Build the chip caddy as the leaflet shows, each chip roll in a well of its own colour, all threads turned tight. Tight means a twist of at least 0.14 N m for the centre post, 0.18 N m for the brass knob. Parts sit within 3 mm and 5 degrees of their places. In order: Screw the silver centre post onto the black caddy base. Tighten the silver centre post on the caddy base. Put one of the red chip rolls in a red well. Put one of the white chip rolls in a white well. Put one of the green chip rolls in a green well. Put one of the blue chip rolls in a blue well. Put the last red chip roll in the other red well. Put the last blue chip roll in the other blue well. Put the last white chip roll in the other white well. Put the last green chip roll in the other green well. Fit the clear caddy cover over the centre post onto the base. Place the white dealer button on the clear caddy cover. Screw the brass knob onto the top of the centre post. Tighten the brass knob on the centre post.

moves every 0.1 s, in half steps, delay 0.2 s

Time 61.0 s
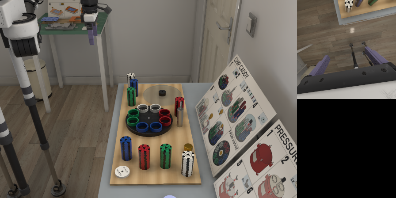C533 R434617568500600500504500400110e354574607

hold
B502498500
B506492499
B513483498
B519475497
B524468496
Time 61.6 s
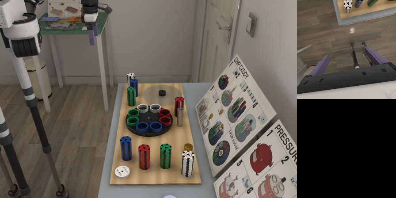C533 R437617565500600500504500400110e356574604

B528464496
B530461496
B531460496
B530460495
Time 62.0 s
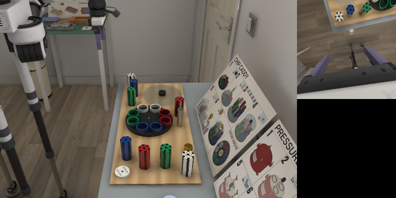C533 R449617550500600500503500400110e368574589

B527463496
B523469496
B519476497
B513483498
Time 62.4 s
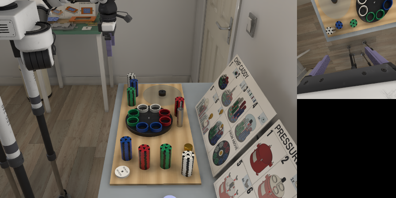C533 R461618533500600501501501400110e381574574

B507491499
hold
hold
hold
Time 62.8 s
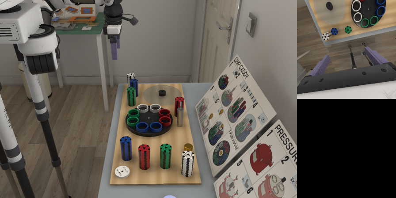C533 R465617528500600501501501400110e385574569

hold
hold
hold
hold
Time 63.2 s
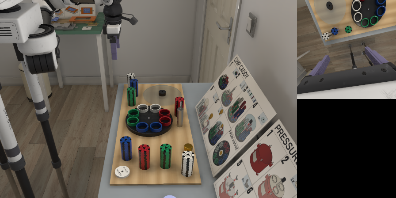C533 R465617528500600500501500400110e385574569

E509500
E526501
E539502
E537502
hold
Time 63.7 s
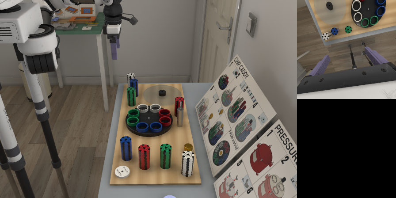C533 R465617528500600500501500400110e385574569

hold
hold
hold
hold
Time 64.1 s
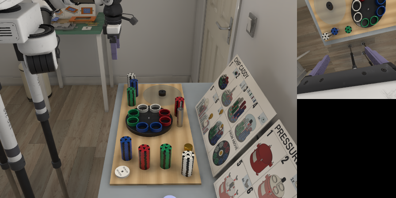C533 R465617528500600500501500400110e385574569

hold
R502500496
R512500478
R526502456
R545504430
R559504411e614480497
R567504397e638488491
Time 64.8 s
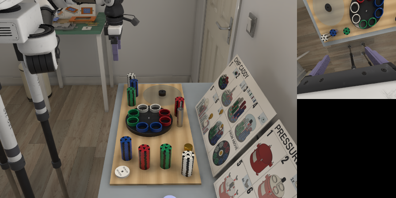C533 R468618522500600500501500400110e394571569

R569506391e650502483
R565506395e644506473
R559506403498500500500
R549504424
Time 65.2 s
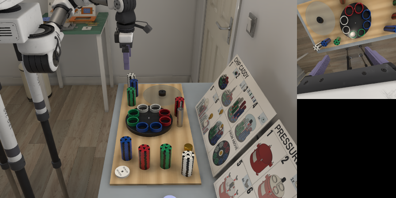C533 R480619504500600501501501400110e416569567

R534502444e568506473
R520500470e544520486
R508500486e526526498
R502500498e510518502
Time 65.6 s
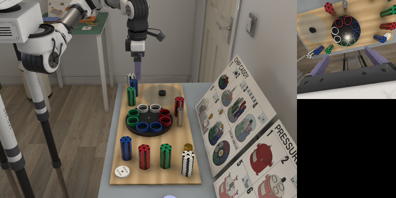C533 R491619487500600500501500400110e439571560

hold
hold
hold
R522500498500492500490
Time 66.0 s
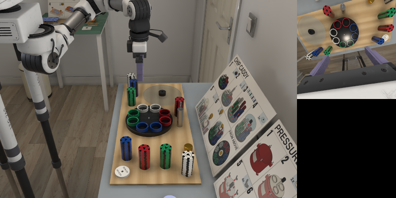C533 R492619486500600500501500400110e441573560

R548500494500482500471
R578502489500470500500
R596502487500462500460
R612506485500458500471
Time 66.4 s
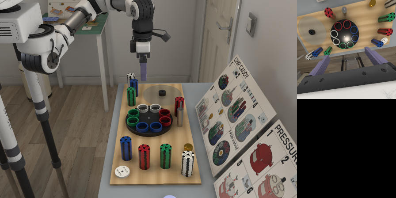C533 R498619485500600500509500400095e446572557

R616516483500456500471
R606546485502460500500
R588574489502466498496
R558592493500478498500
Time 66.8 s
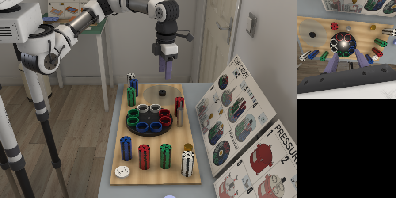C533 R520622482499600500538500408044e460572546

R530594496500488498500
R510580498e512530500
R502560498
R500534498
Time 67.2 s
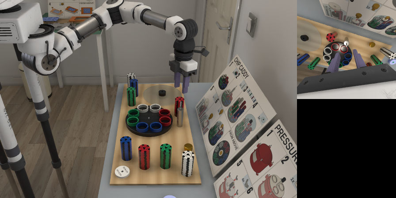C533 R531640481499600500551501414041e466580543

R500516500
hold
hold
hold
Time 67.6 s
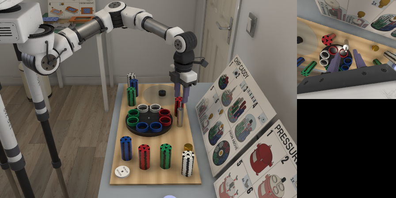C533 R531646481500600500551500414041e466582544

R502524500
R504550500498500500500
R502574500
R502580500
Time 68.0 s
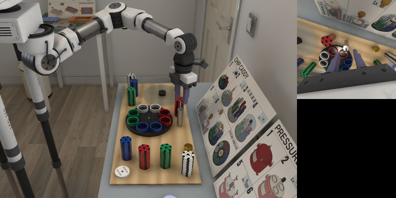C533 R531651481500600500551500414041e467584544

R498570500
R500550500500500500470
R500526500
hold
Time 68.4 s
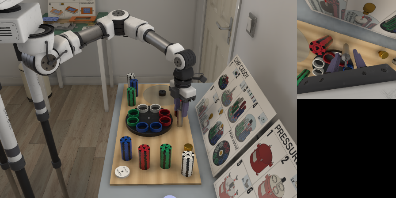C533 R532665481500600500551500414041e468591544

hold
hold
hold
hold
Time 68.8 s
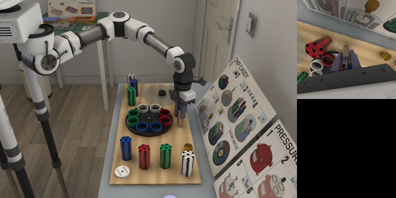C533 R531666481500600500551500414024e468592544

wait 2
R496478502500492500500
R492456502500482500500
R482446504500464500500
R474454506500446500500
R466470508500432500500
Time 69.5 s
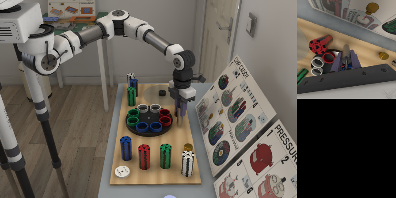C533 R530660482500600500558500418025e466588545

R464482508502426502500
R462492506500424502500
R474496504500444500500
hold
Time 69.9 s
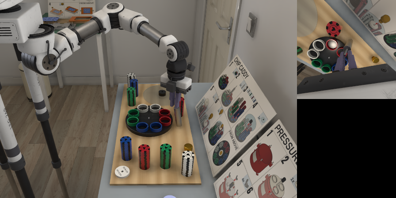C533 R523655483500600500589500455011e462582548

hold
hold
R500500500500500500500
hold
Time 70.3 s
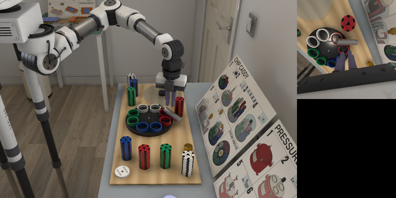C533 R521654483501600500596499471011e460581549

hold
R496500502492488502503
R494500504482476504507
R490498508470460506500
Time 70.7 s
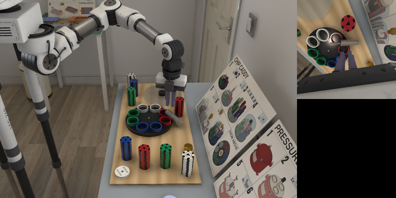C533 R521654483501600500596499472011e460581550

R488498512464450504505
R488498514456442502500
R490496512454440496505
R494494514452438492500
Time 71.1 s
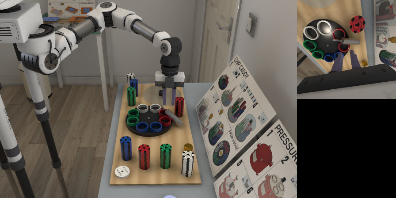C533 R519654485501598478600499502023e449588560

R496492516454438486506
R498494520454436482500
R498500522458438476504
R498514522464442474500
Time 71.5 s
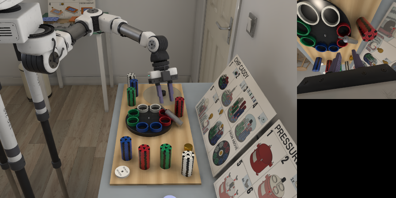C533 R518653489524585453590499545034e428598571

R498528520470448476500
R498538512480466482500
R500542504490484490500
R502532500
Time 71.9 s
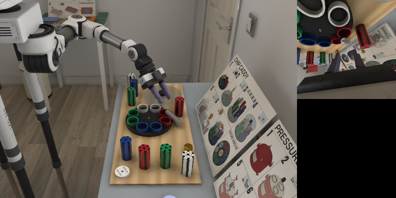C533 R517657493557566451565500576038e411607575

R500516502
R500506502500500500500
hold
hold
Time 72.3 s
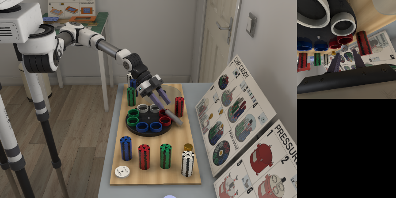C533 R517663493561563451563500578038e409611575

hold
R506516492494494492500
R514532482488492484500
R520536476488494486500
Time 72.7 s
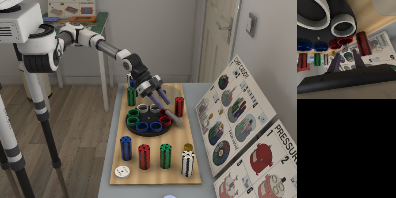C533 R517663493561563451562500578038e409614574

R524526478
R516514486
R506504494500498500500
R500500502
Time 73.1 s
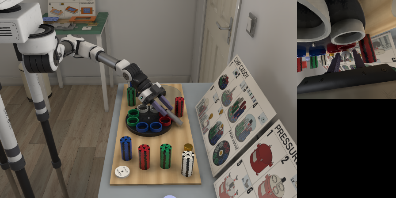C533 R521669489567555450560500580038e410628572

hold
hold
hold
R500500500500500500473
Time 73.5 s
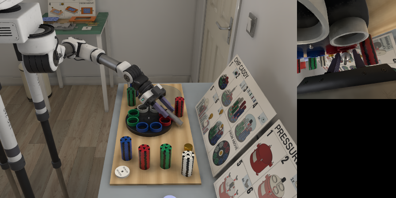C533 R522670489568555451559500581038e410629572

hold
hold
hold
hold
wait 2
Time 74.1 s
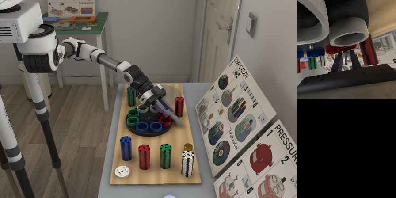C533 R522670489568555451559500581024e410629571

hold
R500476500
R500450500
R496432500504500504500
R492428500508498510500e520428512
R482440500516492524500e538408508
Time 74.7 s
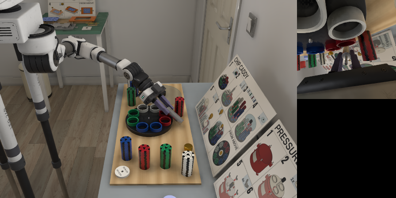C533 R522663489567555451559500581024e411623573

R474456500526486538500e558390503
R466474500530484546500
R464488500532484548500
R464494502530484550500
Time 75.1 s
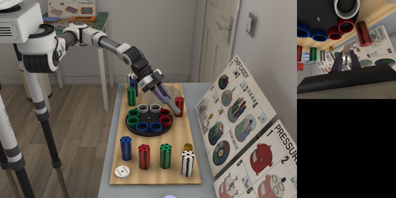C533 R518652489558573464553500585024e421602573

R462492502528484552500
R460490500526484554500
R460490500526484554500
R460494500524484554500
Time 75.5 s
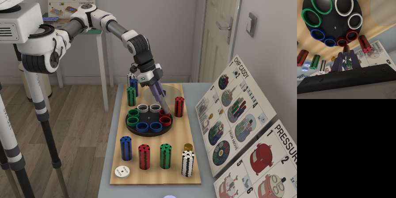C533 R510650489530594485543500590024e437584566

R462500498520484552500
R472518498514488538500
R484536498508494522500
R494532500504498510500
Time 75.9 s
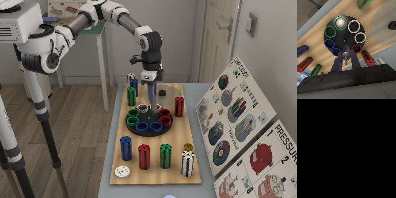C533 R502649488495600501532501595024e450577556

R500516500
R500504500
hold
hold
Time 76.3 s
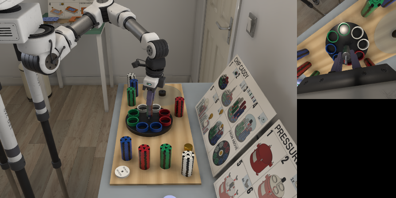C533 R501654488489599504530500595024e452579555

hold
R500500500
R498502500
R498506500
R498508500
R500510500
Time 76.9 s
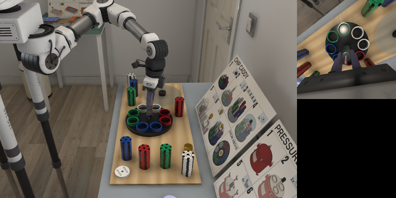C533 R500655488489599503531500595024e452579555

R500512500
hold
R500504500
hold
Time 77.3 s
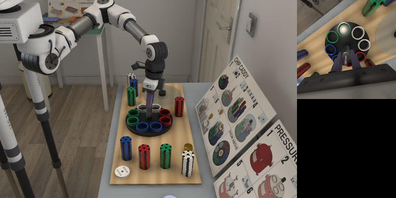C533 R500657488489599504531500595024e452580556

hold
R502500500500532500500
R502500500498564500500
R502500500498580500500
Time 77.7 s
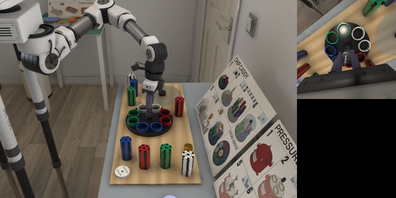C533 R500657488489599504531500595024e452580556

R502500500498582500500
R500500500498584500500
R500500498498584500500
R500500500498584500500
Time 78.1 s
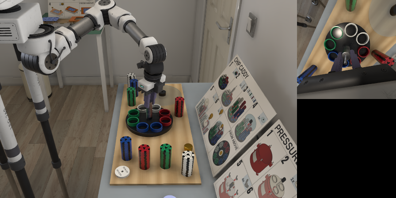C533 R500657488492599509577500564024e454582555

R500500500498584500500
R498498500498582500500
R498498500498582500500
R498498500498582500500
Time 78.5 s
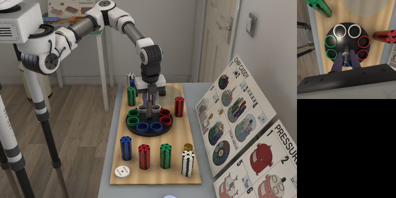C533 R500657488499599513600500510024e453583556

R498498500498582500500
R498498500498582500500
R498498502498582500500
R498498502498582500500
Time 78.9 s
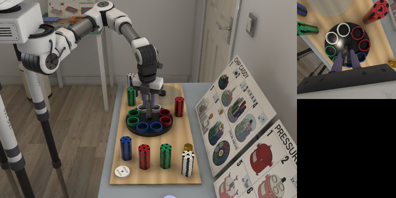C533 R500657488506599511589500454024e450585558

R498498502498582500500
R498498502500582500500
R498498502500582500500
R498498504500582500500
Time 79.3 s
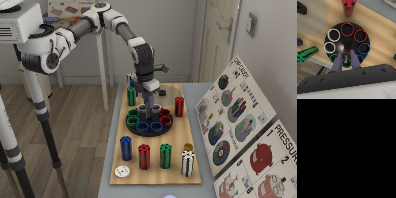C533 R500657488511599506548500412024e446587561

R498498504500582500500
R498498504500582500500
R498498504498582500500
R500498504500582500500
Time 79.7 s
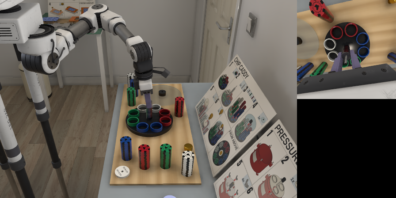C533 R500657488512599500499501400024e444589563

R500498504500576500510e488524512
R500498504500548500500
R500498504500520500500
hold
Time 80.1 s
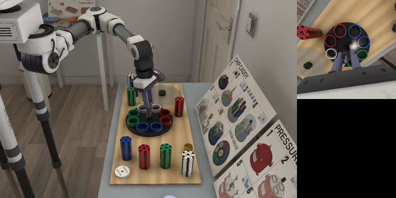C533 R500657488510599493441500419024e441593565

hold
hold
hold
hold
R500502502500452502500
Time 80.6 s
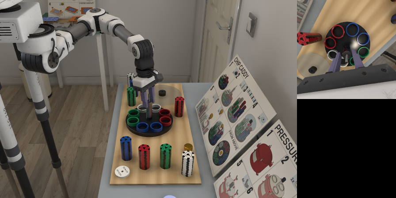C533 R500657489509599493438500422034e441593566

R500504502500404502500
R500504502502380504500
R500504502502378504500
R500502502500378504500
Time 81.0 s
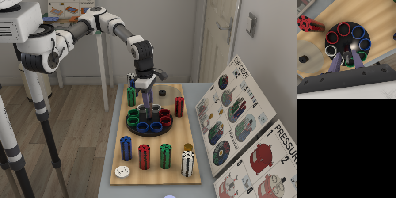C533 R500658489511599499486500401034e443590564

R498502502500378502500
R498502502498378502500
R500504502498378502500
R500504502498378502500
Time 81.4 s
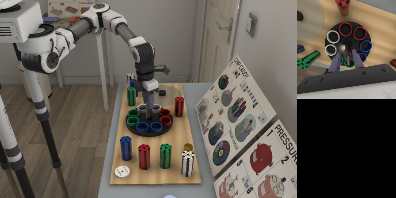C533 R499658489507600506566500425034e447587561

R498504500498378502500
R498504500498378502500
R498504498498378502500
R498502498498378500500
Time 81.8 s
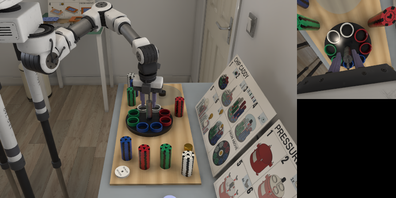C533 R499659489501600507600500491034e449585559

R498502496498378498500
R498502498498378498500
R500502498500380498500e494494502
R502504498500380498500
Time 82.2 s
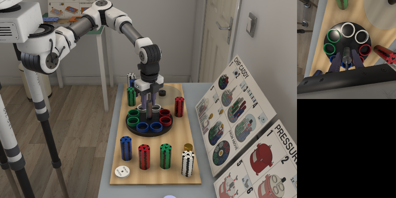C533 R499660489496600503564500577034e449583559

R500504496500378498500
R500502498500378498500
R500502498500378498500
R502504498502378498500
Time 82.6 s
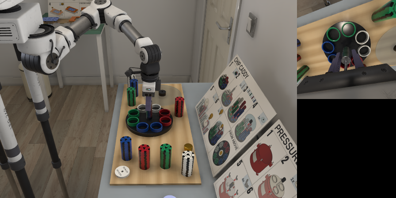C533 R499660488497600500484500599034e448580559

R502504500502378500500
R502502500502378500500e498500502
R500502500502378500500e498512506
R500504498504378500500
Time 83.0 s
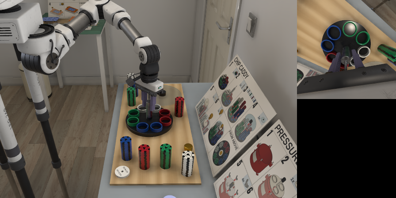C533 R499661488499600499414500552034e447576558

R502502498504386500479
R500500500502426500500e502490494
hold
R500502500500496500500
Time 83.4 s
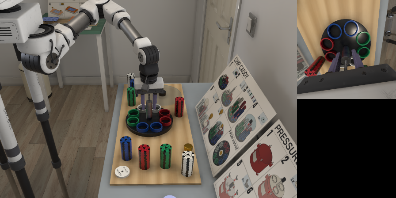C533 R499661488500600500402500481028e448575557

hold
hold
hold
hold
R498502500500548502500
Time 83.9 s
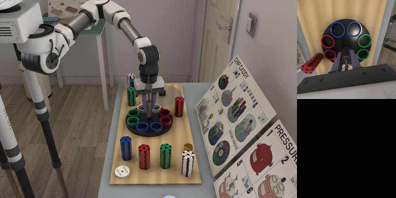C533 R500661488500600500402500479024e448575557

R498502500500598500500
R498502500500622500500
R498502500500624500500
R498502500500626500500
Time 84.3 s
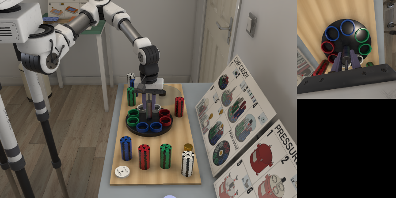C533 R500661488500600500405500531024e448578558

R498502500500626500500
R498502500498624500500
R498502500498624498500
R498500500498626498500
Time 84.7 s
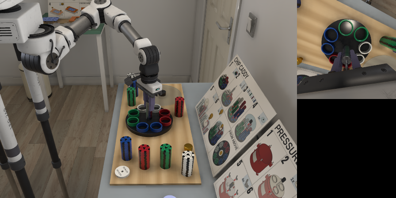C533 R500661488500600501461499592024e448582559

R498500500498626500500
R498500500498626500500e496526510
R498500500498626500500
R498500500498626500500
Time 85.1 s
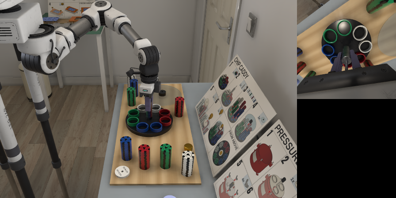C533 R500661488500600501545499589024e448585560

R498500500498624500500
R498500500498624500500
R498500500498624500500
R498500500498626500500
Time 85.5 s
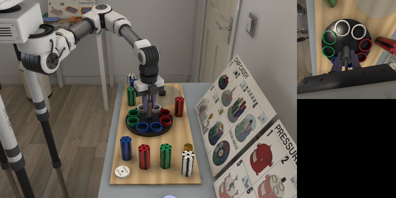C533 R500661488500600501597499523024e448589561

R498500500498626500500
R498500500498624502500
R498500500498624502500
R498500500498624502500
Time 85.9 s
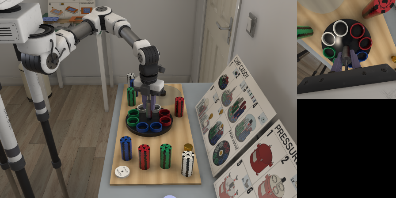C533 R500661488501600501580500441024e448591561

R498500500498624502500
R498500500498624502500
R498500500498622502500
R498500500498622500500
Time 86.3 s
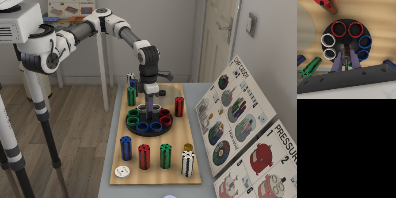C533 R500661488501600500506500400024e448593562

R498500500498616500510e500516500
R498500500498576502500
hold
hold
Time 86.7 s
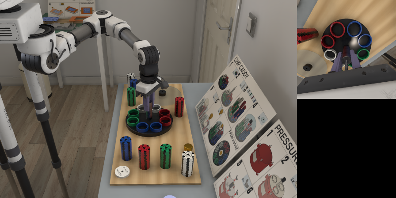C533 R500662488500600500437500423024e448595562

R500500500500500500500
R502500500500500500500
hold
R500500500
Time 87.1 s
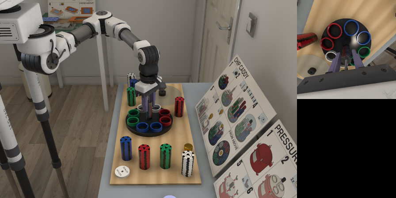C533 R499662488500600500435500424034e448595562

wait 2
R500500500500452500500
R500500500500404500500
R500500500500380502500
R500500500500378502500e500496500
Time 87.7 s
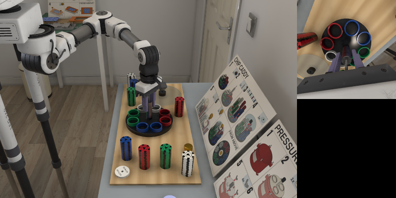C533 R500662488500600500452500412034e448595562

R500500500500378500500
R500500500500378500500
R500500500500378502500
R500500500500378502500
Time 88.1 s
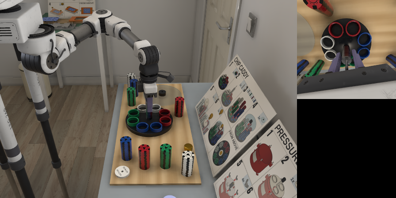C533 R499662488500600500535500406034e448593562

R500500500500378502500
R500500500502378500500
R500500500502378500500
R500500500500378500500e500494498
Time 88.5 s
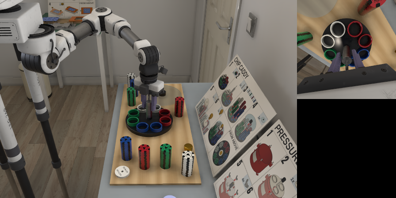C533 R500662488500600500594500466034e448590561

R500500500500378500500
R500500500500378500500
R500500500500378502500
R500500500500378502500
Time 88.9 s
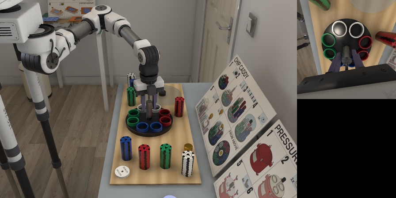C533 R500662488500600500587500550034e448588561

R500500500500378500500
R500500500502378500500
R498500500500376500500
R500500500500378500500
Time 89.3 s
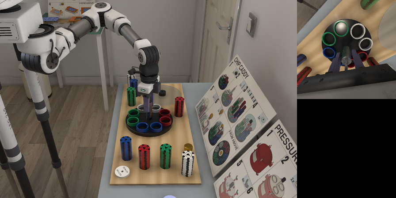C533 R500662488500600500519500598034e448584560

R500500500500378502500e500486496
R500500500500378502500
R500500500502378502500
R500500500502378500500
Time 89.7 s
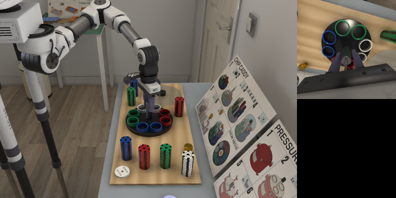C533 R499662488500600500437500578034e448581559

R500500500500378500500e500482492
R498500502500386500479
R500500502500426502500
R500500500500470502500
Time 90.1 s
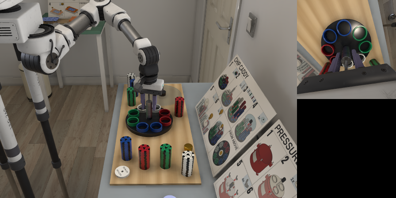C533 R500662488500600500400500504034e448577557

R500500498500494500500
hold
hold
hold
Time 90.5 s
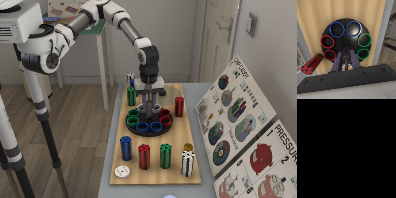C533 R500662488500600500402500480024e448576557

hold
R498500500500550500500
R498500500500598500500
R498500498500622500500
R498500498500624500500
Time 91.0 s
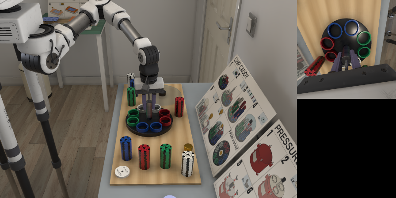C533 R500662488500600500401500512024e448577558

R498500498498624500500e500528510
R496500500498624500500
R496500500498624500500
R496500500498626500500
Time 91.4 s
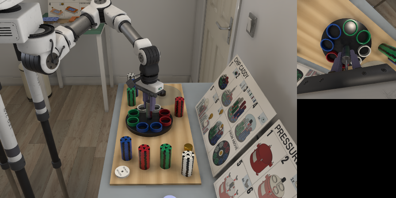C533 R500662488500600501444500583024e448582559

R496500500498626500500
R496500500498624500500
R496500500498624500500
R496500502498626500500
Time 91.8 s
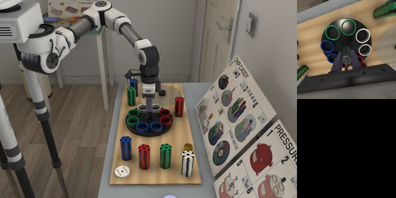C533 R500662488500600501526499596024e448585560

R496500502498626500500
R496500502498624500500e494522508
R496500502498624500500
R498500502498624500500
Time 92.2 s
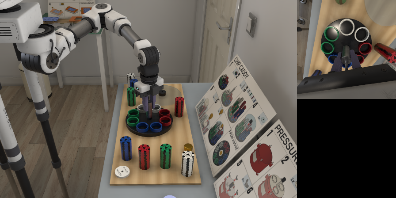C533 R500662488500600501586499552024e448587560

R498500502498624500500
R498500504498624500500
R498500504498626500500
R500500502498626500500
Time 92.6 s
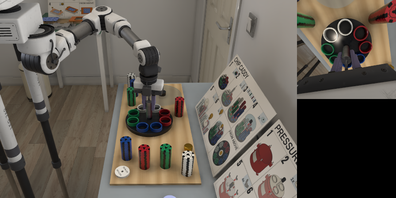C533 R500662488501600501591500459024e448591561

R500500502498624500500
R500500502498624500500
R500500502498624500500e496520506
R500500502498624500500
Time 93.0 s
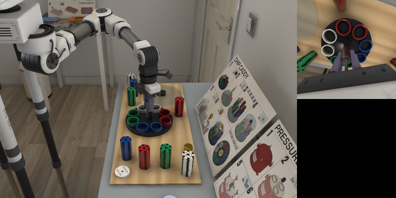C533 R499662488500600501528500404024e448593561

R502500500498624500500
R502500500498616500510
R500498500498574500500
R500498500498530502500
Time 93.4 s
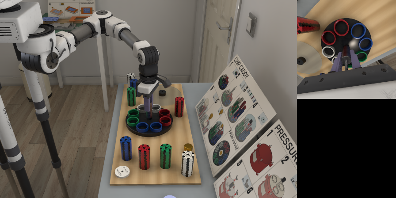C533 R499662488500600500445501416024e448595562

hold
hold
R500502500500500500500
hold
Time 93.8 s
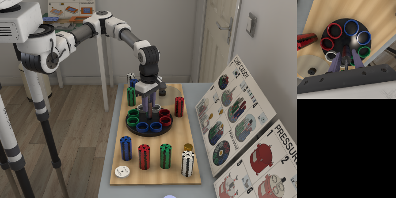C533 R499662488500600500435500424034e448595562

hold
hold
R500498500500452500500
R500500500500404500500
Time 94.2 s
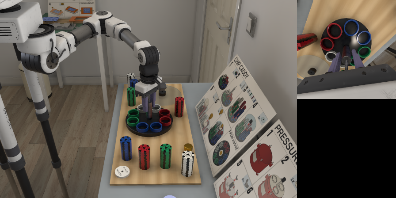C533 R499662488500600500435500424034e448595562

R500500500500378500500
R500500500500378502500
R500500500500378502500e498496502
R500500500500378500500
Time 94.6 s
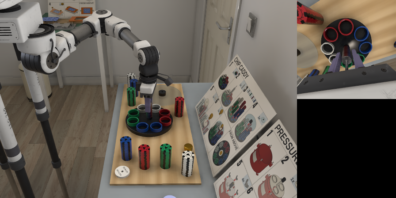C533 R499662488500600500504500400034e448594562

R500500500500378500500
R500500500500378500500
R500500500500376502500
R500500498500376502500
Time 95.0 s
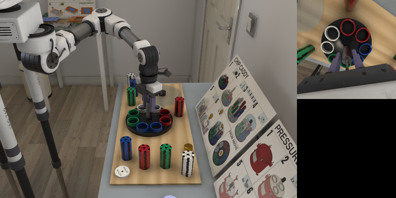C533 R499662488500600500578500438034e447592562

R500500500500378502500
R500500500500378500500e500494498
R500500500502378500500
R500500500500378500500
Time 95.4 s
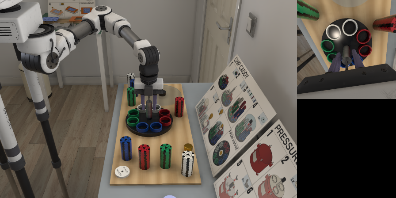C533 R499662488500600500598500520034e448590561

R500500500500378502500
R500500500500378502500
R500500500500378500500
R500500500502378500500
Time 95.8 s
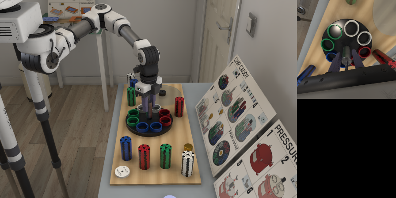C533 R500662488500600500549500587034e448587561

R500500500502378502500
R500500498500378502500
R500500500500378500500
R500500500500378500500e498486496
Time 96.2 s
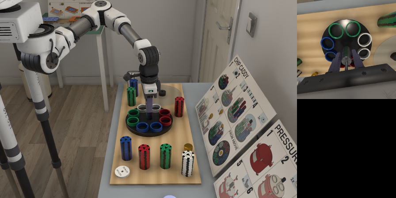C533 R500662488500600500465500594034e448583559

R500500500502376500500
R500500500502376502500
R500498500500378502500
R500500500500386500479
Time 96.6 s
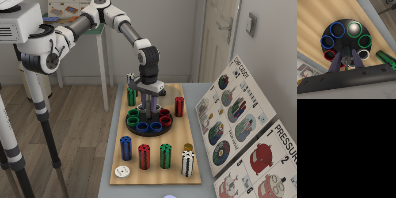C533 R500662488500600500406500534034e448579558

R500500500500426500500
R500500500500470500500
hold
hold
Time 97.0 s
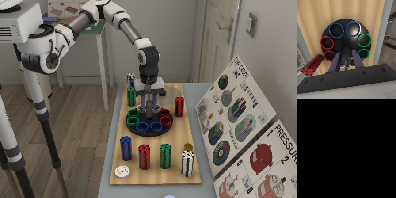C533 R500662488500600500402500480026e448576557

R498500500
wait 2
R498500500500548500500e500516506
R498500500500596500500
R498500500500622500500
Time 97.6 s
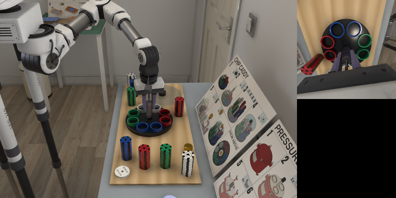C533 R500662488500600500400500491024e448577557

R498500500500624500500
R498500500500624500500
R500500500498624498500
R500500500498624498500
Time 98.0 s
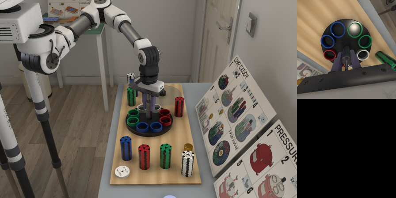C533 R500662488500600501428499569024e448581559

R500500500498624498500
R500500500498622500500
R500500500498622500500e498524508
R500500500498622498500
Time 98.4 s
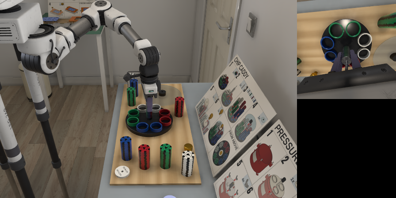C533 R500662488500600501506499600024e448584560

R500500500498622500500
R500500500498622500500
R500500500498622500500
R500500500498622500500
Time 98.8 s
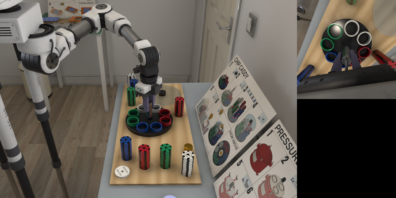C533 R500662488500600501580499560024e448588560

R498500500498622500500
R498500500498624500500
R498500500498624502500
R498500498498622502500e498520506
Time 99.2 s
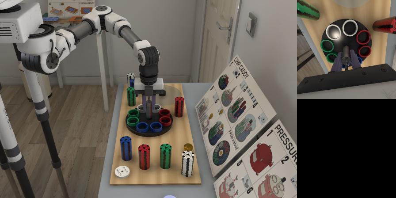C533 R500662488501600501598500478024e448590561

R498500500498622502500
R498500500498622502500
R498500500498622502500
R498500500498622502500
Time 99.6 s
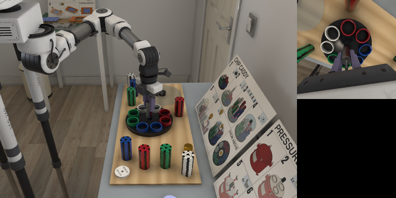C533 R500662488501600501547500412024e448593562

R498500500498622500500
R498500500498622500500
R498500500498616500510
R498498500498576502500
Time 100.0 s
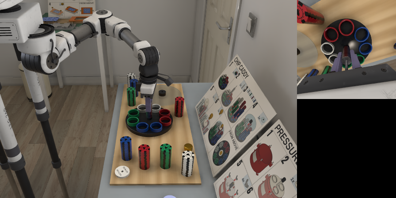C533 R500662488500600500464501407024e448595562

hold
hold
R500500500500500500500
hold
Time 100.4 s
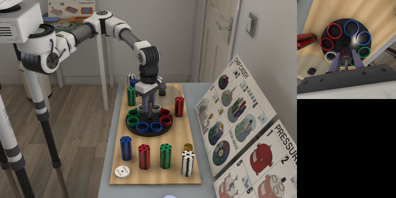C533 R499662488500600500435500424034e448595562

hold
hold
R500500500500452500500
R502500500500404500500e500502500
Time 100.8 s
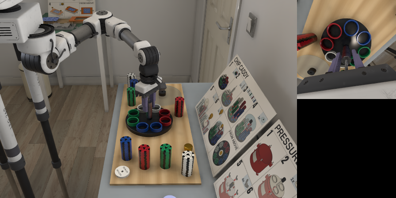C533 R499662488500600500435500424034e448595562

R500500500500378500500
R500500500500378500500
R500500500500378502500
R500500500500378502500
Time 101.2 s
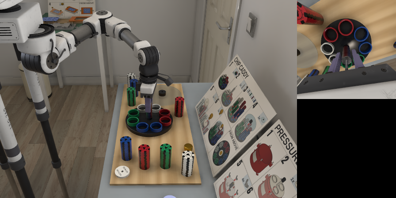C533 R499662488500600500504500400034e448595562

R500500500500378500500
R500500500500378500500
R500500500500378502500
R500500500500378502500
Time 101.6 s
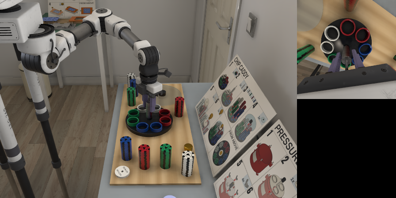C533 R500662488500600500579500438034e448592562

R500500500500378500500e500494498
R500500500502378500500
R500500500500378502500
R500500500500378502500
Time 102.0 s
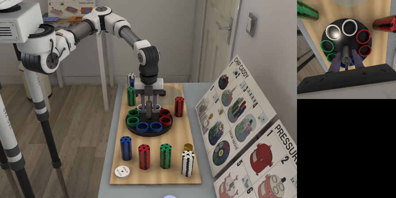C533 R500662488500600500598500520034e448590561

R500500500500378500500
R500500500502378500500
R500500500500378500500
R500500500500378500500
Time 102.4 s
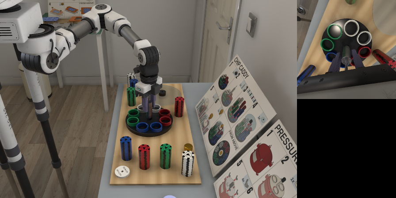C533 R500662488500600500549500587034e448587560

R500500500500378500500
R500500500500378502500e502486494
R500500500500378502500
R500500500502376502500
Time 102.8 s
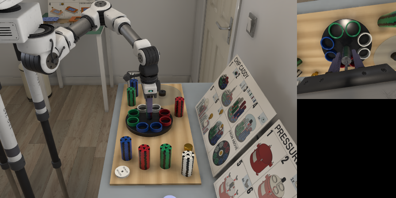C533 R500662488500600500466500594034e448584560

R500500500502378500500e502484494
R500500500500378500500
R500500502500378500500
R500500500500386502479
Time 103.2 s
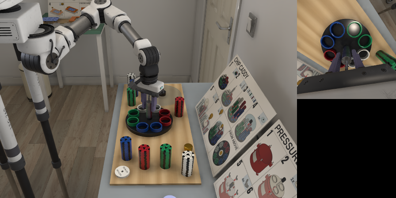C533 R500662488500600500406500535034e448580559

R500500500500426502500
R500500500500470500500
R500500500500494500500
R500500500
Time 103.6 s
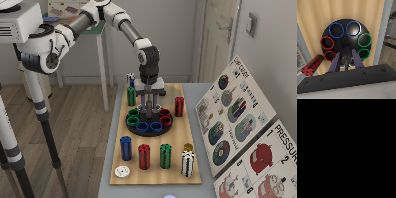C533 R500662488500600500402500481034e448577558

hold
hold
hold
R500500500500546500500
R500500500500592500500
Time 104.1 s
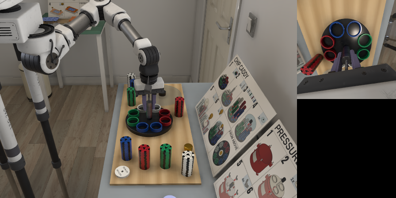C533 R500662488500600500402500481024e448577558

R500500500500616500500
R500500500500616500500
R500500500500616498500e498526510
R500500500498616498500
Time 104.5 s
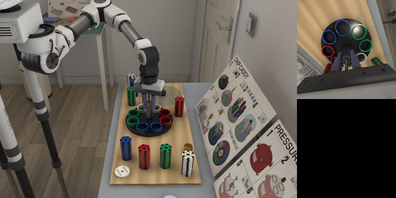C533 R500662488500600500413500550024e448580558

R500500500498618500500
R498500500498618498500
R498500500498618498500
R498500500498616500500
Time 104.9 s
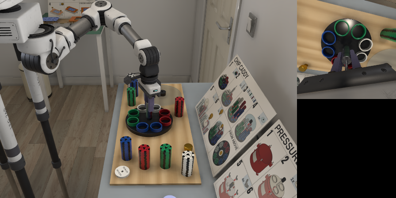C533 R500662488500600501468499595024e448584559

R498500500498616500500
R498500500498618500500
R498500500498618500500
R500500500498616500500
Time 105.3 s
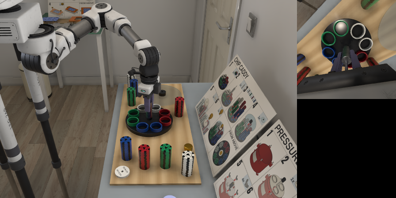C533 R500662488500600501548499588024e448587560

R500500500498616500500
R500500500498618500500
R500502500498618500500e496524508
R500504500498616500500
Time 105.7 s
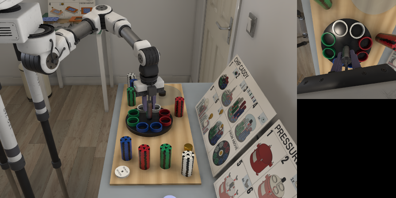C533 R500662488500600501599499514024e448589561

R500504500498616500500
R500506500498612502500
R500506500498584502500
R500506500498550502500
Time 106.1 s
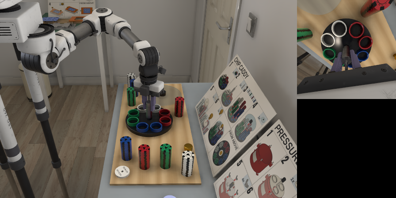C533 R500662488501600501578500438024e448592561

R500506500498534502500
R500506500498532502500
R500506500498534502500
R500506500498534502500
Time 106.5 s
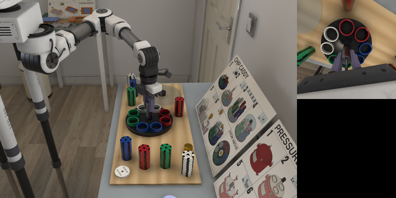C533 R500662488500600501555500416024e448593561

R500506500498532500500
R500506500498532500500
R500506500498534502500
R500506500498534502500
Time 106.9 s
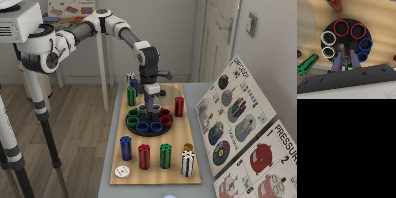C533 R500662488501600500537500407024e448593562

R500506500498532500500
R500506500498532500500
R500506500498534500500
R500506500498534500500
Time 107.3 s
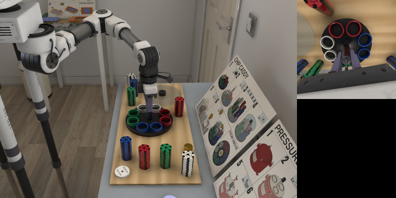C533 R500662488500600500511500401024e448594562

R500506500498526500500
R500506500498516500500
R500500500500492500500
hold
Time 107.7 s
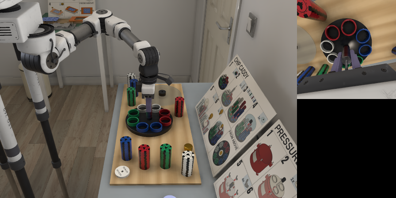C533 R499662488500600500493500400024e448594562

hold
hold
hold
R500500500500498500516
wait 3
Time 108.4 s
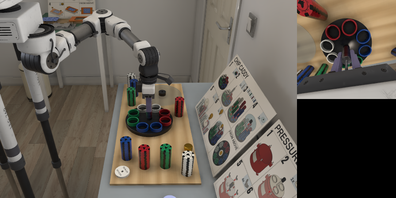C533 R499662488500600500498500400024e448594562

hold
hold
hold
hold
R500480500
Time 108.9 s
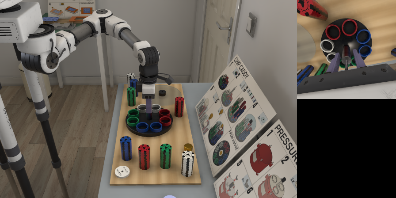C533 R499662488500600500498500400040e448594562

R502456502
R512432504
R526424510500500500506
R558434521
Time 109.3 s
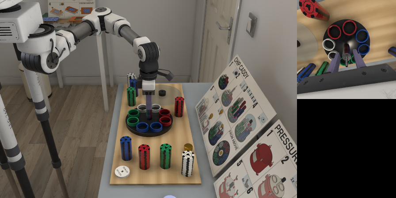C533 R500654488501600500498500400040e447590561

R586458531500500502511
R606484537
R608504539500500500504
R594526533
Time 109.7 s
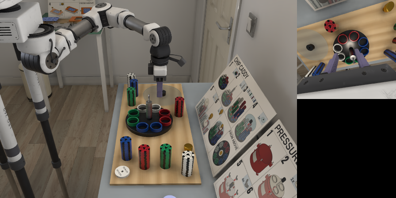C533 R516644494500600500498500400051e452587558

R576542527
R546548516
R522546508
R506532502
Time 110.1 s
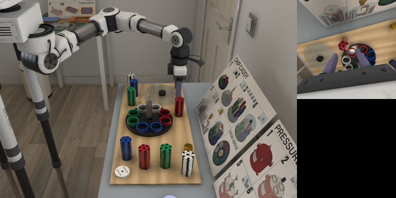C533 R531651500499600500498500400055e459591553

R502516500
hold
hold
hold
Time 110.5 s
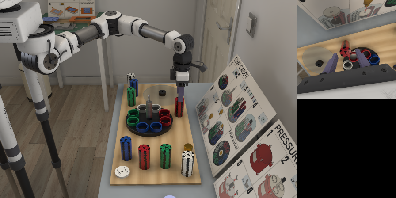C533 R532655500500600500498500400055e459593553

R500524502
R500548504
R500558504
R500546502500500500470
R500526500
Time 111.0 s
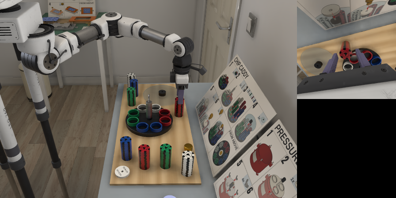C533 R532660500500600500498500400055e459596554

R500510500
hold
hold
hold
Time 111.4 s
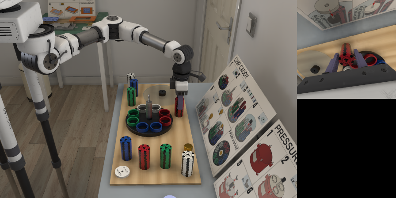C533 R532666501500600500498500400039e460599554

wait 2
R498482500
R494462498
R480444494
R464440488
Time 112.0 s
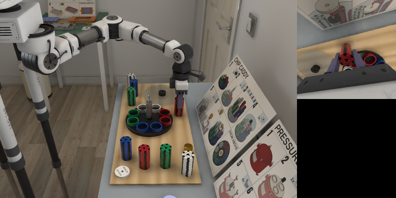C533 R532663500500600500498500400039e459597554

R446458482
R436480477
R442502481498500502500
R458510486
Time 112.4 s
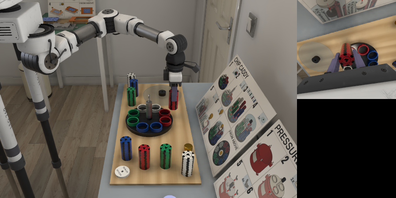C533 R522655497500600500498500400039e454592557

R478510492
R494506496
R500502500
hold
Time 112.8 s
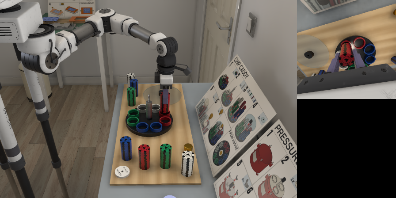C533 R516656495500600499498499400039e452592559

R500500500
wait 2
R500502500
R500504502
R500508502
R500508500
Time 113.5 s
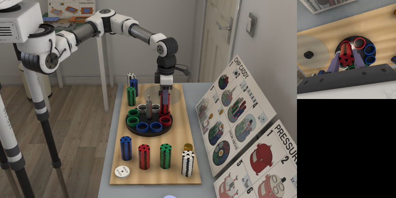C533 R516657495500600499498499400039e452593559

R500510500
R500510500
R500510500
R500508500
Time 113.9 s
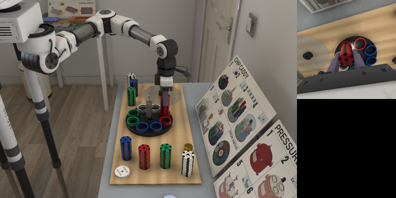C533 R516659495500600499498499400039e452594559

R500508500
R500508500
R500508500
R500508500
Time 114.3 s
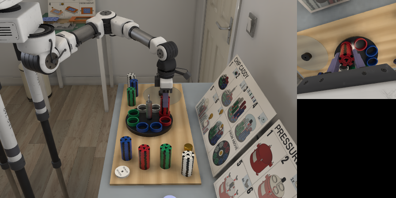C533 R516661495500600499498499400039e452595559

R500506500
hold
hold
R500504500500500500515
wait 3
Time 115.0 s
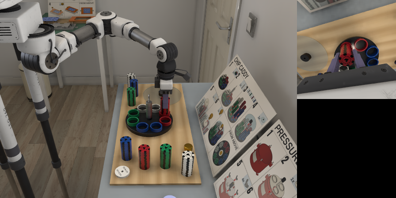C533 R516662495500600500498500400039e453595559

hold
hold
hold
hold
R500474500
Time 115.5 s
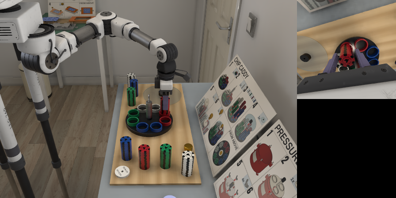C533 R516662495500600500498500400054e453595559

R500444500
R500410496
R502400482
R511422440
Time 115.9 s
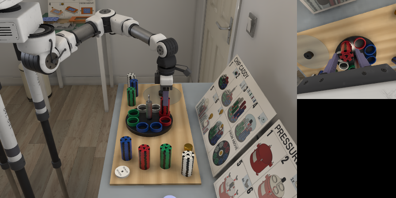C533 R516652495500600499498499400054e452590559

R519460396
R525488368
R525498364
R523500364
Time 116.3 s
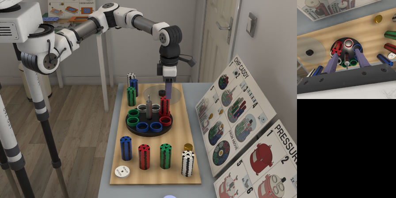C533 R520641477500600500498499400054e463584548

R523502366500500500500
R523502364
R523502364
R525500364
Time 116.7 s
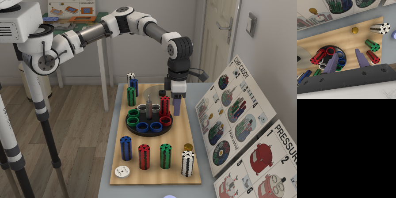C533 R525641449499600500498500400054e479584527

R525504368500500498500
R521528386
R515554412
R510564450500500500500
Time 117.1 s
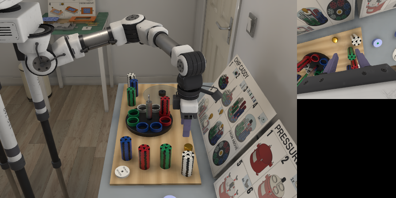C533 R530643422500600500498500400054e488586503

R504560480
R502538498
R500518502
hold
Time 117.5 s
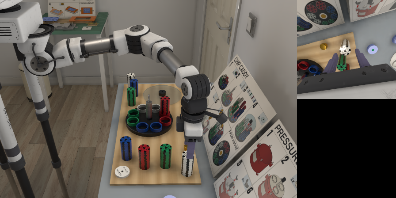C533 R531654416499600500498500400054e490592496

hold
hold
R502524506
R504548508500500498500
R504558506
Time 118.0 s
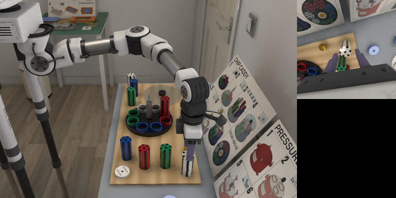C533 R531655416500600500498500400054e490592496

R502548502500500500471
R500528500
hold
hold
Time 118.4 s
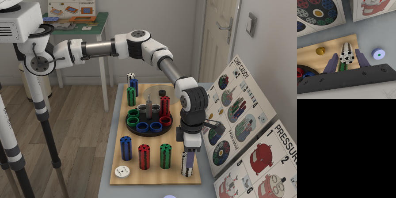C533 R532665417500600500498500400054e490597497

hold
hold
hold
hold
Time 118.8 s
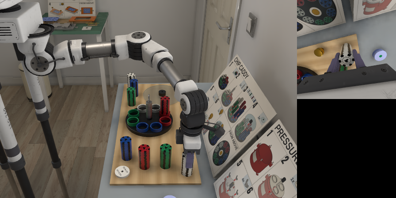C533 R532666417500600500498500400038e490597497

R500474500
R500444500
R500408502
R498390508
R492382532
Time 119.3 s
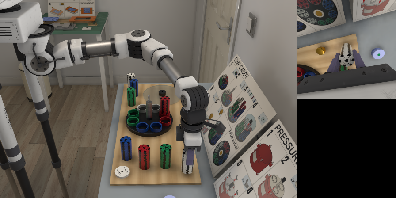C533 R532659417500600500498500400038e490592497

R485392560500502500500
R475422594
R467456618500504500500
R465482632
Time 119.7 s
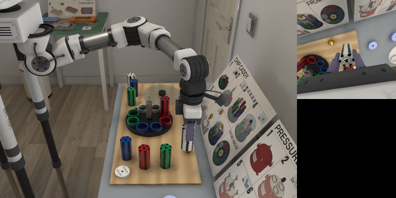C533 R529636425501600500497500400038e486581508

R463494634500504502500
R463500634500504502500
R463500634500504502500
R463500636500504502500
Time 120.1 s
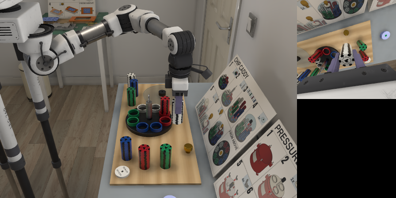C533 R522632451501600500495500400038e474580533

R461500636500504500500
R461502634500504500500
R463504632500504500500
R465520626500504502500
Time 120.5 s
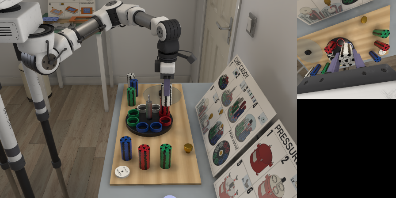C533 R514632479501600500492500400038e456582553

R469544612
R479576572
R492596530500502500500
R498590504
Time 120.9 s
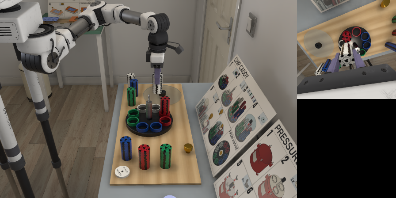C533 R507639503500600499490499401038e440589565

R500568500
R500536500
R500516500
hold
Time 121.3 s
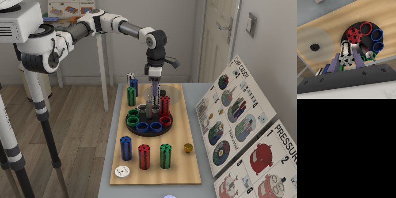C533 R507654505500600500489500401038e440595566

hold
hold
R500500500
R500502500
R500506500
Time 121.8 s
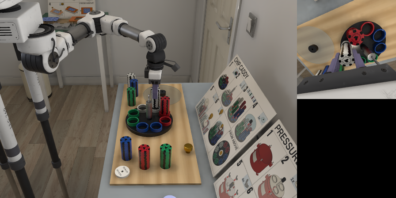C533 R507656505500600499489499401038e440596566

R500508498
R500508498
R500508500
R500508500
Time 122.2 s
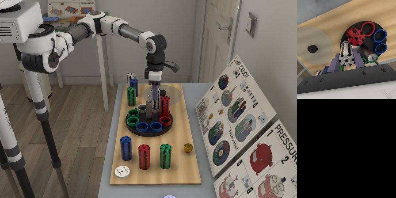C533 R507658505500600499489500401038e440597566

R500510500
R500510500
R500510500
R500508500
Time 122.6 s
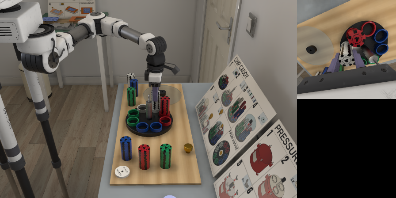C533 R507660505500600500489500401038e440598566

R500508500
R500506500
hold
hold
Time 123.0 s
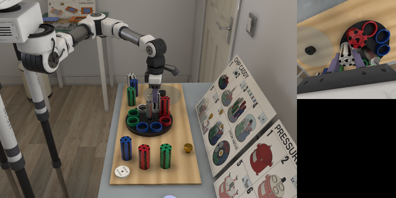C533 R507662505500600499489499401038e440599566

hold
R500500500500500500516
hold
hold
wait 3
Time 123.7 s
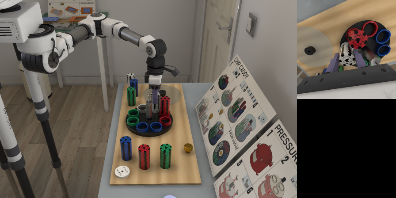C533 R507662505500600499489499401054e440599566

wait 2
R500480500
R498454500
R494428504
R484418512
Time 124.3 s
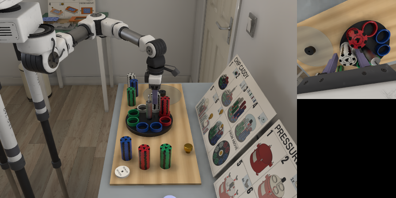C533 R507659505500600499489499401054e440597566

R456426530
R428446545
R407476557
R403504559
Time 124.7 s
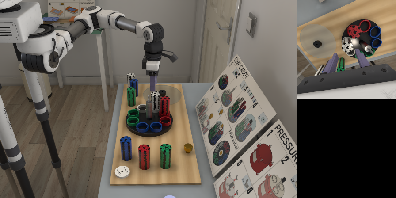C533 R500644509500600499489499401054e430590570

R416532551
R438550537
R464556522
R486550508
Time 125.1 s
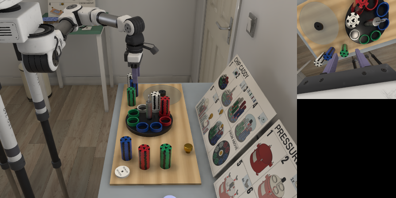C533 R482646520501600499489499401054e408594575

R496532502502500500500
R500514500
hold
hold
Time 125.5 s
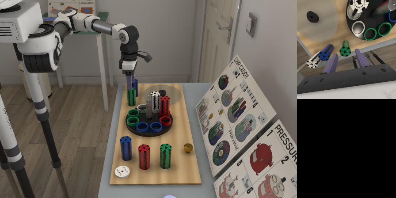C533 R479655522500600500489500401054e406597575

R500516504
R500534508
R500548506
R500552502
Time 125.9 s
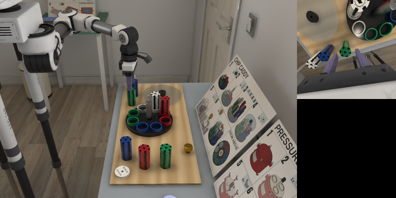C533 R479657522500600500489500401054e406599575

R500546500
R500534500500500500471
R500516500
R500506500
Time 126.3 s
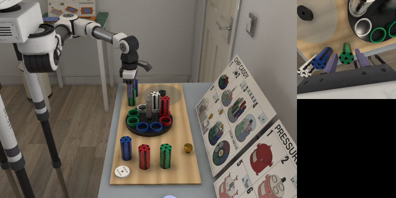C533 R479667523500600500489500401054e406603575

hold
hold
hold
hold
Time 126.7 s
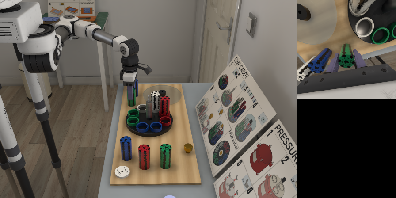C533 R479668523500600500489500401039e406603575

hold
R500474496
R500448488
R504430458
R511432426
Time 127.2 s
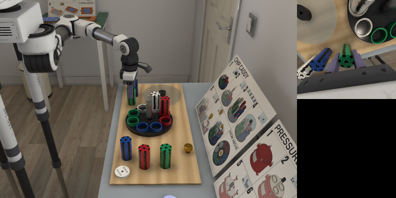C533 R479663522500600500489500401039e406601575

R513456400500500502500
R513486392
R511508410e590504477
R509516438
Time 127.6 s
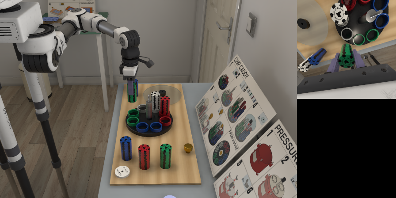C533 R482654504499600501489501401039e423595572

R504514468
R502508488
R500504500
hold
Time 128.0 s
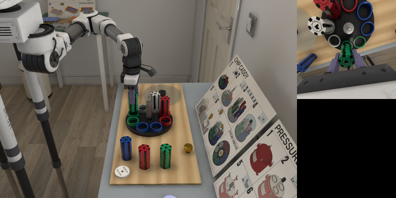C533 R483657495500600500489500401039e432596570

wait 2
R500500500
R500502500
R500506498
R500508498
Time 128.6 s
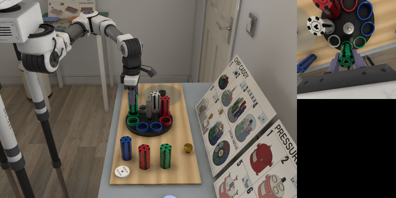C533 R483657495500600500489500401039e432597570

R500510500
R500510500
R500510500
R500508500
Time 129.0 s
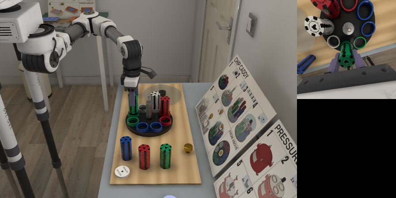C533 R483659495500600500489500401039e432598570

R500510500
R498510500
R498510500
R500510500
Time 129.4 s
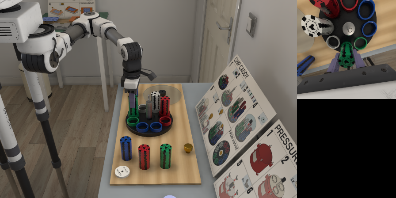C533 R483661495500600500489500401039e432599570

R502510500
R500510500
R500506500
hold
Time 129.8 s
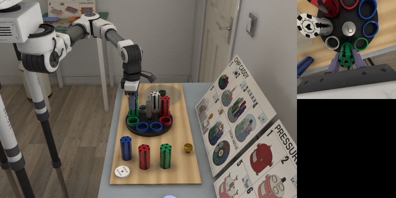C533 R483664495500600500489500401039e432600570

R500502500
hold
hold
R500500500
hold
hold
hold
R500500500500500500515
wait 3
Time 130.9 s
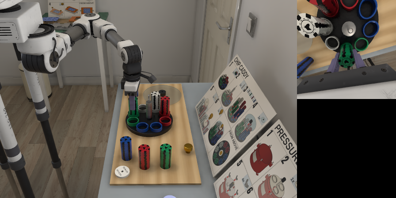C533 R483664495500600500489500401039e433600570

hold
hold
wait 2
R500476500
R500448502
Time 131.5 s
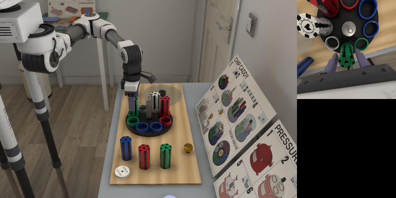C533 R483664495500600500489500401054e433600570

R500414506500496500500
R500400516500488500500
R500420554500462500500
R497456592500436500500
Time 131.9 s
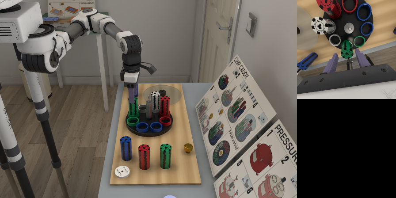C533 R483648496500600500493500400054e430592570

R497484616498418500500
R497496622500414502500
R497500622500414502500
R497506618500416500500
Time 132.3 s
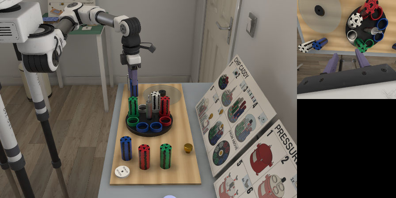C533 R482642518500600499543499410054e411589574

R497528602500426500500
R499552582502442500500
R500562548502466500500
R500558518
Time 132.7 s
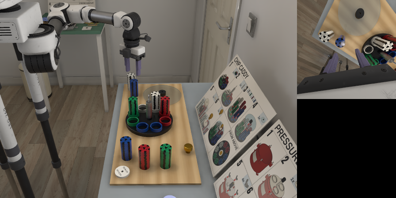C533 R481648539500600499583499444054e398590574

R500538502
hold
R500504500500500500500
hold
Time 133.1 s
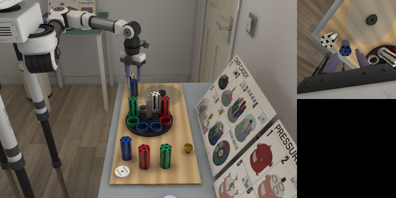C533 R481656541500600500586500448054e397594575

hold
hold
R500520502
R500542506
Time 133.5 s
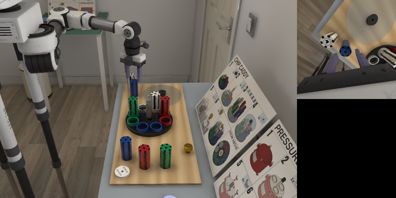C533 R481656541500600500586500449054e397594575

R500550506
R500542504502500500471
R500526500
hold
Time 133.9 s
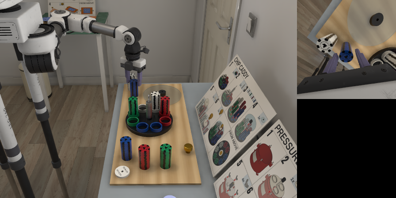C533 R481665543500600500586500449054e397598575

hold
hold
hold
hold
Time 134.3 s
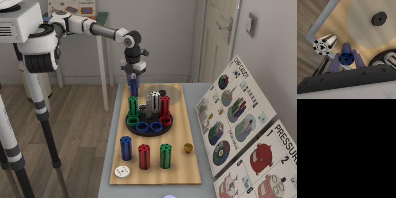C533 R481666542500600501586500449038e398599575

hold
R500476500
R500448500
R500418498
R502400494
R506388482
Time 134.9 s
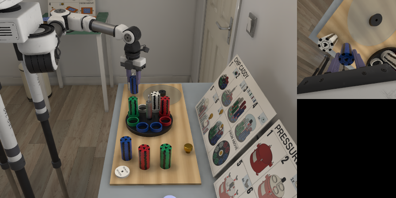C533 R481657542500600501586500449038e397594575

R514386466
R523396440
R529412418
R535438400
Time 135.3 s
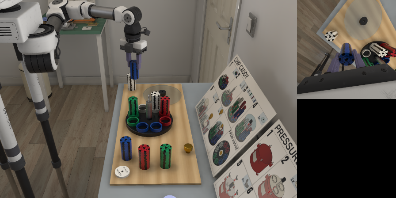C533 R484634535500600500586500449038e402582573

R539460388
R541482382
R543492380
R543500378498500500500
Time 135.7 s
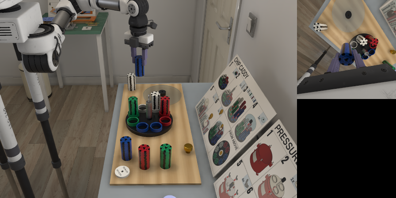C533 R492625513500600501586500448038e420573568

R543502378e616508455
R541514382e616522449
R539532386e607520443
R533562404
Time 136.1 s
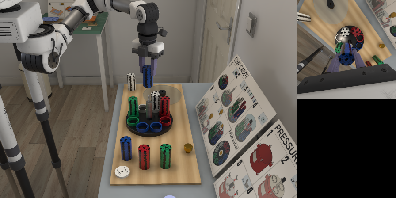C533 R501626488500600500586500448038e444573558

R525588426
R514602458
R506602480
R502584496
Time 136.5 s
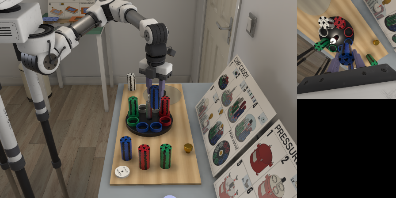C533 R506641472500600500586500449038e459579549

R498560500
R498534502
R500514500
R500504500
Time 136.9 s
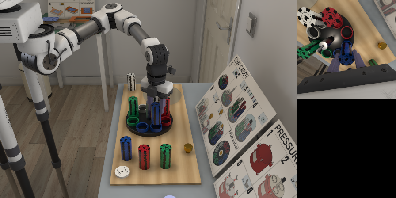C533 R507655472500600500586500449038e462585550

hold
hold
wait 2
R502502498
R502506498
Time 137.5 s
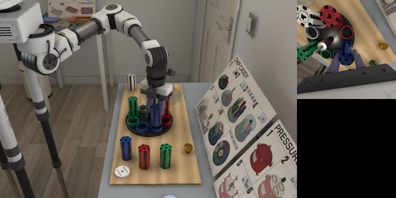C533 R507656472501600500586499449038e462585550

R502508498
R500510500
R500510500
R498510500
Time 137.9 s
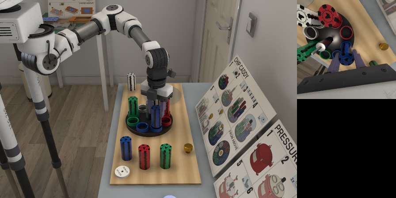C533 R507657471501600500586499449038e462586549

R500510500
R500510500
R500510500
R500510500
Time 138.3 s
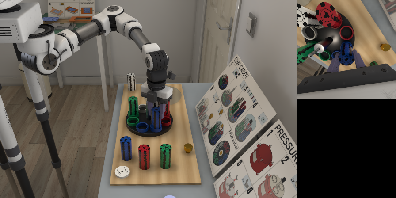C533 R507660471500600500586500449038e462587549

R500510500
R500508500
hold
hold
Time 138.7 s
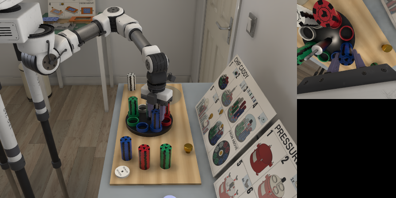C533 R507661471501600500586499449038e463588549

R500502500500500500516
hold
hold
hold
hold
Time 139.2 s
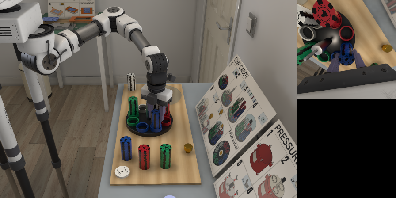C533 R507662471501600500586499449052e463588549

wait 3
R500476500
R500450498
R498424492
R494412478
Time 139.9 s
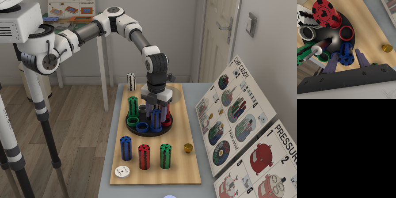C533 R507659471501600500586499449054e462586549

R486424444
R477450410500500502500
R471476386
R469492380
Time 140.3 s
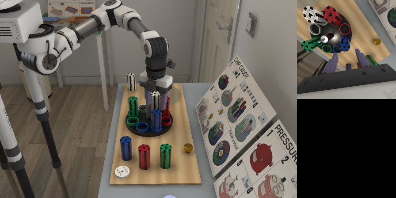C533 R505643463501600500586499449054e466578543

R467504380
R467514382
R473534398
R481552422
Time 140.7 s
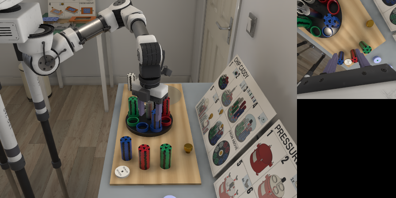C533 R499642439500600500586500449054e478576524

R488558456
R494550480
R498532496
R500514500
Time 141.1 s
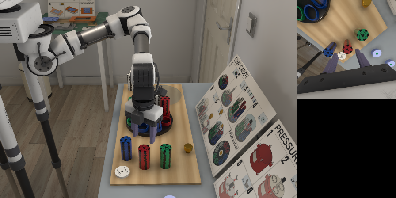C533 R495652425500600500586500449054e484581514

R500504500
hold
hold
hold
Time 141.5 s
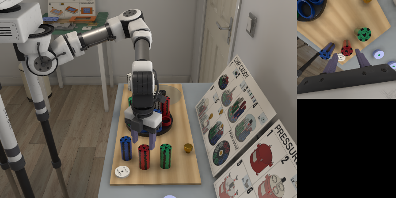C533 R495655425500600499586500449054e484582513

R502524500
R504548500502500502500
R502558500
R500546500500500500470
R500526502
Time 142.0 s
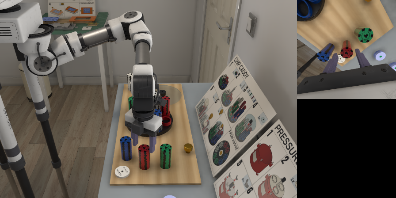C533 R496661425499600500586501449054e485586512

R500510502
hold
hold
hold
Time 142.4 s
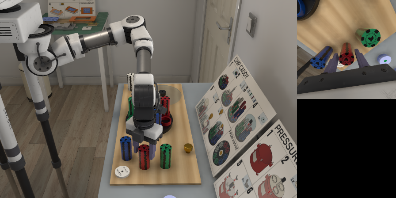C533 R496666425500600500586500449039e486587512

hold
hold
R500474500
R502446500
R502412502
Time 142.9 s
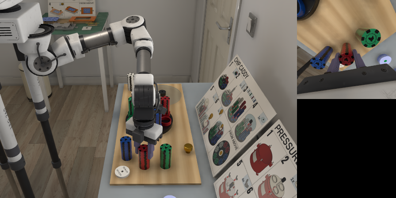C533 R496664425500600500586500449039e485587513

R504394506
R512384526
R522392554
R533422586
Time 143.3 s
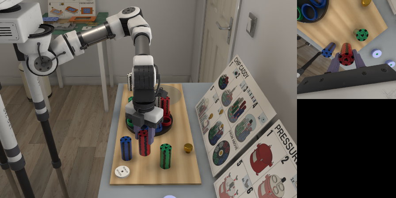C533 R496644427500600500586500449039e482577516

R541454608
R547480620
R547494624
R547500626
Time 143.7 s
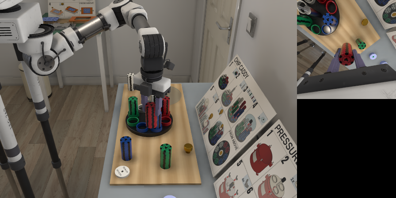C533 R504633447499600500586500449039e472574532

R547504624
R545522616500500498500
R539546602
R523578564
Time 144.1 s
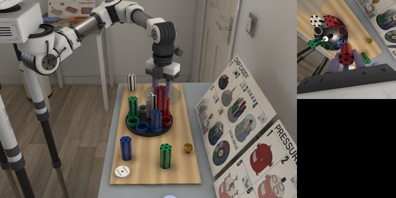C533 R513634473500600500586500449039e462578547

R510596526
R500588502
R500564498
R500534498
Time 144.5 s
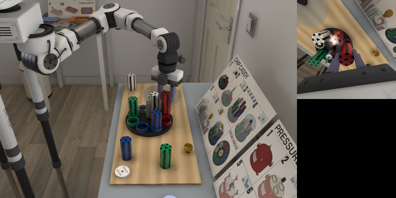C533 R517651482500600500586500449039e460587552

R500514500
hold
R498500500
hold
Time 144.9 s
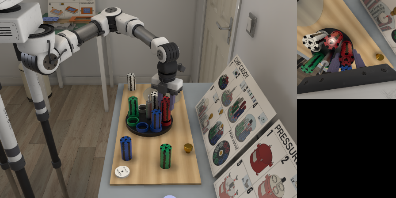C533 R517656481500600500586500449039e460589552

R500500500
hold
R500502498
R498504498
R498506498
R500508500
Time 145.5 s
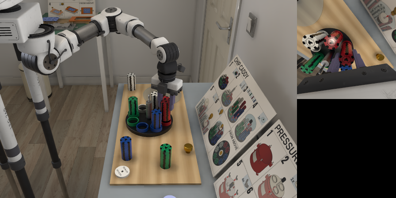C533 R516656481500600500586500449039e460589552

R500510500
R500510500
R500508500
R500508500
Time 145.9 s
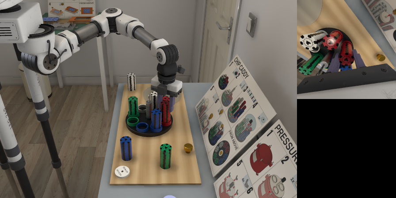C533 R516658481500600500586500449039e460590552

R500510500
R498510500
R500508500
R500508500
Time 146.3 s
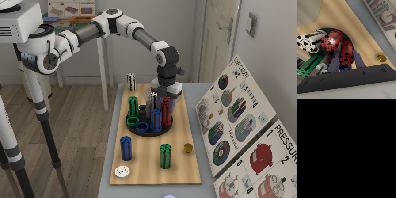C533 R516660481500600500586500449039e461591552

hold
hold
R500500500
hold
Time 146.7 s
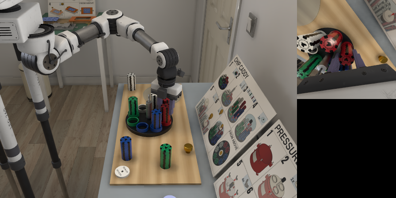C533 R516661481500600500586500449039e461592552

hold
hold
R500500500500500500515
hold
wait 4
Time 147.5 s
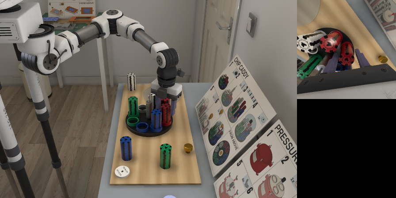C533 R516661481500600500586500449054e461592552

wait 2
R498480498
R492458492500502500500
R476440474500506500500
R460438452500510500500
R441452427500516500500
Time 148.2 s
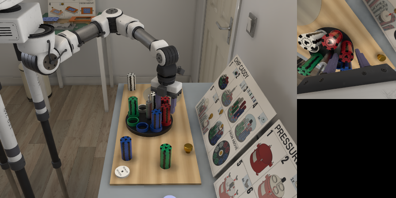C533 R515656480500600500585500448054e460588551

R427472413500520500500
R421488405500522502500
R421496403500522502500
R421500403500522500500
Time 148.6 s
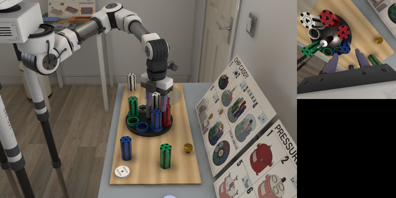C533 R503647465501600500579500438054e465583545

R421504405500522500500
R427514415500520502500
R437526427498516502500
R458536450498510500500
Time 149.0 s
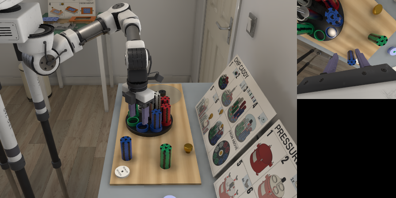C533 R487648445500600501568500427054e475581532

R478538474498506500500
R492528490
R498514498
hold
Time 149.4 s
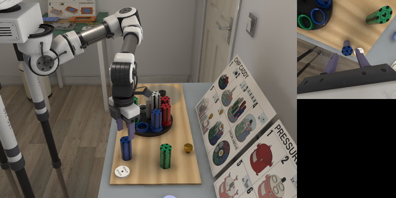C533 R479655436500600500563500422054e479584525

hold
hold
R500524498
R502546498502500500500
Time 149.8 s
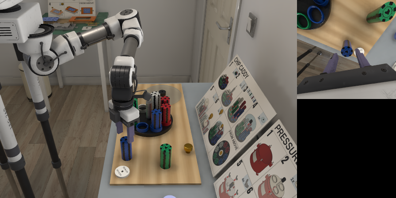C533 R479656436500600500563500422054e479585526

R502554498
R502542500500500500471
R500524500
hold
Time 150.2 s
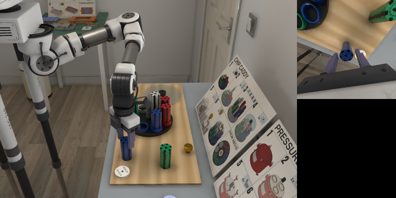C533 R480663435500600501563501422054e481588524

R500502500
hold
hold
hold
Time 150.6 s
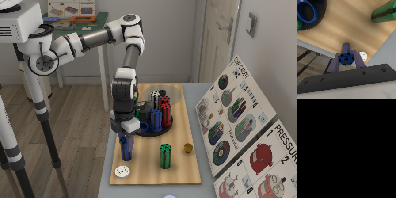C533 R480666436500600500563500422038e481589524

hold
R502478504
R506456514
R516440538
R525440568
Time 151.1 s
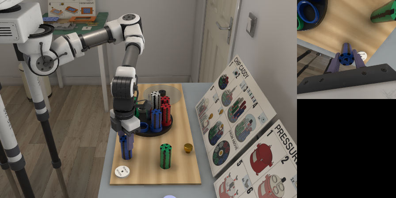C533 R480662437500600500563500422038e480587526

R537456594
R543478608
R541496608
R537504598
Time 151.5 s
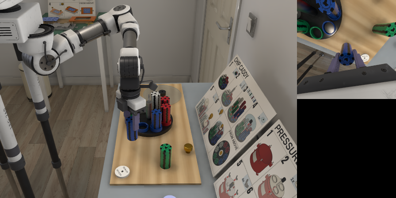C533 R486653454500600500563500422038e468584542

R529512574
R520516550
R510514524
R504508510
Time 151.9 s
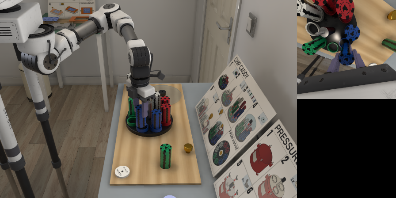C533 R492655470500600500563500422038e458586553

hold
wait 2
R500500498
R500504498
R500506498
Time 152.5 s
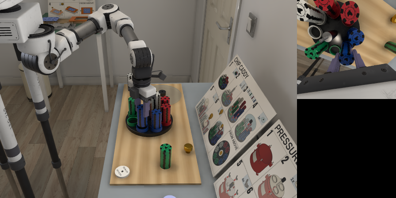C533 R493656472500600500563501422038e457586554

R500508498
R500508500
R500510500
R500510500
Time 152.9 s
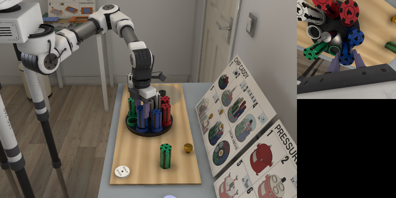C533 R493657471500600500563501422038e458587553

R500510500
R500510500
R500510500
R500510500
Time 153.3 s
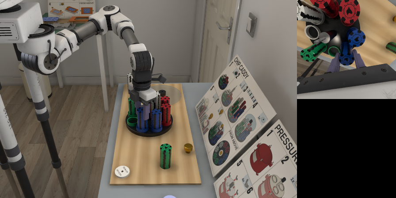C533 R493660471500600500563501422038e458588553

R500508500
R500506500
hold
hold
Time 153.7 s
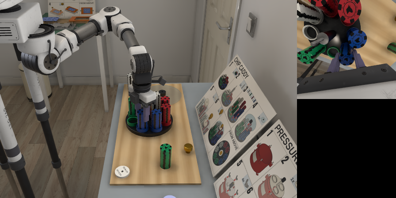C533 R493661471500600500563500422038e458589553

R500500500
hold
hold
hold
R500500500500500500516
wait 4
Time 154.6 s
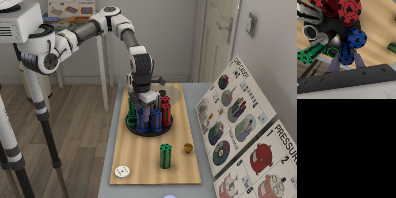C533 R493661471500600500563500422052e458589553

hold
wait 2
R500480500
R500456502
R498428512
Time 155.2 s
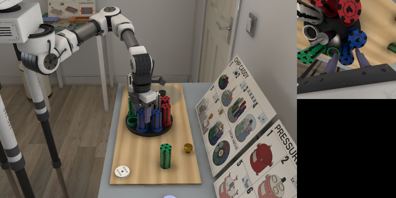C533 R493660471500600500563500422054e458588553

R496416528
R489428562
R483454594
R481478614500500500500
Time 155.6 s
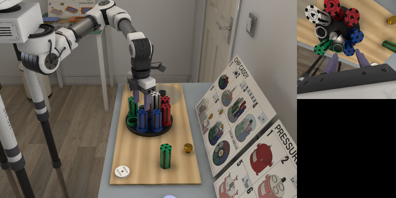C533 R492647475500600500563500422054e454583555

R479492620
R479500622500500500500
R479502624
R479500624
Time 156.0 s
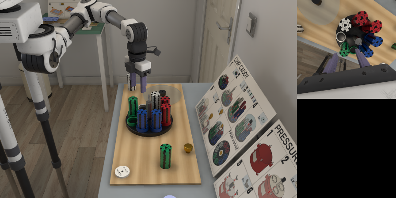C533 R488642501500600500563500422054e427584569

R481500622
R481500622
R479502624
R479506622
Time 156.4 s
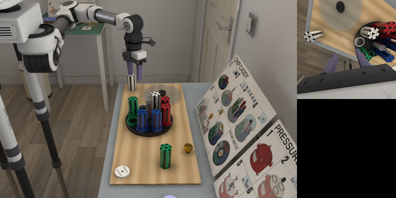C533 R484642524500600500563500422054e411587573

R481514618
R485532600500500498500
R487552578
R492558544
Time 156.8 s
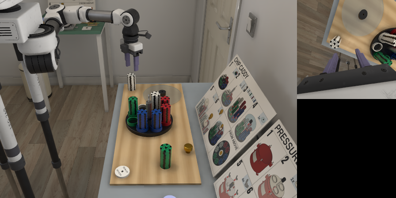C533 R479645550500600499563499422054e392593574

R496550518
R500530502
R502514500
hold
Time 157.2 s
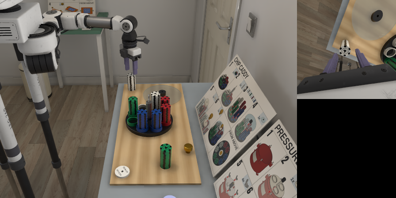C533 R478655556500600499563499422054e389598574

hold
hold
R498524504
R496546508502500502500
R496554506
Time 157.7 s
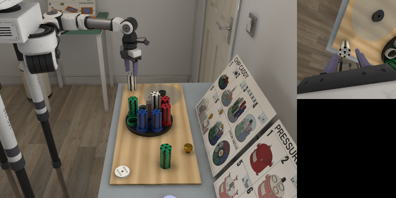C533 R478656557501600500563499422054e389599574

R500542502500500500471
R500526500
R500510500
hold
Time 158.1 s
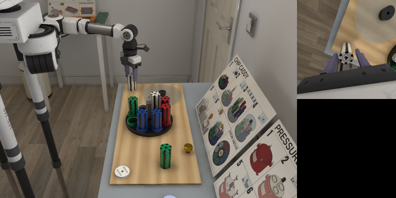C533 R477666558500600500563500422054e389603575

hold
hold
hold
hold
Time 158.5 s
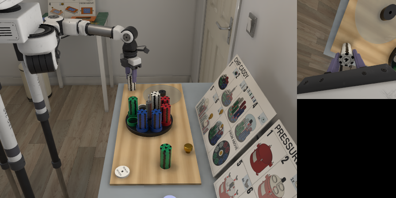C533 R477666558500600500563500422039e389603575

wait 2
R502476494
R506454482
R512442452
R521446420
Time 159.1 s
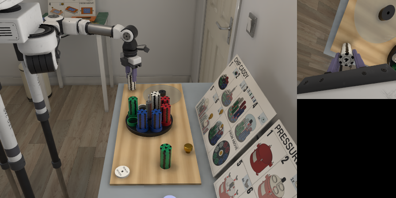C533 R478662556500600500563500422038e389601575

R529458396
R533474382
R535488374
R535498374
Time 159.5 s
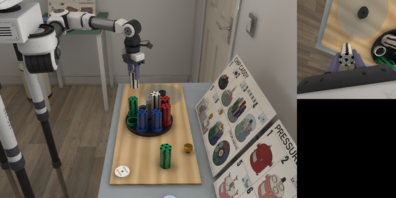C533 R483653537500600500563500422038e402595575

R533502382
R529506394e596502481
R523512418e578510481
R514516444
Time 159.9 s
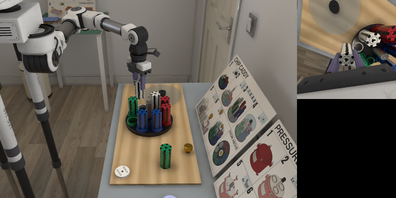C533 R490653512500600500563500422038e423594572

R508514472
hold
R500502500
hold
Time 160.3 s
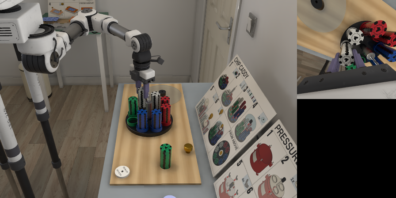C533 R493656505500600500563500422038e430595570

hold
R500500500
hold
R500502500
R498504500
R498508500
R498508500
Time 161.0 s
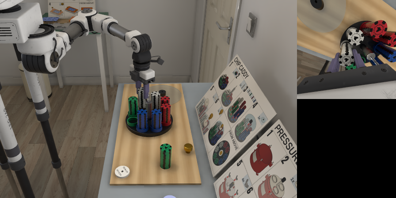C533 R493657505500600500563500422038e430596570

R500510498
R500510498
R500510500
R500510500
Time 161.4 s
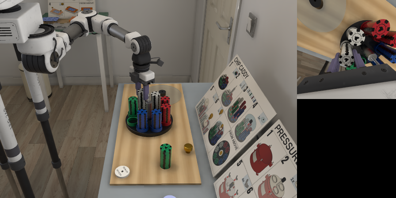C533 R492659505500600500563500422038e430597570

R500510500500500502500
R500510500
R500508500
R500508500
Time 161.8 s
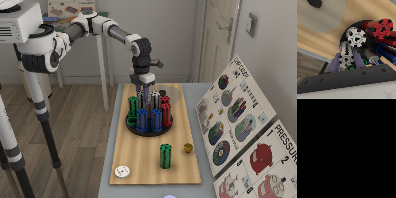C533 R492661505500600500563500422038e431597570

hold
hold
R500504500500500500516
hold
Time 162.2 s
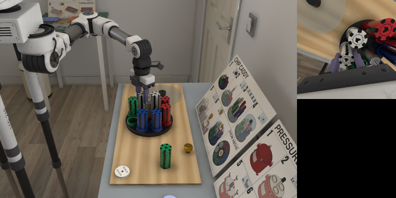C533 R492662505500600500563500422038e431598570

hold
hold
hold
hold
hold
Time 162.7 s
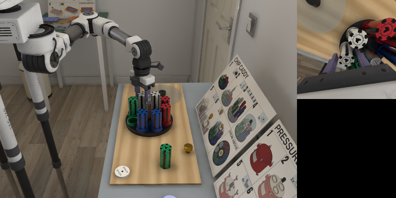C533 R492662505500600500563500422054e431598570

hold
R500476500
R500450500
R500422498
R502408488
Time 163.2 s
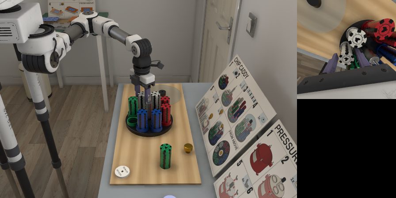C533 R492658505500600500563500422054e430596570

R510412458
R521430424
R529462396
R531486382
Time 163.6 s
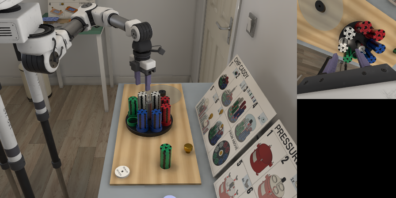C533 R494641497500600500563500422054e437586566

R531500376
R531500376
R531500378
R531500378
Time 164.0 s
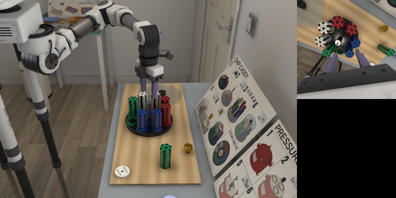C533 R501639472500600500563500422054e459582551

R531500378
R531502378
R531510378
R529522384
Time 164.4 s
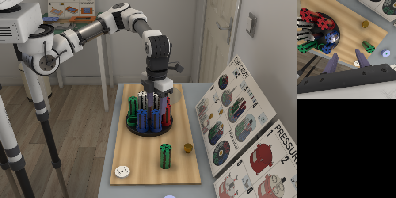C533 R508639447500600500563500422054e475581531

R525546406
R519564432
R510568464
R504556486
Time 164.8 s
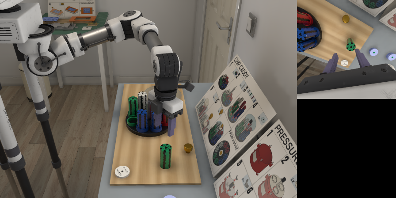C533 R513647427500600500563500422054e485585513

R502534500
R500514502
R500504502
hold
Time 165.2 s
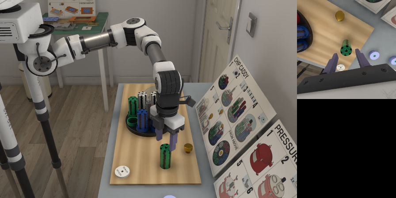C533 R513655425500600500563500422054e486589511

hold
hold
R500524502
R502548502
R502556502
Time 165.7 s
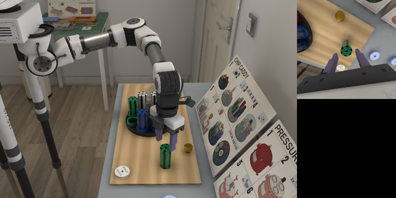C533 R513655425500600500563500422054e486590511

R500546500500500502471
R498526500
R500510498500500500500
hold
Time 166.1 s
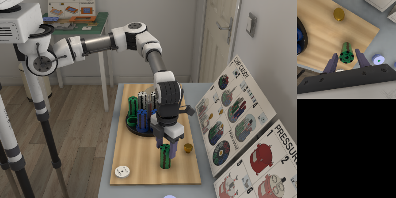C533 R514665426499600500563500422054e487595511

R500500500
hold
hold
hold
hold
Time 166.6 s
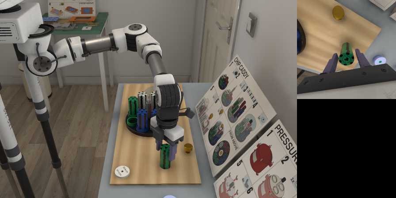C533 R514666425500600500563500422046e487595511

hold
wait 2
R500476500
R500448502
R500418504500498500500
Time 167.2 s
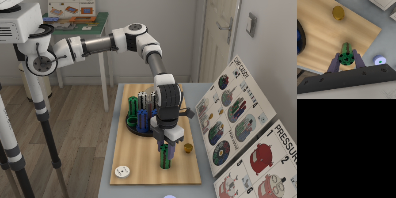C533 R514666425500600500563500422038e487595511

R498398508500496500500
R490386520500490500500
R480384538500482500500
R467398562500470500500
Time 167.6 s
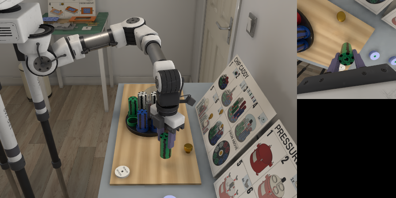C533 R513648427500600500564500423038e484584514

R457416582502460500500
R449442598502452502500
R443462608500446502500
R439482613500444502500e421494607
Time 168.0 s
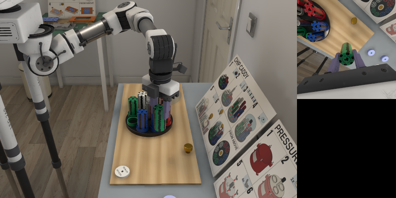C533 R506628440501600500580499440038e474573528

R437496615500444500500e421522605
R439514613502444500500e415530601
R441532607502446502500
R449562592500454502500
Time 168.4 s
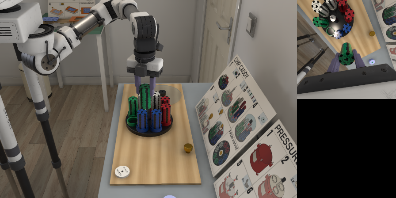C533 R493625463501600500597499475038e457574549

R461590570500464502500
R476604540500478500500
R488600518500490500500
R496582506
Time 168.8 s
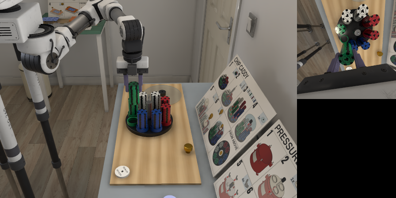C533 R484640480500600500600500505038e444582562

R498560502
R500532500
R500514498
hold
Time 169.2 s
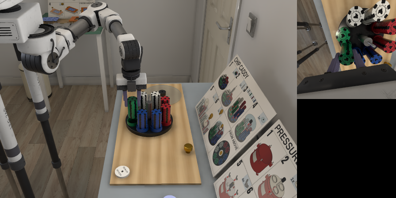C533 R483654481500600500600500507038e444587563

hold
hold
R500500500
R500502498
R500506496
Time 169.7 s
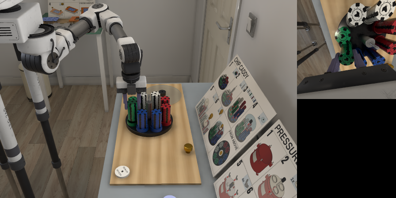C533 R483656481500600500600500507038e445588562

R500508496
R500508498
R500508500
R500510500
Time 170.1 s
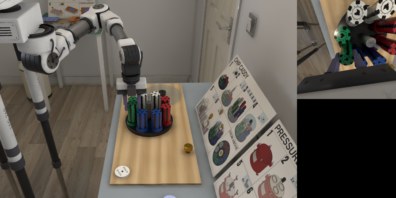C533 R483658481500600500600500507038e446588562

R500510500
R500508500
R500508500
R500510500
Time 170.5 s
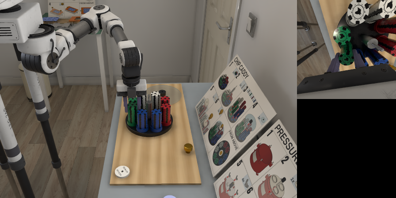C533 R483660481500600500600500507038e446589562

R500510500
R500508500
hold
hold
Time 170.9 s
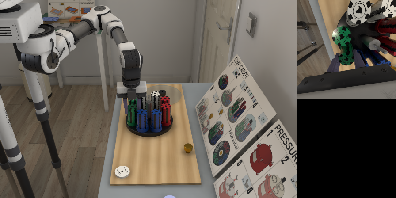C533 R483662481500600500600500507038e446590562

R500500500
hold
hold
hold
R500500500500500500516
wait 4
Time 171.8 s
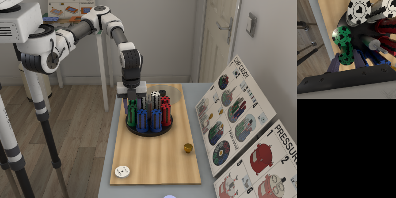C533 R483662481500600500600500507052e446590562

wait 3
R500476500
R502448502
R504418508
R512404522
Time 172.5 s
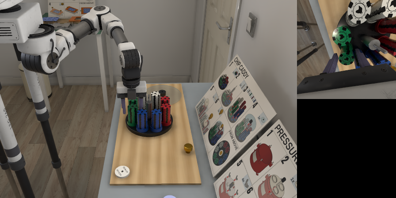C533 R483658481500600500600500507054e445588562

R532418556
R551446588
R561474611
R565492619
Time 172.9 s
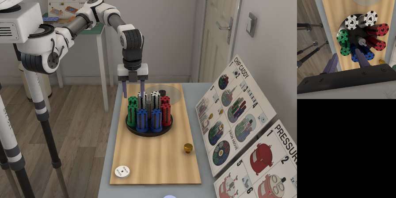C533 R487641488500600500600500507054e437582565

R567500621
R567502621500500500497
R567504621
R565512619
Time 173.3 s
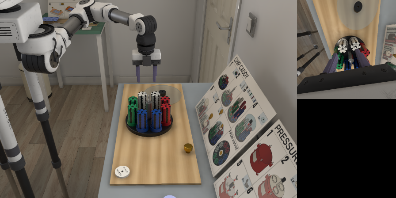C533 R500639512500600499600500507054e429586569

R559540609502500498497
R551570590
R533596558
R516604528502500500500
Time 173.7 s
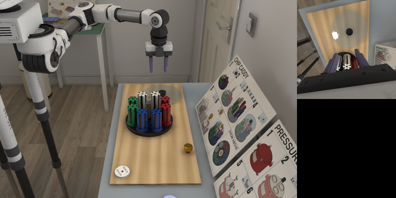C533 R512644535500600499600500507051e429591570

R506592508
R502568500
R500538498
R500518500
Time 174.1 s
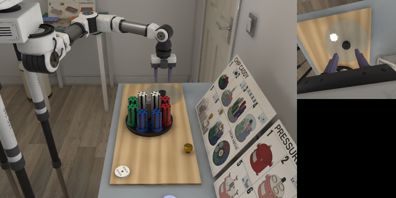C533 R516663541499600500600501507051e431600570

hold
hold
hold
R500524504
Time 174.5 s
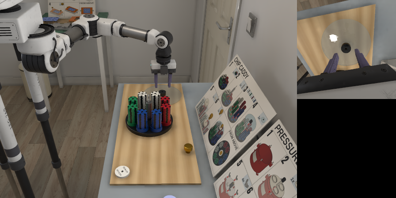C533 R516667541500600500600500507051e431601570

R498546508
R498554506
R500544502500500498471
R500526500
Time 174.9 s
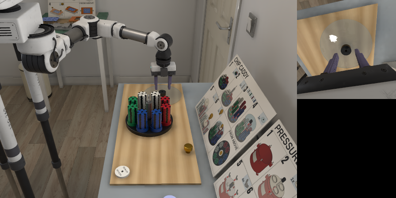C533 R516673542500600500600500507051e430605570

R500510500500500500500
hold
R500500500
hold
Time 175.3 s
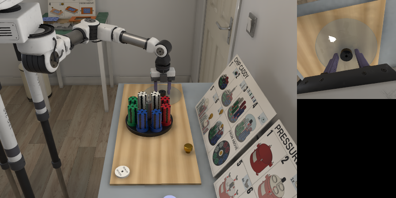C533 R516677542500600500600500507037e430606570

hold
R500500500
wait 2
R500478500e500498500
R500450500
R498420498
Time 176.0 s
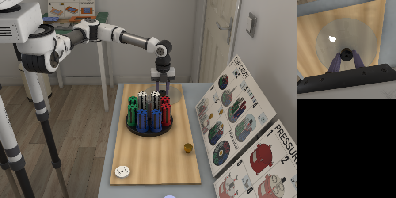C533 R516677543500600500600500507035e430606571

R498400492
R494388478
R488386462
R481398438
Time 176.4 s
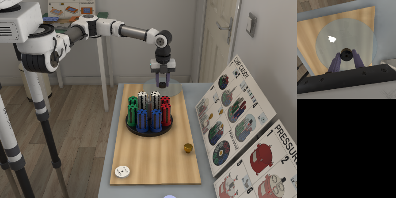C533 R515660541500600500600500507035e430597571

R475414416
R469442396
R465464386
R463484382
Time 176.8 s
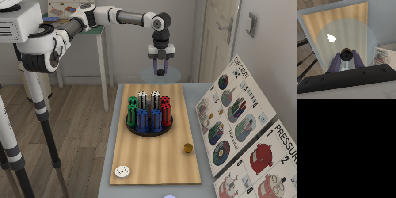C533 R511640527501600500600499507035e431587569

R463494380
R465502388500500502500
R469506400
R477514424
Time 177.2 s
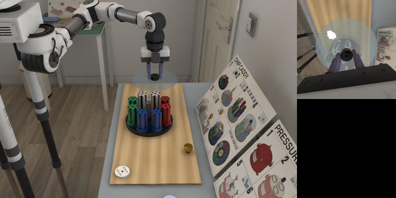C533 R504637503500600500600500507035e439583564

R484516448
R492514474
hold
R500502498
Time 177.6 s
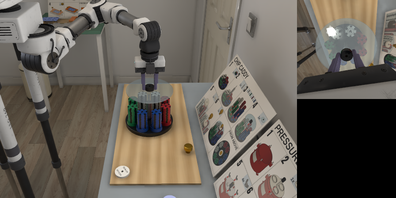C533 R500640489500600500600500507035e446582561

hold
hold
R500502502
R500504502
R500506502
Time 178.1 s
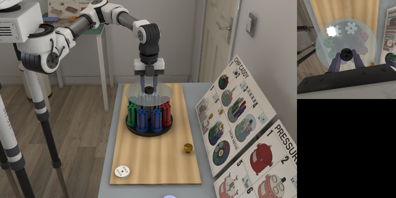C533 R500641488500600500600500507035e446583561

R500508500
R500510500
R500510500
R500510500
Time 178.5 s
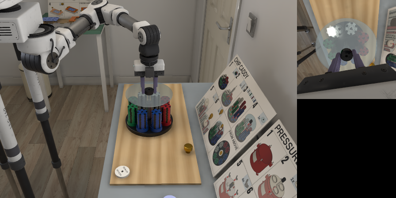C533 R500643488500600500600500507035e446583561

R500510500
R500510500
R500510500
R500510500
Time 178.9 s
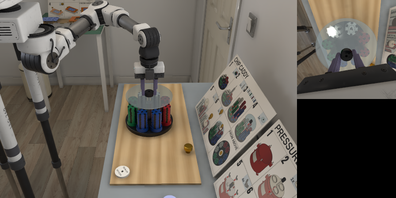C533 R500645488500600500600500507035e446584561

R500512500
R500512500
R500510500
R500510500
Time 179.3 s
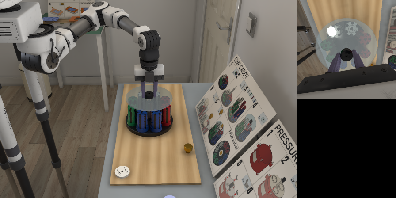C533 R500648488500600500600500507035e447586561

R500510500
R500512500
R500510500
R500510500
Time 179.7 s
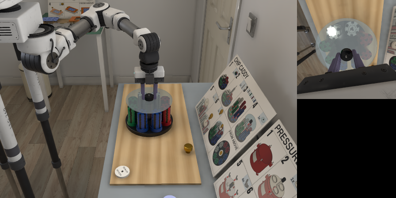C533 R500650488500600500600500507035e447587561

R500510500
R500508500
R500504500
hold
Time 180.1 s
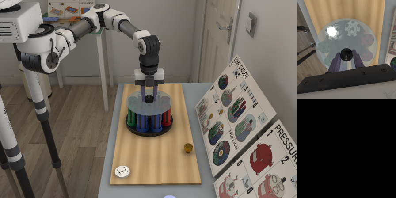C533 R500652488500600500600500507035e447588561

hold
R500500500
hold
hold
hold
R500500500500500500516
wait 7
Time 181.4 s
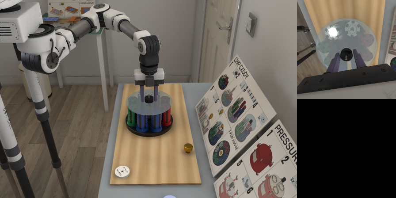C533 R500652488500600500600500507051e447587561

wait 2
R498480494
R494458484500500500503
R484442456
R475442428500500500505
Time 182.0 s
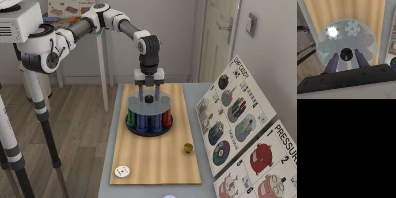C533 R500649487500600500600500507051e447585561

R467454400
R461470386
R459484378
R459494376500500500505
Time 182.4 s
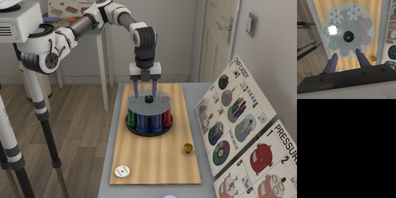C533 R494639471500600500600500507056e457578551

R459500376
R457502376500500500503
R457508378
R459522382
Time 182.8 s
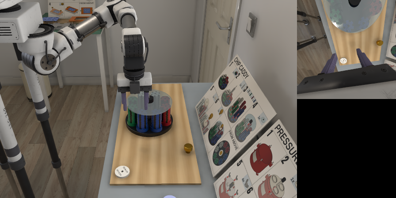C533 R486637446500600501600500507064e472573531

R465554396
R473582414498500502500
R482600446
R490602472
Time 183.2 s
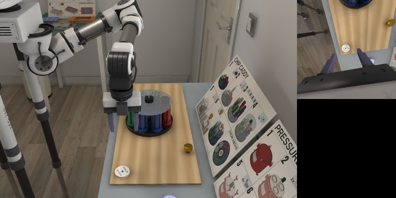C533 R478645422500600501600499507064e483575509

R496586492
R498564498
R500536502
R500516502
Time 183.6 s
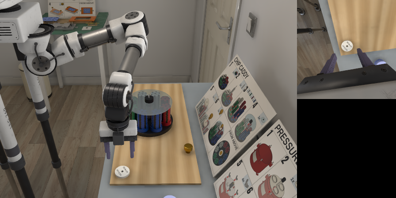C533 R476663417500600500600500507064e487583503

hold
hold
hold
R502524498
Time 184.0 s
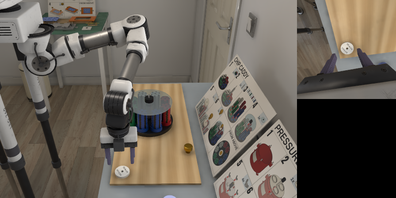C533 R476667417500600500600500507064e487584503

R506548498
R504558498
R500548500500500500472
R500528500
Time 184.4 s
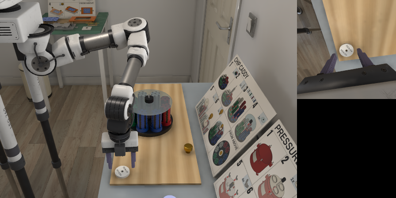C533 R477674417500600500600500507064e488588502

hold
hold
hold
hold
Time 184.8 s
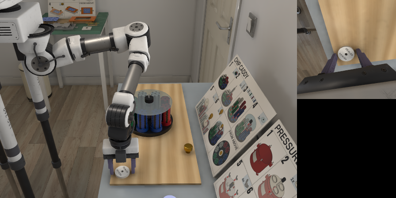C533 R477678417500600500600500507053e489590501

hold
hold
R500474500
R500448500
R502416504
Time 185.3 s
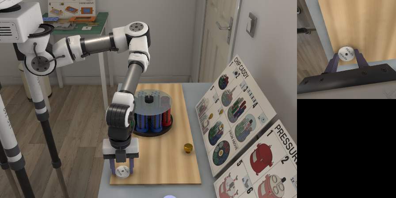C533 R477677417500600500600500507049e489589502

R504398512500500500500
R510386528
R516386548e467450564
R525400572e459462586
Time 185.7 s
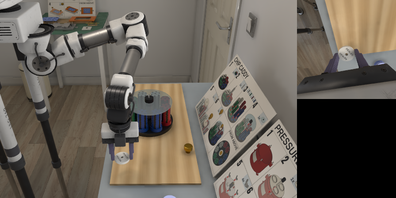C533 R478660418500600500600500507049e486582505

R531420594
R535448612500500500500
R539470622
R541488626
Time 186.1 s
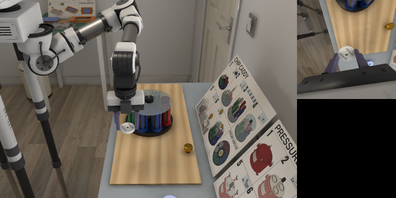C533 R484640437500600499600500507049e475573527

R541496626
R541502624
R541502624
R539504616
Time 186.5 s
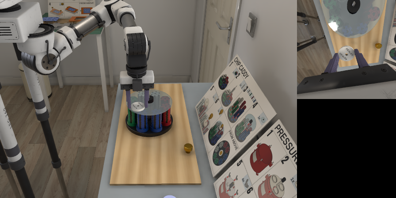C533 R492638463500600499600500507049e460576548

R535506604
R525514580
R518518556
R510514528
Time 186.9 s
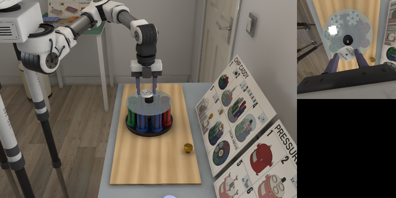C533 R498640485500600499600500507049e447580559

R504508510
hold
hold
hold
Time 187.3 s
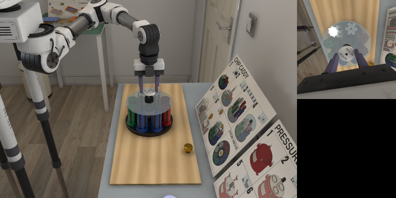C533 R500642488500600500600500507049e445582561

R500502498
R500504498
R500506498
R502508500
R500510500
R500512500
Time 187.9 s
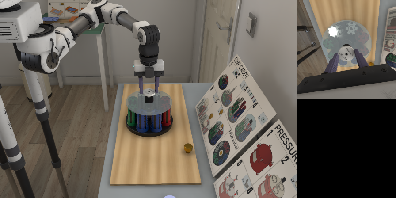C533 R500643488500600500600500507049e446582561

R500512500
R500510500
R500510500
R500510500
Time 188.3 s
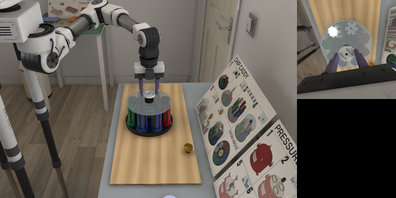C533 R500645488500600500600500507049e446583561

R500512500
R500512500
R500508500
hold
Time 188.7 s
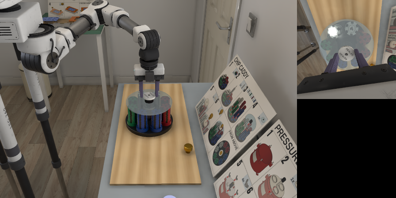C533 R500647488500600500600500507049e446584561

hold
R500500500
hold
hold
hold
R500500500500500500516
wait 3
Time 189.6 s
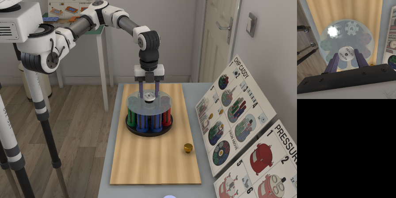C533 R500647488500600500600500507049e446584561

hold
hold
hold
hold
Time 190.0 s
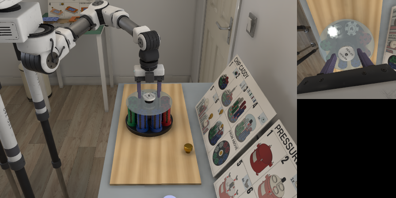C533 R500647488500600500600500507065e446584561

R504480496500498500500
R510462488500494500497
R528454464500484500500
R547460438500474500500
R565476417500464500494
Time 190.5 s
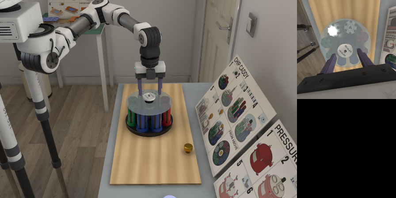C533 R502641485500600500599500512064e449581558

R575490407500460500493
R577500401500458500500
R577502399500456500496
R577508401502456498500
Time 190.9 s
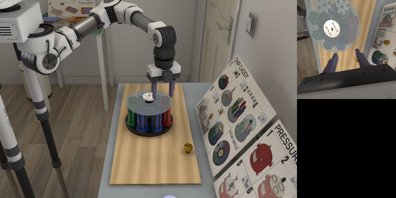C533 R517638467500600500592500538055e466577542

R575518405502458498500
R565548417500464498500
R553578434500470498500
R532598460500482498500
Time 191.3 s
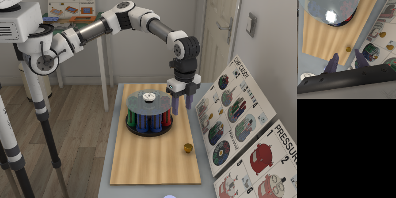C533 R530640449500600500579500561051e477577526

R514600482500492500497
R502584498
R500560500498500498500
R498534500
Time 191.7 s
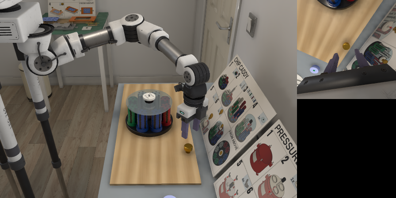C533 R536661442499600501572500570051e485589515

R500516502
hold
hold
hold
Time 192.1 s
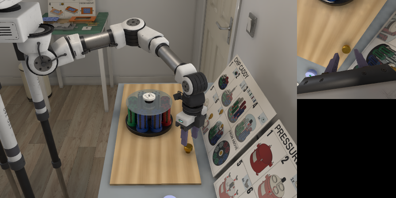C533 R536665442501600500572500570048e485591516

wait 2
R498522500
R498542500500500502500
R498550500
R500538500500500500470
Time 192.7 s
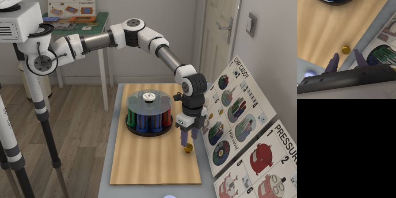C533 R535669442500600500572500570048e485593515

R498522500
R500508498
hold
hold
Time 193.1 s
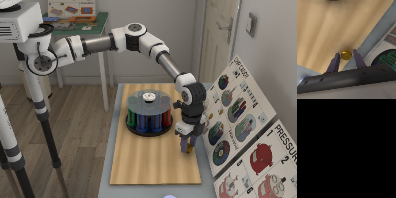C533 R535675442500600500572500570031e486596515

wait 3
R500476500
R500450502
R500418504500498500500
R494400510502496500500
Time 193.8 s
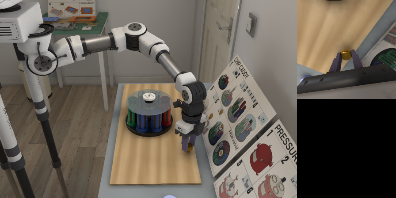C533 R536670442500600500572500570031e485593515

R486386520500488500500
R474386536500480502500
R457400558500470502500
R443418576502460502500
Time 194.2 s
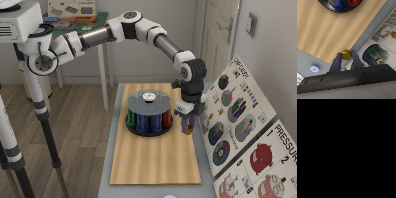C533 R533648446500600500566500575031e481581520

R431444589502452500500e433466591
R425466597500448500500e429494599
R423486601500446502500e419500601
R423496601500444502500e411496591
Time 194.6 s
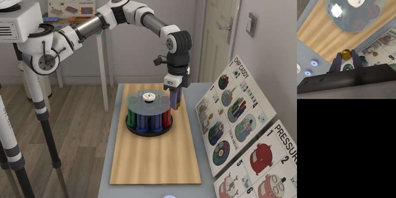C533 R521636460501600500544499590031e472573532

R425502595500448502500e415516585
R433508585500454502500e421524573
R449514566500464502500e438518551
R466518544500474502500
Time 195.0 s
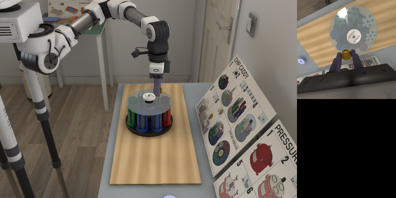C533 R504636482500600500505500600031e451576555

R482514522
R494508508500496500500
R500504502
hold
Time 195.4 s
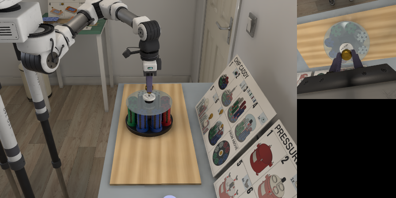C533 R500639488500600500493500600031e444577560

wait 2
R500500498
R498502498
R496506498
R498510500
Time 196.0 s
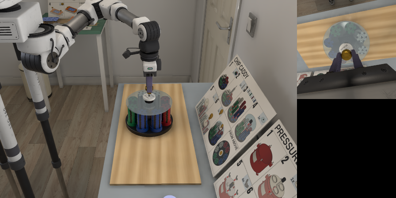C533 R500639488500600500493500600031e444577560

R500510500
R500510500
R500508500
hold
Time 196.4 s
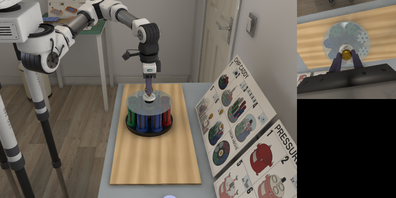C533 R499641488500600500493500600031e445578560

hold
R500504502502548500500
R500504502500596500500
R500504502500620500500
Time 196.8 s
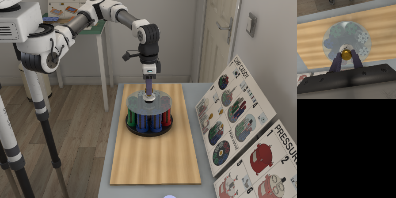C533 R499641488500600500504500600031e445579560

R500504504500622500500
R500504504500624498500
R502504504500624498500
R502504504500624500500
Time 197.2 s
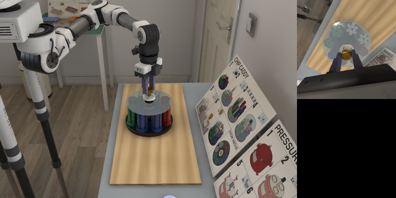C533 R499641488500600500578500563031e446585561

R502504504502624500500
R502504504500624498500
R502504504500624498500
R504504502500624498500
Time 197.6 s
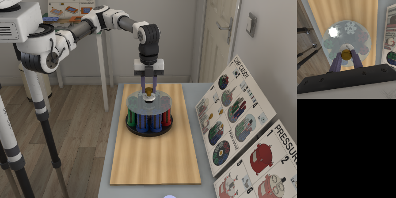C533 R500641488500600500598500481031e447591562

R504504502500624498500
R504504502500624498500
R504504502500624498500
R504504502498624498500e496504504
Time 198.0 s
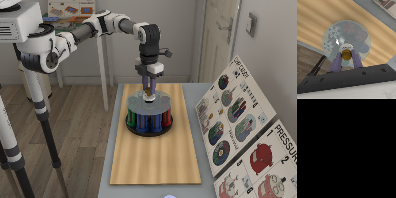C533 R500641488499600500549500413031e449596561

R504504502498622498500e494494504
R504504502498622498500
R502504502498616498510
R502504502498576498500
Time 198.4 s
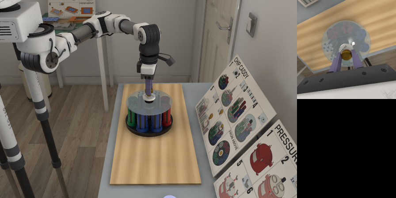C533 R500642488500600500466500406031e449596561

R504504502500532498500
hold
hold
hold
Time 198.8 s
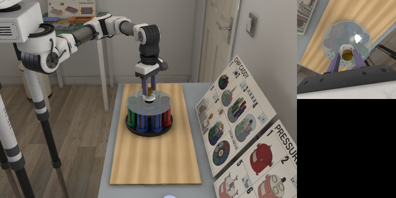C533 R500642488500600500436500423041e449598561

R498500500500452500500
R498500500500404500500
R500500500500380500500
R500500500500378502500
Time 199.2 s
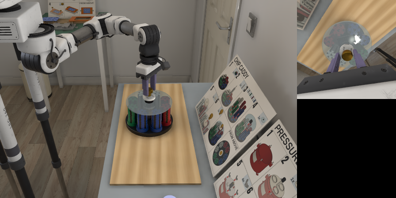C533 R500642488500600500464500407041e448596562

R500500500500378502500
R500500500500378500500
R500500500500378500500
R498500500500378500500
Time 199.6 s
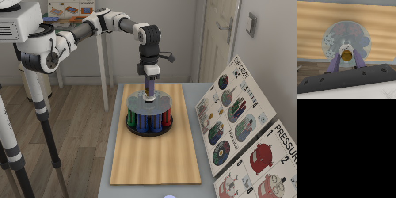C533 R500642488500600500547500412041e448591561

R498500500500378500500
R498500500500380500500
R500500500500380500500
R500500500500378500500
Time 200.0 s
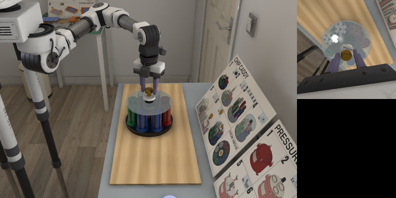C533 R500642488500600501598500478041e446585561

R500500500500378500500
R500500500500378500500
R500500500500378502500
R500500500500378502500
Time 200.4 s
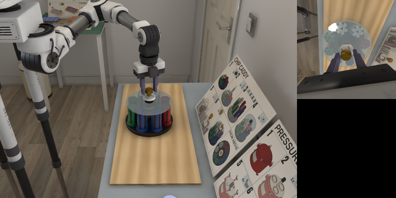C533 R500642488500600501580499560041e445578560

R500500500500378500500e496492500
R498500500500378500500e498502502
R498500500500380500500e498496498
R500500500502380500500e500500500
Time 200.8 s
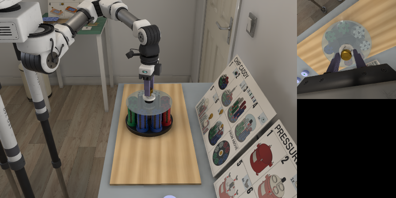C533 R500642488500600500507500600041e444575559

R500500500502378500500e500500500
R500500500500378500500e500504502
R498500500500378502500e498500502
R500500500500378502500
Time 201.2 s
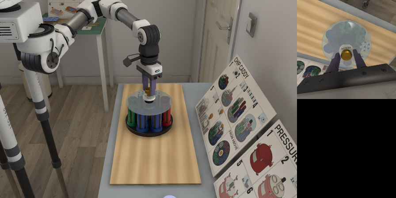C533 R500642488500600500429500571041e444574559

R500500500502378500500e498488496
R500500500502386500479e500504502
R500500498500426500500
hold
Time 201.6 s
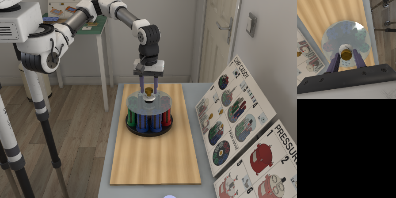C533 R499642488500600500400500494041e444573559

R500500500
R500500500500500500500
hold
hold
hold
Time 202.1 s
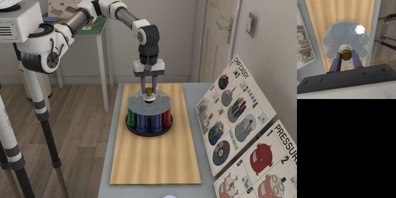C533 R500642488500600500402500481031e444573559

R500500500500548500500
R500500500500596500500
R500500500500620500500
R500500500498620500500e508540508
R500500500498622500500
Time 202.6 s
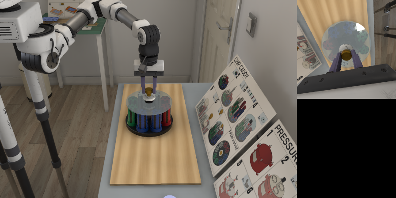C533 R500642488500600500403500523031e445578560

R500500500498622500500
R500500500500622498500
R500500500498620498500e506536504
R500500500498622498500
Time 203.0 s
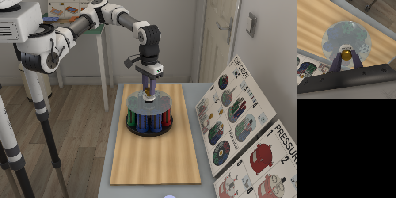C533 R500642488499600500454499589031e447585561

R500500500498622500500
R500500500498622500500
R500500500498620500500
R500500500498622500500
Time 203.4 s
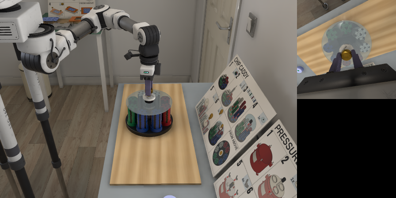C533 R500642488500600501527499596031e448589561

R500500500498622500500e504534502
R500500500498622500500
R500500500500622500500
R500500500500622500500e500502500
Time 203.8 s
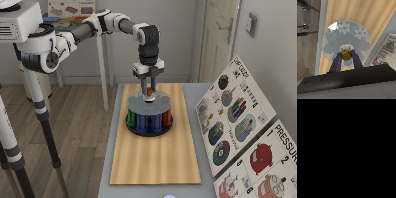C533 R500642488500600501590499543031e448595562

R500500502500620500500e496484500
R500500502500620500500
R500500502500622500500
R502500500500622500500
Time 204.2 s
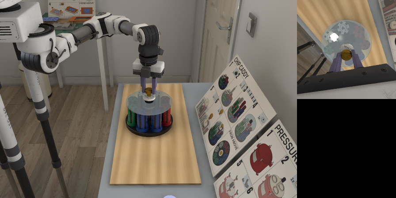C533 R499642488501600500587500450031e448596562

R500500500500622500500e500496500
R500500500500622500500e496482502
R500500500500622498500
R502500500500622498500
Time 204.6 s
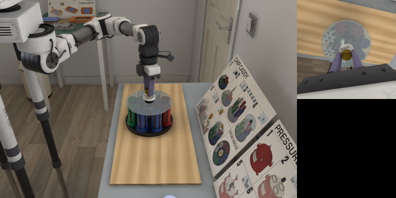C533 R499642488500600500519500402031e448596562

R502500500500614500510
R502500500500574500500
hold
hold
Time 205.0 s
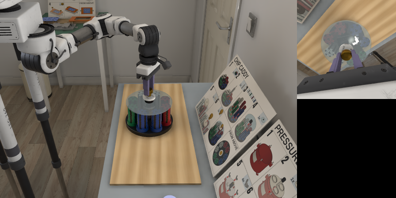C533 R499642488500600500442500419032e449599561

R498500500500500500500
hold
hold
hold
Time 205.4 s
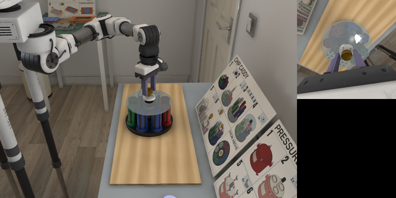C533 R500642488500600500437500422041e449599562

R500500500500452500500
R500500500500404500500
R500500500500380500500
R500500500500380500500
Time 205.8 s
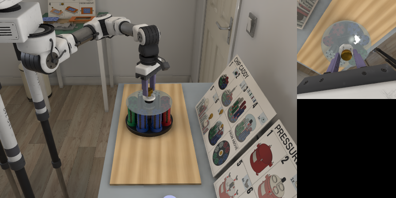C533 R499642488500600500465500406041e449597562

R500500500500380500500
R500500500500378500500
R500500500500378502500
R500500500500378500500
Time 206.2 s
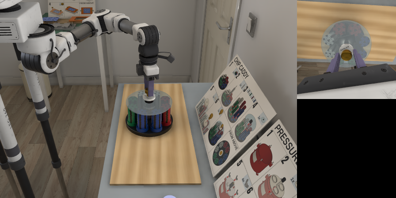C533 R500642488501600500548500412041e448592562

R500500502500380500500
R500500500500380500500
R500500500500378500500
R500500500500378500500
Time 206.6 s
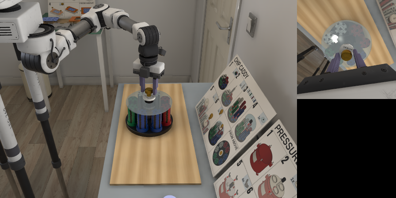C533 R499642488500600501598500478041e447586561

R500500502500378500500
R500498500500380500500
R500498500500380500500
R500500500500378502500
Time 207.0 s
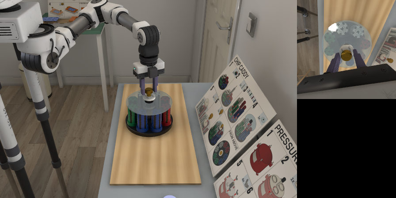C533 R500642488500600501586500551041e446581560

R500500500500378500500e492468494
R500500500500378500500e498500502
R500500500500380500500e500506502
R500502500500380500500
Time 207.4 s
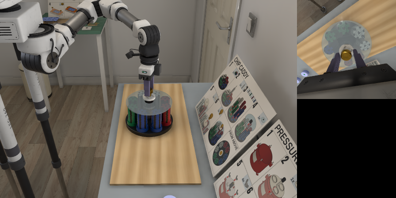C533 R500642488500600500507500600041e444575559

R500500500500378500500e498498500
R500500500500378502500e500502500
R502500500500378502500e504514504
R500500500502380502500e502502500
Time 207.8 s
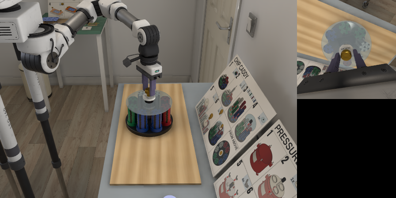C533 R500642488500600499429500571041e444575559

R500500500502380500500
R500500500502386500479e494472492
R500500500500426500500
R500500500500470500500
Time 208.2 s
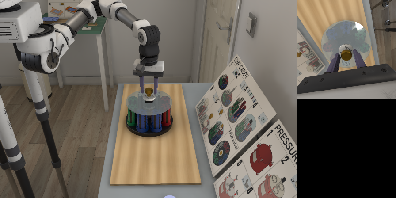C533 R500642488500600500400500495041e444572558

R500500500
hold
hold
hold
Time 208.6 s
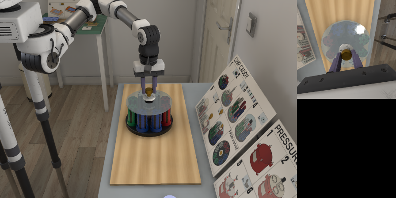C533 R500642488500600500402500482031e443571558

hold
R500500500500548500500
R500500500498596500500
R500500500498620500500
R500500500500620500500
R500500500500620498500
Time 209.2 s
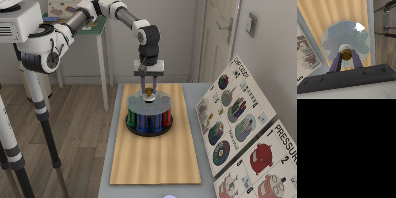C533 R500642488500600500401500513031e444574559

R500500500498620500500
R500500500498622500500e506538508
R500500500498622500500
R500498500498622498500
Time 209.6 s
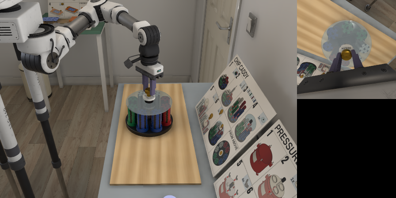C533 R500643488499600500454499589031e446583561

R498498500498620498500
R498498502498620500500
R500498502498620500500e504536504
R500498502498622500500
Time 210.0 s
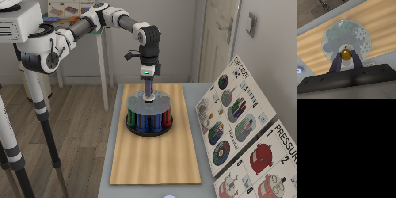C533 R500643488500600501537499593031e447588561

R500498502498622500500
R500498502500622500500
R500498504500620500500
R500498504500620500500
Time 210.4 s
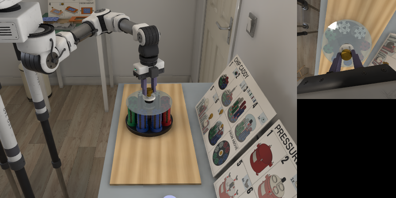C533 R500643488501600500594499533031e448595562

R502498504502620500500
R502498504502622500500e502494498
R502498504500622498500e496482500
R502498504500620498500
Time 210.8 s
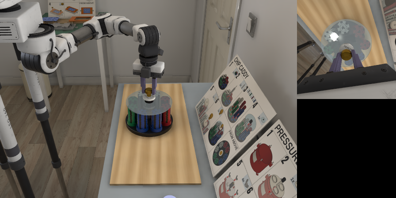C533 R499643488500600500587500451031e449597562

R504498502500620498500
R504498502500620498500
R504498502500622498500e498496502
R504498502498622498500e494482502
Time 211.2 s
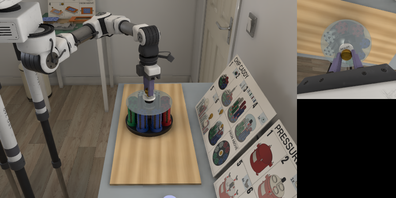C533 R499643488499600500520500402031e449598562

R504498502498614498510
R504498500498572498500
R504498500498530498500
hold
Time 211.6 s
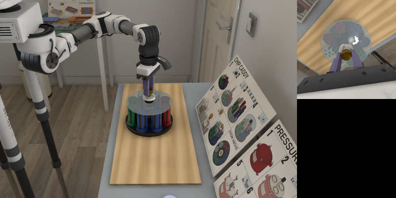C533 R499643488499600500442500418031e449597562

hold
hold
hold
hold
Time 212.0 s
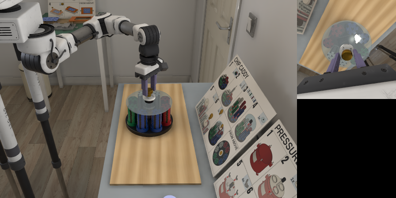C533 R500642488500600500438500422041e448597562

R500500500500452500500
R500500500500404500500
R498500500500380502500
R498500500500378502500
R500500500500378502500
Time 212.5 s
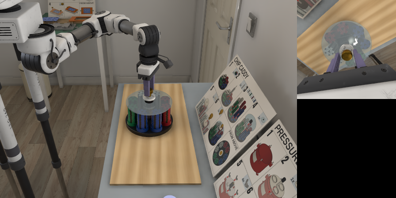C533 R500642488501600500476500403041e448595562

R500500500500378500500
R500500500500380500500
R500500500500380500500
R500500500500378502500
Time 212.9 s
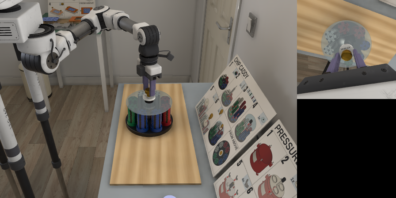C533 R500643488501600500566500425041e447588562

R500500500500378502500
R500500500500378500500
R500500500500378500500
R500500500500380500500e496472494
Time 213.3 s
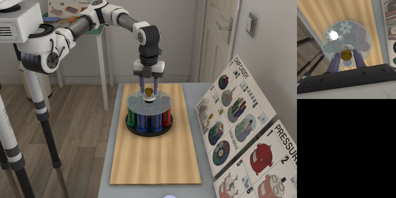C533 R500643488500600500600500501041e446582561

R500500500500380502500
R500500500500378502500
R498500500502378500500e494474494
R498500500502378500500e498498500
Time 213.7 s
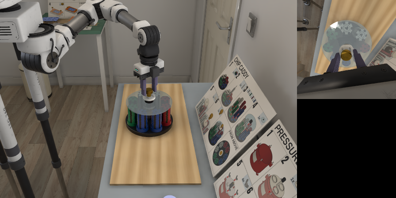C533 R500643488500600500565500576041e445575559

R500500500500380500500
R502500500500380500500e502508502
R500500500500378500500e500504502
R500500498500378500500e500496498
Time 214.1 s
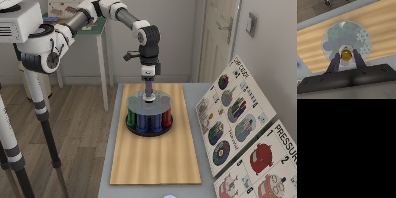C533 R500643488500600500485500599041e444574559

R500500500500378502500e500502500
R500500500500380502500e500498500
R500500500500380500500e500502500
R500500500502378500500e500500500
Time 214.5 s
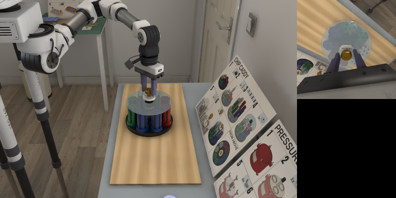C533 R500643488500600499415500553041e444575559

R500500500502386500479
R500500500500426502500
hold
R500500500500496500500
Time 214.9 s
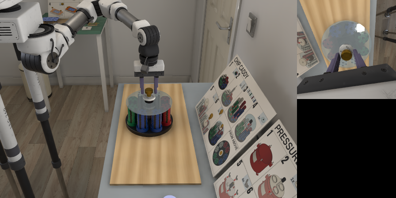C533 R500643488500600500401500486038e444574559

R500500500500500500500
hold
hold
R500500500500548500500
R500500500500596500500e508536510
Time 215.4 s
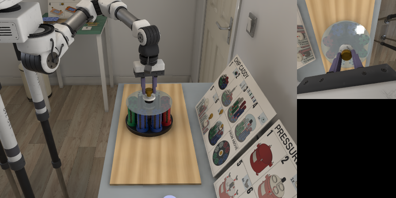C533 R500643488500600500402500480031e444572558

R500500500500620500500
R500500500498620500500
R500500500498622500500
R500500500498622498500
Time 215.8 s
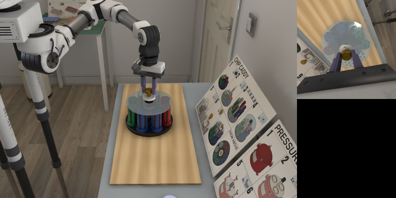C533 R500643488500600500415500552031e445580560

R500500500498622498500
R500500500498620498500
R500500500498620498500e504538506
R500500500498622500500
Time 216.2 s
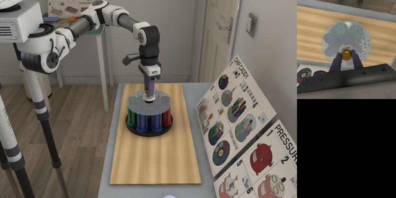C533 R500643488499600501484499599031e447585561

R500500500498622500500
R500500500498622500500
R500500500498622500500
R500500502498622500500
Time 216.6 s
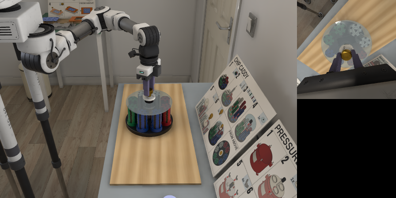C533 R500643488500600501555499583031e448590561

R500500502498620500500
R500498502500620500500e504528500
R500498502500622500500
R502498502500622500500e504512498
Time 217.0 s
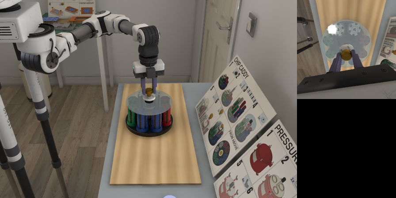C533 R499643488501600500600499502031e448597562

R500500502500622500500e498480498
R502500502502622500500
R502500502502622498500
R502500502500620498500
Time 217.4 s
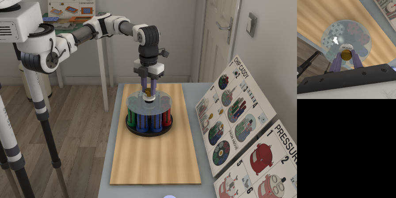C533 R499643488500600500567500425031e448597562

R502498500500620498500
R502500500500622498500e498484500
R502500500500622498500
R502500500500614498510
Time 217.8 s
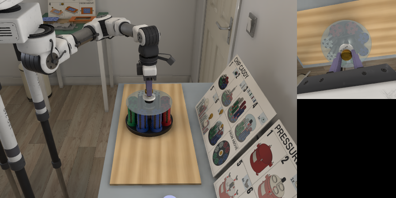C533 R499643488500600500487500401031e449598562

R502498500500574500500
R502498500500530500500
hold
R500500500
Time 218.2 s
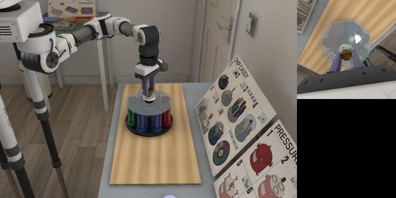C533 R500643488500600500438500422037e449598562

hold
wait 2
R500500500500452500500
R500500500500406500500
R500500500500382500500
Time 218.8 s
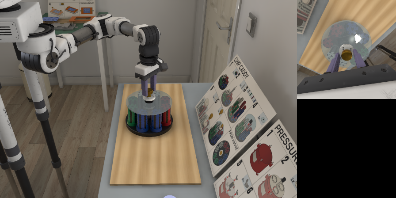C533 R500643488500600500440500420041e449598562

R500500500500380500500
R500500500500378500500
R500500500500378502500
R500500500500378502500
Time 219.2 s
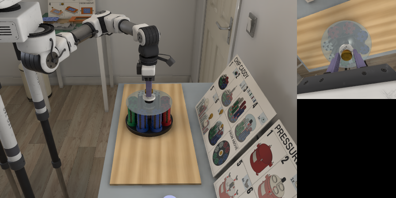C533 R500643488501600500517500402041e448593562

R500500500500378500500
R500500500500378500500
R498500500500380500500
R500500500500380500500
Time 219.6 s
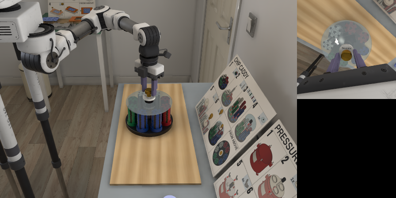C533 R500643488500600500586500449041e447587561

R500500500500378500500
R500500500500378500500
R500500500500378502500
R500500500500380500500
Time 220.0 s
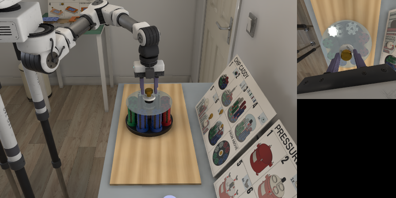C533 R500643488500600501595500532041e446581560

R500500500500380500500
R498498500500380500500e494476494
R500500500500378500500e498496498
R500500500500378500500
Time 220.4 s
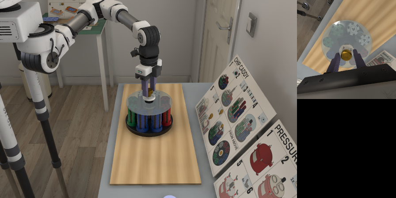C533 R500643488500600500538500592041e445575559

R500500500500378502500e500506502
R500498500500380502500e500502502
R500500500500380500500e500500500
R500500500502378500500e502502500
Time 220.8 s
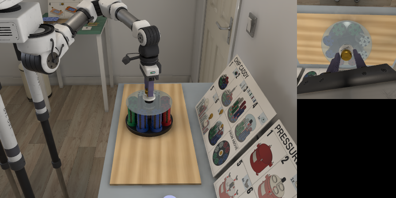C533 R499643488500600500455500589041e444575559

R500500500502378500500
R500502500500380502500
R500500500500386502479e494468490
R500500500500426500500
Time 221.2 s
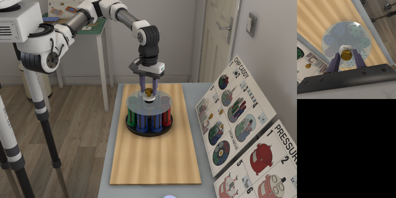C533 R500643488500600500403500525041e444572558

R500500500500470500500
hold
hold
hold
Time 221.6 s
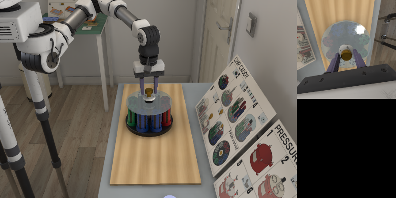C533 R500643488500600499402500481041e443570558

hold
hold
hold
hold
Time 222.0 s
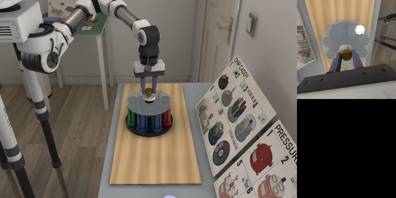C533 R500643488500600499402500481031e443570558

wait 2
R500500500500544500500
R500500500500590500500
R500500500500612498500
R500500500500614498500
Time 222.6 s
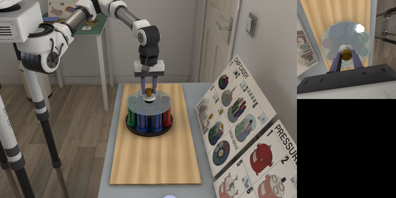C533 R500643488500600500401500511031e444572558

R500500500498614498500
R500500500498614500500e506540510
R500500500498614500500
R500500500498614498500
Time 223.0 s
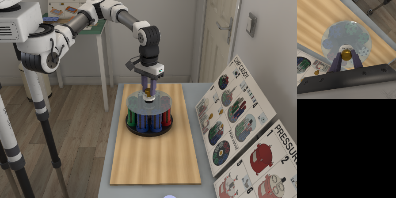C533 R500643488499600500439499579031e446579560

R500500500498614498500
R500500500498614500500
R500500500498614500500
R500500500498614500500
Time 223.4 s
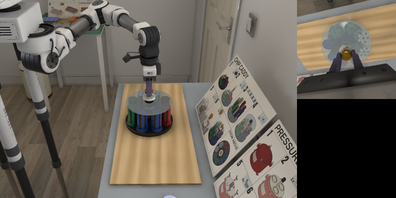C533 R500643488500600501515499599031e447585561

R500500500498614500500e504534504
R500500500498614500500
R500498500498614500500
R500498500498614502500
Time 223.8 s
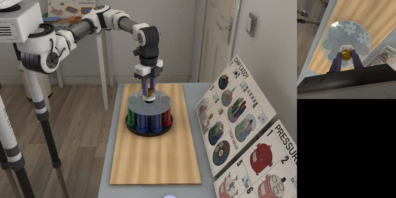C533 R500643488500600501582499558031e448591561

R500498500498614502500
R500498500498614502500
R500498500500614500500
R502498500500614500500
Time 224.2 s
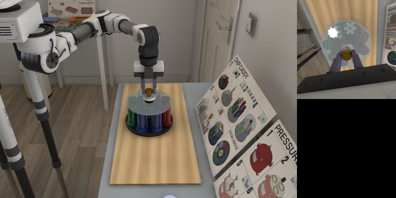C533 R500643488501600500598499481031e448596562

R502498500500614500500
R502498500500608500500e498492502
R502498500500580500500e496480502
R502498500500550498500
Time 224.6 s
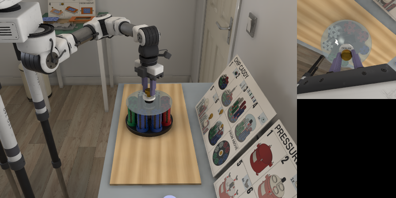C533 R499643488500600500556500417031e449598562

R502498500500534498500
R502498500500534498500
R502498500500534498500
R502498500500534498500
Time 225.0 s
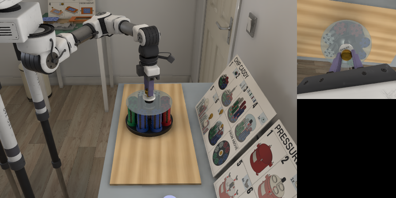C533 R499643488500600500527500404031e448597562

R502498500500534498500
R502498500500534500500
R502498500500534500500
R502498500500532498500
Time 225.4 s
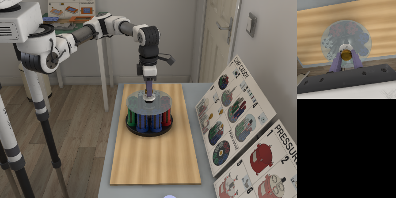C533 R499643488500600500504500400031e449598562

R502498500500526498500
R502498500500518498500
R502498500500512498500
R502498500500512498500
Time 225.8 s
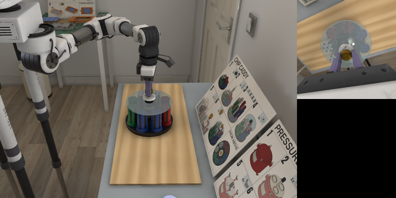C533 R499643488500600500486500401031e449599562

R502498500500512500500
R502498500500512500500
R502498500500512498500
R502498500500512498500
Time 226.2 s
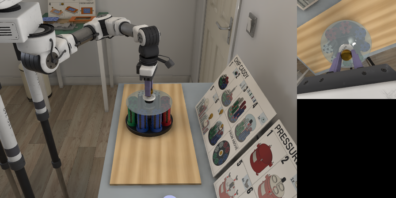C533 R499643488500600500478500402031e449599562

R502498500500512498500
R502498500500512500500
R502498500500512500500
R502498500500514498500
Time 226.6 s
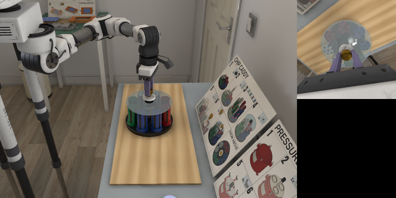C533 R499643488500600500470500404031e449599562

R502498500500520498500
R502498500500528498500
R500500500500492500500
hold
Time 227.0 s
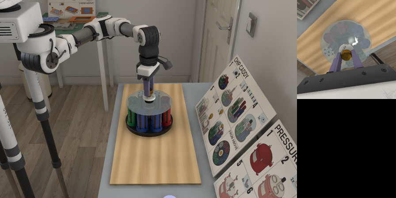C533 R499643488500600500458500409031e449600562

hold
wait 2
R500500500500498500516
hold
hold
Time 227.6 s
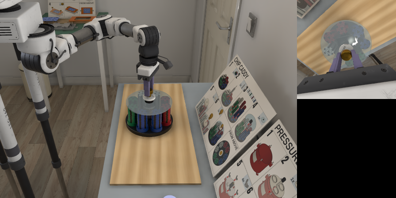C533 R499643488500600500465500406031e449599562

hold
hold
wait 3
R500476500e498468498
R498450500e492436498
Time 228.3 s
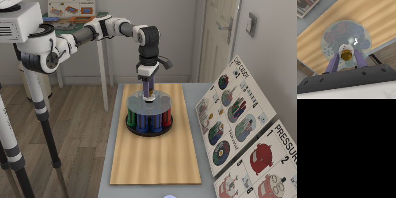C533 R499643488500600500466500406047e449599562

R488422502e488428496
R470410502e478436502
R438416501e452424510
R410432501e434432517
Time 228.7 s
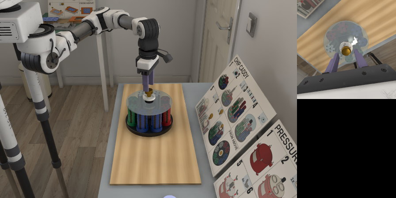C533 R498632488500600500466500406047e446586561

R400450501
R410464501
R432478501
R452486502
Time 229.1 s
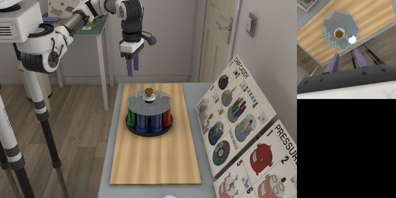C533 R480618488501600500466500406047e434577565

R474492500
hold
hold
hold
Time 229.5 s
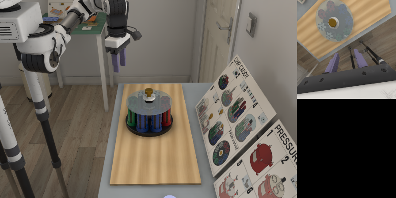C533 R472616488500600500466500406047e430576566

hold
hold
hold
hold
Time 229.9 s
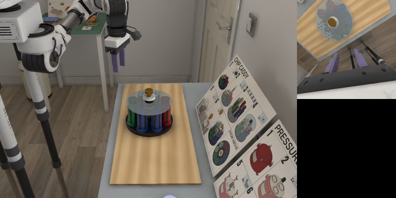C533 R472616488500600500466500406047e430576566

hold
hold
hold
hold
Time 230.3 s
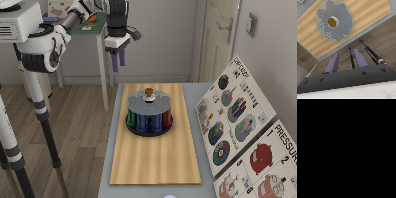C533 R472616488500600500466500406047e430576566

hold
hold
hold
hold
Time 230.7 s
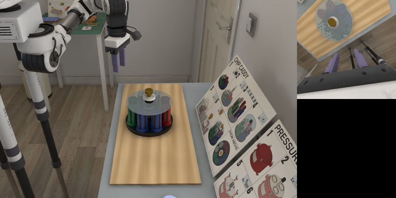C533 R472616488500600500466500406047e430576566

done
